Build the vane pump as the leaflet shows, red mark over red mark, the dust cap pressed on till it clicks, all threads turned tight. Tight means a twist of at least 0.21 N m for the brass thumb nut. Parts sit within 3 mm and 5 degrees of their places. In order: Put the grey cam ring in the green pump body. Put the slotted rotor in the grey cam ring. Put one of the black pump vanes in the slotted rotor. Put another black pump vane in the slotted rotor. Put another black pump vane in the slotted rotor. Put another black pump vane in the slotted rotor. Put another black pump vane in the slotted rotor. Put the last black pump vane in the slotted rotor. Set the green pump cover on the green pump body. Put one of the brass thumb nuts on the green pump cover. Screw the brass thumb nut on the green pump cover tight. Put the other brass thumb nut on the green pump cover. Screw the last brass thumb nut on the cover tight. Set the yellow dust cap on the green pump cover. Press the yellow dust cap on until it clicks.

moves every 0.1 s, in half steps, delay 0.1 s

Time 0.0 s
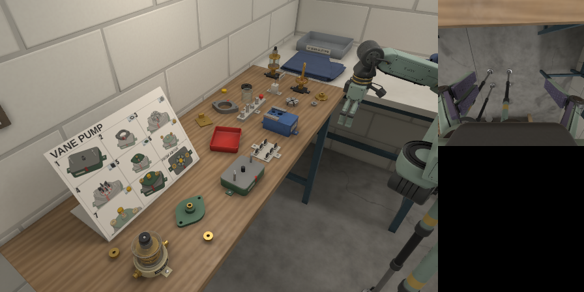C540 R620657479500600500560500580120e704628462

hold
R500494500
R500482500e500482500
R500464500e500464500
R500450500e500452500
R500446500e498452501
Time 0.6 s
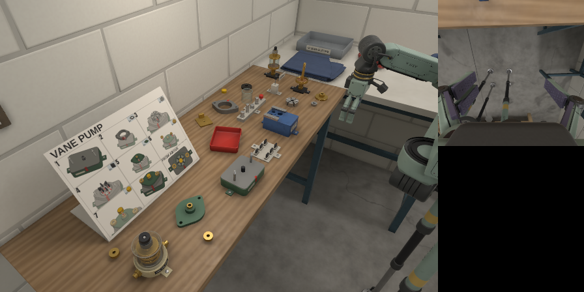C540 R620652479500600500560500580120e703624462

R500448500e498452501
R500452500e500452500
R500466500e502458499
R500480500e504472500
hold
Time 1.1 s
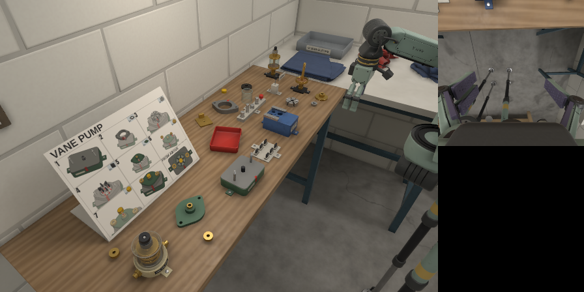C540 R620640479500600500560500580120e703612462

hold
hold
hold
hold
Re497514512
Re490534528
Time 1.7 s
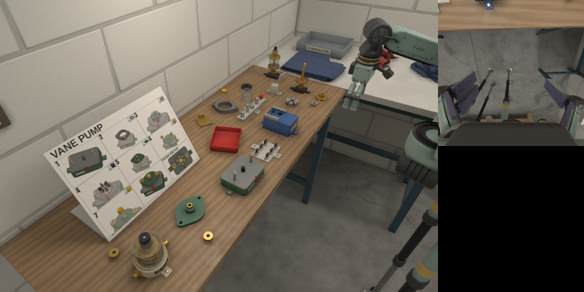C540 R620640479500600500560500580120e704610462

Re487544536
Re489532526
R500500500
hold
hold
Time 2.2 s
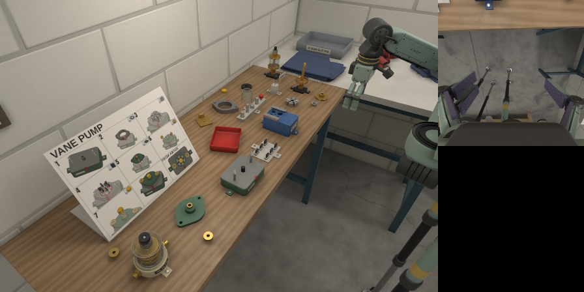C540 R620640479500600500560500580120e701618468

B501501500
B506506501
B515513501
B524521502
B532528503
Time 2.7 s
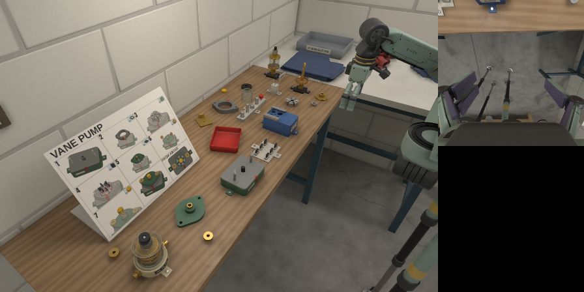C540 R616640478500600500559500580120e698618468

B538534504
B542538504
B545541504
B546542504
B545541504
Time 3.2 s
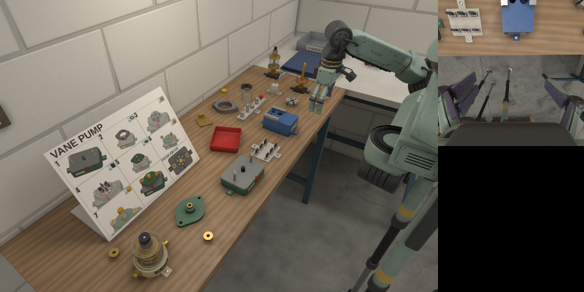C540 R586640474500600500558500581120e671618466

B542538504
B537533504
B530527503
B523521502
B514513502
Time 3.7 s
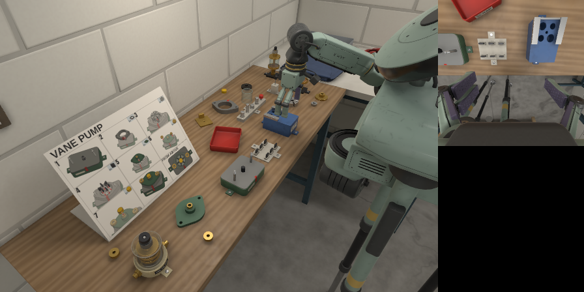C540 R558640470500600500557500582120e641618463

hold
hold
hold
R493486509500512500490e497472488 B501501500
R482476523500526500500e489454485
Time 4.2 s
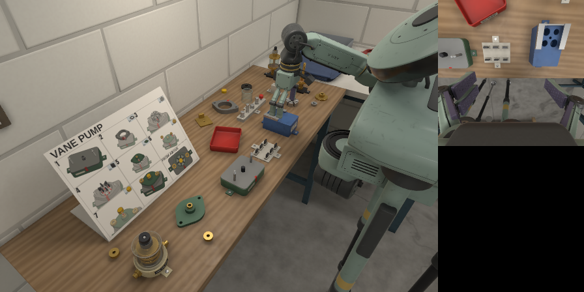C540 R555640470500600500557500582120e636618462

R469484544500550500500e473464503
R457506562500568500500e460486523
R452520570500578500500e453500533
R448526572503582501500e451506534
R448528572503582501500e451506532
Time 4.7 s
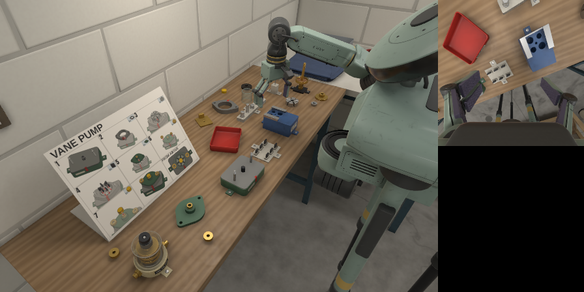C540 R545639483500600499591500541110e628611464

R449530574503582501500e451498527
R447530575503584501500e446500527
R448530572503582501500e446502525
R448530572503582501500e441512529
R449530574503582501500
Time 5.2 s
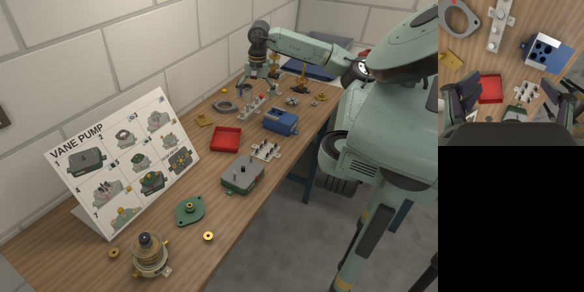C540 R531647502500600499595500468110e614611472

R448530572501582502500
R448530572500582500500
R447530575502584499500
R449530574503582501500
R448530572503582501500
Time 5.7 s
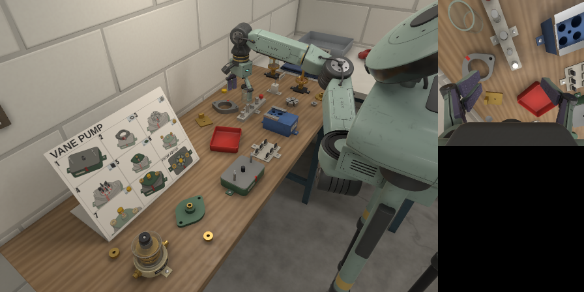C540 R518655521501600499549499413110e596613478

R448532572503582501500
R446538573502582499500
R452544566503576501500
R464550548503556501500
R480548526503530501500
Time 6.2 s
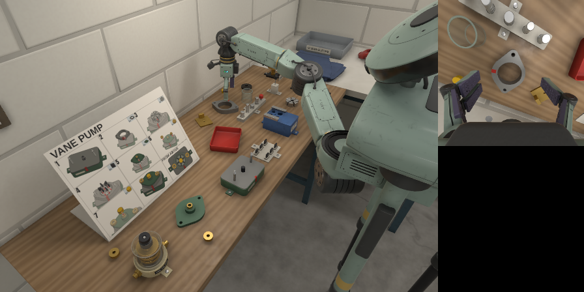C540 R505664539500600499480499402110e574618480

R493530509
hold
hold
R500500500500500500500
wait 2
R497512493
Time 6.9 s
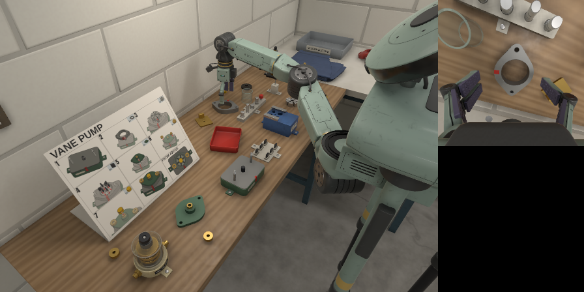C540 R504669541500600500473500404110e570622481

R497524488500502500500
R499534492
R501536497
R499536498
R500534500
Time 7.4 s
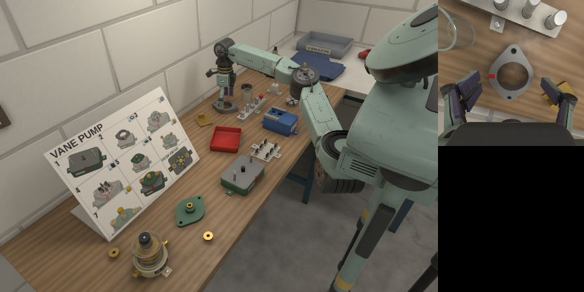C540 R503675539500600500472500404110e573624482

R500530500
R500520500
R500508500
hold
R500500500500500500472
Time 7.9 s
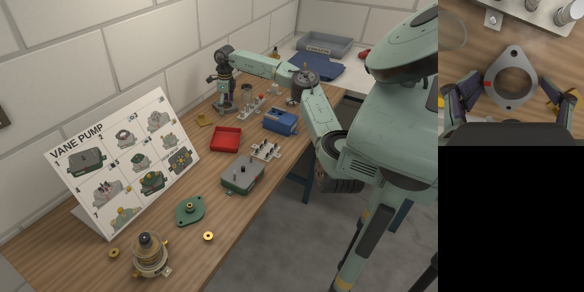C540 R503681539500600500472500404110e574626483

hold
hold
hold
hold
hold
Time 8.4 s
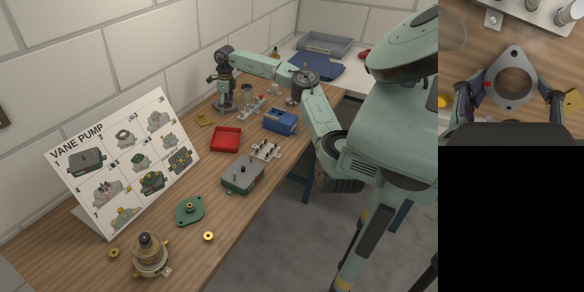C540 R503681539500600500472500404091e574627483

hold
hold
hold
hold
R499472498
R497446493500504500500
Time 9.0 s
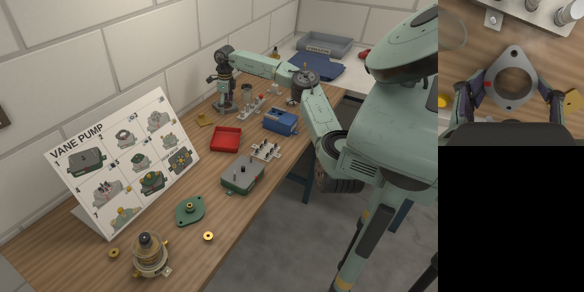C540 R504681539500600500472500404091e574626483

R488428466502514499500
R480430437502528499500
R473446411500538500500
R473462396498544501500
R476474386498548501500e529474492
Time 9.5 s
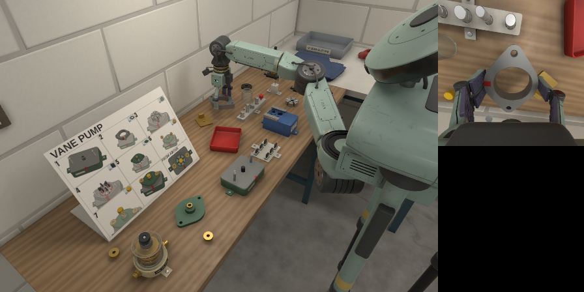C540 R499667525500600500452500412091e576618480

R481478384500550500500e528482495
R486478386500550500500e523492497
R492478384498552501500e521494498
R498478382498554501500e519500498
R505478383498552501500e514496498
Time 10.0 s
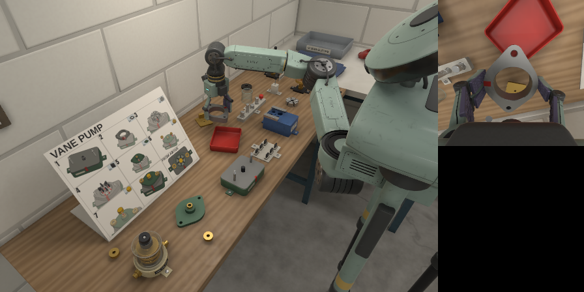C540 R495662495500600501418500443091e583613479

R511480387497552499500e517490495
R516478385497554499500e514492496
R524478383498554501500e516492496
R530478387498552501500e514500498
R536478391497550499500e514494496
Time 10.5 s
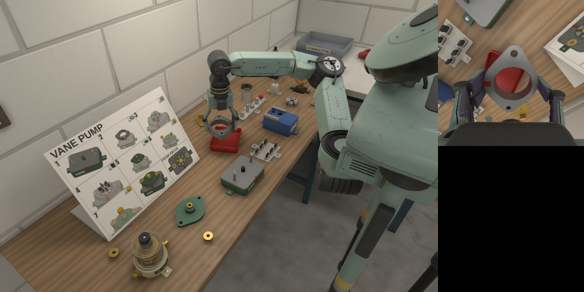C540 R499658466499600501401500487091e588611478

R539480392497550499500e508498499
R544480394498550501500e514486492
R552482398498550501500e514488492
R556486402497548499500e513490495
R555496409497544499500e515482489
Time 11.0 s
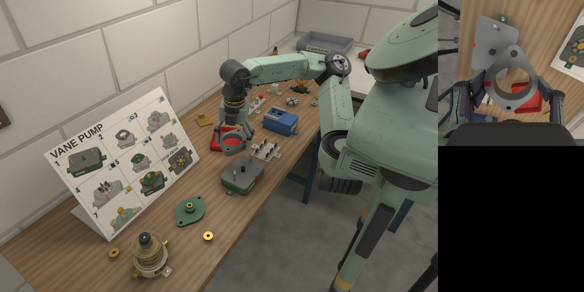C540 R511654438499600501405499532091e592609476

R539514438497530499500
R524526464499518498500
R507520486
R503506497498502501500
hold
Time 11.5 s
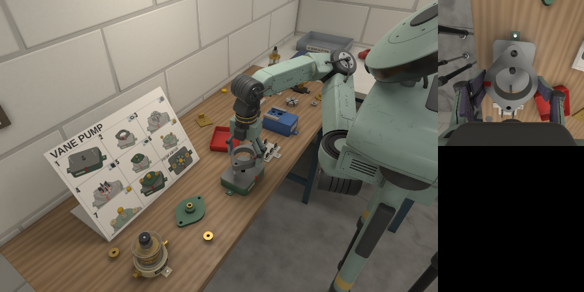C540 R518659427500600500413500550091e594605475

R500494500
hold
R496500500
R494506502
R494510502
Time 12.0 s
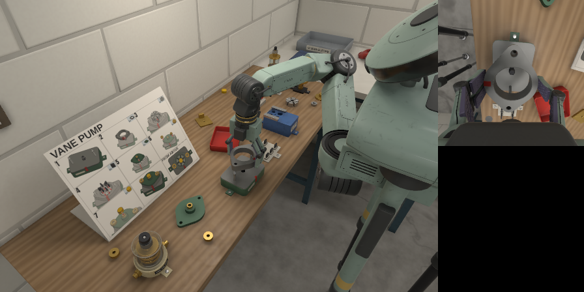C540 R518659427500600500413500550091e595606475

R498510501
R500510500
R500512500
R500508500
hold
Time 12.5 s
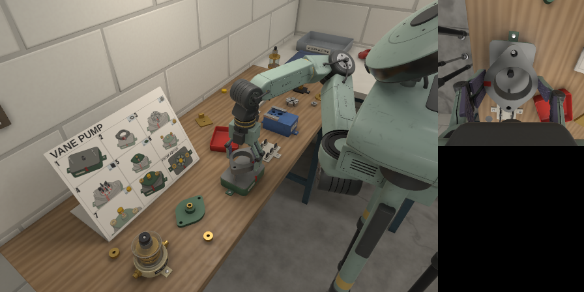C540 R517663427500600500413500550091e594607475

hold
hold
R500510500
R500526500
R500534500
R500530500e494514507
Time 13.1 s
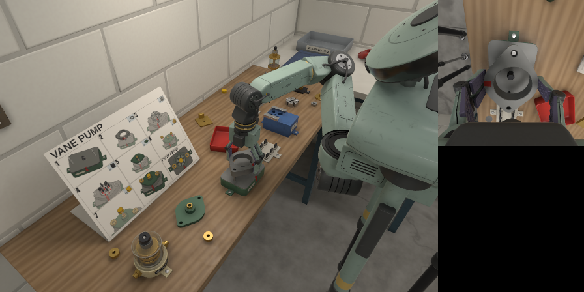C540 R517666427500600500413500550091e594608476

R500522500
R500512500
R500504500
hold
hold
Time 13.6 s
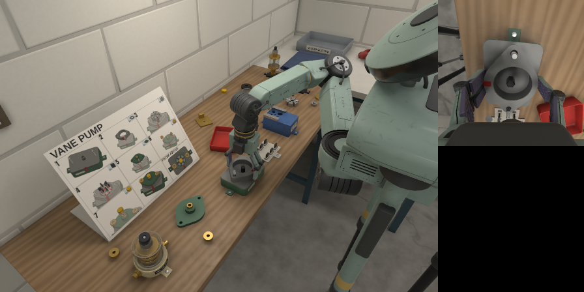C540 R517672427499600500413500550091e593610477

R500500500502502499512
hold
R500500500500500500500
hold
hold
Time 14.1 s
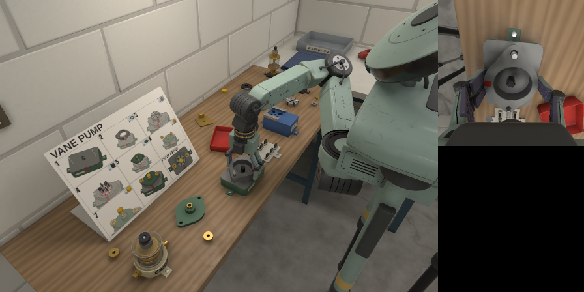C540 R517672427500600500414500550091e593610477

hold
hold
hold
hold
hold
R502476506500498500468
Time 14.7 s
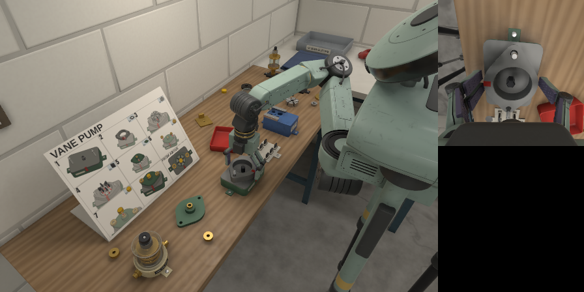C540 R517672427500600500414500550103e593610477

R509454516500494500500
R522448543500484500500
R538458569500472500500e562540504
R547470586500464500500e572560506
R551482594502462499500e572560502
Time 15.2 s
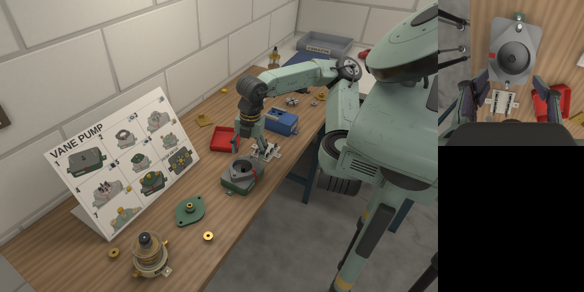C540 R523662437499600500407499537079e602613477

R553492599501462497500e584530482
R556496600501460497500e587502465
R555498598502460499500e582492459
R555498598502460499500e569500464
R554500597502462499500e556502468
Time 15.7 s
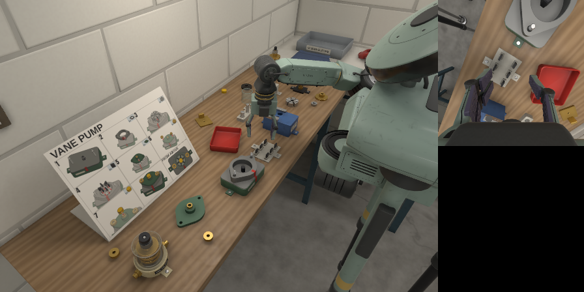C540 R536660462499600499400499503071e623621472

R554500601502460499500e548498469
R553500599502460499500e540484466
R552500597502460499500e529498477
R553500599502460499500e523498482
R552500597502462499500e514498487
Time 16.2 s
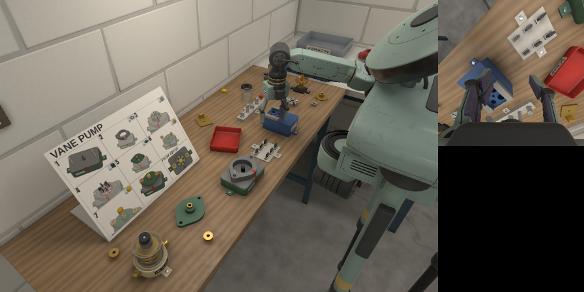C540 R550660488500600499405499468071e634620464

R554498597502462499500e509506496
R556498600502460499500e504502498
R553500599502460499500e497492499
R553500599502460499500e490496507
R552500597502460499500
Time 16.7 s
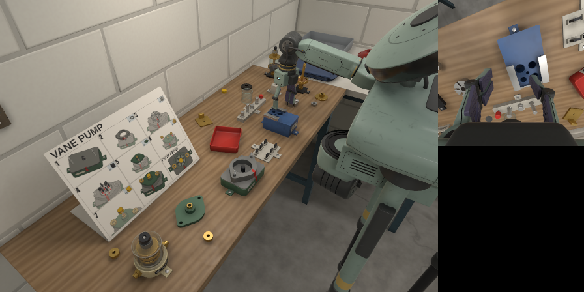C540 R564660513500600499422499438071e636620463

R554500601502460499500
R550506598503460501500
R549512594502462499500
R546526589502464499500e471498519
R541538581502468499500e472498516
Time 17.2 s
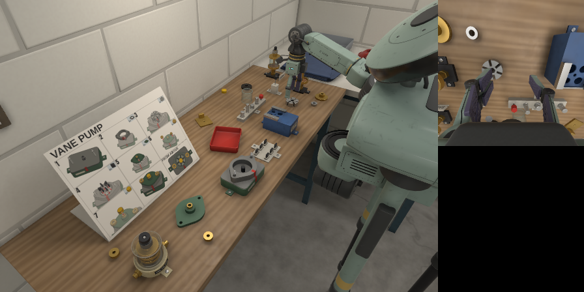C540 R578661538499600499448499414071e631624468

R527546554502480499500e484512513
R511548526504490498500
R501532508
hold
hold
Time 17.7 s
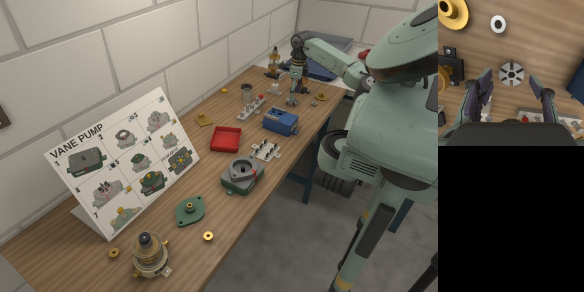C540 R583671547500600500460500408071e628627471

R498500501
hold
hold
R499518498
R497534499500502500500
R497536499
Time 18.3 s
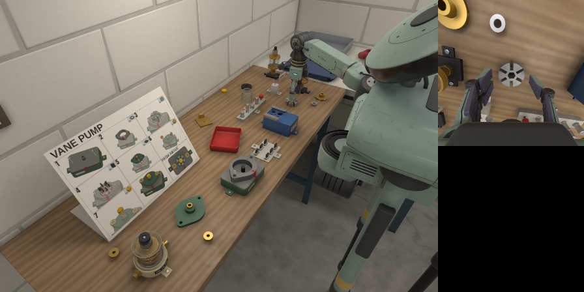C540 R582673547500600500460500408071e628627471

R499522498
R502510499
hold
hold
R500498500500500500476
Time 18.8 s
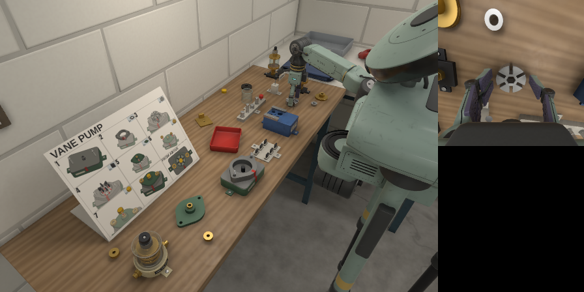C540 R582677547500600500459500409071e629630471

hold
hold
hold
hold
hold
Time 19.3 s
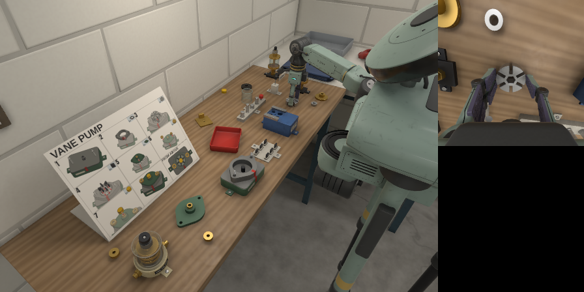C540 R582677547500600500459500409057e629629471

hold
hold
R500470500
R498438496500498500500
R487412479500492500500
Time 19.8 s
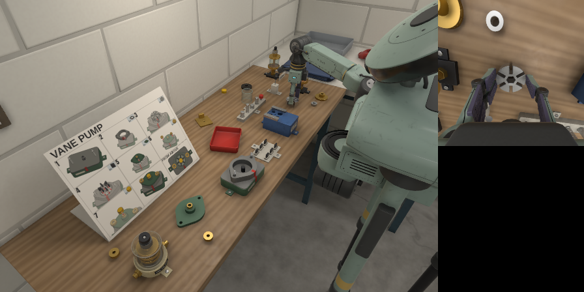C540 R582673547500600500459500409057e629629471

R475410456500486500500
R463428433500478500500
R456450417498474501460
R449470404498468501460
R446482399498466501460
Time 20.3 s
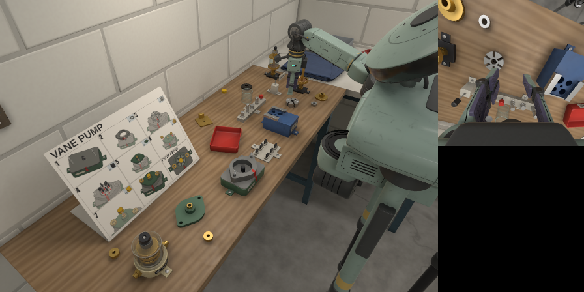C540 R574655532500600501476501403046e630619466

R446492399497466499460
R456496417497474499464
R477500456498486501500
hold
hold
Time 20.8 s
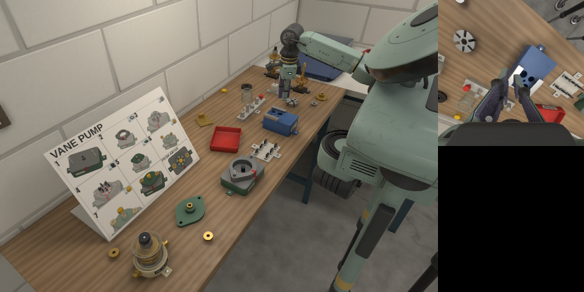C540 R564653513500600501497501400005e635617462

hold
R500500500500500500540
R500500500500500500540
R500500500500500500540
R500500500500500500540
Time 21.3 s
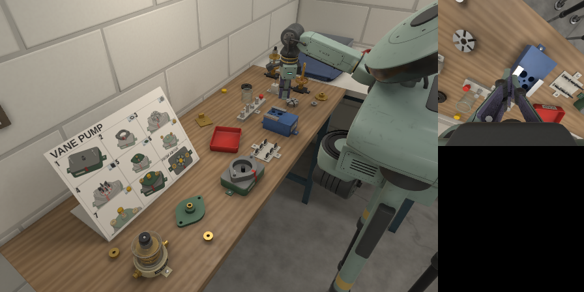C540 R564653514500600501497501400000e635617462

R500500500500500500540
R500500500500500500540
R500500500500500500540
R500500500500500500540
R500500500500500500533
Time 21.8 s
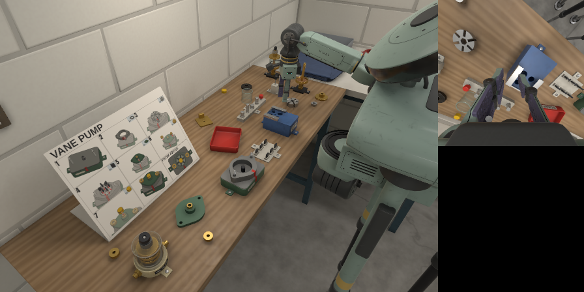C540 R564653514500600501497501400033e635617462

hold
hold
hold
hold
hold
R507488512500492500510
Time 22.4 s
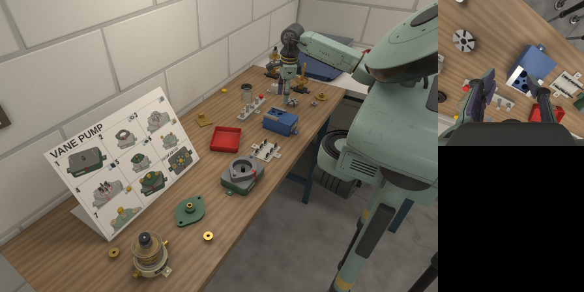C540 R564653514500600501497501400062e635617462

R516480528498480501500
R530496555497460499500
R543522580499442498500e487516516
R549542590500434500500e488514514
R552548593502432499500e486522519
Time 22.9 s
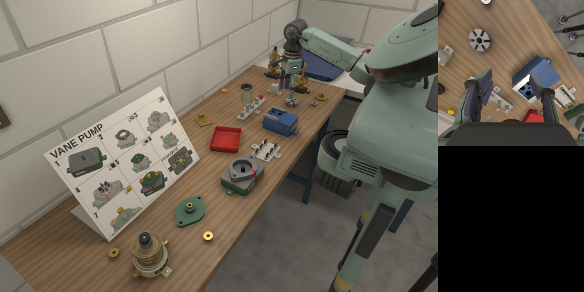C540 R570653524500600499523499403072e632619465

R550554587502436499500e484534524
R543560582502440499500
R531560557502460499500
R518552532502476499500
R507532512
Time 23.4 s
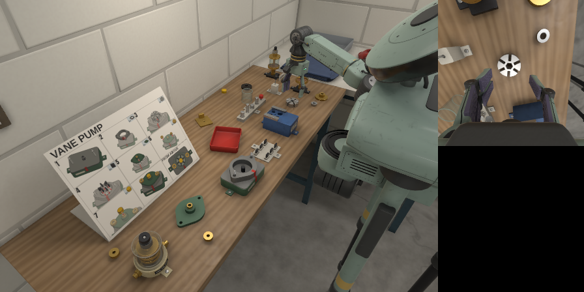C540 R581667544500600499568499427072e628627471

R502514504
hold
hold
R501504502500508500500
R501510502500516500500
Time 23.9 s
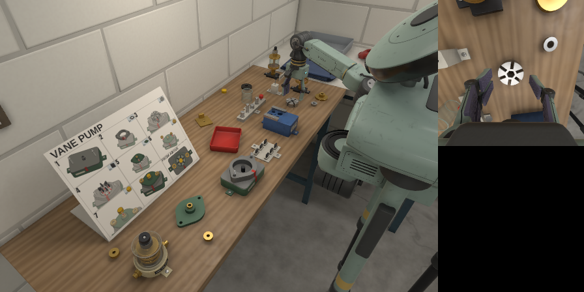C540 R582671546500600500571500430072e628629471

R501514502500520500500
R500516500500518500500
R500516500501512502500
R500516500
R500516500500500500500
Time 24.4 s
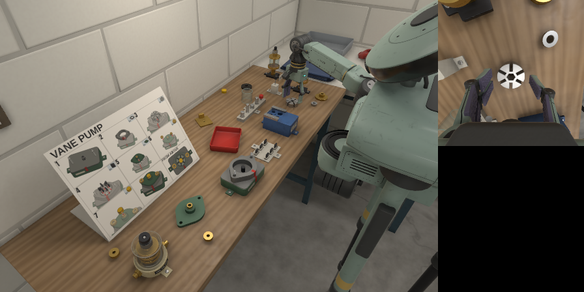C540 R582674546500600500561500421072e629630471

R500514500
R500508500
hold
hold
R500500500500500500476
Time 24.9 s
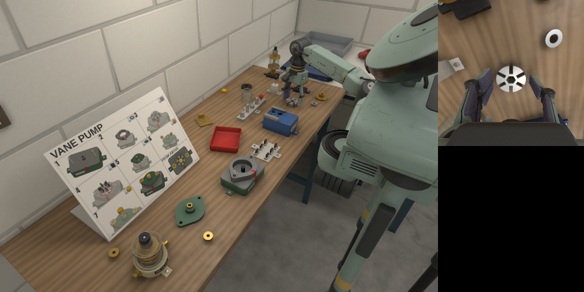C540 R582677546500600500561500421072e630632471

hold
hold
hold
hold
hold
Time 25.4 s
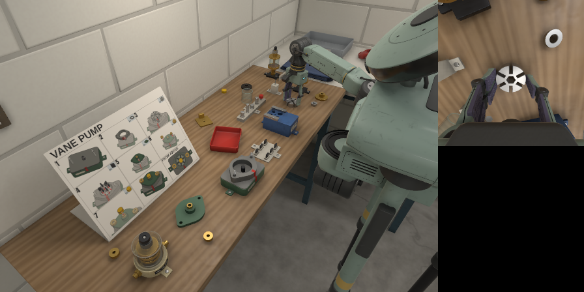C540 R582677546500600500561500421057e630632471

hold
hold
hold
hold
R500470500
R498438496
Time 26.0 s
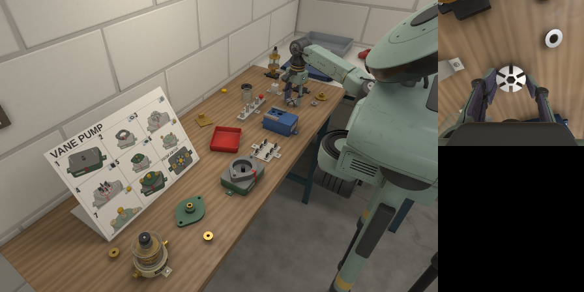C540 R582677546500600500561500421057e630632471

R489412479500498500500
R476410458500496500500
R464426435500496500500
R453444416500494500500
R449468406500492500500
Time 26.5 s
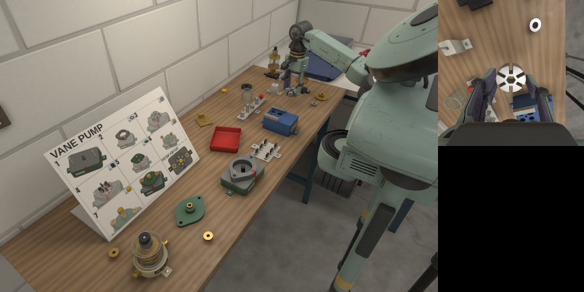C540 R576657536500600500563500422057e629622468

R447480401498492501500
R446490399498494501500
R444494400498494501500
R444496400498492501500
R444496400498492501500
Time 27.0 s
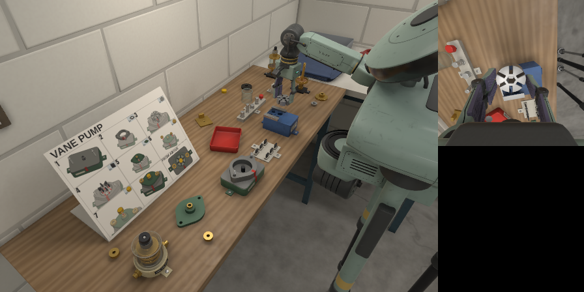C540 R563653511500600501568500426057e635618463

R444496398498492501500
R443496396498492501500
R444496398498492501500
R442496399498492501500e477474503
R445496402498494501500
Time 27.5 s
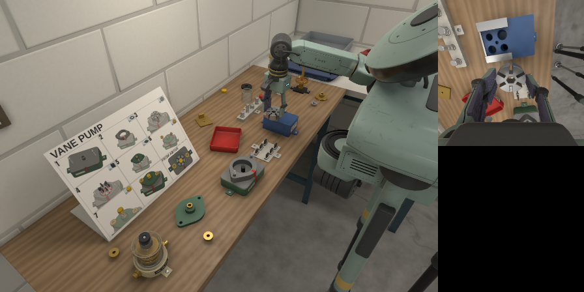C540 R548653484500600501573500431057e634615462

R444496400498494501500e463490520
R444496398498492501500e451504534
R443496401498492501500e445498534
R444496400498492501500e432502540
R444496398498492501500e423492535
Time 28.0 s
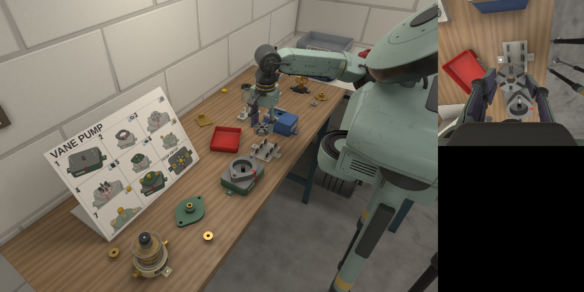C540 R534652459501600501577500436057e623611467

R444498398498492501500
R442502399498492501500e411478520
R447512405498494501500e406494525
R451524414498494501500e401510529
R469534443e427528529
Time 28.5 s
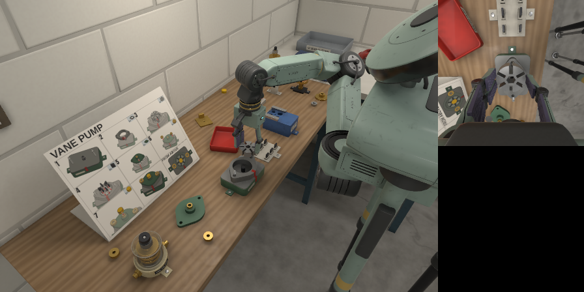C540 R520654433501600500581500441057e601608474

R485540469499498503500e459532522
R493526490
hold
R500500500
hold
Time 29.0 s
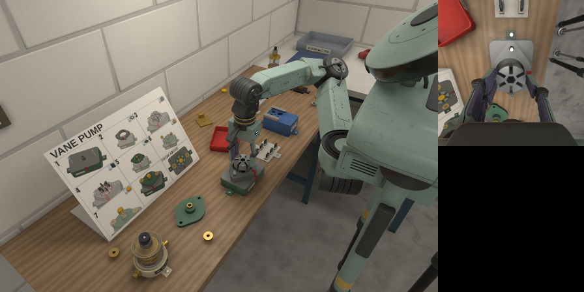C540 R517660427500600500582500442057e591612478

hold
R503502501
R503508503500498500500
R503512503
R501512502
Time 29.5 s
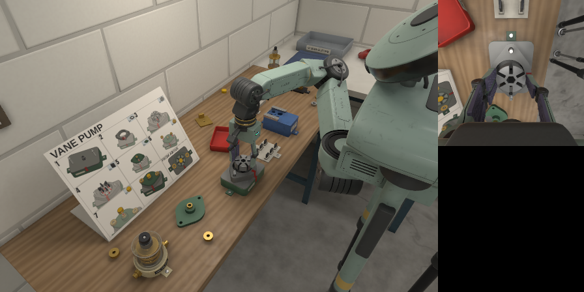C540 R518662428500600500582500443057e591613478

R500512500
R499512498
R499512498
R500512500
hold
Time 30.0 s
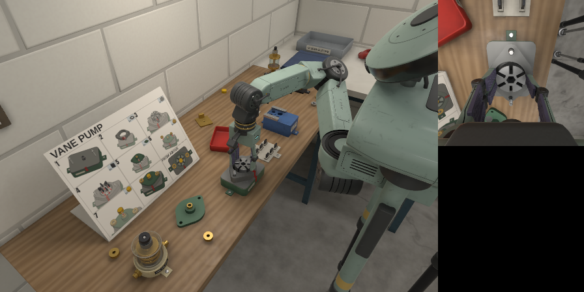C540 R518665427500600500582500443057e591614479

hold
hold
R500500500500500500510
R500500500500500500509
hold
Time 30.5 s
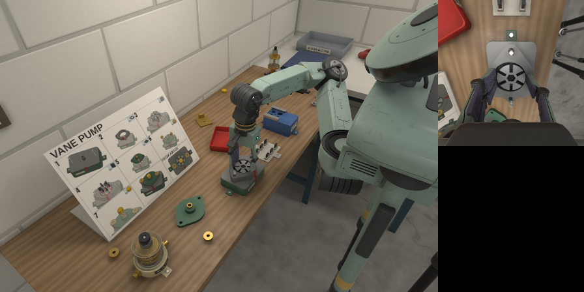C540 R518666427500600500582500443061e591615479

hold
hold
hold
R502482506
R507466517500500500460
R520470542500500500460
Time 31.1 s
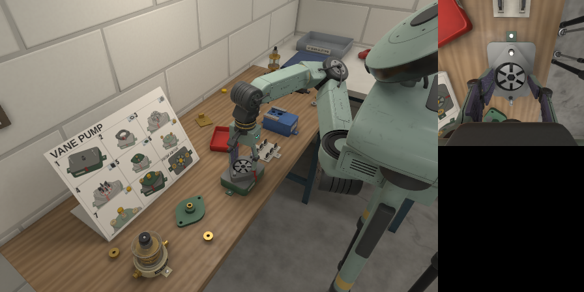C540 R518663428500600500582500443065e592614479

R533488568499500498460
R542504589499500498460
R544514594500500500466e588530487
R544526592e589516475
R542534584e575520477
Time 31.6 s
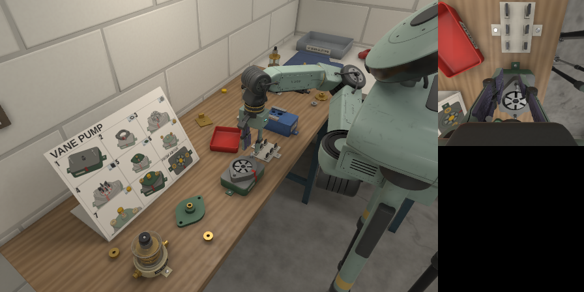C540 R527663448500600499582500443025e608621478

R529542557
R516542532502500499500
R505528511
hold
hold
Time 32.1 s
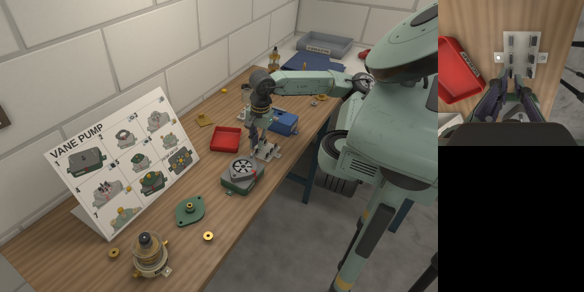C540 R532671458500600500582500443014e619627476

hold
R500512500
R500524500
R501526502
R500518500
R500510500
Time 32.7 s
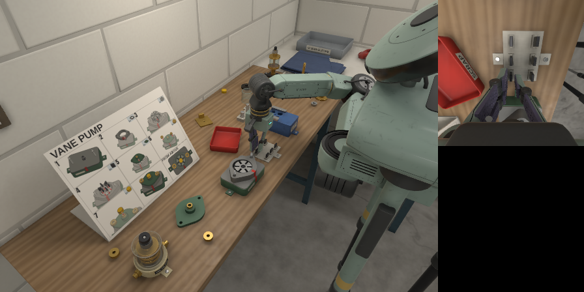C540 R532675458500600500582500443014e620629476

hold
hold
R500498500500500500486
hold
R500500500
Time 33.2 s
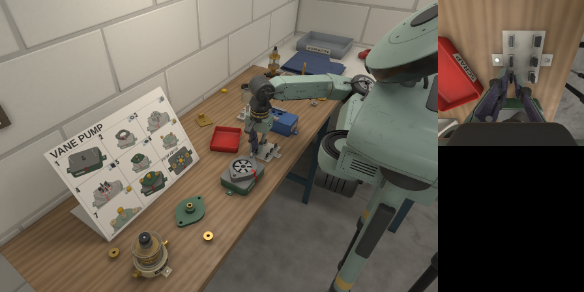C540 R532676458500600500582500443011e620630476

hold
hold
hold
hold
hold
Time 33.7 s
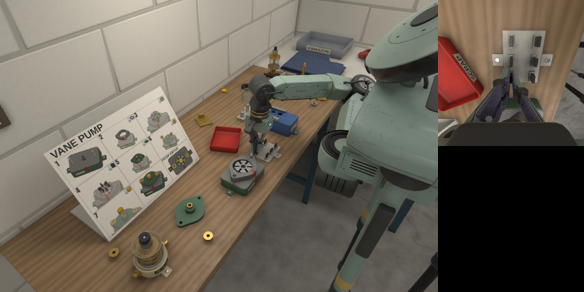C540 R532676458500600500582500443004e620630476

R499474498
R494448496
R475436482
R455442465
R439452443
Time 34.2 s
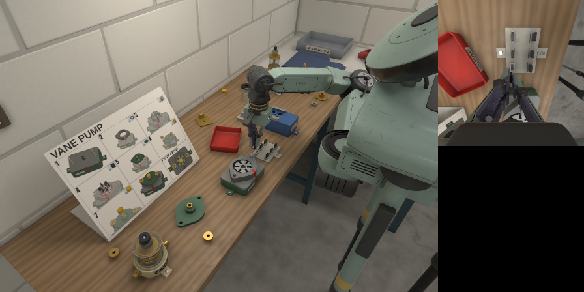C540 R529666456500600500582500443004e617625476

R436460427
R444468415
R455474404
R471484401e428472498
R487496408e432494505
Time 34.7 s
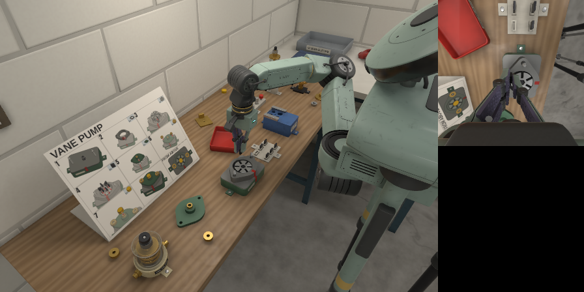C540 R515657435500600501582500443004e596611477

R496514434e453506507
R500528463
R501522487
R501510497
hold
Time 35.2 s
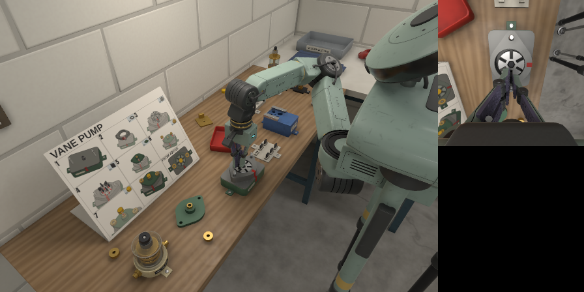C540 R514660423500600500582500443004e585610478

hold
R500504500
R500510500
R500514500
R501516502
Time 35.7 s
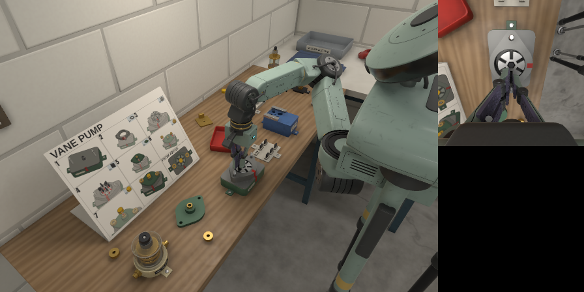C540 R514662423500600500582500443004e585611478

R500518500
R500520500
R500514500
hold
R500500500
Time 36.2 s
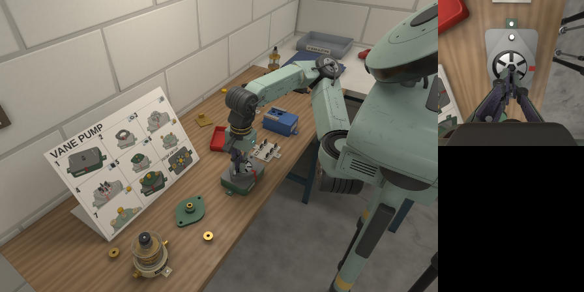C540 R514666423500600500582500443004e585612479

hold
R500500500500500500510
R500500500500500500508
hold
hold
hold
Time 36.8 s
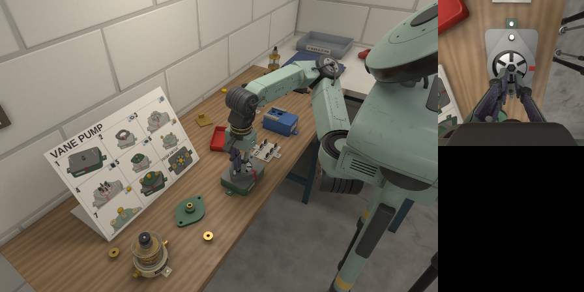C540 R514666423500600500582500443014e585612479

hold
R503478503
R508456509
R525450528
R547464550
R564480569
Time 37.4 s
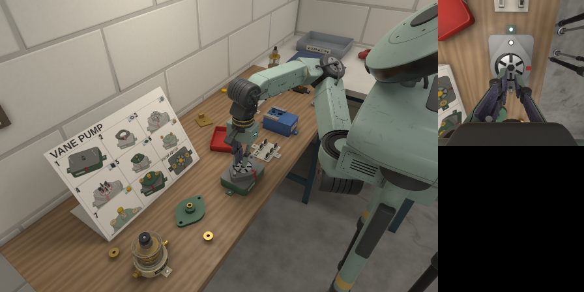C540 R517659426500600500582500443014e589612478

R572494578e604544495
R573508580e616528477
R571518576e619508458
R563538567e606512457
R550556551e575532472
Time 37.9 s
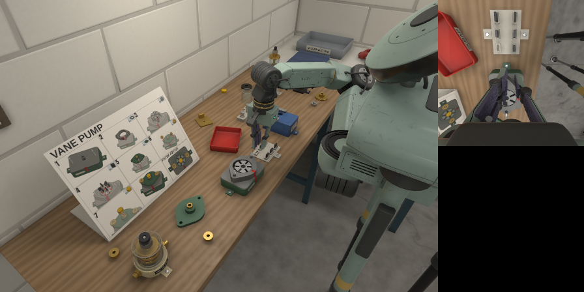C540 R534658445500600499582500443014e617620474

R529562531e541538489
R513554514
R503534503
hold
hold
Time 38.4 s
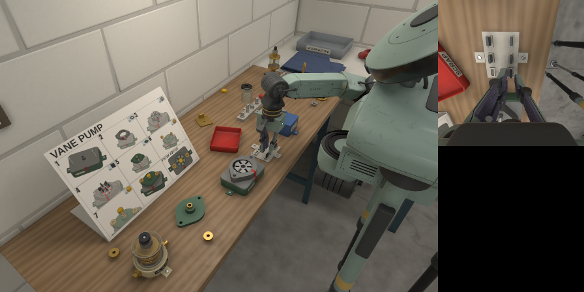C540 R541671452500600499582500443014e628627471

hold
R500512500
R500526500
R500526500
R500518500
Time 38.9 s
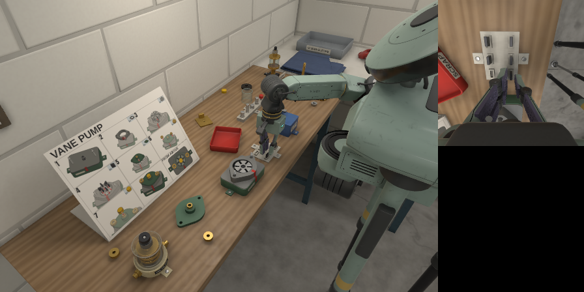C540 R541674452500600500582500443014e628628471

hold
hold
hold
R500500500500500500486
hold
hold
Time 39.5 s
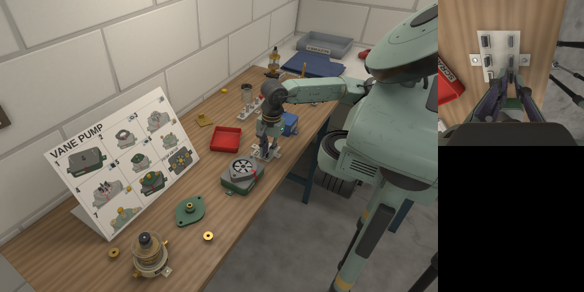C540 R541676452500600500582500443013e629630471

hold
hold
hold
hold
hold
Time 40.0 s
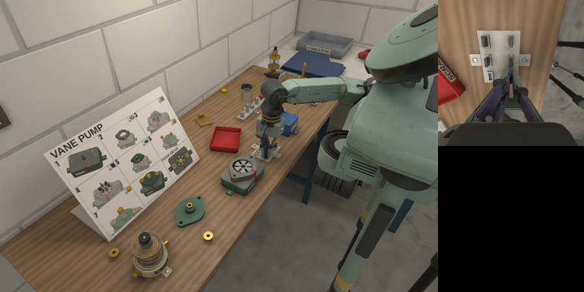C540 R541676452500600500582500443004e629630471

hold
hold
R499472498
R497444493
R488430472
R477436447
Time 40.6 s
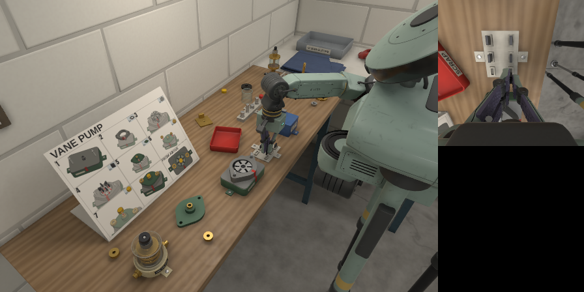C540 R541669451500600500582500443004e628627471

R458446431
R441458427
R424470434
R420486449e390470523
R440508471e417500524
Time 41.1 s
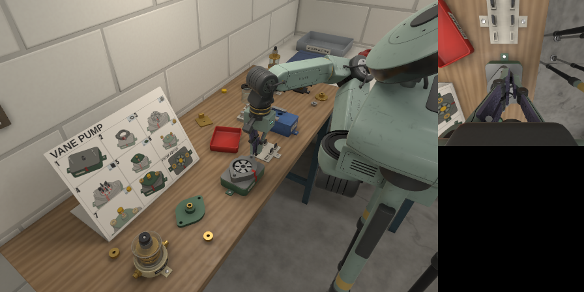C540 R527657434501600500582500443004e610611473

R464526487e453512518
R486522497
hold
R500502500
hold
hold
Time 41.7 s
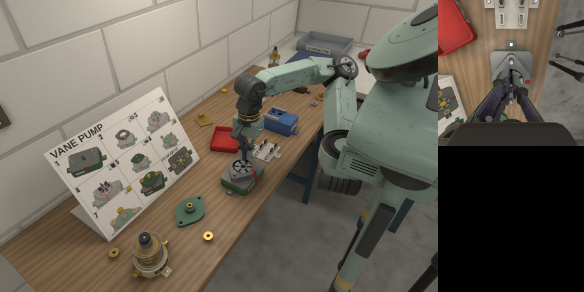C540 R521661432500600500582500443004e598611477

R500504500
R500510500
R500514500
R500514500
R500518500
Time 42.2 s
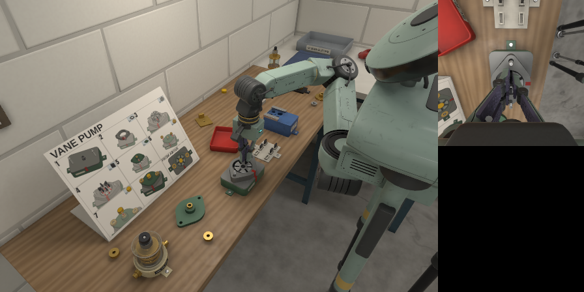C540 R521663432500600500582500443004e598612477

R500520500
R500514500
hold
hold
hold
R500500500500500500510
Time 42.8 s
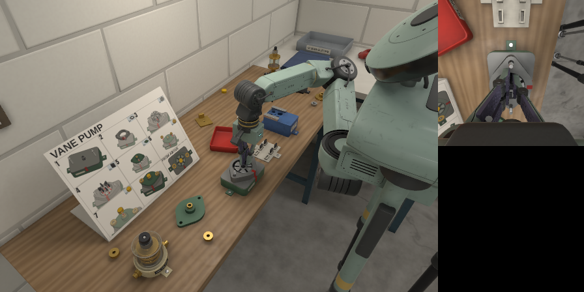C540 R521666432500600500582500443004e598613478

R500500500500500500508
hold
hold
hold
R500500500
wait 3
R501476502
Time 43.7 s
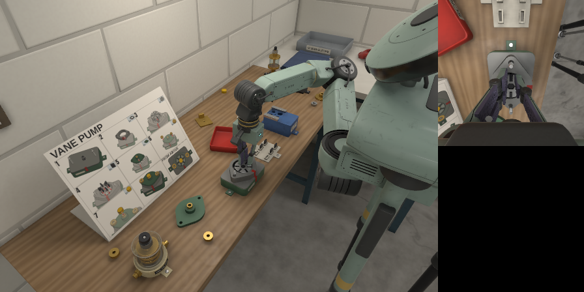C540 R521666432500600500582500443014e598613478

R501454508
R508450529
R517466551
R533488573
R549508584
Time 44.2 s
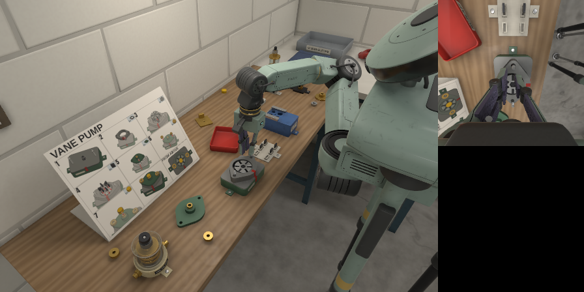C540 R522657437500600500582500443014e602613477

R562524580e588548487
R573530569e603524465
R580538555e604518454
R577542539e598504443
R556546524e570506455
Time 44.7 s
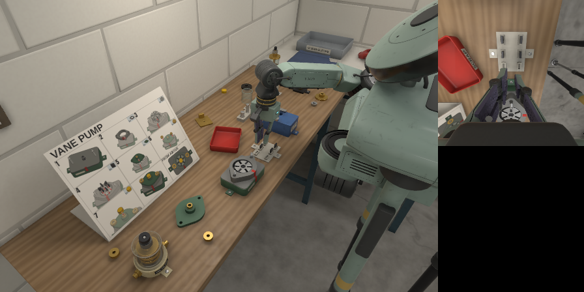C540 R538663456500600499582500443014e625622471

R531542511
R510528504
hold
R500500500
hold
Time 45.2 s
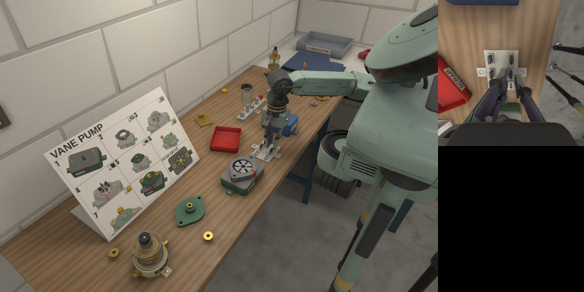C540 R546671459500600500582500443014e636625465

R498502501
R500512500
R500524500
R499526498
R499518498
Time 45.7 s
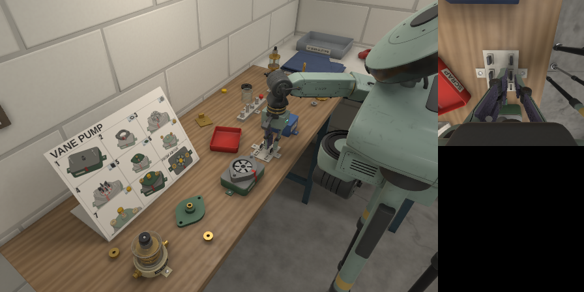C540 R546674459500600500582500443014e635626465

R500508500
hold
hold
R500500500500500500486
hold
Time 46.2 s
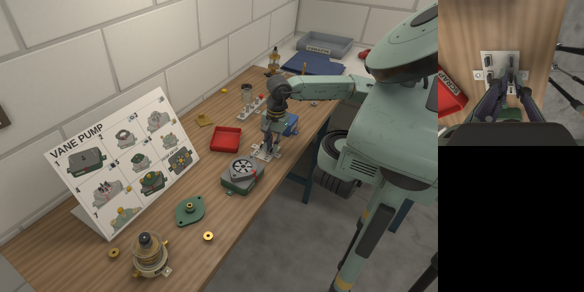C540 R546676459500600500582500443014e636627466

hold
hold
hold
hold
hold
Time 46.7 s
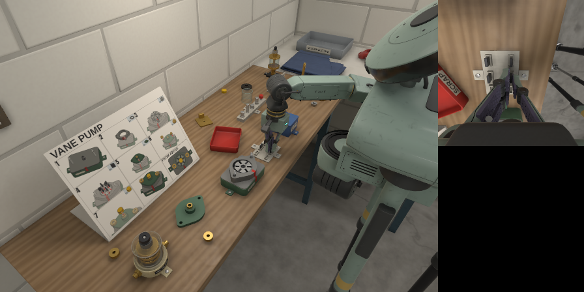C540 R546676459500600500582500443004e636627466

hold
R500478500
R495454498500504500500
R473444492500518500500
R448452485500532500500
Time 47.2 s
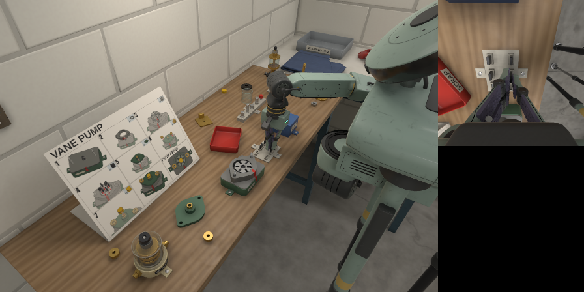C540 R546671459500600500582500442004e635625465

R426460473500546500500
R415466462500556500500e409450530
R416472451500562500500e400476540
R420474440501564502500e400486536
R431476429501564502500e401490529
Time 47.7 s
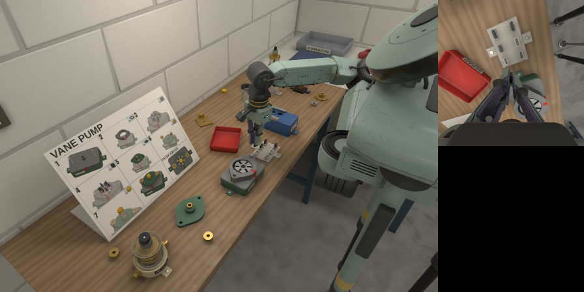C540 R528661451501600500552500414004e615611471

R443478422499562503500e406500525
R453486420498560501500e406502520
R462498425498552501500e419502513
R477514447500536500500e443506509
R490526472500520500500e468518511
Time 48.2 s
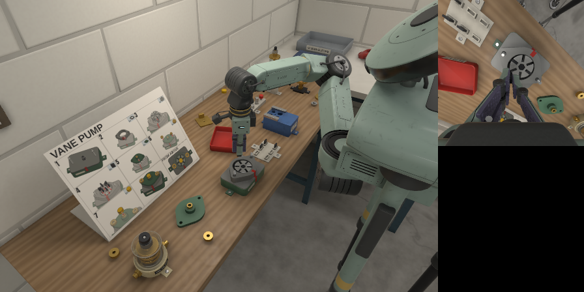C540 R513657432500600500501500400004e590609477

R498522490e487518510
hold
hold
hold
R501504502
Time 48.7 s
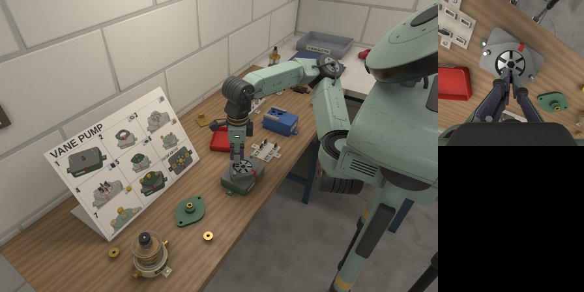C540 R512660428500600500492500400004e586612478

R501510502
R500514500
R500516500
R500518500
R502520499
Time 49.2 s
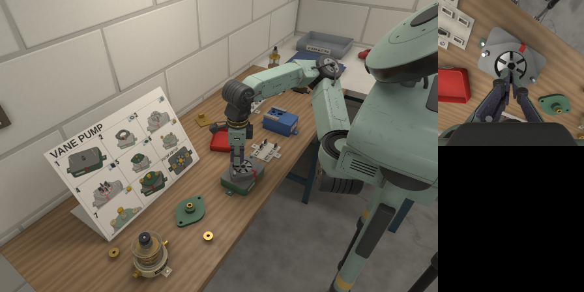C540 R512664428500600500492500400004e586613479

hold
R500504500
hold
hold
R500500500500500500510
R500500500500500500508
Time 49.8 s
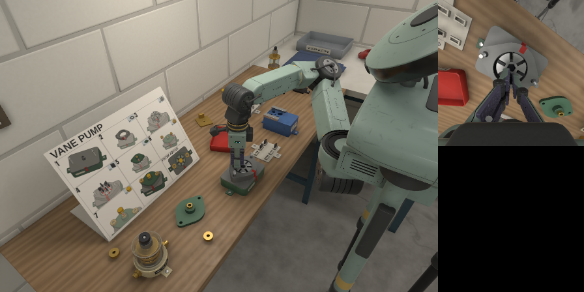C540 R512666428500600500492500400004e586614479

hold
hold
hold
hold
R501480506500496500500
R503462516500490500500
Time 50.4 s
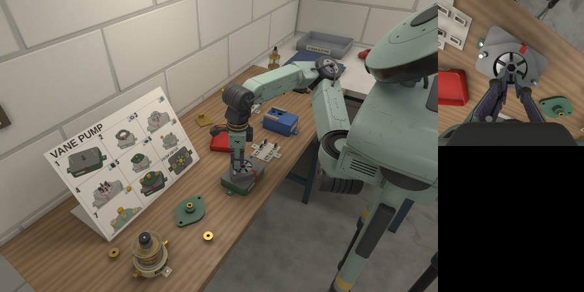C540 R512666428500600500492500400014e586614479

R507466547500472500500
R513482577500452500500
R528500597498438501500e566542507
R541510602500430500500e590520492
R558516595502426499500e599512482
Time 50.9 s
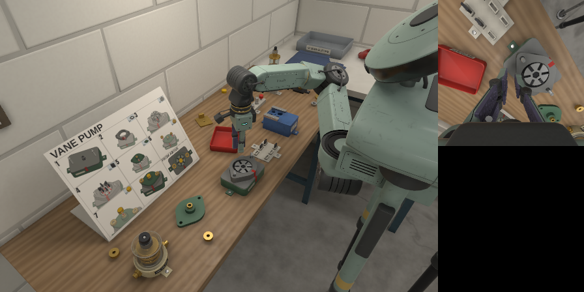C540 R516660445500600499528499404014e594620481

R570518588502424499500e608506472
R579524573500430500500e605510466
R579530558500438500500e597510461
R558538539502456499500e569520473
R533540521502474499500e539522485
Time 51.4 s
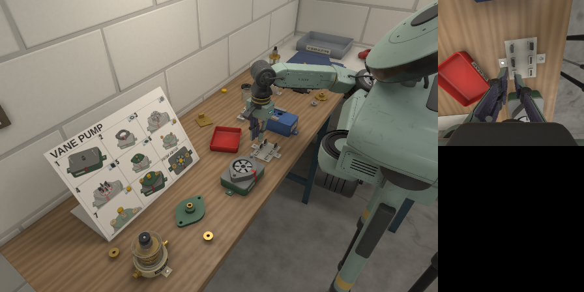C540 R535666464500600499578500437014e621624474

R511526506
hold
hold
hold
R498514501
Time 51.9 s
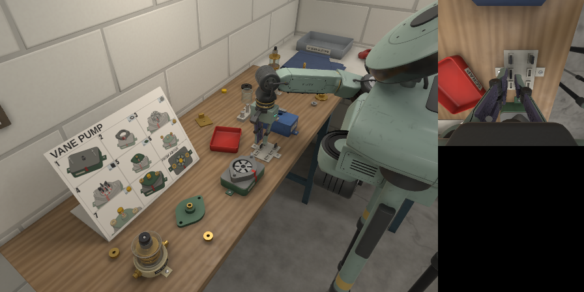C540 R537671465500600500582500443014e626627472

R500526500
R499526498
R500518500
hold
hold
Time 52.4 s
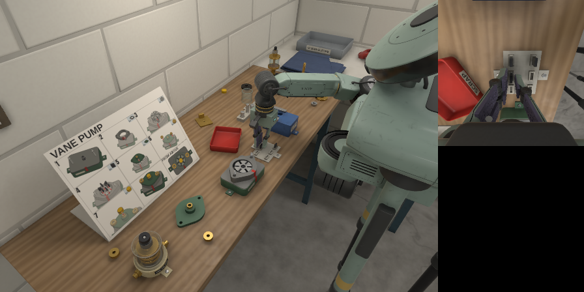C540 R537676465500600500582500443014e626629472

hold
R500500500500498500486
hold
R500500500500500500500
hold
hold
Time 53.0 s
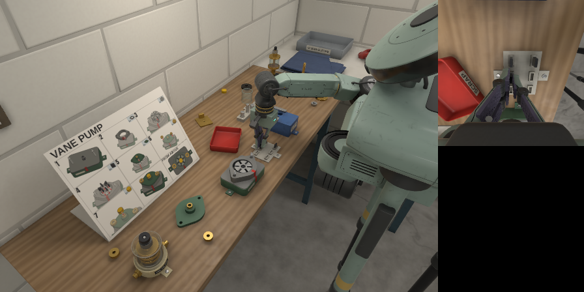C540 R537676465500600500582500443004e626629472

hold
hold
hold
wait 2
R499476498
R496450495500498500500
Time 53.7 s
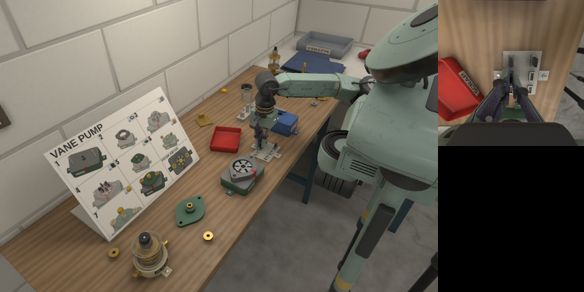C540 R537676465500600500582500443004e626629472

R480434484500486500500
R463436470500472500500
R448448448500456500500
R441460434500446500500
R444472419500438500500
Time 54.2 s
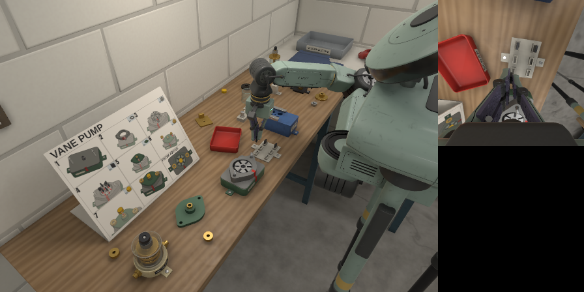C540 R531662459500600500591500459004e617622475

R452480412500436500500
R464484405498434501500
R476486402497434499500
R490496404497440499500e431492507
R499506411498446501500
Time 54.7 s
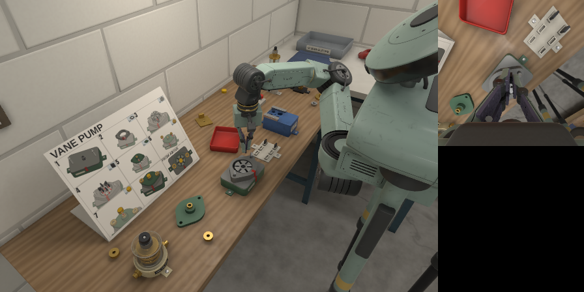C540 R519656436500600500599500515004e594619480

R504520438498464501500
R504530468498482501500
R501522491
R499508498500498500500
R500500500
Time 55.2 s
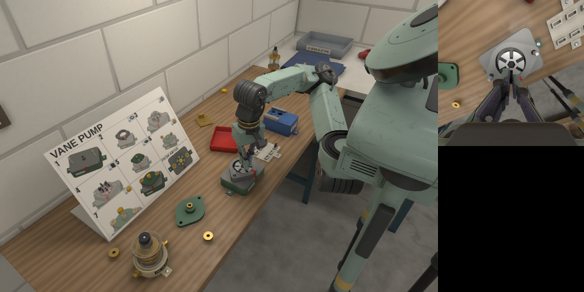C540 R520660422500600500591500542004e585620481

hold
R501502502
R501506502
R501510502
R501512502
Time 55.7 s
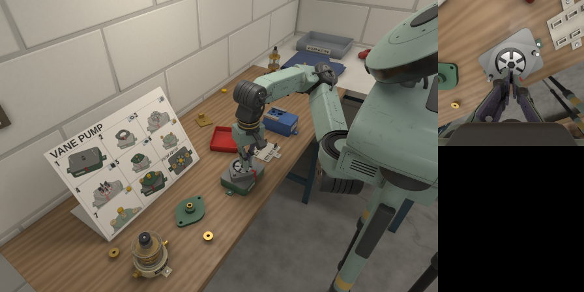C540 R520661423500600500590500543004e585620482

R500514500
R500520500
R500522500
R500514500
hold
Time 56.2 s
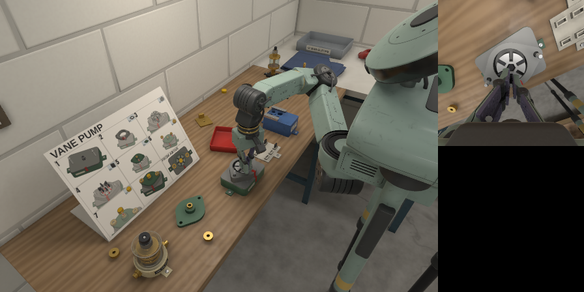C540 R520665423500600500590500543004e585622482

hold
R500500500500500500510
R500500500500500500508
hold
hold
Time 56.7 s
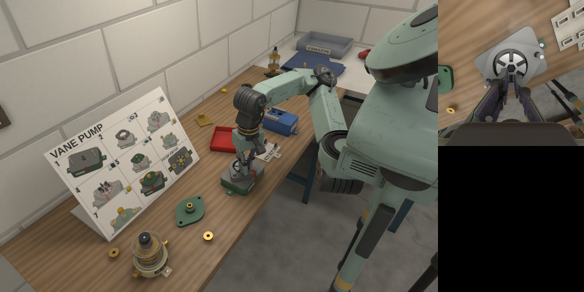C540 R520666423500600500590500543014e585622482

hold
hold
hold
hold
hold
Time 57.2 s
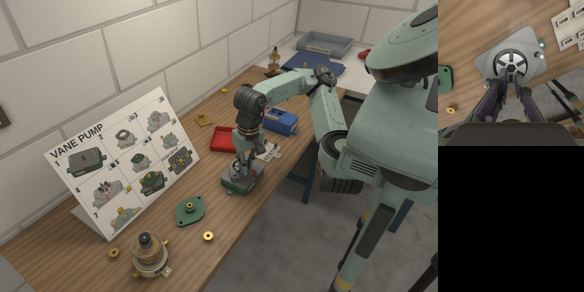C540 R520666423500600500590500543014e585622482

hold
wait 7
R502478504500502500500
R505456513500508500500
R516452539500524500500
R530466565500540500500
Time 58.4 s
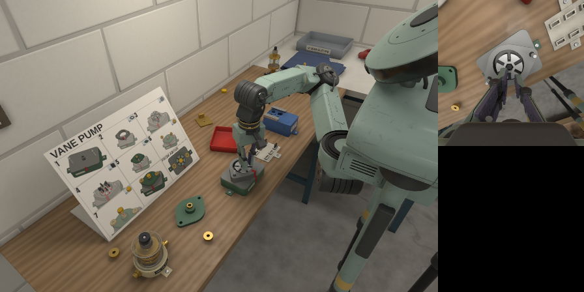C540 R521660424500600500592500539014e586621482

R539484588500552500500e610486477
R544496599500558500500e623476463
R546504598499560498500e610486462
R545508600500560500500e592504465
R546514602502562499500
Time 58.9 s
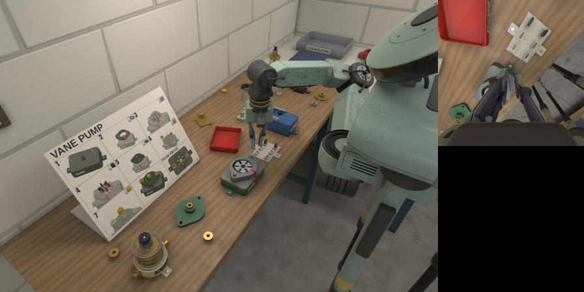C540 R531657448500600499600500491014e612618476

R543520597502560499500
R539532588502554499500
R535544577502546499500
R523552549502530499500
R511550526502516499500
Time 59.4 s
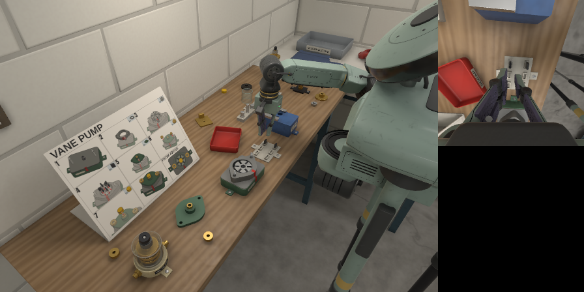C540 R541665471500600499584499446014e629623469

R501532508
hold
R499502498
hold
R499502498
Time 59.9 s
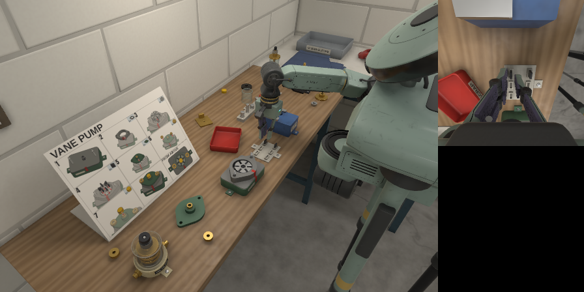C540 R542671472500600500582500443014e631626469

R500512500
R500524500
R500526500
R499518498
R500508500
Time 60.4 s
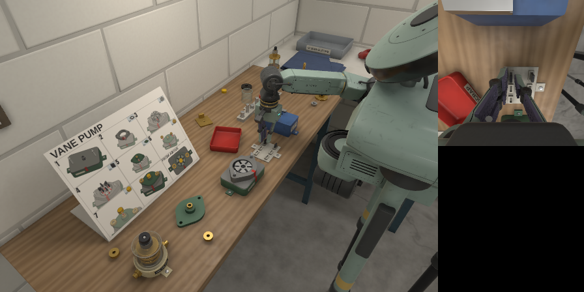C540 R542675472500600500582500443014e631628469

hold
hold
R500500500500500500486
hold
hold
hold
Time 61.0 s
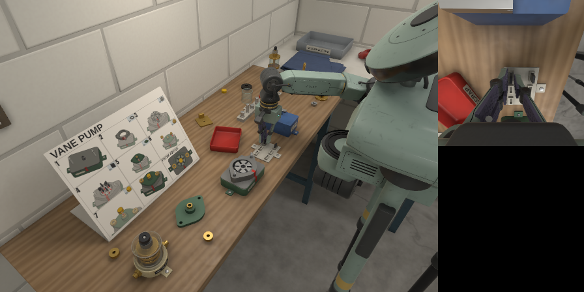C540 R542676472500600500582500443009e631628469

hold
hold
hold
hold
R500472500
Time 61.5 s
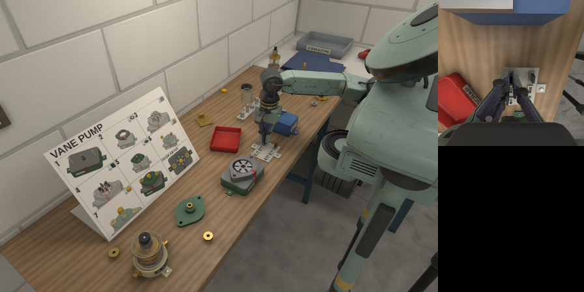C540 R542676472500600500582500443004e631628469

R498444494500504500500
R491426478500516500500
R481426456500528500500
R470438435500544500500e471422484
R462454416498556501500e464434491
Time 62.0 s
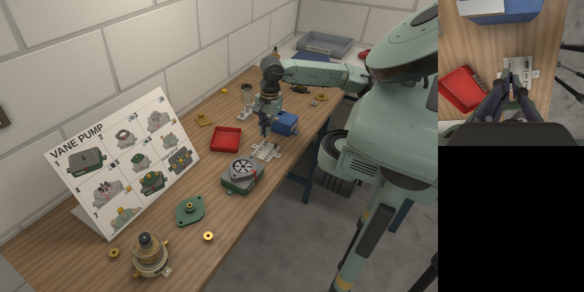C540 R540663468500600500576500435004e629619468

R458470405498562501500e449466513
R457480403498564501500e435494532
R459488402498564501500e423498535
R459492402498564501500e421486525
R461504408498562501500e422486520
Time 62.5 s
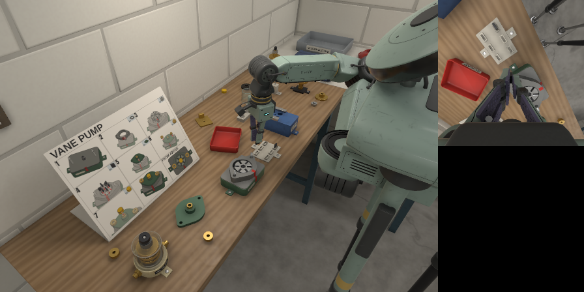C540 R530654444500600501531500405004e614610471

R466516419498554501500e419500524
R475530446498536501500e432524529
R486538473498518501500e455540528
R497526493498508501500e484532518
Re494514507
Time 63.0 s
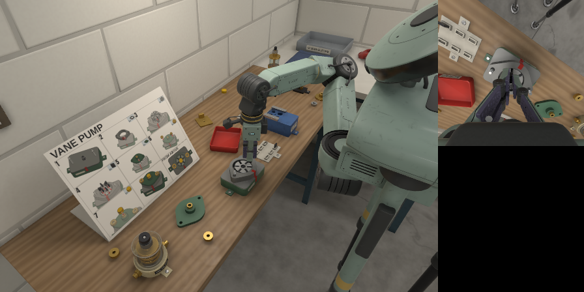C540 R522659427500600500493500400004e597611477

hold
R500502500
hold
R500506500
R500510500
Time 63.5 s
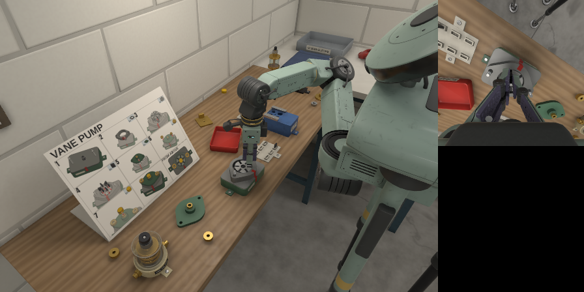C540 R522661427500600500492500400004e596613478

R500512500
R502514499
R502518499
R502524499
R500524500
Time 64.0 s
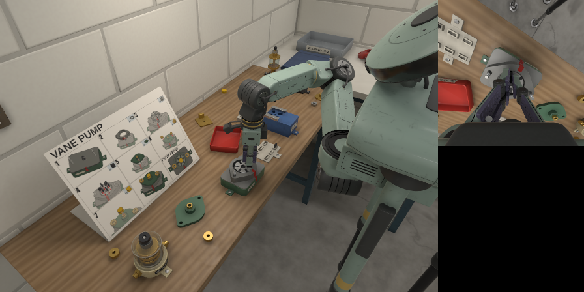C540 R523663427499600500492500400004e596614478

R498522501
hold
hold
R496508500
R496498500
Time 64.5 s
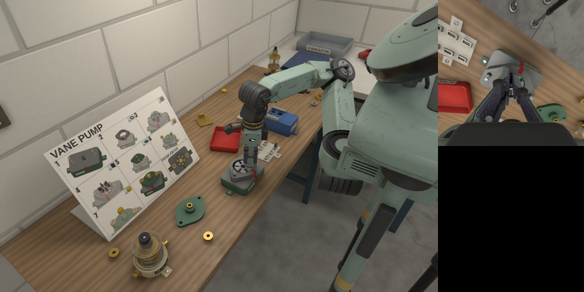C540 R523664427500600500492500400004e597615478

R496486500
R500478500
R502482499
hold
hold
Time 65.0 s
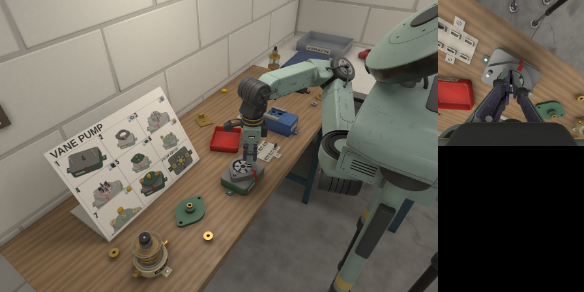C540 R523660427500600500492500400004e596613478

hold
R500506500
R498510501
R498514501
R500516500
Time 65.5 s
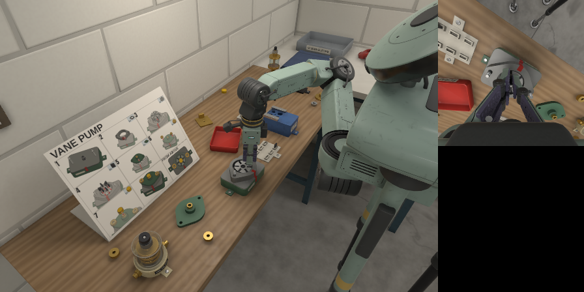C540 R522662427500600500492500400004e596613478

R502520499
R502520499
R500518500
hold
hold
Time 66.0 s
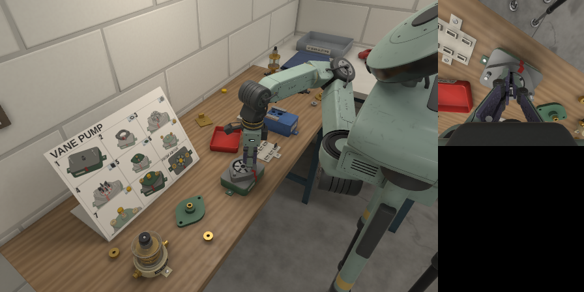C540 R523664427499600500492500400004e597614478

R500508500
R500496500
R500486500
R500478500
R500484500
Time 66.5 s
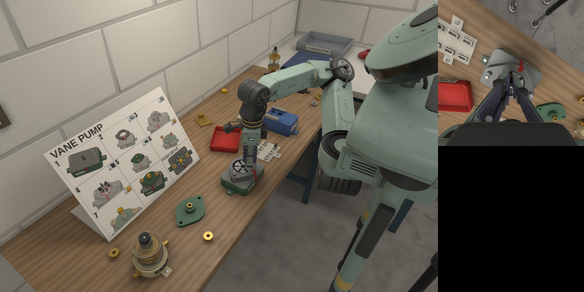C540 R523662427500600500492500400004e596614478

hold
hold
hold
R500504500
R500510500
R500514500
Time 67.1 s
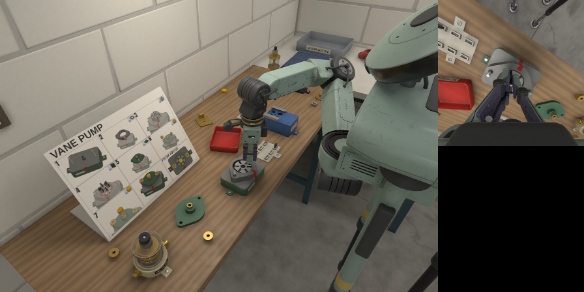C540 R523661427500600500492500400004e596613478

R500516500
R500518500
R500520500
R500516500
hold
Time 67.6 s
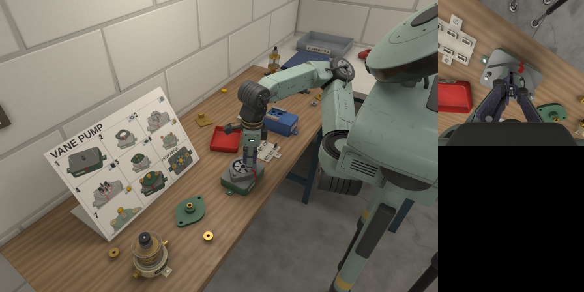C540 R523664427499600500492500400004e596614478

hold
R500500500
R498486501500500496500
R496484500500500485500
R497490499497500473500
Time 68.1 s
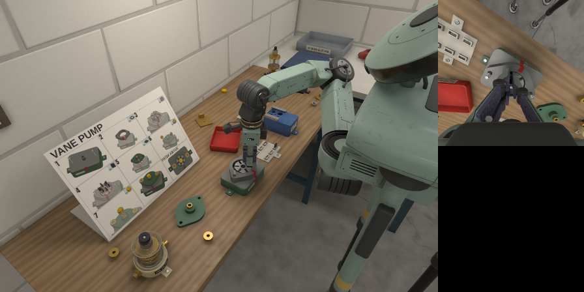C540 R522662427501600500492500400004e596614478

R496500500497500467500
R494502501497498467500
R497502499500498478500
R500500500
hold
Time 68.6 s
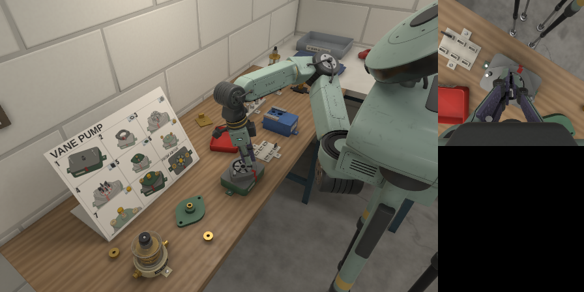C540 R522662427525597498492500400004e582608477

hold
R500504500
R500506500
R500508500
R500508500
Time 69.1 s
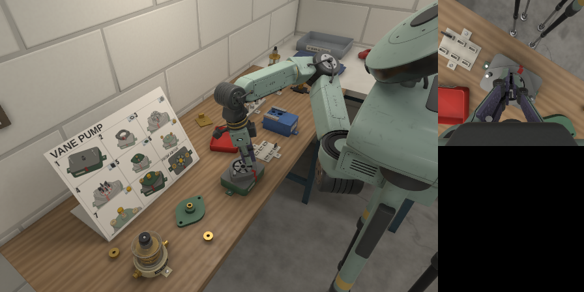C540 R522663427525597498492500400004e583608477

R500508500
R500508500
R500508500
hold
hold
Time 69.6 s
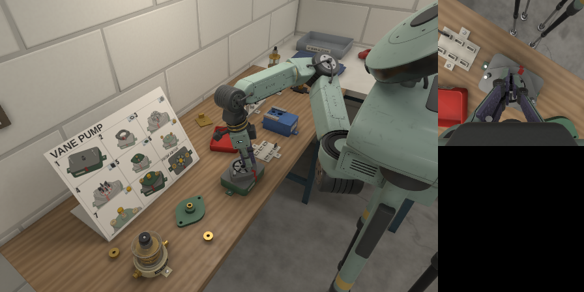C540 R522665427525597498492500400004e582609477

hold
R500500500500500500510
R500500500500500500508
hold
hold
hold
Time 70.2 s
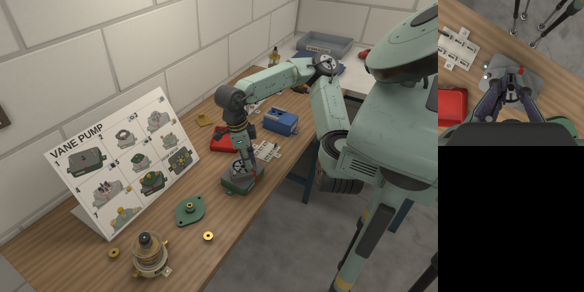C540 R522665427525597498492500400014e582609477

hold
hold
hold
hold
R501478502500498500500
R506458508500494500500
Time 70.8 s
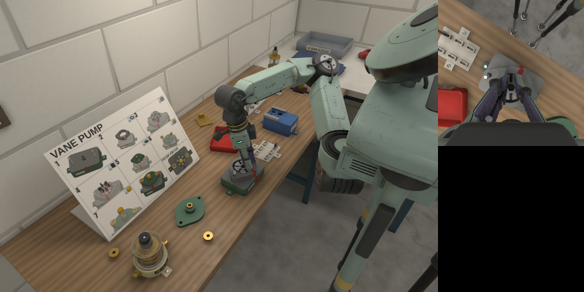C540 R522665427525597498492500400014e583609477

R521456530500480504500
R539470551499462509500
R552484571499448513500e589552514
R560496579497440514500e614540497
R564506584495436513500e635532480
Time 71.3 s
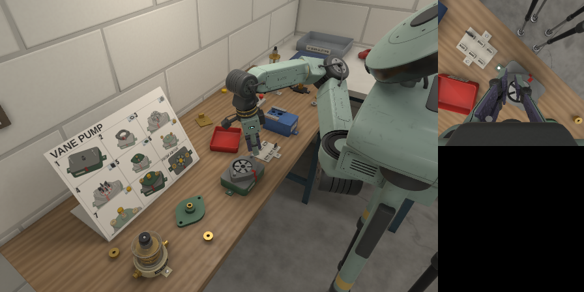C540 R528656436519598503516500401014e594614479

R562510580495436513500e635528465
R560518581494436511500e629532456
R560524579492438512500e619532447
R554536571491444510500e600524444
R545548559492452508500e581512446
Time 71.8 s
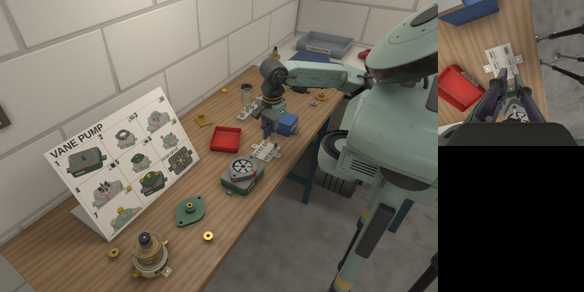C540 R544660457504600503566500425014e628623470

R529552538495470504500e550500459
R511548517498486501500e528500479
R502530506
R500512500502498499500
hold
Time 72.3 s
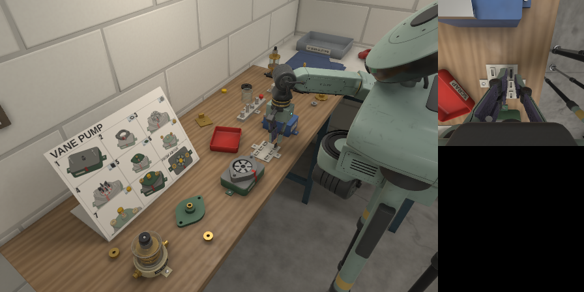C540 R551671466500600499582499443014e640625461

hold
R500512500
R500524500
R500526500
R500518500
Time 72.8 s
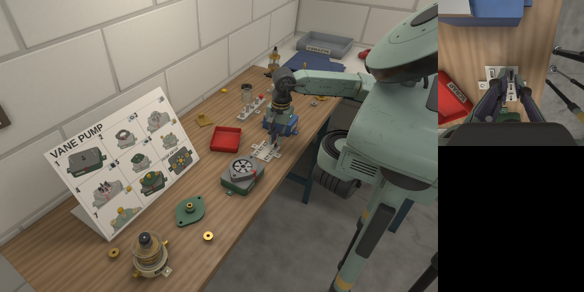C540 R551674466500600500582500443014e640626462

hold
R502504499
hold
R500500500500500500486
hold
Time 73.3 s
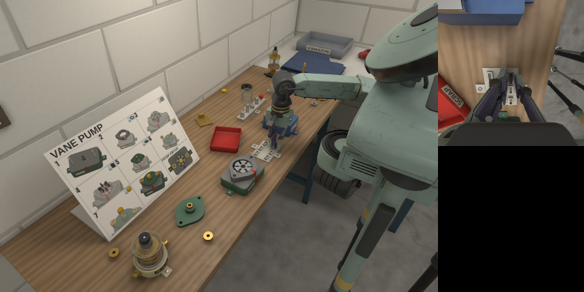C540 R551676466500600500582500443014e641627462

hold
hold
hold
hold
hold
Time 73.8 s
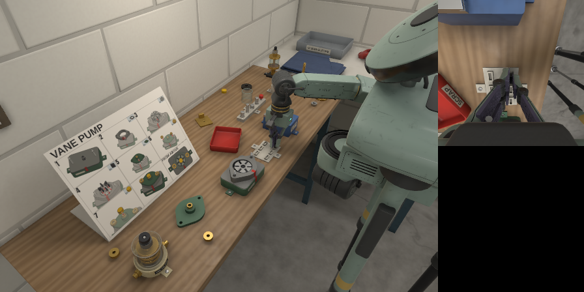C540 R551676466500600500582500443004e640627462

hold
hold
hold
R500476500
R493452499500496500500
R468444492500482500500
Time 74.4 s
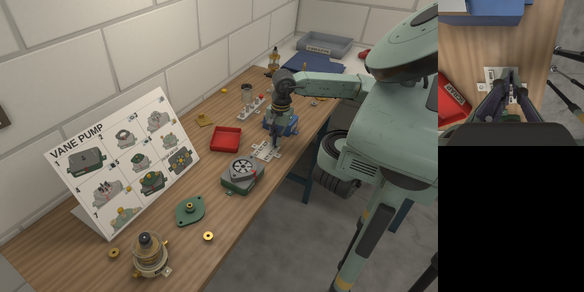C540 R551673466500600500582500443004e640627462

R442452481500468500500
R422462470500454500500
R410466458500444500500
R411472444498438501500
R418474435498436501500
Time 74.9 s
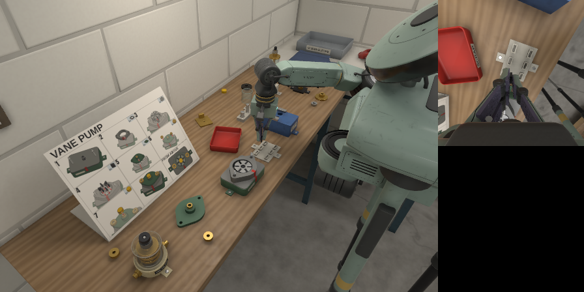C540 R534662459501600500597499476004e624620471

R429476426499436503500e406484529
R439478417501438502500
R450486413500442500500
R461498419498448501500
R476516443498466501500
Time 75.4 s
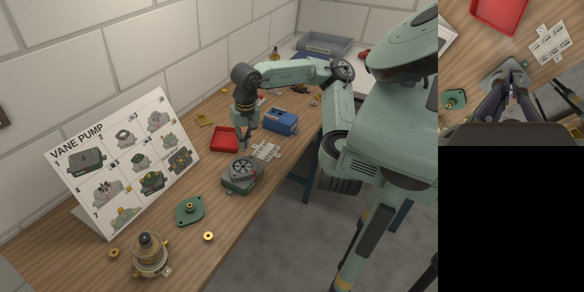C540 R517657438501600501595499531004e597615479

R489526470498482501500
R498520490
R501508497
hold
hold
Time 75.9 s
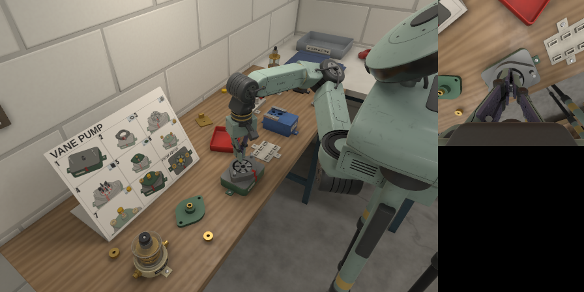C540 R515660432500600500590500543004e590617480

R498506501
R499510503
R498514501
R500514500
R500518500
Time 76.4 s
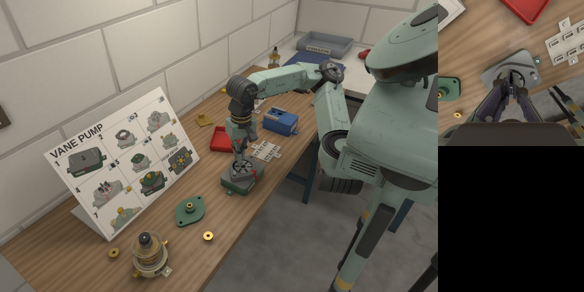C540 R515663432500600500590500543004e590618481

R500520500
R500514500
hold
R500500500
hold
R500500500500500500510
R500500500500500500508
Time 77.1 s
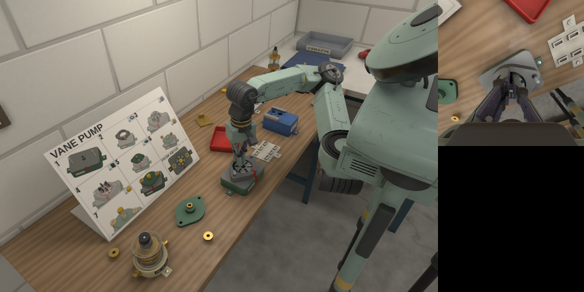C540 R515666432500600500590500543004e590620481

hold
hold
hold
hold
R497478497
R492456491500500500532
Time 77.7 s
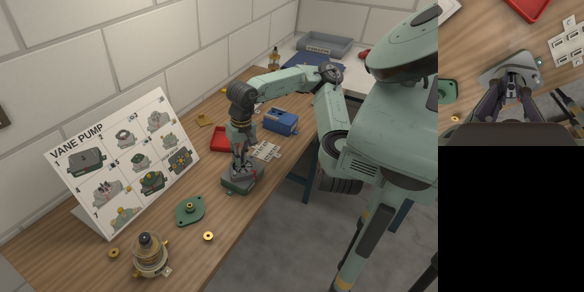C540 R515666432500600500590500543014e590620481

R470454471e459458485
R448470450
R430486432
R425498425e378492484
R423508422e377502481
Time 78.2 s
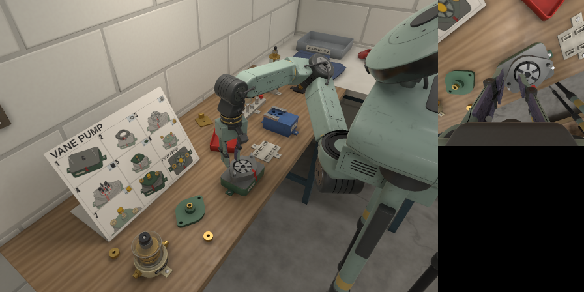C540 R505657423500600500590500543033e576610477

R421512421e374514473
R423512422e381518466
R421514421e388512456
R425522425e405502451
R432528431
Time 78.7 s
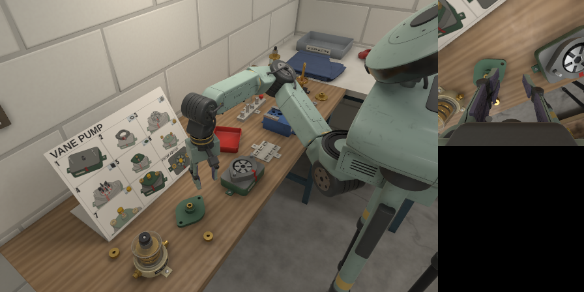C540 R485660403501600500590499543046e544613469

R453536455
R475540476
R491526493
hold
hold
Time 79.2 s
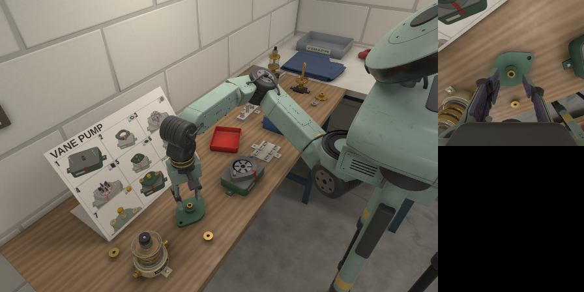C540 R475668392501600500590499543046e531615462

hold
R500502500
hold
R500502500
hold
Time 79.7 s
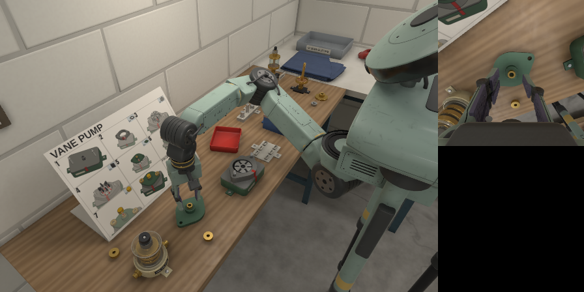C540 R475668392500600500590500543046e531615462

hold
R501516502
R501530502
R501536502
R500534500
R500528500
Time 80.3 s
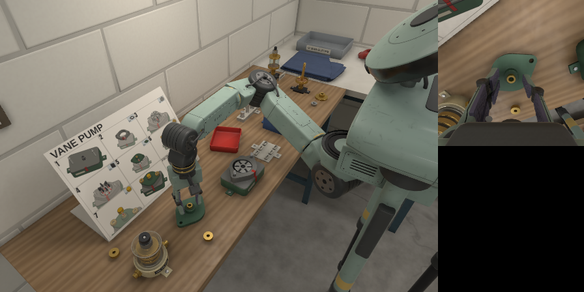C540 R475674392500600500590500543046e531617463

R500520500
hold
hold
hold
R500500500500500500476
hold
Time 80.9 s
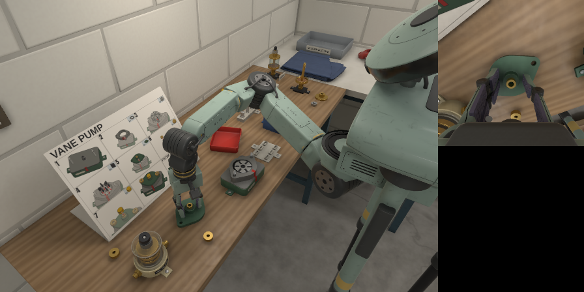C540 R475677392500600500590500543046e530619464

hold
hold
hold
hold
hold
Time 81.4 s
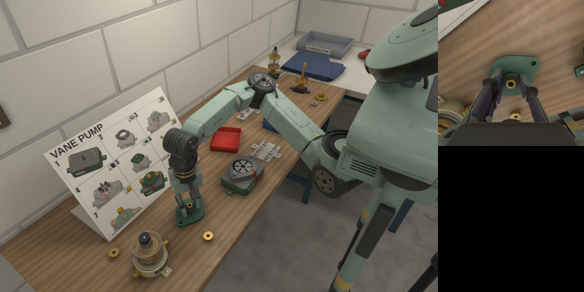C540 R475677392500600500590500543031e530619464

hold
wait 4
R500498500
hold
hold
R503470501
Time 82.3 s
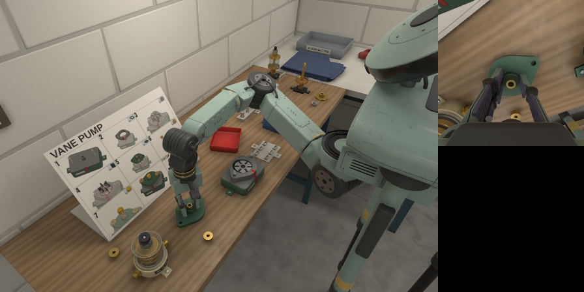C540 R475677392500600500590500543031e530619464

R507444506
R526426521501502502500
R549428538500504500500
R567436556500506500500
R578448565500506500500
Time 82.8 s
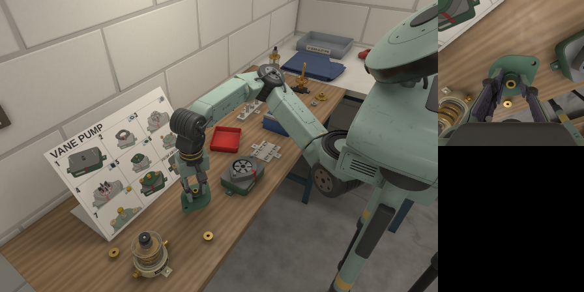C540 R482663398500600500591500541031e537614466

R584460569501506497500
R585462573501508497500
R584464571499508498500
R586466570500508500500
R584474569500508500500
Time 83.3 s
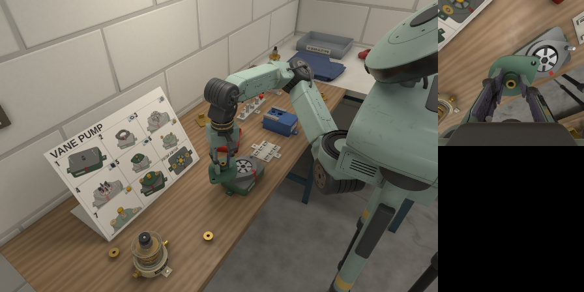C540 R503654416499600499594501535031e563614477

R577484563501508497500e601520518
R557504547e586508507
R531522526e562492498
R510520509e531488496
R503506503500502500500e512494497
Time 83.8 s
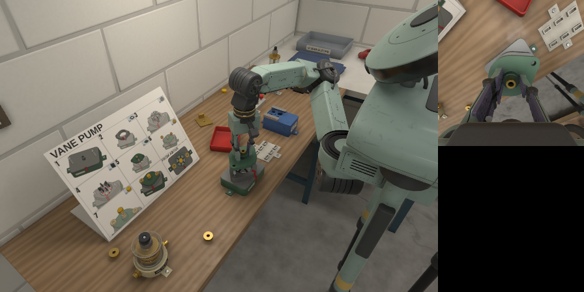C540 R517655428500600500595500531031e586617480

R500496500e504498500
Re503500501
hold
hold
R502500499
R504506498
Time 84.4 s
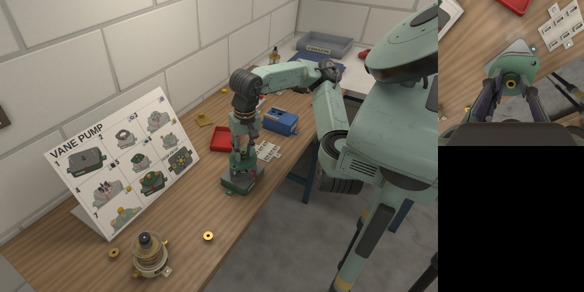C540 R517655428500600500595500530031e587616480

R502508499
R500508500
R500510500
R502512499
hold
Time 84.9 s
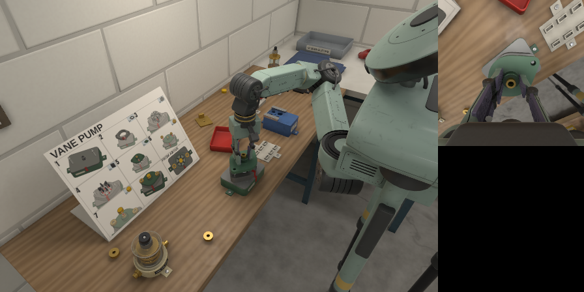C540 R517659427500600500595500531031e587618481

hold
R500496500
hold
R500498500
R500504500
R500514500
R500514500
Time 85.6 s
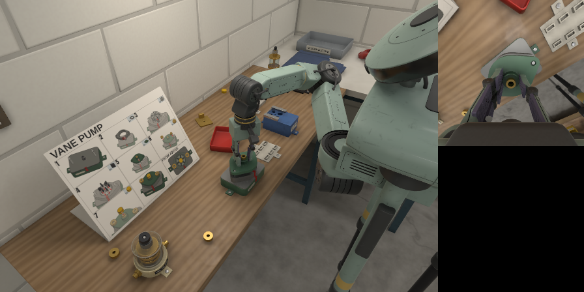C540 R517660428500600500595500530031e588619481

R500510500
hold
hold
hold
R500500500500500500511
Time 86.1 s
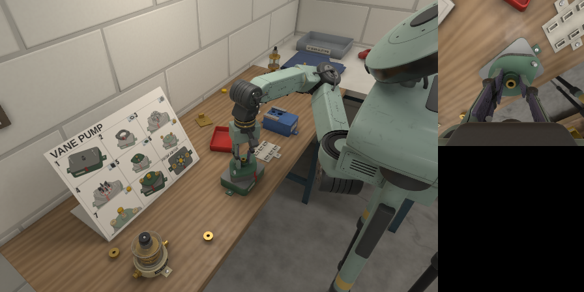C540 R517663428500600500595500531031e588620482

hold
hold
hold
hold
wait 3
R499476498500498500500
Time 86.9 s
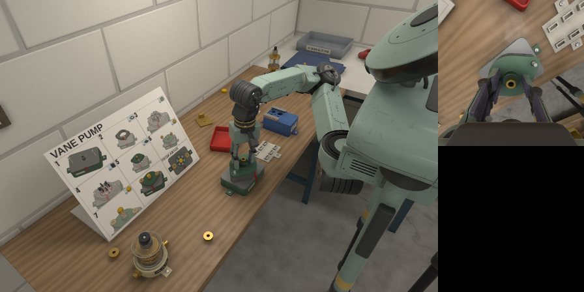C540 R517663428500600500595500531042e588620482

R496452491500496500500
R486448467500488500500
R473460442500478500500e437460485
R461480419500470500500
R454498407500466500500
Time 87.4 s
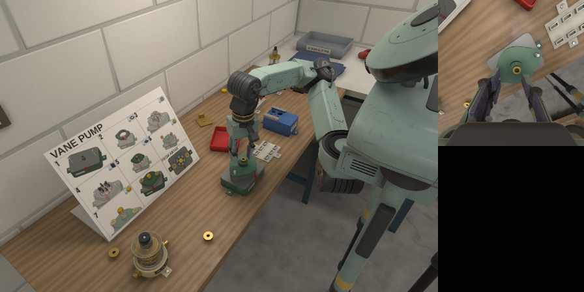C540 R515654421500600500592500538042e581614479

R452514401500464500500
R452522401500462500500
R452526403498464501500e374518464
R455528404498464501500e374530460
R452530403498464501500e385520449
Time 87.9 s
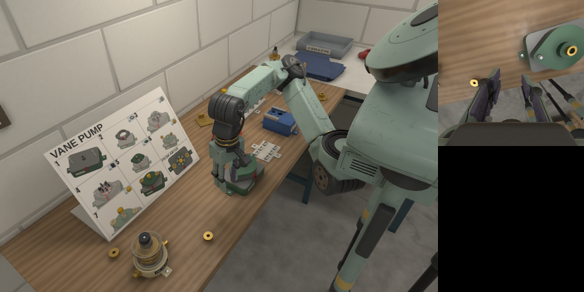C540 R503657397501600501576499565042e551610471

R455530404498464501500
R456536408499466503500
R460542415499468503500
R471546441498478501500
R482544468498488501500
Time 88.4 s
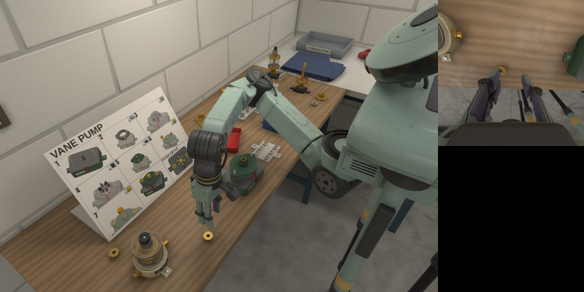C540 R491666372500600501552499585042e524614456

R492528492
R499512498
hold
hold
R501526502
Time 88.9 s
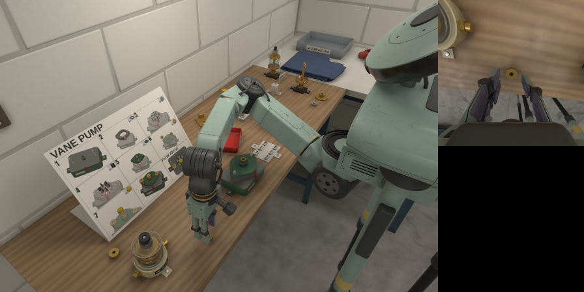C540 R489672368500600500547500588042e520616453

R501548502
R501544502
R500522500
hold
R500502500
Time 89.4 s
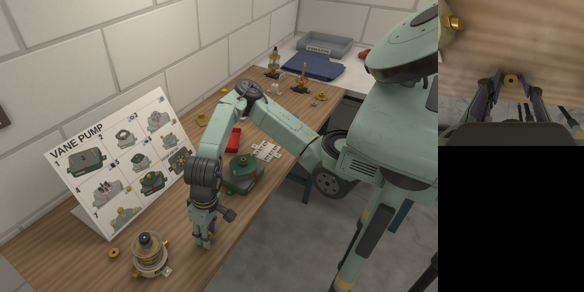C540 R489679368500600500547500588042e519620454

hold
R500500500500500500476
hold
hold
hold
hold
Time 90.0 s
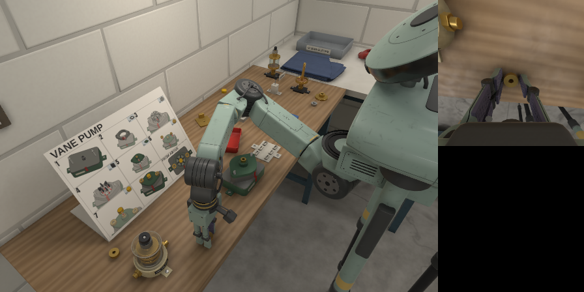C540 R489680368500600500547500588030e519620454

hold
hold
hold
hold
hold
R501470502
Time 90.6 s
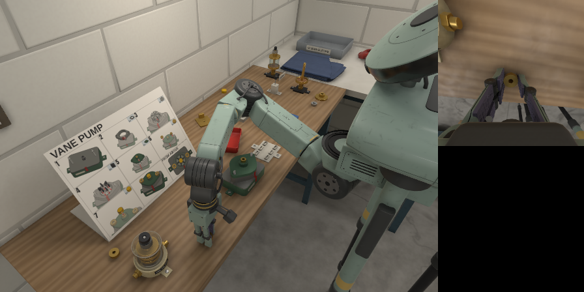C540 R489680368500600500547500588026e519620454

R503440507500498500500
R514424527500490500500
R525428548500484500500
R535440572500478500500
R544454588502472499500
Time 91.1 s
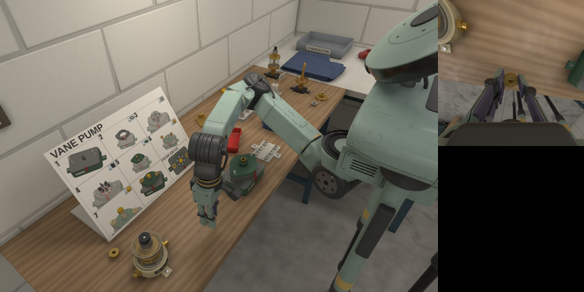C540 R493664375499600499540501592026e525616458

R550468596501468497500
R551476600501468497500e593518565
R553482604502468499500e613504561
R552484602502468499500e624496552
R551484600501466497500e629498543
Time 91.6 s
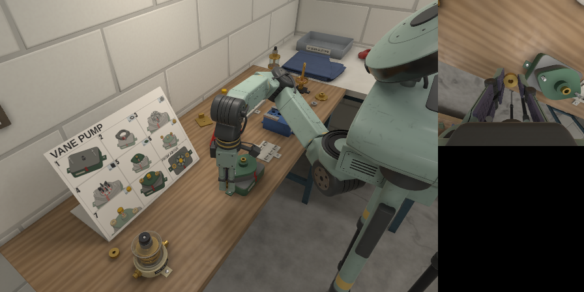C540 R506657401499600500514501599026e548620474

R553484604501466497500e641490529
R551486600502468499500e634496519
R551486600502468499500e628504511
R550494596501468497500e619512504
R548502593501470497500e608520500
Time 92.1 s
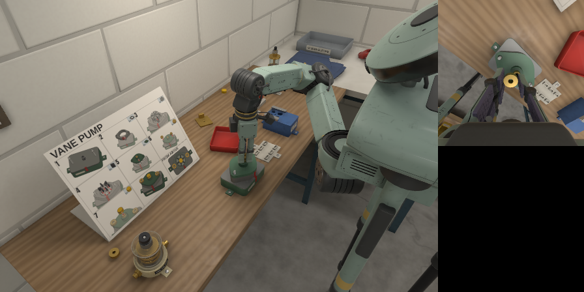C540 R519653427500600500484500599026e582620482

R532518565500480500500e570530501
R517530536500488500500
R505526511
R501510502
hold
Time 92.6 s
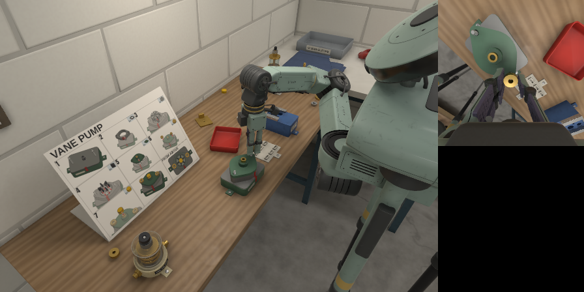C540 R525658438500600499471501596026e598627482

hold
R500504500
R500510500
R500514500
R500514500
R500514500
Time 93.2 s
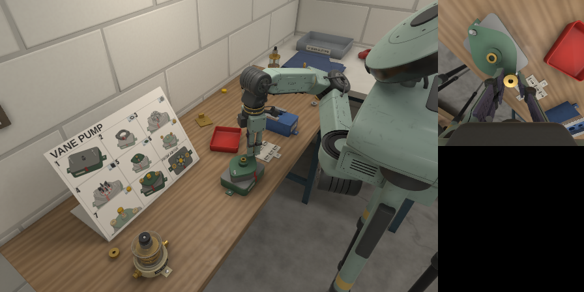C540 R525659438500600500471500596026e598628483

R500512500
hold
hold
R500502500500544500500e517470489
R500502500502590499500
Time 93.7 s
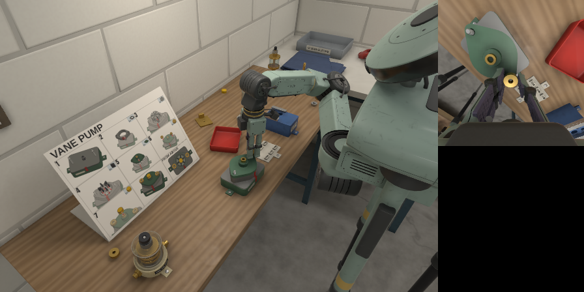C540 R525661438500600499471501596026e598629483

R500502500502616499500
R500502500500622500500e536424463
R500502500500624500500e531434465
R500502500500622500500e517466480
R497502499500624500500e504490494
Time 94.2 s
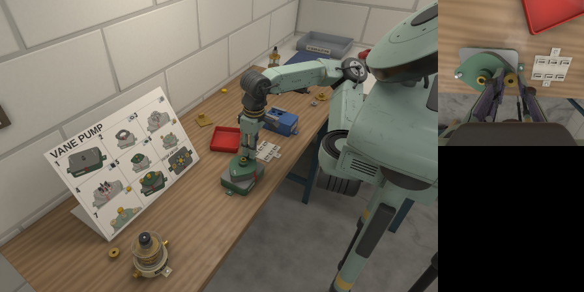C540 R525661438500600500562500579026e606613475

R497502499502624499500e498498501
R497502499502622499500e497502503
R497500499500624500500e495506504
R497500499500626500500e495506504
R497500499500624500500e495506504
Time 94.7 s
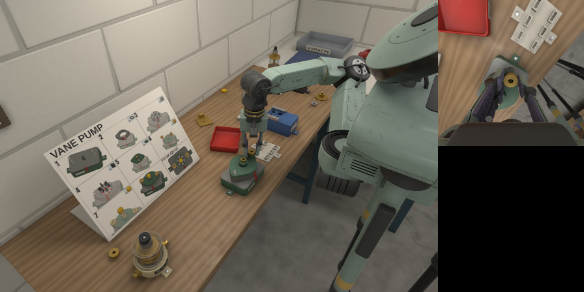C540 R525661438500600500598500480026e607612475

R496500500500622500500e500492496
R496500500500622500500e502490495
R496500500500626500500e499496498
R496500502501624502500e497506503
R496500502501626502500e498508505
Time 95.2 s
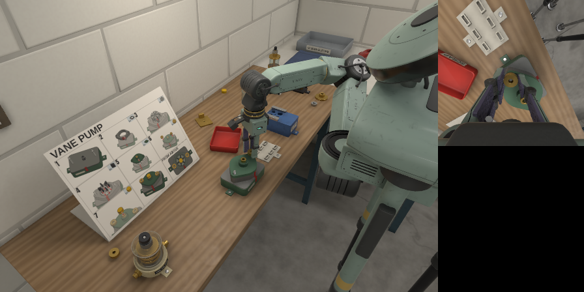C540 R525662438501600500527500404026e607611474

R496500502501624502500e497506503
R496500502500624500500e498502501
R496500502500624500500e500500500
R496500502503624501500e498500501
R498500501503622501500e498500501
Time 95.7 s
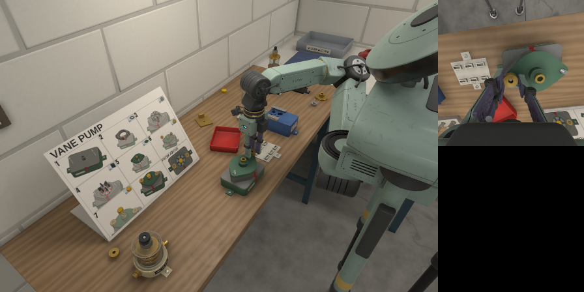C540 R525662438500600499424500434026e607611474

R498500501502622499500e497504503
R499500503500608500500e497500499
R499500503500568500500e500500500
hold
hold
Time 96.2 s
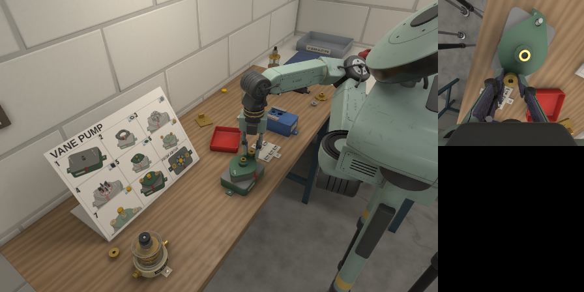C540 R525662438500600500402500522026e607611474

hold
R500500500500500500510
R500500500500500500509
hold
hold
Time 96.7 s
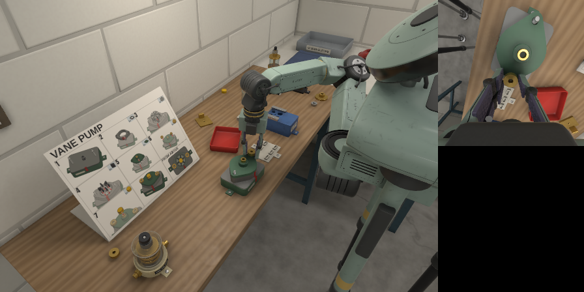C540 R525662438500600500403500524032e607611475

R501500502500476500500
R501500502500436500500
R499500503500402500500
R498500501500388500500e479544522
R500500500500384500500e487522510
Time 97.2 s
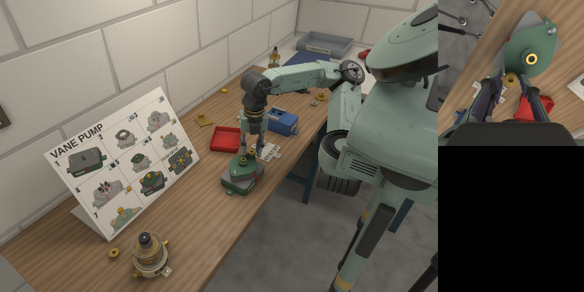C540 R525662438500600500401500484035e604618478

R502498499500382500500e496504502
R500500500500378500500e500498500
R500500500500380500500e500498500
R500500500500382500500e500498500
R500500500500382500500e504496498
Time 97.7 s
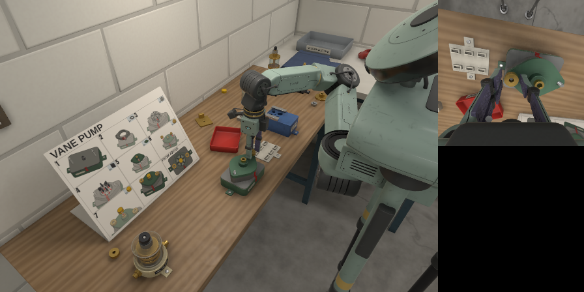C540 R525662438500600500466500406035e603621479

R500500500500382500500e496504502
R500500500500380500500e499506503
R500500500500382500500e503500501
R500500500500380500500e505490496
R500500500500382500500e504498500
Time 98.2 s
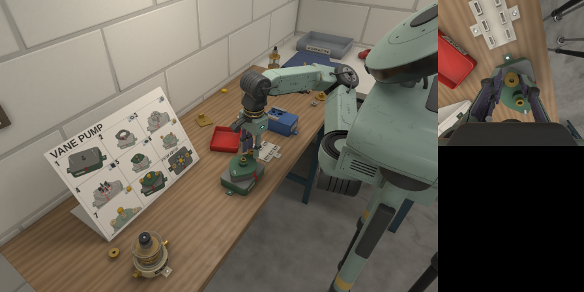C540 R525662438500600500566500425035e603621480

R500500500500378500500e503502501
R500500500500380500500e497508503
R500500500500382500500e498502501
R500500500500380500500e501496497
R500500500499380498500e505490496
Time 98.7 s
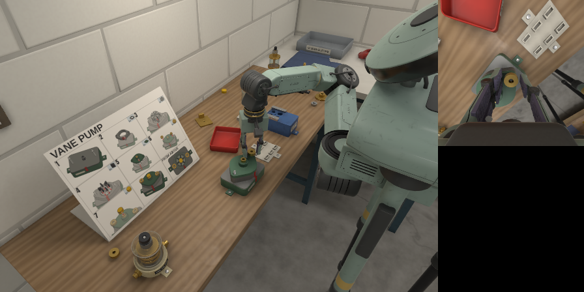C540 R525661438500600500598500521035e603621480

R500500500499380498500e496502502
R500500500500382500500e499506503
R500500500500382500500e503500501
R499500498500388500500e491516508
R499500498500414500500
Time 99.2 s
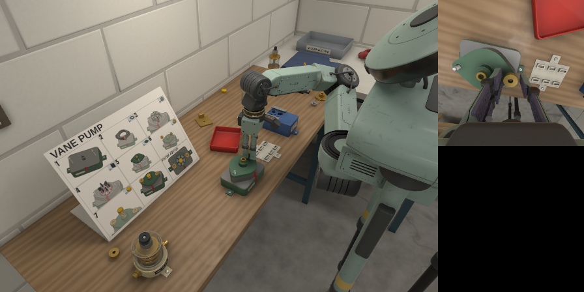C540 R525662438500600500529500596035e603621480

R497502499500458500500
R500500500500488500500
hold
R500500500
R500500500500500500482
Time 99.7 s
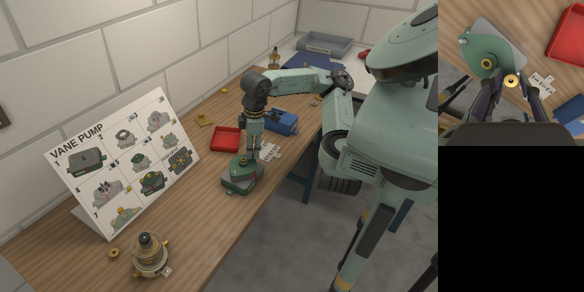C540 R525661438500600500490500600035e600626481

R500500500
R500500500
hold
hold
hold
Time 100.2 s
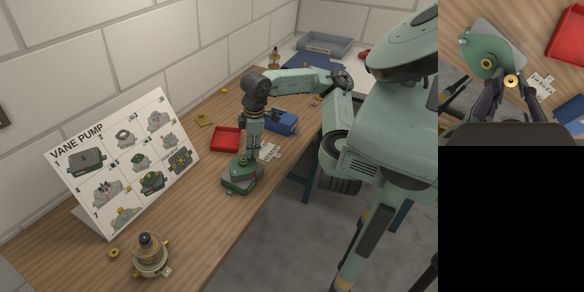C540 R525661438500600500490500600026e600626482

hold
hold
R500500500500524500500
R500500500500566500500e524454481
R500500500500602500500
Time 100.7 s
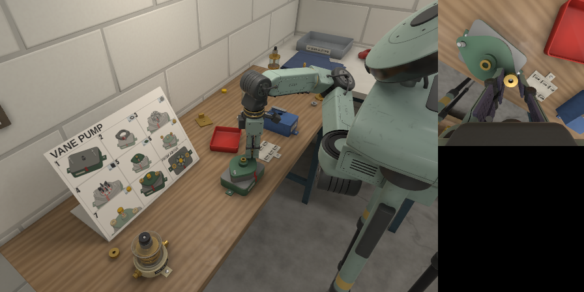C540 R525661438500600500502500600026e601625481

R500500500500616500500
R500500500500622500500e521454474
R499500498500624500500e510478487
R499502498500624500500e503494497
R499502498500626500500e500498500
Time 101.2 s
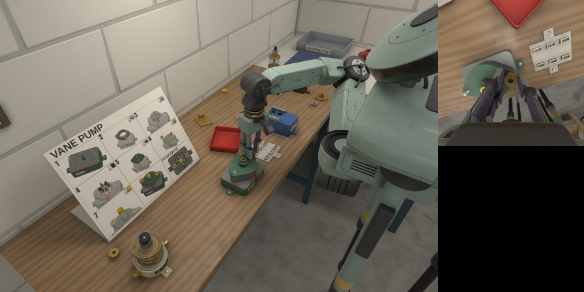C540 R525662438500600500588500547026e607612475

R497502499500624500500e500500500
R497502499500624500500e500500500
R497502499500626500500e498500501
R497502499500624500500e497504503
R497502499500626500500e495506504
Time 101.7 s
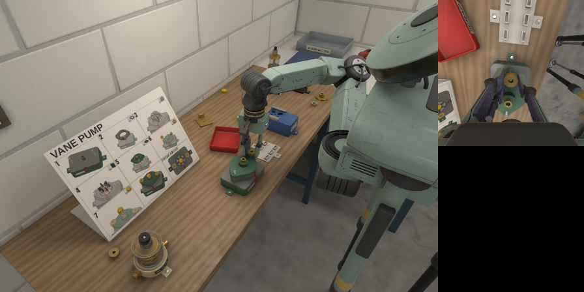C540 R525662438500600500582500442026e607611474

R497502499500624500500e495506504
R497502499500624500500e497504503
R496502500501624502500e497504503
R496502500501626502500e498502501
R496502502500626500500e499498498
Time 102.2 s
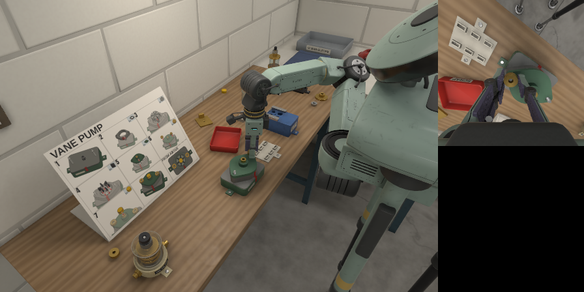C540 R525662438500600500485500401026e607612475

R496502502500626500500e501496497
R498502501501626502500e499500498
R498502501503624501500e499502503
R498502501502622499500e496500502
R498502501500622500500e500500500
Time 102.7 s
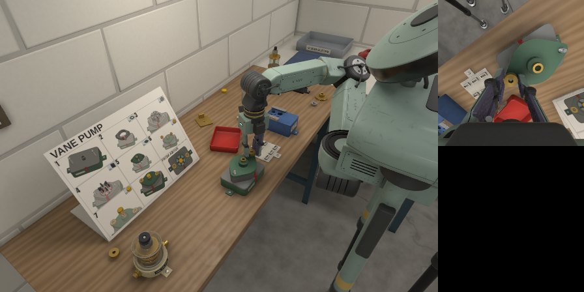C540 R525662438500600500405500469026e607611474

R498502501500620500500e500500500
R498502501500590500500e502492495
R498502501500544500500
hold
hold
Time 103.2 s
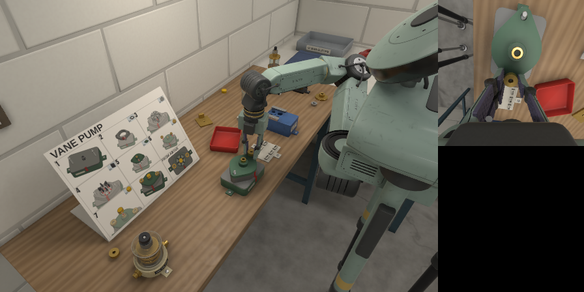C540 R525662438500600500409500542026e608610474

R500502500500500500510
R500502500500500500509
hold
hold
R501498502500492500500
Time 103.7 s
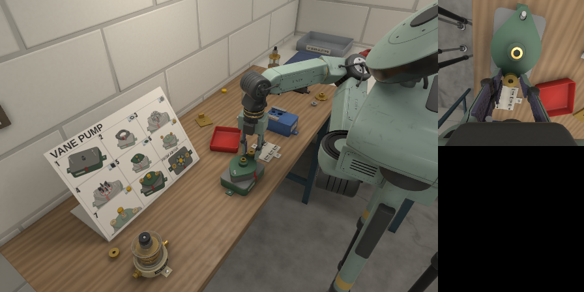C540 R525662438500600500409500542035e608610473

R501498502500454500500
R501500502500414500500e477558532
R501500502500388500500
R498500501500380500500e479542522
R500500500500378500500e493508505
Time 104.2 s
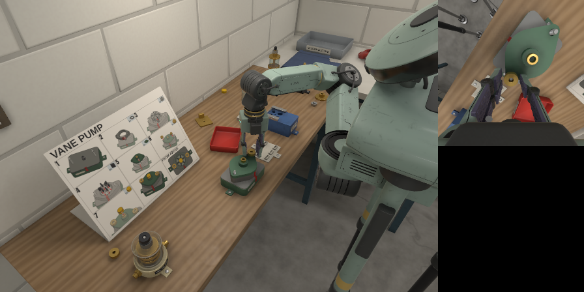C540 R525662438500600499402500481035e604620479

R500500500500376500500e498500501
R500502500500378500500e500500500
R500500500500378500500e500498500
R500500500500378500500e502498499
R500500500500376500500e500500500
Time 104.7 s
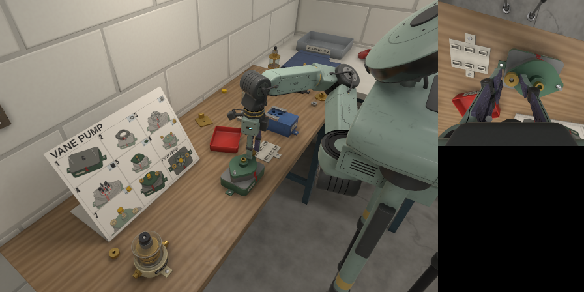C540 R525662438500600500472500404035e603621479

R500500500500374500500e498502501
R500498500500376500500e500498500
R500500500500376500500e504496498
R500500500500378500500e502498499
R500500500500374500500e499504503
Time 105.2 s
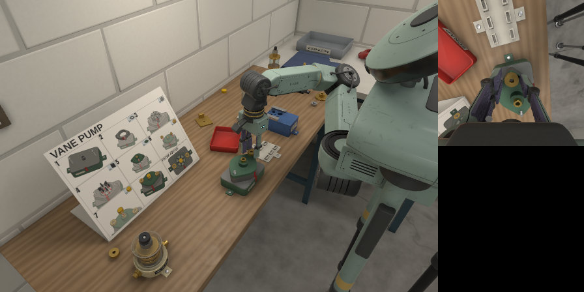C540 R525662439500600500574500433035e603621479

R500500500500378500500e499504503
R500502500500376500500e502498499
R500500500500374500500e505492496
R500500500500374500500e498504501
R500500500500376500500e494508502
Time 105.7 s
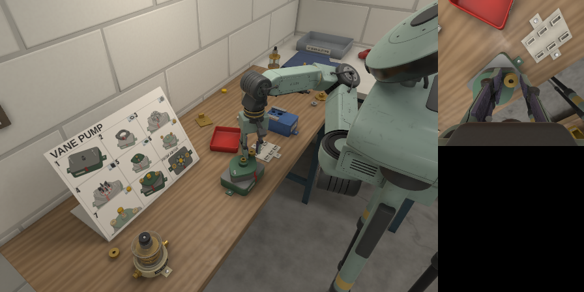C540 R525662439500600500593500535035e603621479

R500500500500374500500e498504501
R500500500500378500500e503492497
R499500498499382498500e492512508
R499500498499396498500
R499500498500432500500
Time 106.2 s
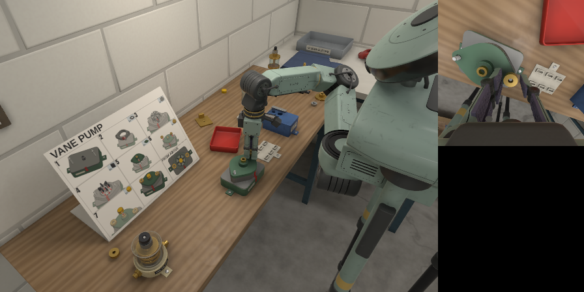C540 R525662438500600500512500599035e602622480

hold
hold
hold
R498502501500500500482
hold
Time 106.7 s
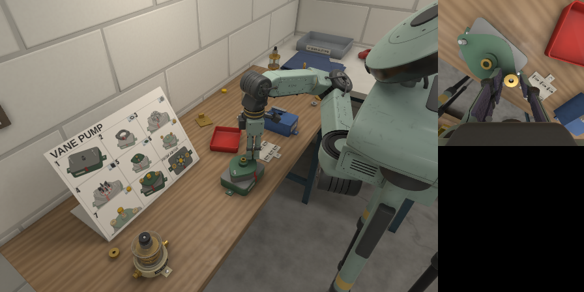C540 R525662438500600500492500600035e599627482

R500500500
hold
hold
hold
R500500500500508500500
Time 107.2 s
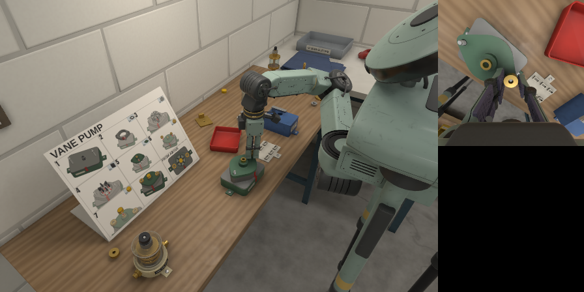C540 R525662438500600500492500600026e599627482

R500500500500544500500e517470489
R500500500500586500500
R502500499500612500500e538428467
R502500499500620500500
R502500499500620500500e520454474
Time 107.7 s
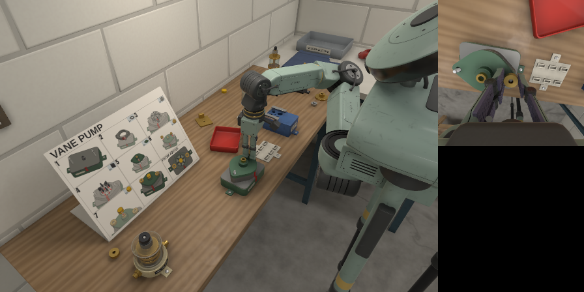C540 R525662438500600500552500586026e604618478

R499500498500622500500e505484491
R499500498500622500500e498500501
R499500498500626500500e497504503
R499500498500624500500e497504503
R498500496500626500500e499502503
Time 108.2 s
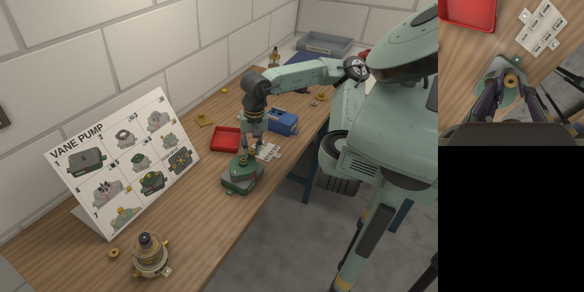C540 R525662439500600500600500493026e607612475

R497500497500626500500e498500501
R497500497500626500500e500498500
R497500499501626502500e500498500
R497500499501622502500e500500500
R496500500501622502500e501502502
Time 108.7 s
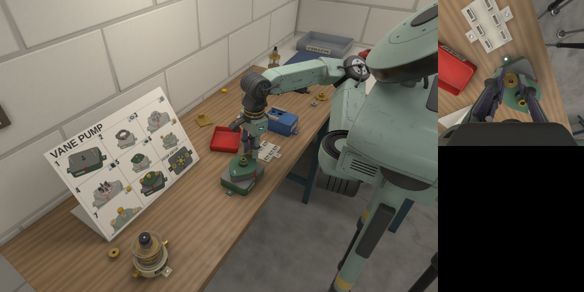C540 R525662438501600500537500407026e607612475

R496500500501622502500e500500500
R496500500501626502500e500500500
R496500502501624502500e500502500
R496500502501624502500e499504503
R496500502501626502500e497506503
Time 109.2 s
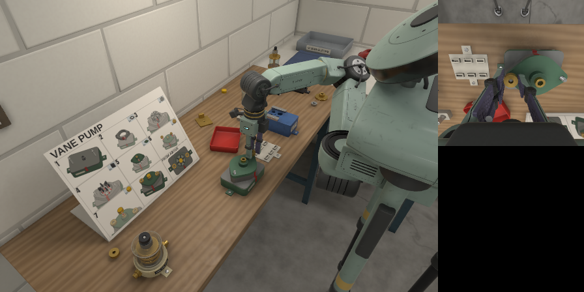C540 R525662438501600500434500425026e607612474

R496500502501626502500e495508504
R496500502502622499500e495504504
R499500503502620499500e502490495
R499500503500606500500e500494496
R499500503500568500500e499504503
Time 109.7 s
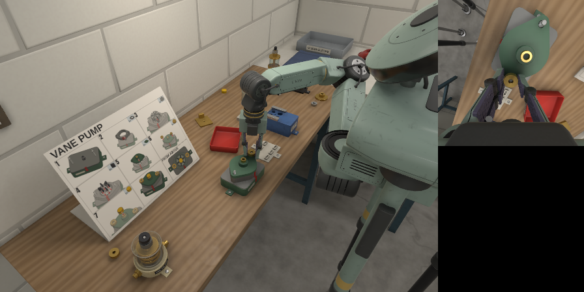C540 R525662438500600500403500524026e607612475

hold
hold
R499500503502500499500
hold
hold
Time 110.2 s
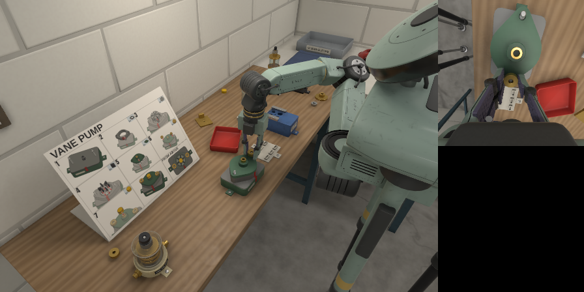C540 R525662438500600499410500543026e607612475

R501500502500498500510
R501500502500498500509
hold
hold
R498500501500494500500
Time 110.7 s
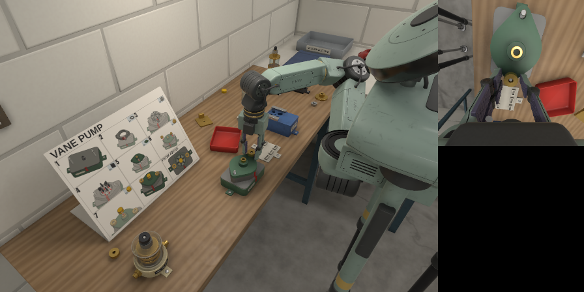C540 R525662438500600499410500543035e607612475

R500500500500460500500
R501498502501420502500e479552526
R501500502501396502500
R500500500500388500500e479538518
R500500500502386499500e494504502
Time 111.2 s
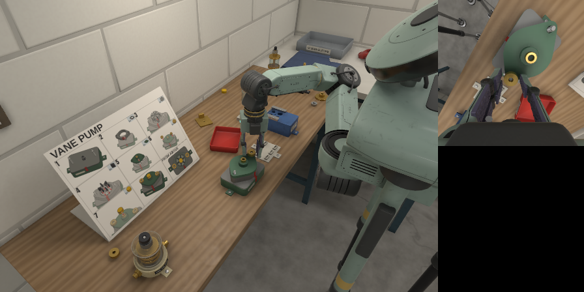C540 R525662439499600500401499486035e604621479

R500498500502386499500e501492497
R500500500500384500500e500500500
R500502500500386500500e501496497
R500500500500386500500e503494497
R502500499500386500500e505492496
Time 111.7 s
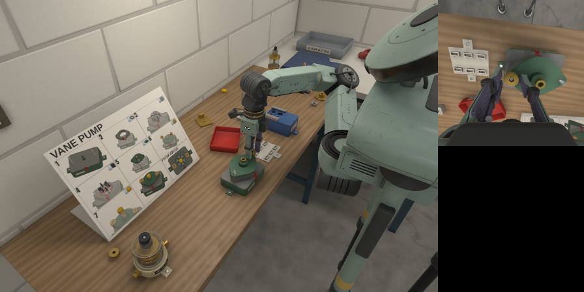C540 R525662439500600500460500408035e603621480

R500500500500386500500e504496498
R500500500500386500500e498502501
R500500500500384500500e496504502
R500500500500384500500e500500500
R500500500500386500500e501496497
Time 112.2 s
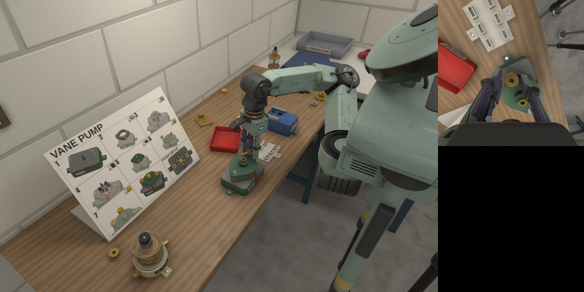C540 R525662439500600500558500418035e603621479

R500500500500386500500e498504501
R500500500500384500500e496504502
R500500500500384500500e500500500
R500500500500382500500e501496497
R500500500500386500500e497500499
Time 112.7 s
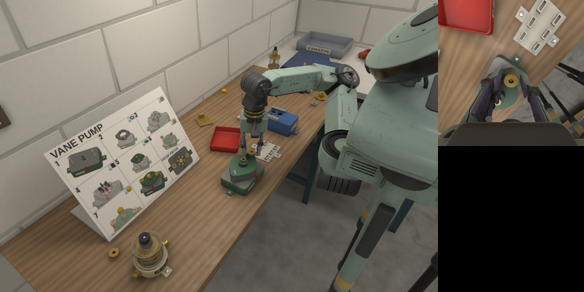C540 R525662438500600500600500508035e603621480

R500500500500388500500e496504502
R500500500500384500500e498500501
R500500500500384500500e499496498
R500500500500384500500e500500500
R499500498500392500500e496504502
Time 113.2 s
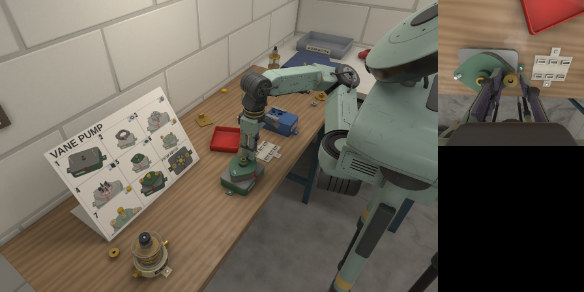C540 R525662438500600500546500589035e603621480

R499500498500398500500e486518508
R499500498500438500500
R500500500500476500500
R500500500
hold
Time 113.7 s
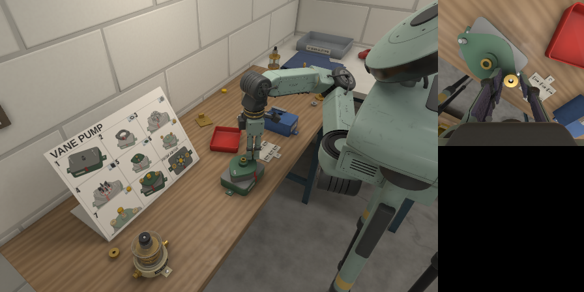C540 R525662438500600500490500599035e601625481

R500500500500500500482
hold
R500500500
hold
hold
hold
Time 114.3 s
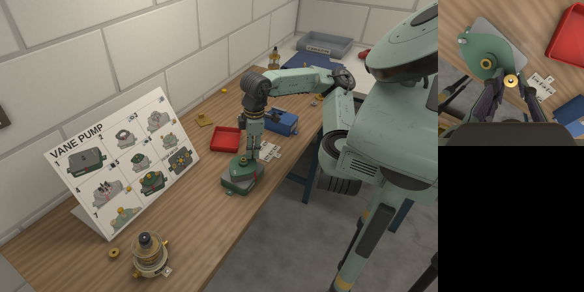C540 R525662438500600500490500599026e601625481

R500500500500508500500
R500500500500544500500
R500500500500586500500e526444474
R500500500500612500500
R500500500500620500500e523442468
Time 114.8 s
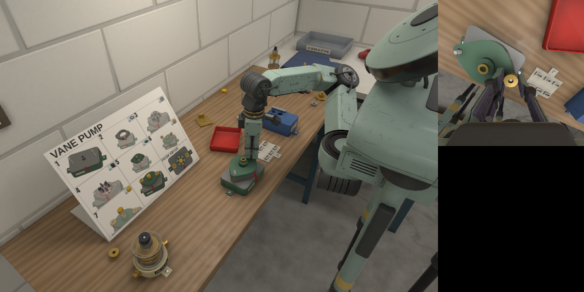C540 R525662438500600500520500598026e604619479

R499500498500622500500e511472485
R499502498500626500500e502490495
R499502498500626500500e497498499
R499502498500624500500e498500501
R497502499500622500500e496502502
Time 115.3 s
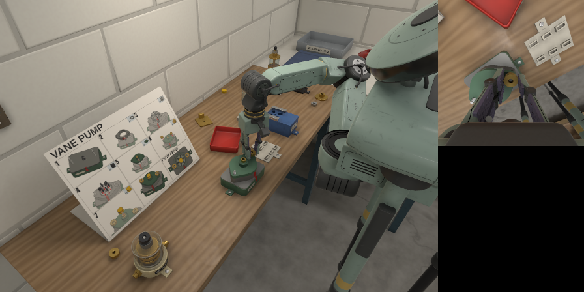C540 R525662438500600500596500526026e607611475

R497502499500624500500e495506504
R497502499500622500500e495508504
R497502499500624500500e495506504
R497502499500622500500e497504503
R497502499500624500500e501494497
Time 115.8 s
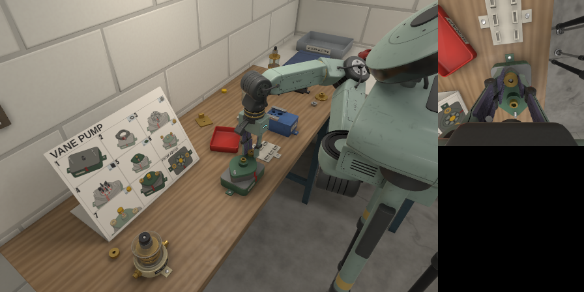C540 R525662438500600500567500426026e607612475

R496502500500624500500e501494497
R496502500500624500500e498498501
R496502502501624502500e497506503
R496502502501622502500e500508504
R496502502501622502500e499506503
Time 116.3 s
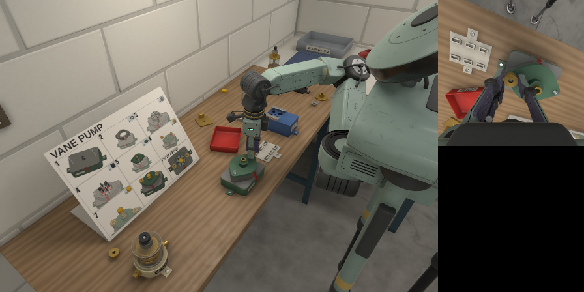C540 R525662438501600500463500407026e607611475

R496502502500626500500e498502501
R498502501500624500500e498500501
R498502501502624499500e496500502
R498502501502622499500e497504503
R498502501502608499500e504490494
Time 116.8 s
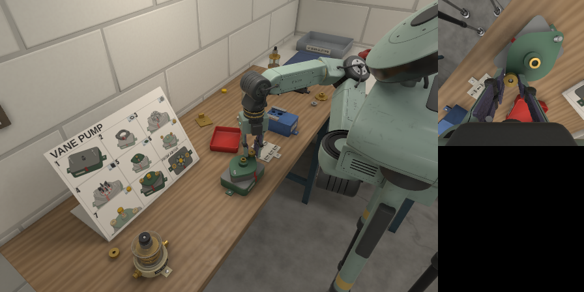C540 R525662438500600499400500491026e607612475

R498502501500568500500
R498502501500526500500
hold
hold
R500502500500500500510
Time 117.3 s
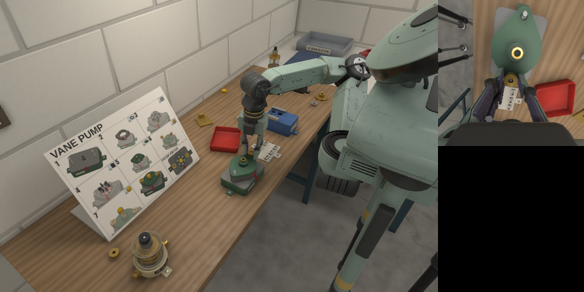C540 R525662438500600500409500541026e608610473

R500502500500500500509
hold
hold
hold
hold
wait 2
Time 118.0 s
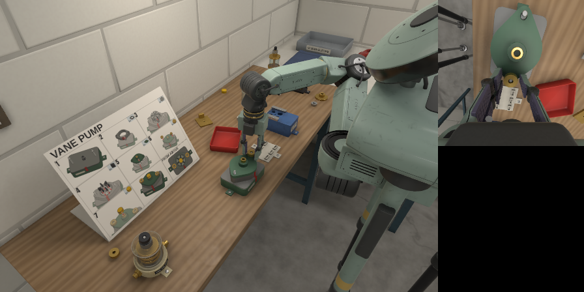C540 R525663438500600500409500541035e608610473

R501498502500492500500
R501498502500456500500
R501500502500414500500
R501500502500388500500
R498500501500380500500e476548525
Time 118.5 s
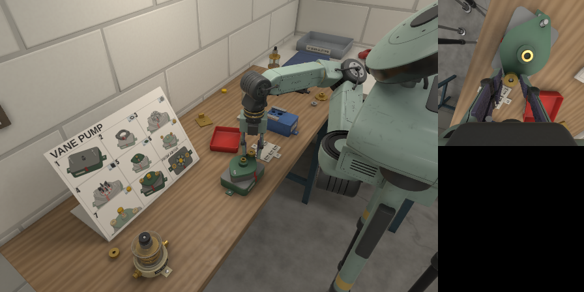C540 R525662438500600500400500502035e606615476

R500500500500376500500e489518509
R500500500500376500500e500498500
R500500500500376500500e499504503
R500500500500376500500e497506503
R500500500500376500500e500500500
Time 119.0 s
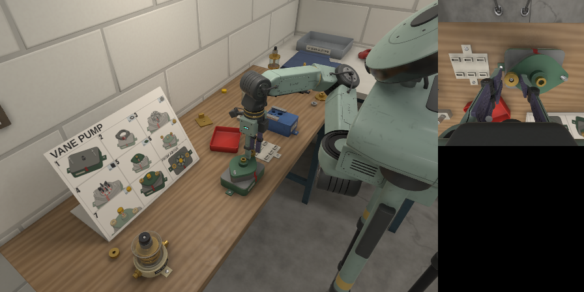C540 R525662438500600500453500412035e603621480

R500500500500378500500e503492497
R500500500500376500500e505490496
R500500500500374500500e501502502
R500500500500374500500e500508504
R500500500500376500500e501504502
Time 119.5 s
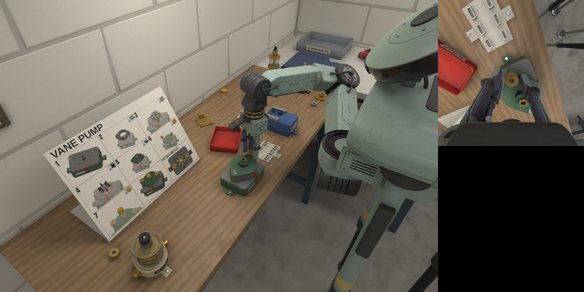C540 R525662438500600500557500418035e603621479

R500500500500376500500e504496498
R500500500500376500500e502498499
R500500500500376500500e500500500
R500502500500374500500e502500499
R500500500500374500500e498504501
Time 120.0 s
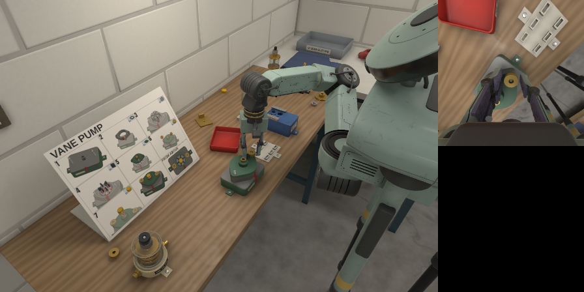C540 R525662439500600500599500514035e603621480

R500500500499376498500e498500501
R500500500499378498500e497496499
R500500500500376500500e501494497
R499500498500382500500e495508504
R499500498500394500500
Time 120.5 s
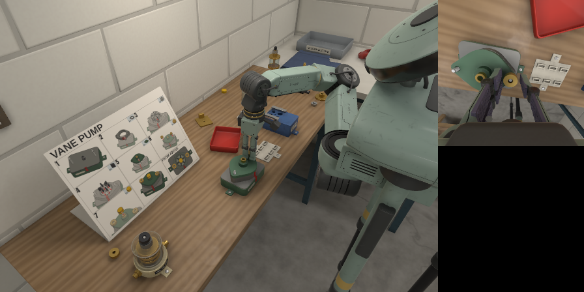C540 R525662438500600500532500595035e603621480

R499500498500430500500e481530512
hold
hold
hold
R498502501500500500482
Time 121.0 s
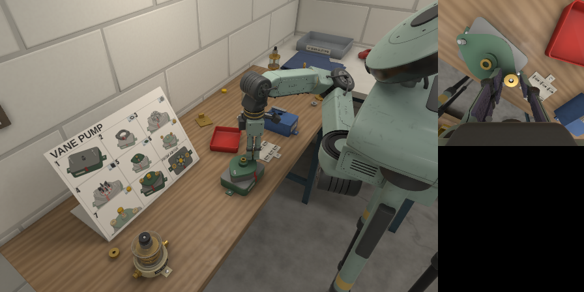C540 R525662438500600500492500600035e600626481

hold
R500500500
hold
hold
hold
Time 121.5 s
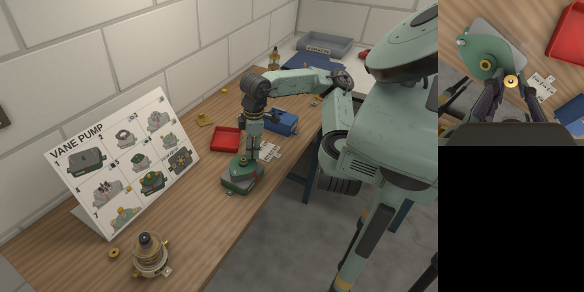C540 R525662438500600500492500600026e600626481

R500498500500508500500
R500498500500544500500
R500498500500586500500e527448478
R500498500500612500500
R500500500500620500500
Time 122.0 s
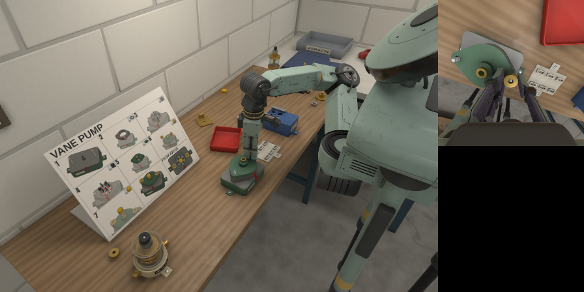C540 R525662438500600500532500595026e603621479

R500500500500624500500e518458477
R499500498500622500500e506488493
R499500498500626500500e499502503
R499500498500622500500e497506503
R499500498500624500500e496508506
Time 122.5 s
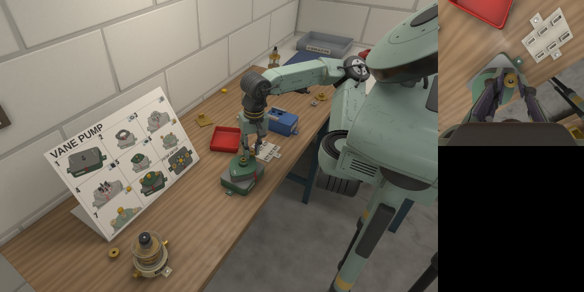C540 R525663438500600500599500514026e607612475

R499500498500622500500e495506504
R497500497500624500500e499492498
R497500497500626500500e500490496
R497500499500622500500e499498498
R497500499500626500500e497506503
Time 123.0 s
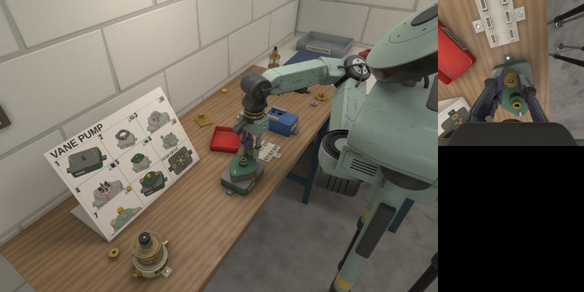C540 R525663438501600500558500418026e607611474

R496500500501626502500e495508504
R496500500501626502500e495508504
R496500500501622502500e497506503
R496500502501624502500e498502501
R496500502501622502500e501496497
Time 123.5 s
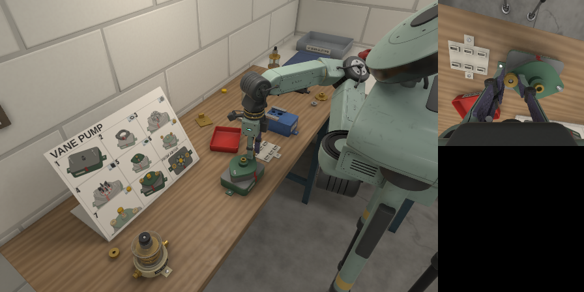C540 R525663438501600500453500412026e607612475

R496500502501626502500e501496497
R496500502502622499500e498498501
R498500501500622500500e496504502
R500500500500622500500e502500499
R499500498500610500500e500500500
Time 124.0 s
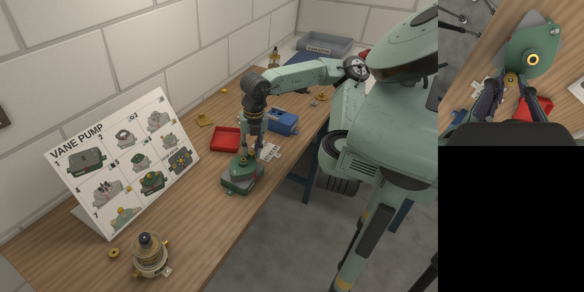C540 R525663438500600500400500502026e607612475

R498500501500572500500
hold
hold
hold
R500500500500502500510
R500500500500502500509
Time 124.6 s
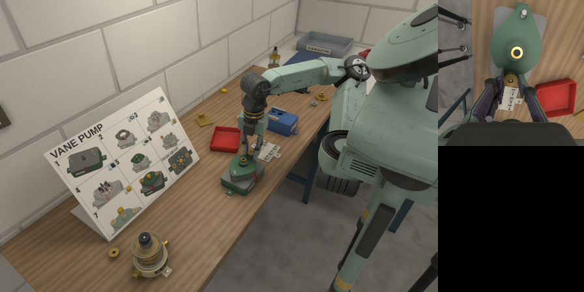C540 R525663438500600500409500542026e607611474

hold
hold
hold
hold
R497476497500498500506e490498502
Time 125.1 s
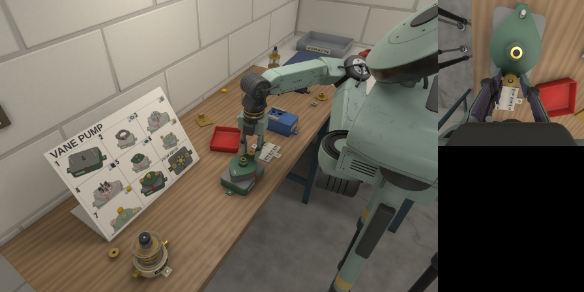C540 R525663438500600500410500543035e607611474

R487454490500494500500
R464448472500482500500
R443462453500470500500e411474505
R423480437500462500500e373500519
R414494430500458500500e358508514
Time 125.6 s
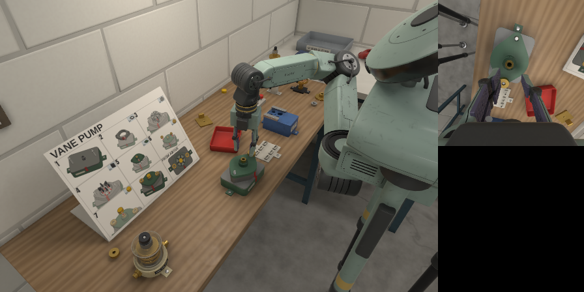C540 R517653431500600500404500529041e597607475

R412506426500458500500e361502500
R412510426501458502500e362512491
R412512426501458502500e360530488
R410514427498456501500e366528476
R413514428498458501500e385514464
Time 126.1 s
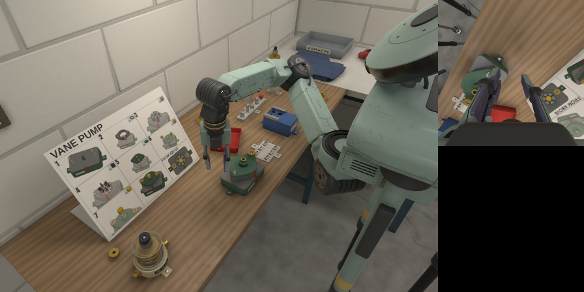C540 R494655412501600500400501491041e560610475

R414514430499458503500e394510454
R413514428499456503500e398512448
R412514431501458502500e404514443
R412514431501458502500
R414514430499458503500
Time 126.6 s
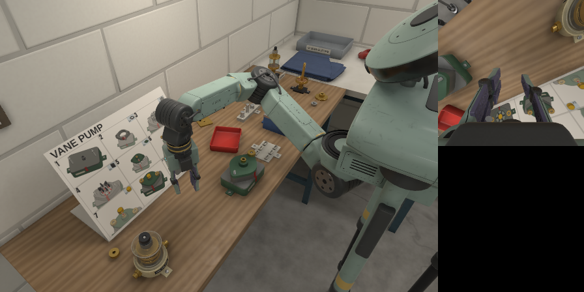C540 R471658394501600500411501455041e531614462

R413514428499458503500
R412514431499458503500
R412514431499458503500
R412514431499458503500e441510412
R411514429499456503500
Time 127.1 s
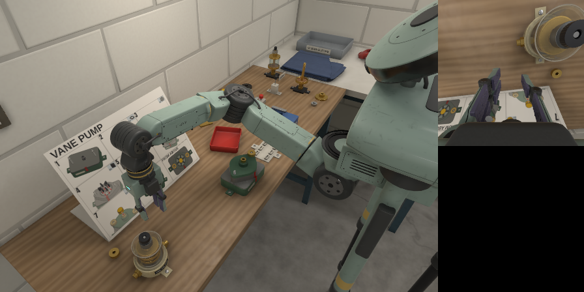C540 R449662375501600500434501425041e511618442

R410514432499458503500
R413520433499458503500
R420528440500462504500
R445536458500474504500
R470540480499486503500
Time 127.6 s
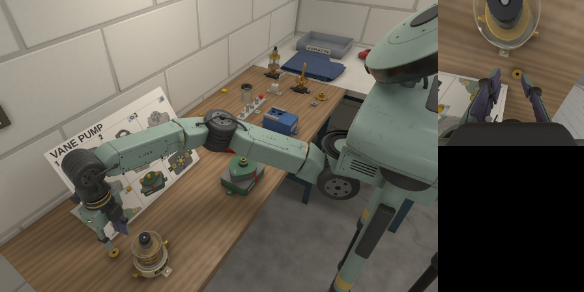C540 R428667357501600500465500406041e498623414

R486528497
R494510501
hold
hold
hold
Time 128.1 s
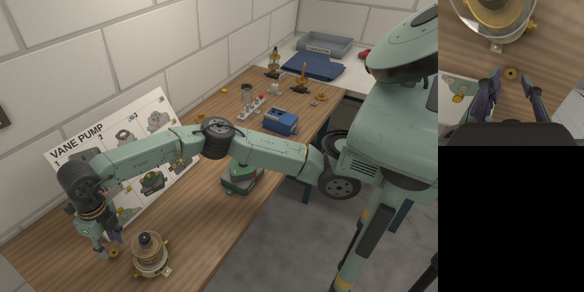C540 R425672356500600500469500405041e496626410

hold
R501524502
R503548501
R501548502
R500526500
hold
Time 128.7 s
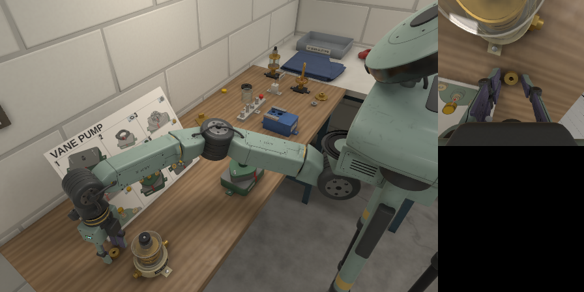C540 R425679356500600500469500405041e496629412

hold
hold
R500500500500500500477
hold
hold
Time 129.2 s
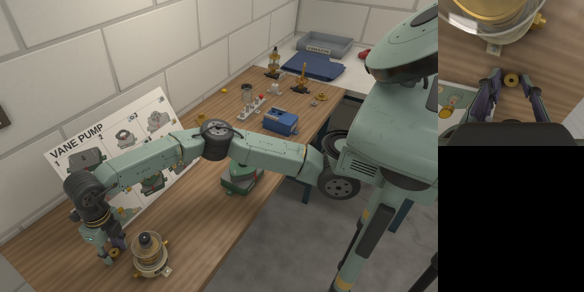C540 R426680356500600500469500405037e495629412

hold
hold
hold
hold
hold
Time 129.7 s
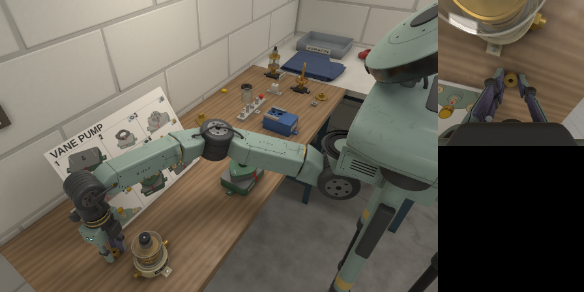C540 R426680356500600500469500405026e495629412

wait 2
R501470502
R502442506500494500500
R513426525500472500500
R522430547500448500500
R533444567500430500500
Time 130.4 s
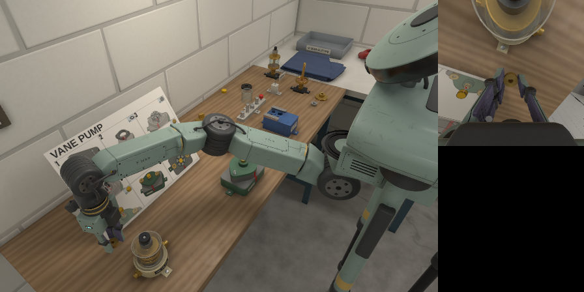C540 R427669359500600500481500402026e497625413

R539460571500420500500
R544474573502416499500
R545480570501414497500
R547486565501414497500
R551490563499412498500
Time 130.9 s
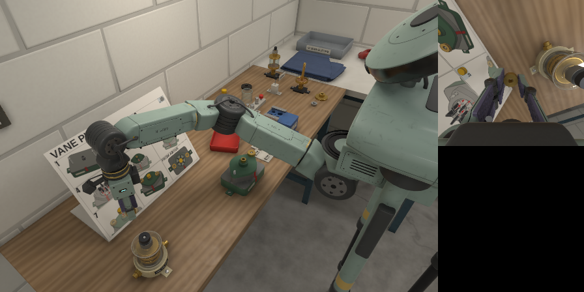C540 R438660377500600500551500414026e504621432

R552492561500414500500
R553492558501416497500e544492562
R556492555501414497500e547492558
R557492552499414498500e548494556
R559492551499414498500e554490555
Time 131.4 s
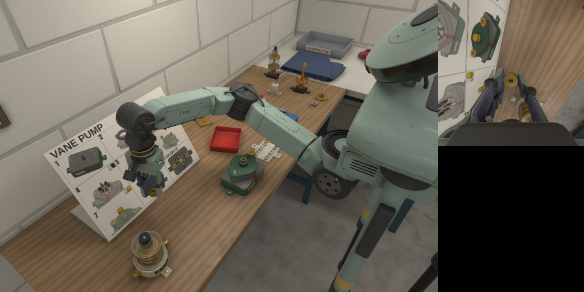C540 R452657392499600500597500474026e515620449

R560492549502414499500e552492550
R564490544502412499500e553496547
R565492540499416498500e556494544
R566492537499416498500e557498543
R567492535499414498500e562490539
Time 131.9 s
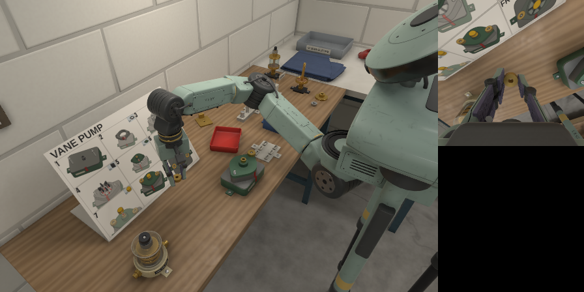C540 R468655404499600500588501548026e530619463

R572492532501412497500e561494537
R573490530502414499500e564490534
R576492526500414500500e562502533
R576492526499414498500e569496529
R577492524501414497500e567496526
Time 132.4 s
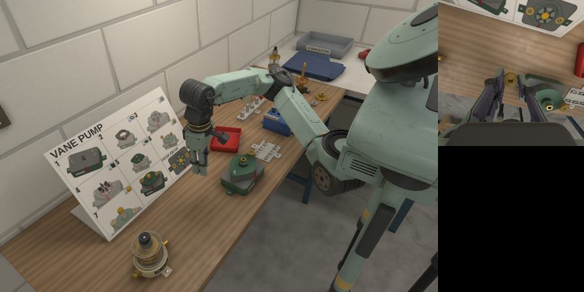C540 R487653412499600500529501596026e546618473

R582492519501414497500e568498523
R582500513499416498500e564510523
R576508511499422498500e561516522
R556522509499442498500e542522517
R532532504499466498500
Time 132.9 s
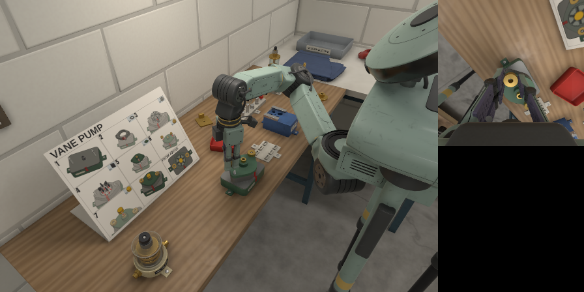C540 R507653416499600500458500591026e564620480

R513524501
R504510498500496500500
R500500500
hold
R498500501
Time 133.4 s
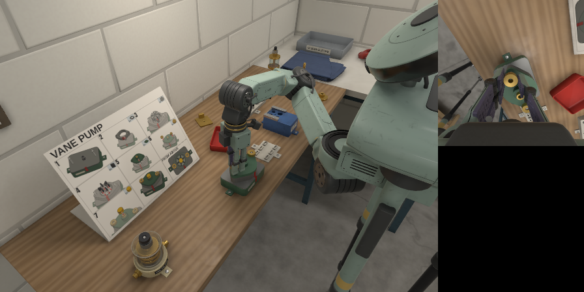C540 R510658416500600500449500586026e567624481

R500504500
R500508500
R500512500
R500514500
R500514500
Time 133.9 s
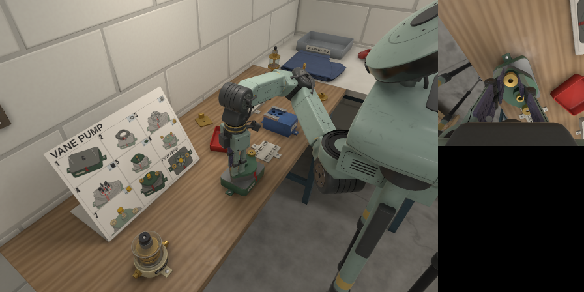C540 R510659416500600500449500586026e567625482

R500512500
R500508500
hold
hold
R498502501500544500500
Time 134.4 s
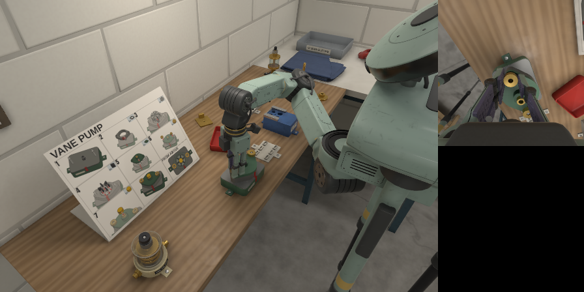C540 R510661417500600500449500586026e567626482

R498502501500590500500e534444488
R498502501500618500500
R498502501500624500500
R498502501502626499500e524456485
R498502501502626499500e506484493
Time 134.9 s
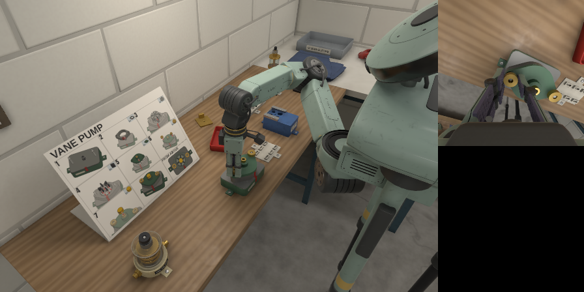C540 R510661417500600499530500595026e574614479

R498502501500624500500e498502501
R497500499500624500500e496504502
R497500499502624499500e494504502
R498500501502624499500e501494497
R498500501502626499500e504492498
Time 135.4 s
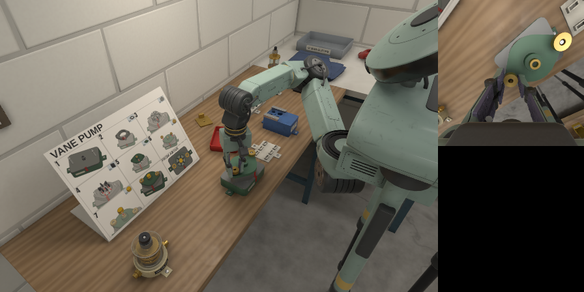C540 R510661416500600500599500517026e575613478

R498500501500628500500e499498498
R498500501500626500500e494506502
R498500501500626500500e498496496
R498500501500626500500e502492495
R498500501502626499500e499496498
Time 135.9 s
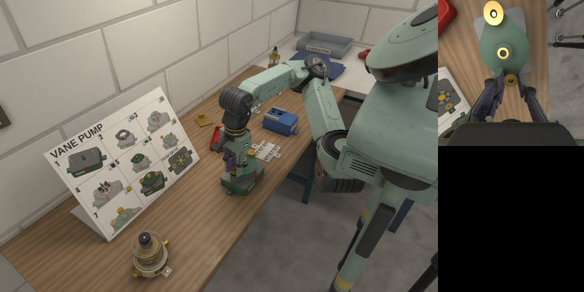C540 R510662416500600500559500419026e575612478

R498500501500628500500e496504502
R498500501500626500500e493508503
R498500501500628500500e497500499
R498500501500626500500e501496497
R498500501500624500500e501496497
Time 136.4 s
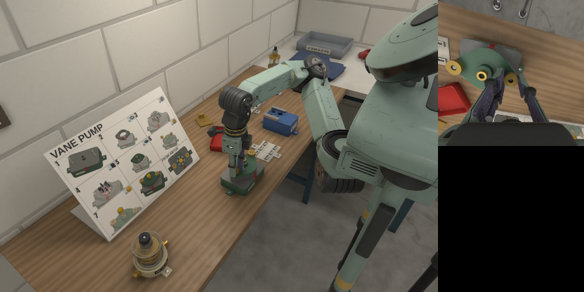C540 R510662416500600500452500412026e575612478

R498500501500622500500e500500500
R498500501500620500500e494508502
R498500501500606500500e502490495
R498500501500568500500
hold
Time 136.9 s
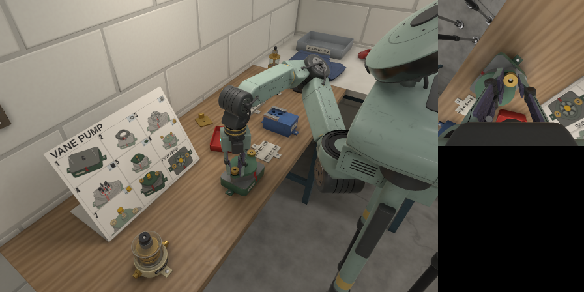C540 R510662416500600500400500494026e575612478

hold
hold
R500500500500500500510
R500500500500500500509
hold
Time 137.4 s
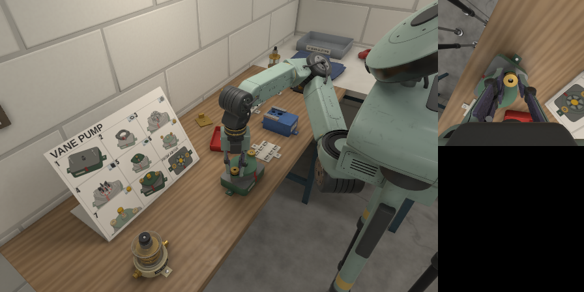C540 R510662416500600500400500499028e576610477

hold
R499500498500476500500
R497500499500434500500e471542514
R497500499500400500500
R499500498500386500500e463556516
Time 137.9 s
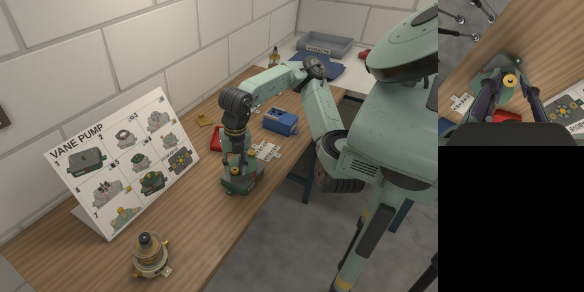C540 R510662416500600500405500469035e574613479

R502500499502382499500e475534508
R500500500502378499500e491512504
R500500500500380500500e504494498
R500500500500380500500e502496499
R500500500500380500500e500500500
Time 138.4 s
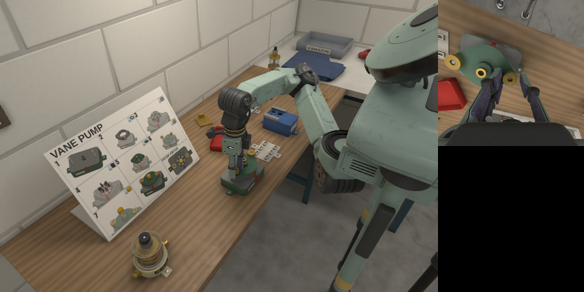C540 R510662416500600500481500402035e569621481

R500500500500380500500e500500500
R500500500500378500500e502498499
R500498500500378500500e498502501
R500500500500378500500e498504501
R500500500500378500500e500500500
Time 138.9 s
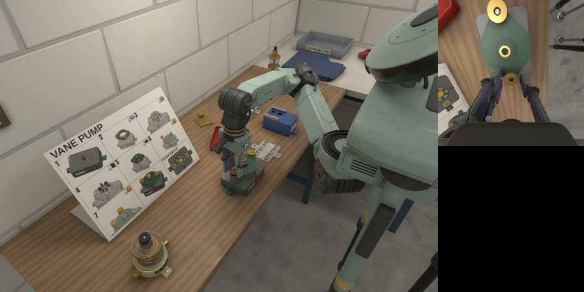C540 R510661416500600500577500437035e569621481

R500500500500376500500e502498499
R500500500500378500500e504494498
R500500500500378500500e498502501
R500500500500378500500e498502501
R500500500500378500500e500500500
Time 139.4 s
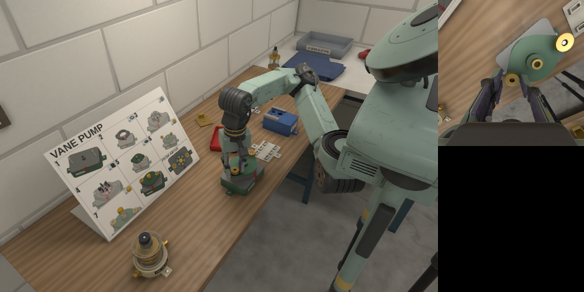C540 R510661416500600500592500539035e569621481

R500500500500378500500e504496498
R500500500500378500500e496506500
R500500500500378500500e498504501
R501500502500380500500e502498499
R501500502500384500500e493514503
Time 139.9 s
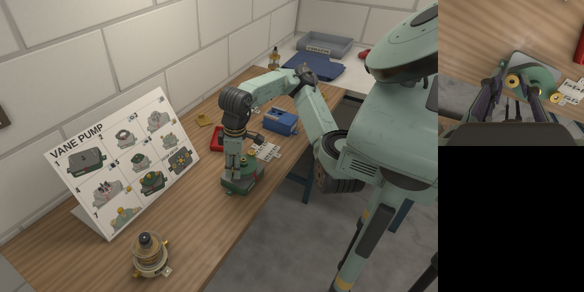C540 R509661416500600500509500600035e569622481

R501500502500412500500
R500502500500456500500
hold
hold
hold
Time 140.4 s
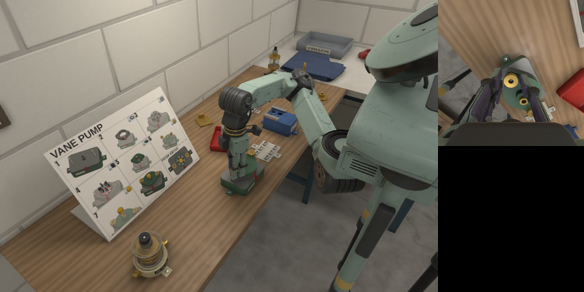C540 R510662416500600500459500591035e567626482

R500500500500500500482
hold
hold
hold
R500500500
hold
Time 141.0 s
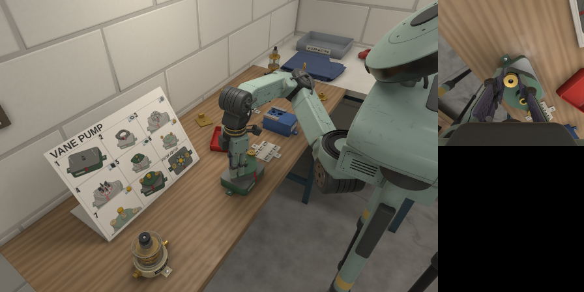C540 R510662416500600500459500591026e567626482

hold
hold
R500500500500524500500
R500500500500566500500
R500500500500602500500e537436484
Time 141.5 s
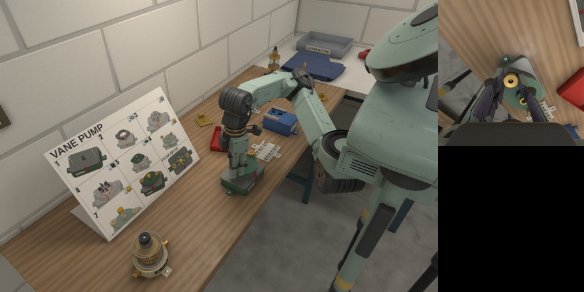C540 R510662416500600500464500593026e567625482

R500500500500616500500
R500500500500622500500e530450483
R499500498500622500500e508484492
R499500498500622500500e503492497
R499500498500626500500e501494497
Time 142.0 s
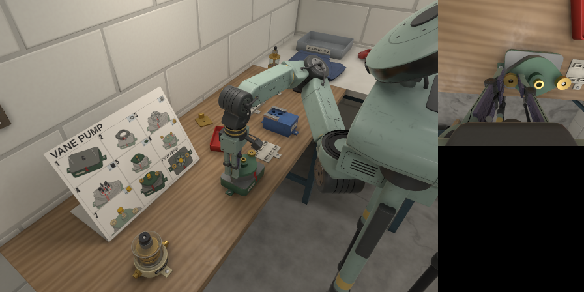C540 R510662417500600500560500580026e575612478

R499500498500626500500e500498500
R499500498500626500500e494506502
R498500496500624500500e493508503
R497500497500624500500e498500501
R497500497498624501500e499498498
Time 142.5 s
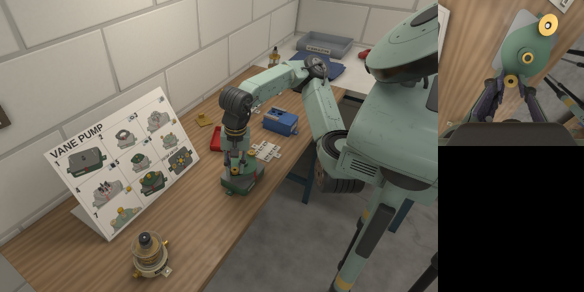C540 R510662417500600500598500482026e575612478

R497500497498624501500e500500500
R497500497500624500500e494504502
R496500500501624502500e498502501
R496500500501624502500e499504503
R496500500501626502500e499504503
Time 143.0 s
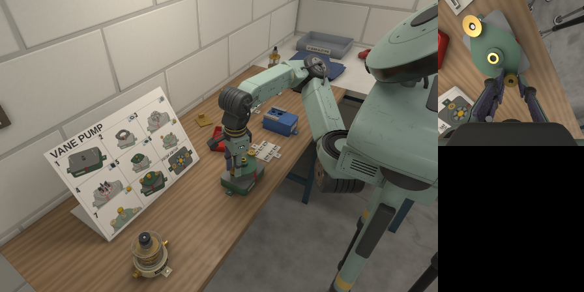C540 R510662416501600500528500404026e575612478

R496500500501624502500e496504502
R496500500501626502500e500500500
R496500502501624502500e502498499
R496500502501624502500e498502501
R496500502503622501500e498502501
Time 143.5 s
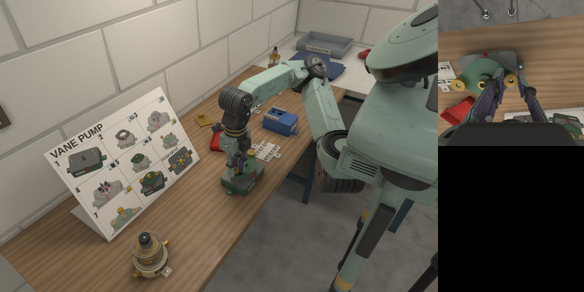C540 R510662416501600499426500432026e575612478

R496500502502616499500e501494497
R498500501500590500500
R498500501500546500500
hold
hold
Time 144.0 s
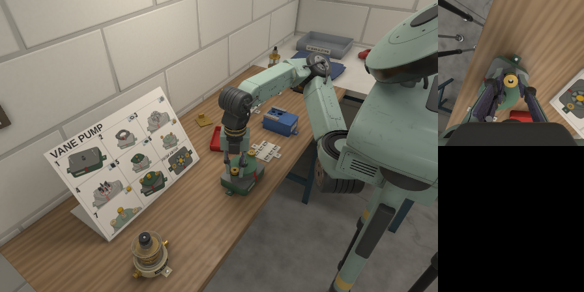C540 R510662416500600500401500510026e576609477

R499500503500500500510
R499500503501500502509
hold
hold
R499500498500492500500
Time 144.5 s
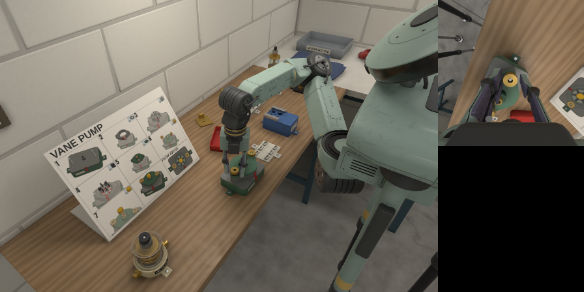C540 R510662416500600500401500511035e577609477

R499500498499456498500e477530512
R499500498500414500500
R499500498500390500500
R500500500502378499500e471544512
R500500500502378499500e485522506
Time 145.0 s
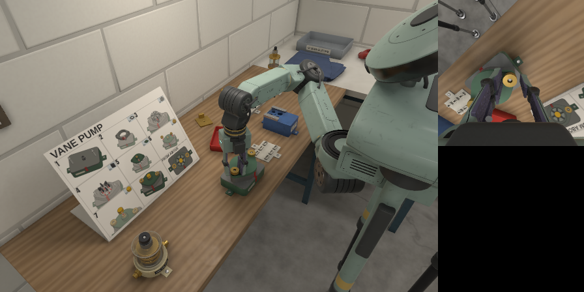C540 R510662416500600499408500460035e571618480

R500500500500378500500e496506502
R500500500500376500500e498502501
R500500500500376500500e500500500
R500500500500378500500e504494498
R500500500500376500500e500500500
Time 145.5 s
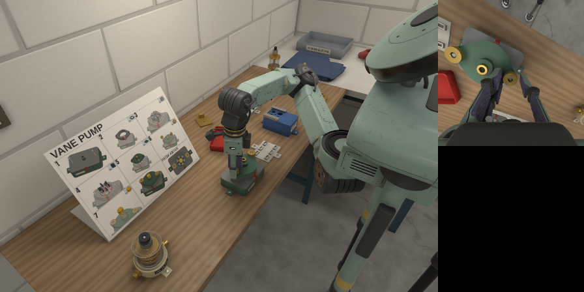C540 R510662416500600500494500400035e569621481

R500500500500376500500e498504501
R500500500500376500500e500500500
R500500500500376500500e506492498
R500500500500378500500e504496500
R500500500500376500500e502498499
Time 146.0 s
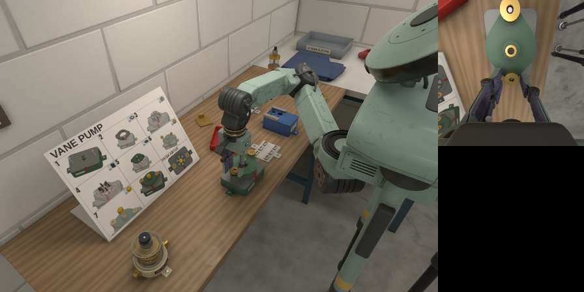C540 R510662416500600500587500450035e569621481

R500500500500376500500e496506502
R500500500500374500500e498504501
R500500500500376500500e502496499
R500500500500376500500e499498498
R500500500500378500500e500500500
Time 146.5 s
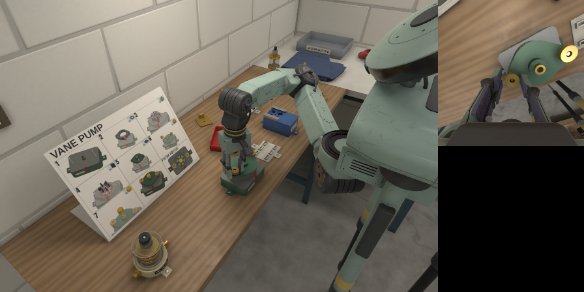C540 R509662416500600500583500556035e569621481

R500500500500374500500e498504501
R500500500500376500500e500500500
R501500502500382500500e490516502
R501500502500394500500e496508502
R501500502500432500500e502498499
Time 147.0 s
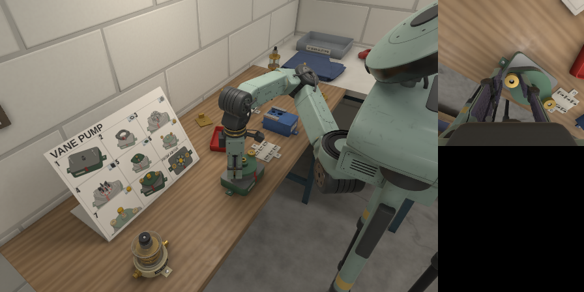C540 R510662416500600500489500599035e569622481

R502500499502472499500
hold
R500500500500500500500
R500500500500500500482
R500500500
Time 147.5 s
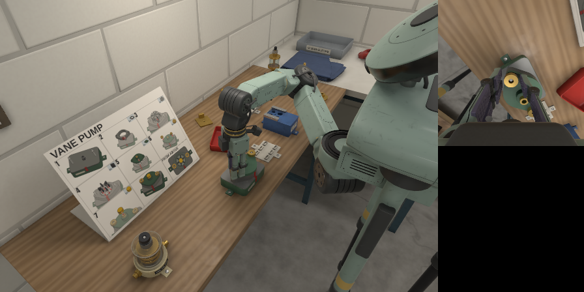C540 R510662416500600500459500591035e569622481

hold
hold
R500500500
hold
R500500500498508501500
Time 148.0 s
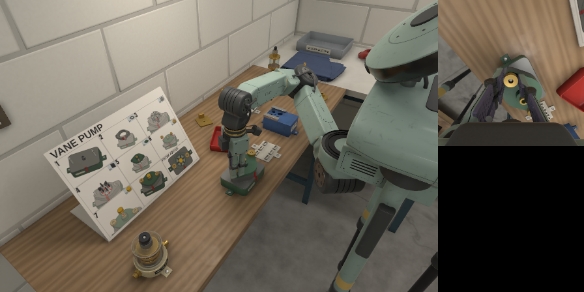C540 R510662416500600500459500591026e569622481

R500500500498546501500
R500500500500586500500e531448485
R500500500500612500500
R500500500500622500500e524458485
R500500500500622500500e503490497
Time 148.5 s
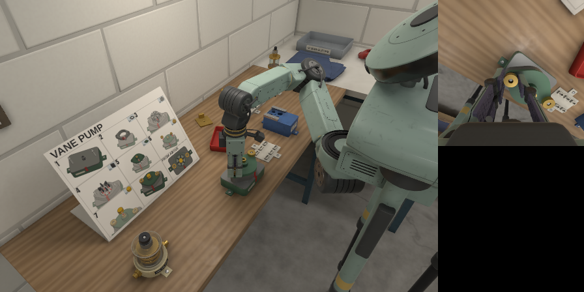C540 R510662416500600500511500599026e574613479

R499500498500624500500e493508503
R499500498500622500500e498502501
R499500498500624500500e502498499
R499500498500624500500e503498501
R499500498500626500500e498500501
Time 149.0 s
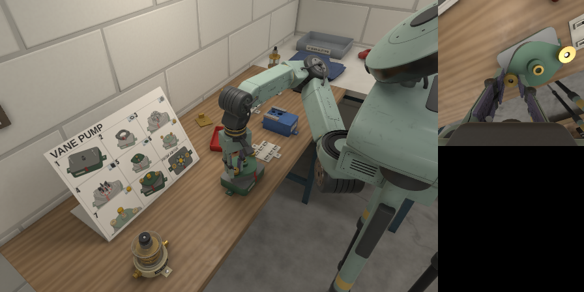C540 R510662417500600500593500537026e575612478

R497500499500624500500e498500501
R497500497500624500500e498500501
R497500499500624500500e496504502
R497500499500626500500e502496499
R497500499501624502500e502496499
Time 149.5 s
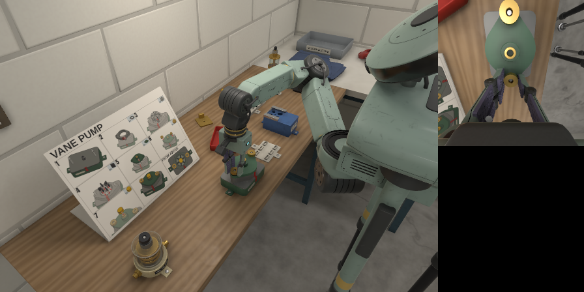C540 R510662417501600500574500432026e575612478

R496500500501622502500e498502501
R496500500501626502500e494508502
R496500500501624502500e494508502
R496500500501624502500e502496499
R496500502501626502500e503492497
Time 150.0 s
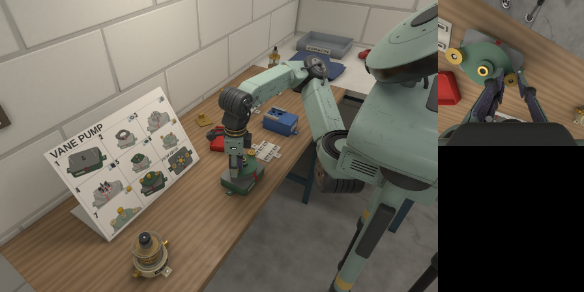C540 R510662416501600500473500404026e575613478

R496500502501624502500e502498499
R496500502500626500500e494508502
R496500502500622500500e494508502
R498500501500606500500e499498498
R498500501502568499500
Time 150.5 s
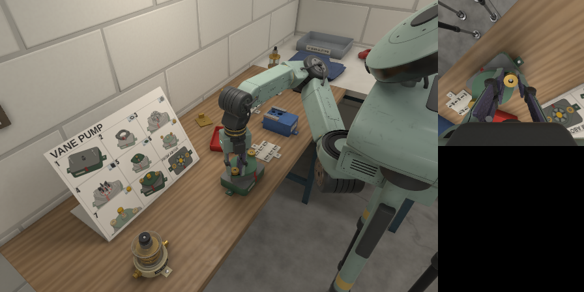C540 R510662416500600499402500481026e575613478

hold
hold
hold
R498500501500500500510
R498500501500500500509
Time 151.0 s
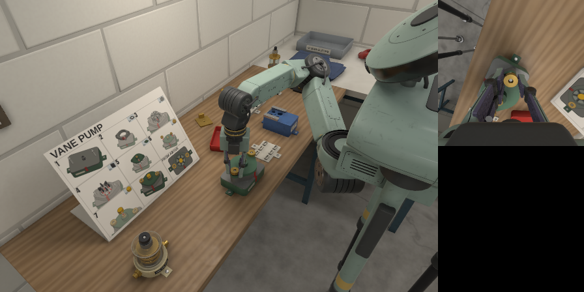C540 R510662416500600500401500511026e575611478

hold
hold
R500500500500476500500
R500500500500438500500e475540513
R499500498500406500500
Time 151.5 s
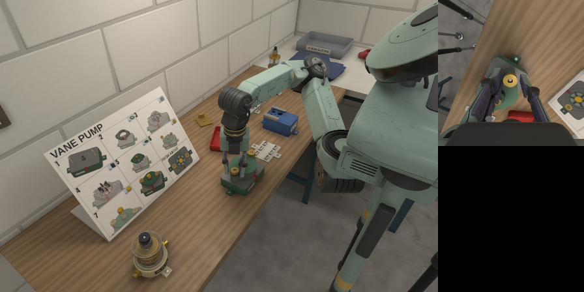C540 R510662416500600500400500500035e575612478

R499500498500392500500e469548513
R500500500500386500500e482530508
R500500500500386500500e494508502
R500500500500384500500e502494499
R500500500500384500500e504494498
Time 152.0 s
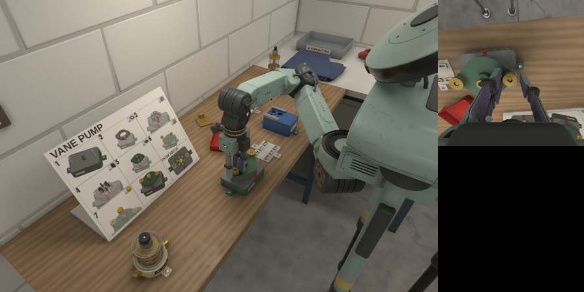C540 R510662416500600500444500417035e569621481

R500500500500386500500e500500500
R500500500500384500500e500500500
R500500500500386500500e499504503
R500500500500384500500e497508503
R500500500500386500500e501502502
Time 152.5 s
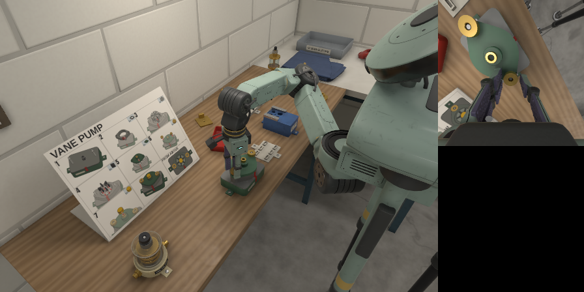C540 R510662416500600500542500409035e569621481

R500500500500386500500e506494499
R500500500500386500500e504496500
R500500500500384500500e501502502
R500500500500384500500e500500500
R500500500500384500500e504494498
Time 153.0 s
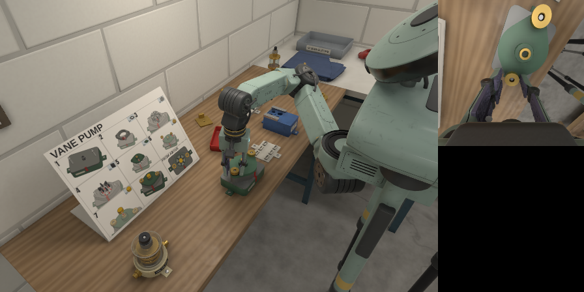C540 R510662416500600500599500489035e569621481

R500500500500386500500e499506503
R500500500500384500500e496508502
R500500500499384498500e500500500
R500500500499384498500e502494499
R500500500500384500500e500500500
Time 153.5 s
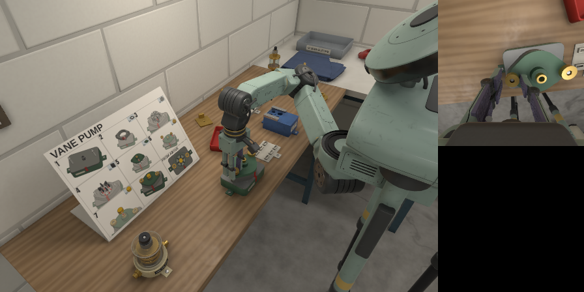C540 R510662416500600500561500580035e569621481

R500500500500386500500e500500500
R500500500500388500500e498504501
R501500502500392500500e497508503
R501500502500420500500
R501500502500456500500
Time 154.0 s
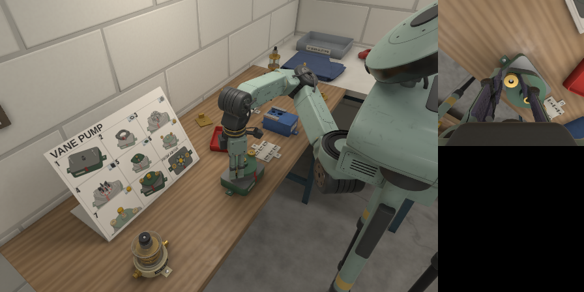C540 R510662416500600500468500595035e569622481

hold
hold
hold
R500500500500500500482
hold
hold
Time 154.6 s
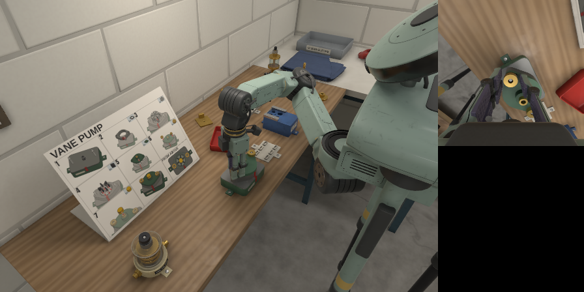C540 R510662416500600500457500591034e567624482

hold
R500500500
hold
R500500500500524500500e514480496
R500500500500566500500
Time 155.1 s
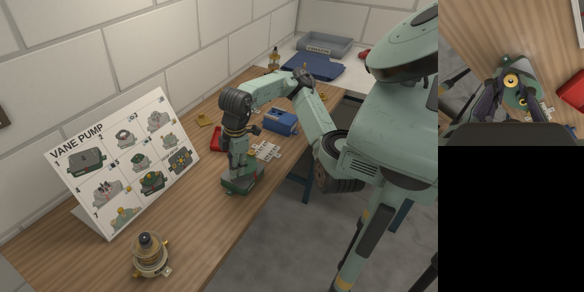C540 R510662416500600500457500591026e567624482

R500500500500602500500
R500500500500620500500
R500500500500624500500e524458485
R499500498500622500500e507486495
R499500498500624500500e496502500
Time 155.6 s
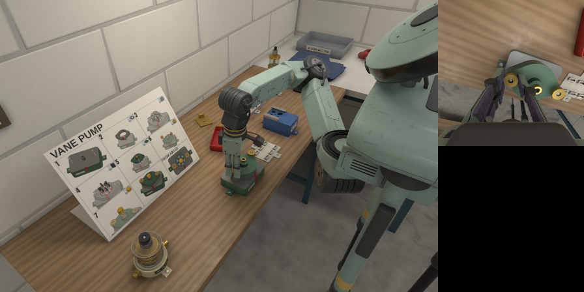C540 R510662417500600500539500592026e575612478

R499500498500626500500e494506502
R499500498500622500500e499498498
R499500498500622500500e501494497
R497500499500624500500e497500499
R497500497500624500500e492506501
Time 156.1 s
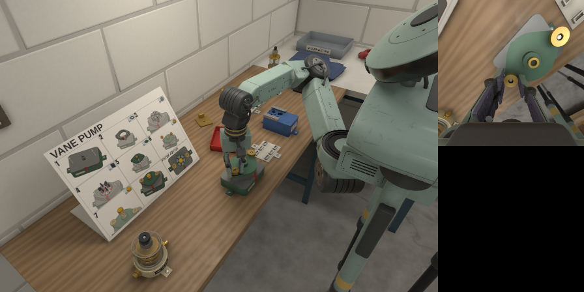C540 R510662417500600500600500506026e575612478

R497500497500624500500e496500500
R497500497500622500500e497498499
R497500499500624500500e498500501
R496500500500624500500e498500501
R496500500500624500500e501500502
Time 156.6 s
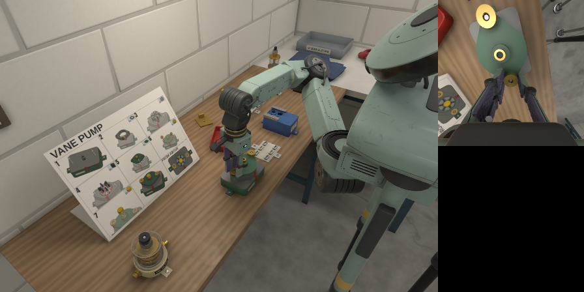C540 R510662416500600500550500413026e575612478

R496500500501622502500e498504501
R496500500501626502500e497508503
R496500500501624502500e503498501
R496500502501624502500e504494498
R496500502501624502500e500500500
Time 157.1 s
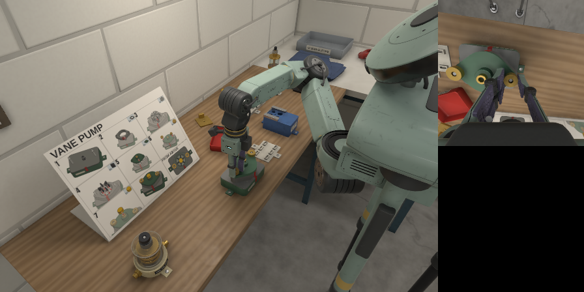C540 R510662416501600500444500417026e575612478

R496500502500624500500e494508502
R498500501500616500500e501496497
R498500501502592499500e504492498
R498500501502546499500
hold
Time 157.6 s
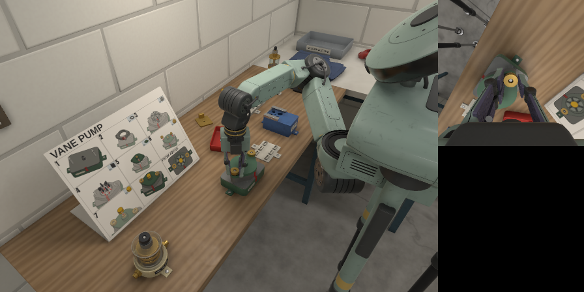C540 R510662416500600499400500503026e575611478

hold
R498500501500500500510
R498500501500498500509
hold
hold
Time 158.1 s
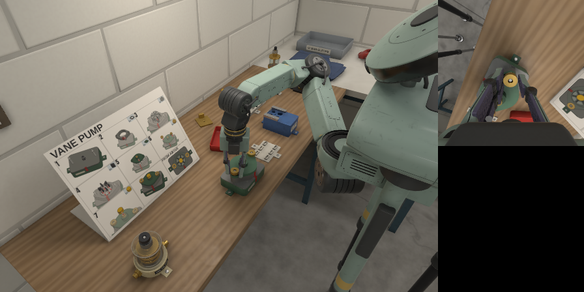C540 R510662416500600500400500509031e575611478

R500500500500492500500
R500500500500456500500
R499500498500416500500
R499500498500390500500
R499500498500380500500e475542513
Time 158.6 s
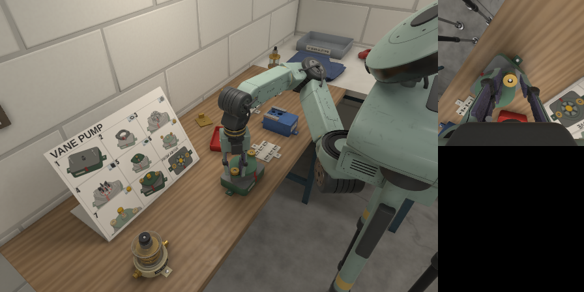C540 R510662416500600500402500479035e573616480

R500500500500376500500e489518505
R500500500501376502500e502498499
R500500500500374500500e498502501
R500500500500376500500e498504501
R500500500500376500500e502498499
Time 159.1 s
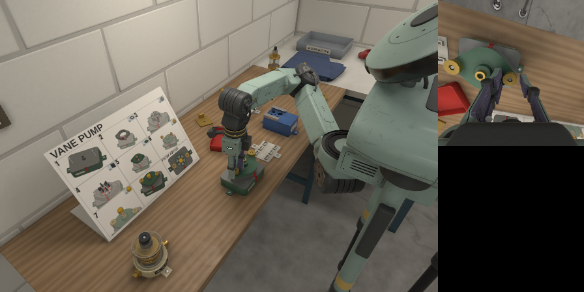C540 R510662416500600500474500404035e569621481

R500500500500376500500e502496499
R500500500500376500500e502496499
R500500500500374500500e496506502
R501500502500376500500e501504502
R500500500500376500500e502496499
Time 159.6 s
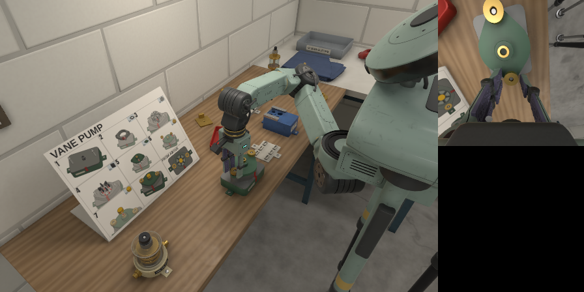C540 R510662416500600500575500434035e569621481

R500500500500374500500e502496499
R500500500500376500500e500500500
R500500500500376500500e498504501
R500500500500374500500e500500500
R500500500500376500500e504494498
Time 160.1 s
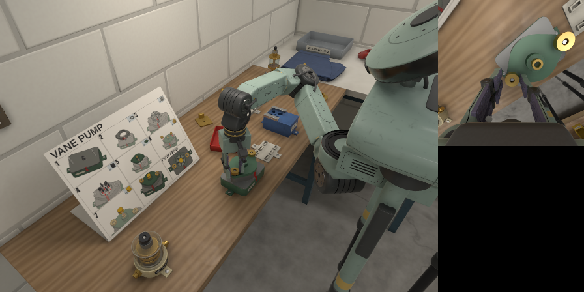C540 R510662416500600500593500538035e569621481

R500500500500376500500e500500500
R500500500500376500500e498504501
R500500500500378500500e500500500
R501500502500380500500e494510501
R501500502500392500500e496508502
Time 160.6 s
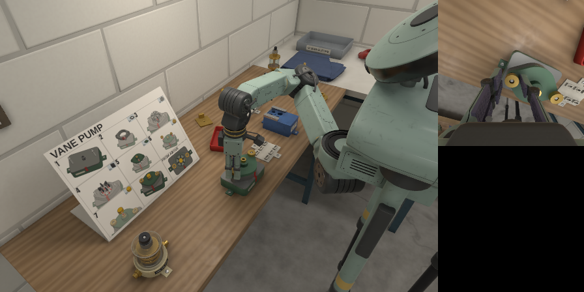C540 R510662416500600500508500600035e569622481

R501500502500432500500
R500500500500474500500
hold
hold
R500500500500502500482
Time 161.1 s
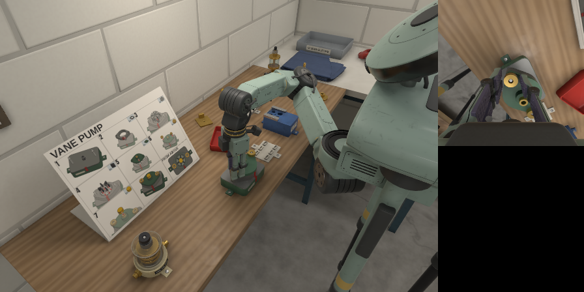C540 R510662416500600500457500590035e568624482

hold
hold
hold
hold
hold
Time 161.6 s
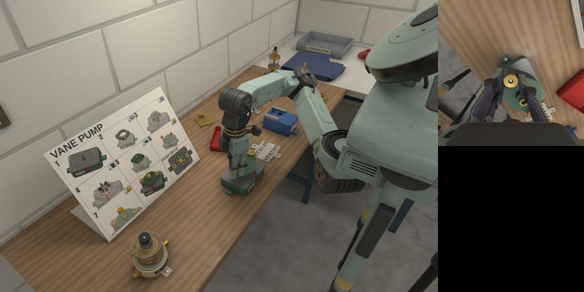C540 R510662416500600500458500591026e568623482

R500500500500506500500
R500500500500544500500e518468492
R500500500500586500500
R500500500500612500500
R502500499500618500500e522460486
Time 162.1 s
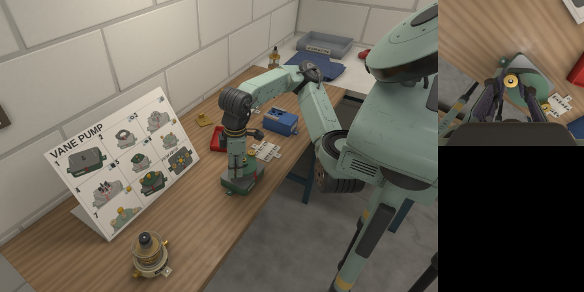C540 R510662416500600500497500600026e572618480

R502500499500624500500e508484492
R501500497500622500500e499498498
R499500498499624498500e496502500
R499500498499624498500e499496498
R499500498500622500500e499496498
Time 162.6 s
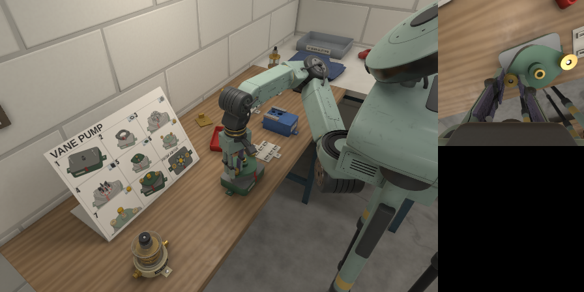C540 R510662417500600500588500548026e575613478

R498500496500622500500e496502502
R498500496500622500500e493508503
R497500497500622500500e497500499
R497500497500624500500e500498500
R497500497500626500500e498500501
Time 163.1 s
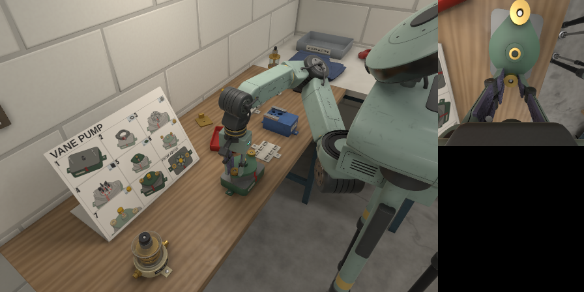C540 R510662417501600500582500443026e575612478

R495500498499622503500e494508502
R495500498499622503500e499506503
R496500500501624502500e498502501
R496500500501626502500e497500499
R496500500501622502500e500498500
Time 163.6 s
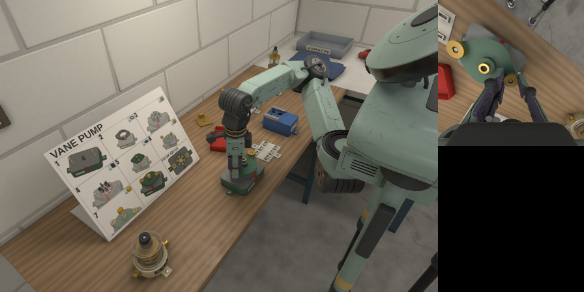C540 R510662416501600500486500401026e575612478

R496500500501624502500e500498500
R496500502501624502500e498504501
R496500502500624500500e496508502
R497500499500622500500e504496500
R498500501500608500500e499498498
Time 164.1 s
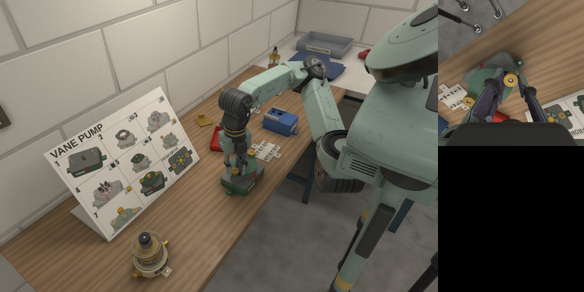C540 R510662416500600500406500467027e575613479

R498500501501572502500e499504503
R497500499500530500500
hold
R500500500500502500500
hold
R500500500500500500510
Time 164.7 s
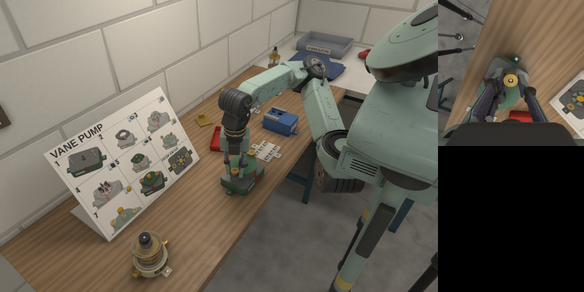C540 R510662416500600500400500508026e574612478

R500500500500500500509
hold
hold
hold
hold
R500478500
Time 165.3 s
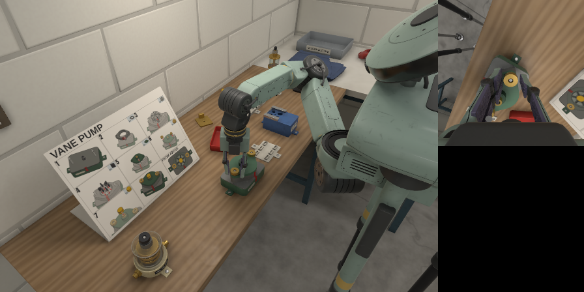C540 R510662416500600500400500508035e574612478

R500454500
R500446500
R500456500
R500474500
hold
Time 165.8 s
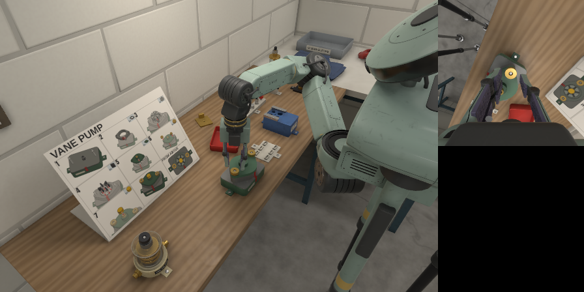C540 R510653416500600500400500508035e575609477

hold
hold
B500499500
B501495500
B502489500
B503483500
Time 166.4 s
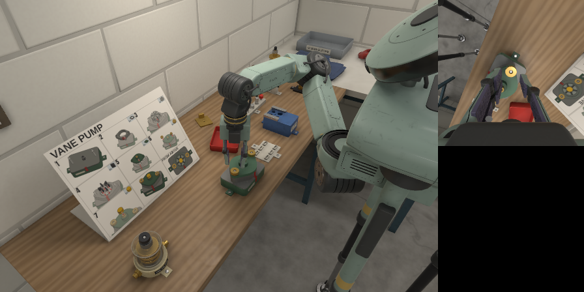C540 R510652417500600500400500508035e575608477

B504477500
R500498500 B505472501
B505468501
B506464501
R500500500 B506461500
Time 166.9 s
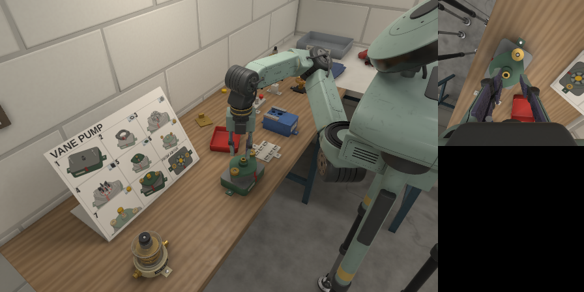C540 R515652428500600500400500508035e580608488

B507458501
B507457501
B508456501
B508456500
B507457501
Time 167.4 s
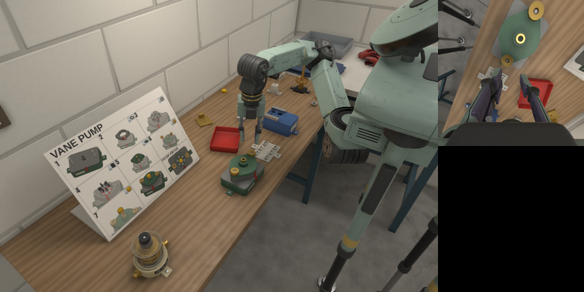C540 R524652447500600500400500508035e589608508

B507458501
B507461501
B506464500
B505469500
B504472501
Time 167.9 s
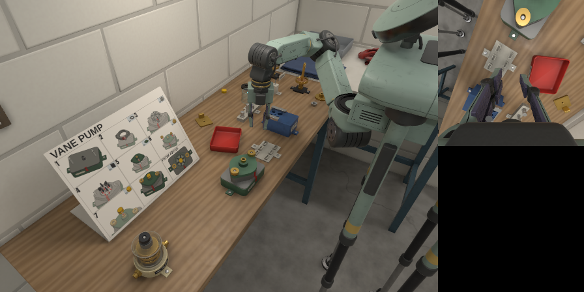C540 R533652467500600500400500507035e598608527

B504477501
B503482500
B502488500
hold
hold
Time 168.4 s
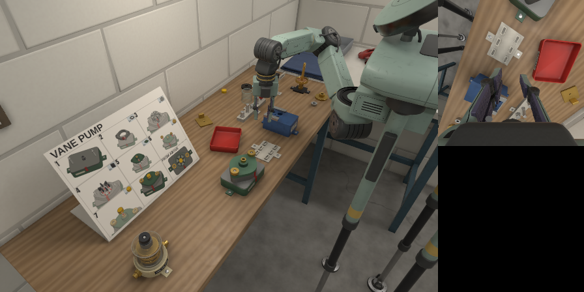C540 R538652477500600500400500507035e603608537

hold
hold
hold
R497484512498486501504
R490472528498468501500
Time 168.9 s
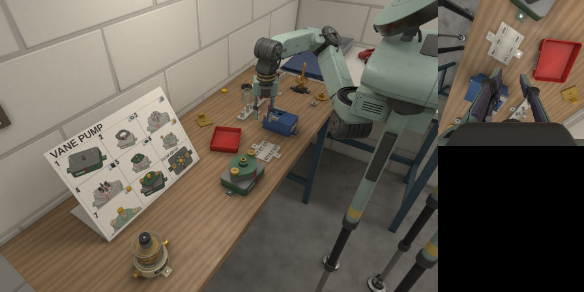C540 R538652477500600500400500507035e603608537

R482476551496444500500
R476494567495426498500e497544519
R473508574495416498500e509526511
R476512576495412498500e514506503
R476512576495412498500e513500501
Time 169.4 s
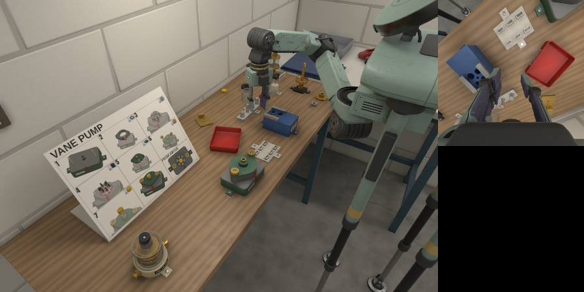C540 R533648490502600496410500457039e603616541

R474514576496412495500e500502500
R474514576498414494500e493496499
R473514574498414494500e493486494
R475514578500412496500e487490495
R475514578500412496500e483494496
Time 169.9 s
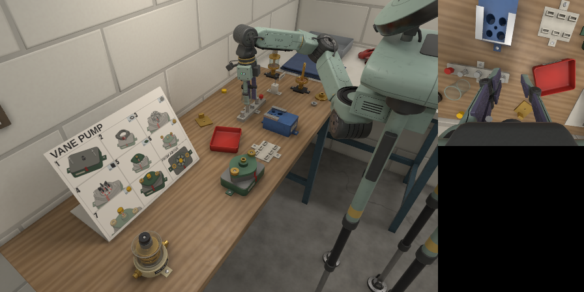C540 R527652509510599496465499406039e603616541

R473514579502412495500e481496497
R474514576502414495500e484490494
R474514576504412494500e484490494
R472514577505412496500e484502498
R472512577506412498500
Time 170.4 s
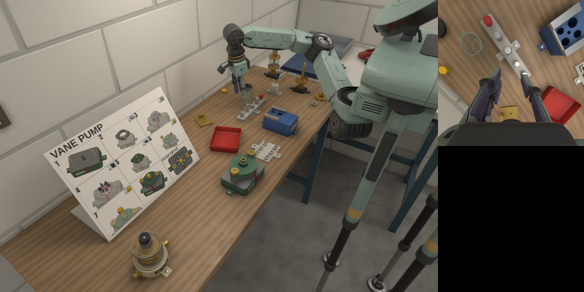C540 R520655529515599505541499409039e598615540

R472514577507412497500
R472514577507412497500
R472514577507412497500
R472512577508414499500
R471514580509412501500
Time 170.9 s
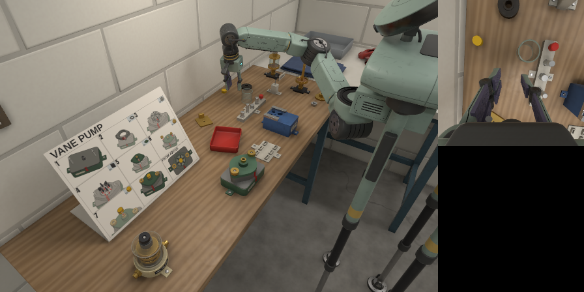C540 R513659549508598519593499464039e596619541

R472514577508412503500
R471514575508412503500
R468520574508414503500
R471526571508420503500
R479536552506440504500
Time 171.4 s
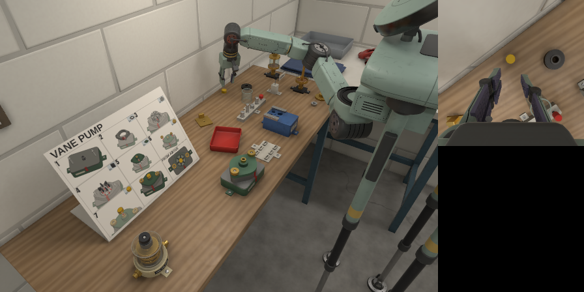C540 R506663569490597524592500540039e599626544

R487540531504462505500
R492528512
R497512503501494502500
hold
hold
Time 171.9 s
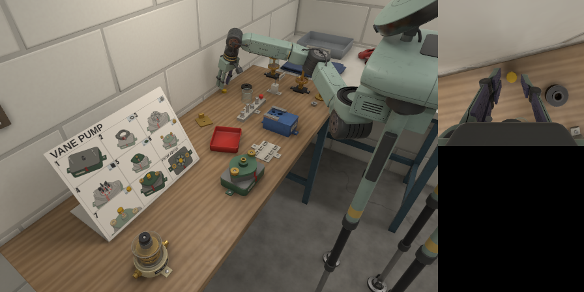C540 R502671577480596522575500567039e601632545

R503522501
R503544501
R503544501
R503524501
hold
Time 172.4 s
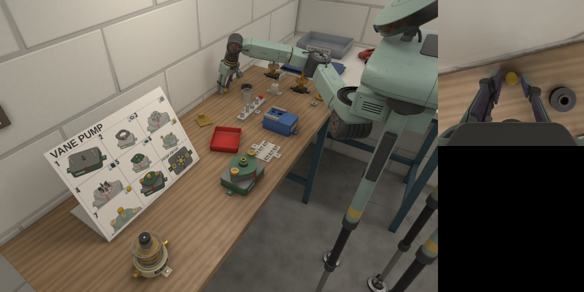C540 R503677577480596522575500567039e602635546

R499502498
hold
R497502499500500500477
R500500500
hold
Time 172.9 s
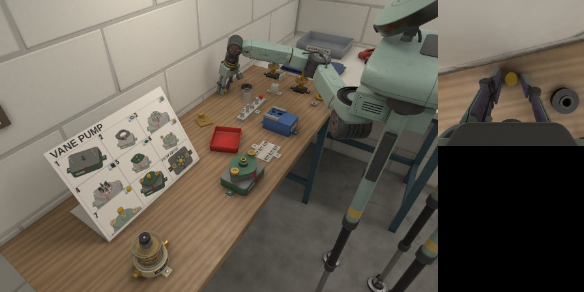C540 R503678577480596522575500566039e602636546

hold
hold
hold
hold
hold
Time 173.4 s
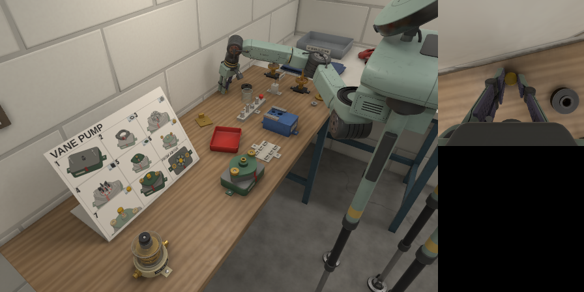C540 R503678577480596522575500566024e602636546

hold
hold
R499474498
R501450491
R504442464
R509454433
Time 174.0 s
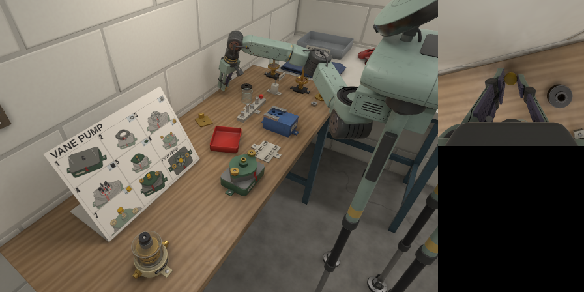C540 R503672576480595522575500566024e602633545

R509468409e514484498
R512476395
R511482387
R512484384
R511484387
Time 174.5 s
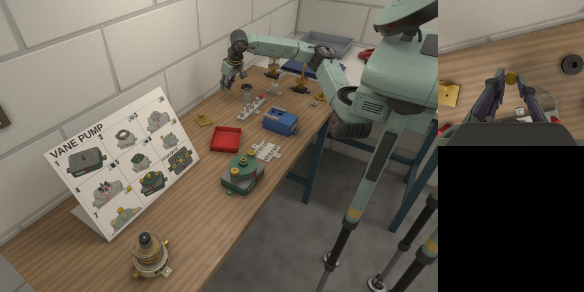C540 R506664551480595523575500566024e606628545

R512486386
R511486387
R510484385
R512484384
R512484384
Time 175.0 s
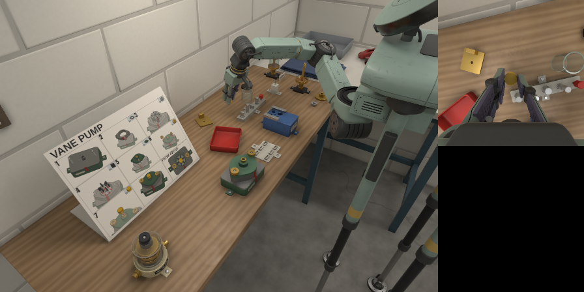C540 R509660522480595523575500566024e603622543

R512484386
R511484389
R511484387
R510484385
R511484387
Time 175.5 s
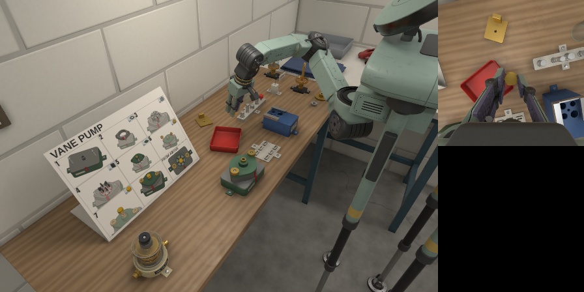C540 R512656492480595523575500566024e593613538

R511484387
R510484385e423482461
R511484387e411498460
R511486389e417486448
R510484389e418484439
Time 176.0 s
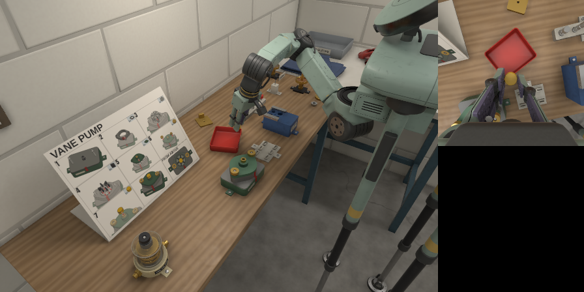C540 R515652463480595522575500566024e574606528

R511482387e415490432
R511486387e424484424
R510494391e427490420
R510502400e429504424
R507518430e448512448
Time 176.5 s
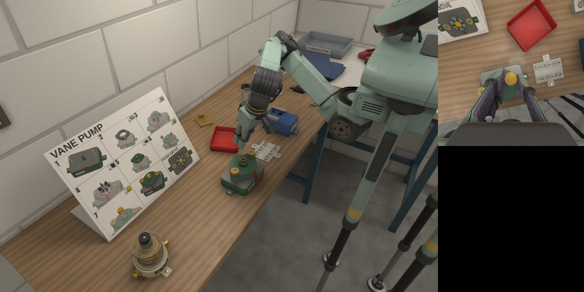C540 R518649434480595523575500566024e554602509

R503530462
R502524488
hold
hold
hold
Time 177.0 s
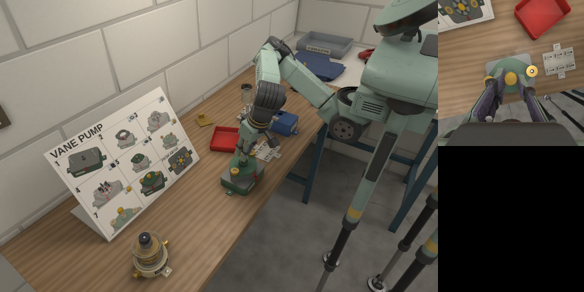C540 R519653427480596522575500566024e546604502

R498504501
R496510502
R496514502
R498514501
R500514500
R500514500
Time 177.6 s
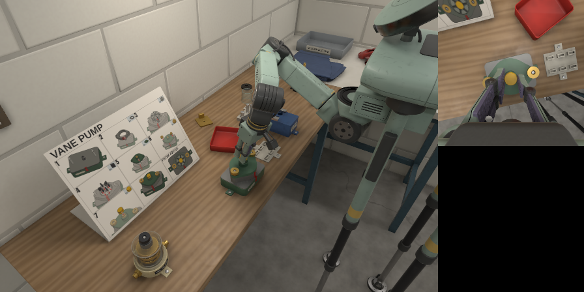C540 R518656427480596522575500566024e546605502

hold
R499506503
hold
hold
R499502503500500500510
R499502503500500500509
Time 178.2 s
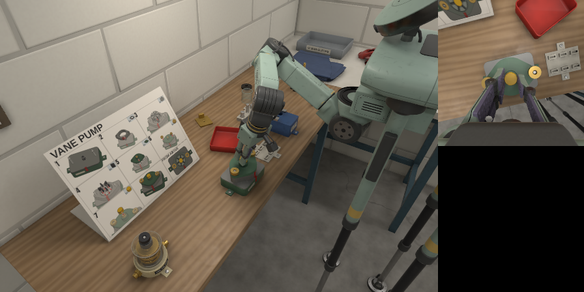C540 R518657427480596521575500567024e545606502

hold
hold
R502498499
R500488500492500492500
R498480501485500485500
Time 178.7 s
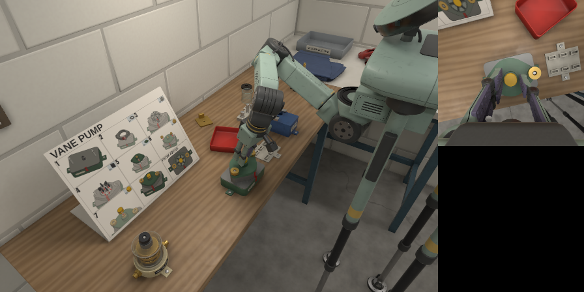C540 R518657427480596521575500566033e546606503

R497484503480502483500
R497494503479500481500
R496500502479500481500
R496500502480500483500
R498500501487500490500
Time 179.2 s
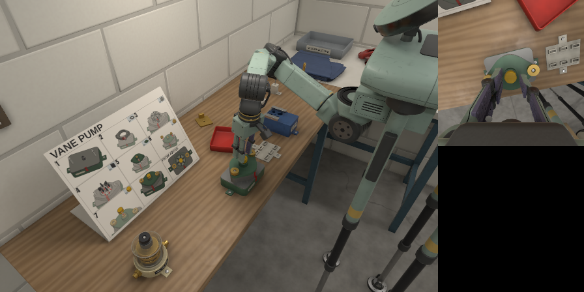C540 R518655427495600505575500566033e546613509

hold
hold
R500500500500500500478
hold
hold
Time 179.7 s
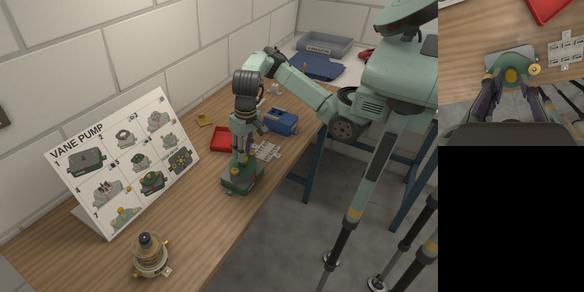C540 R517655427500600499575501566032e546616511

hold
hold
hold
hold
R500508500
R500516500
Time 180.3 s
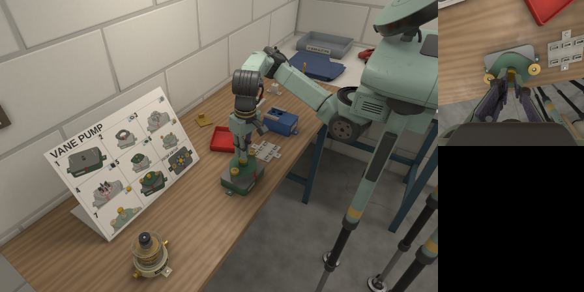C540 R517655428500600499575501566011e546616511

R500518500
R500518500
R500526500
R500532500
R500532500
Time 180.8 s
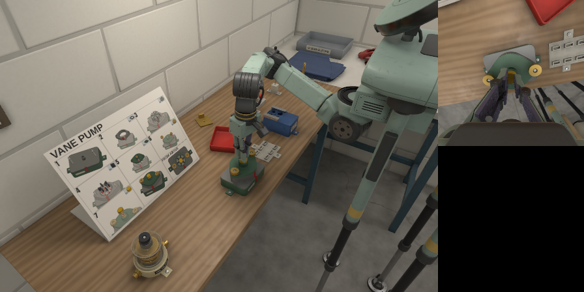C540 R517656427499600499575501566011e546617511

hold
hold
R500510500
R500490500501500497522
R500486500
hold
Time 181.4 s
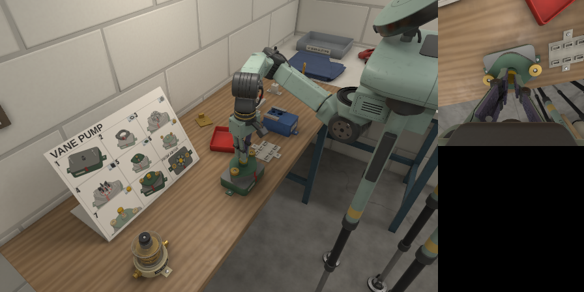C540 R517655427500600500575500566012e546617511

hold
hold
hold
R500502500
R500516500
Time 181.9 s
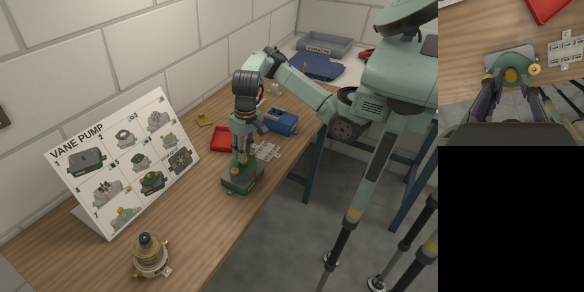C540 R517655427500600500575500566033e546616511

R500528500
R500522500
hold
hold
R500500500500500500482
hold
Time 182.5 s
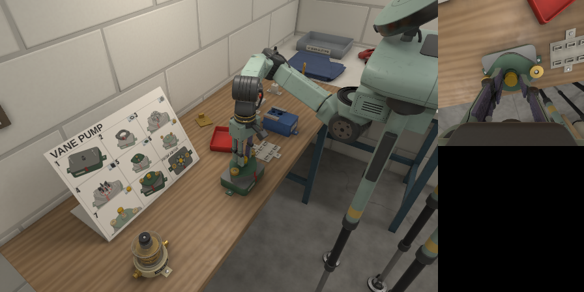C540 R517659427500600500575500566033e545618511

hold
hold
hold
hold
hold
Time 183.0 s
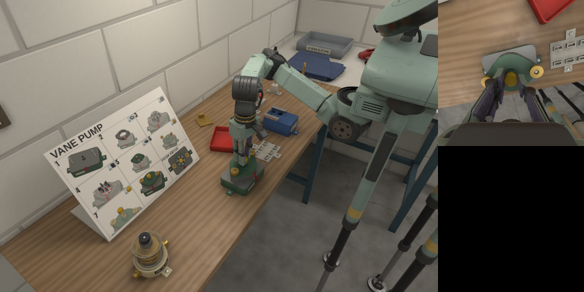C540 R517659427500600500575500566024e545618511

hold
R500498500
R500494500
hold
hold
R500494500500500500515
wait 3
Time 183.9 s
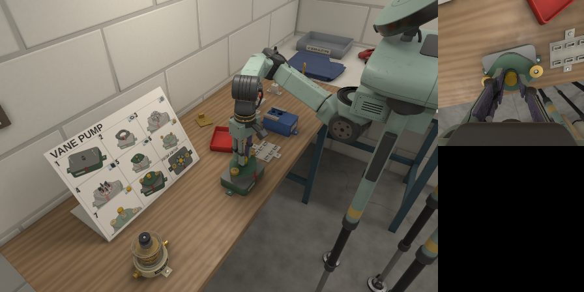C540 R517658427500600500575500566030e545618511

hold
hold
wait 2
R500480500
R500458500
R500436500
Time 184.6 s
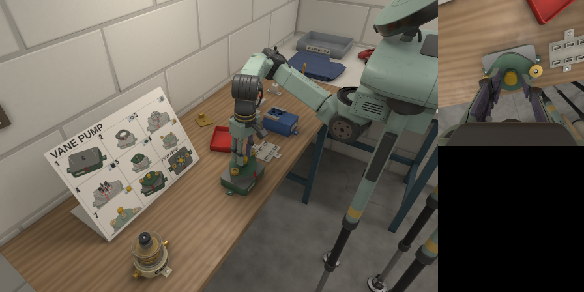C540 R517657428500600500575500566039e545617511

R500428500
R500438500
R500456500
R500478500
R500492500
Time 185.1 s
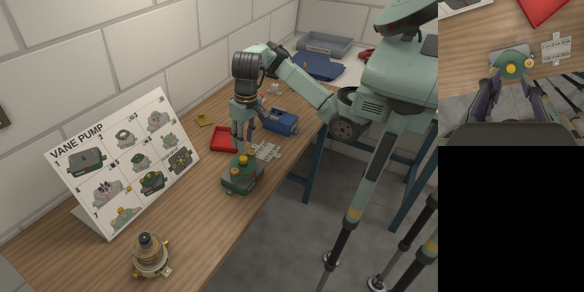C540 R517641427500600499575500566039e547610508

hold
hold
hold
hold
hold
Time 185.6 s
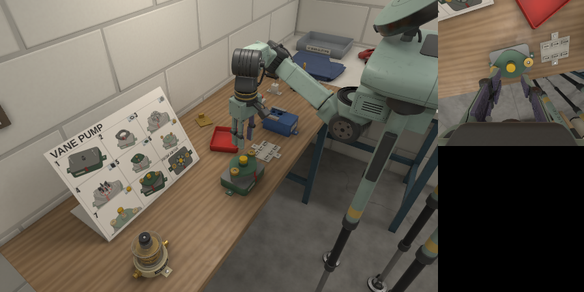C540 R517640428500600500575500566039e547610508

hold
hold
hold
hold
hold
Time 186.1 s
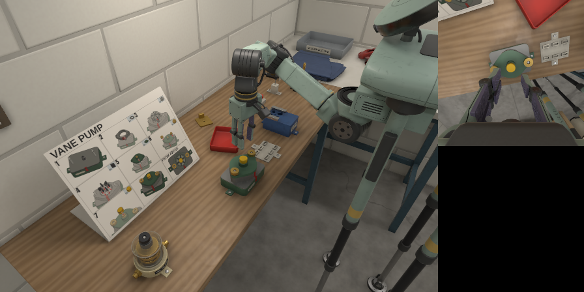C540 R517640428500600500575500566039e547610508

done
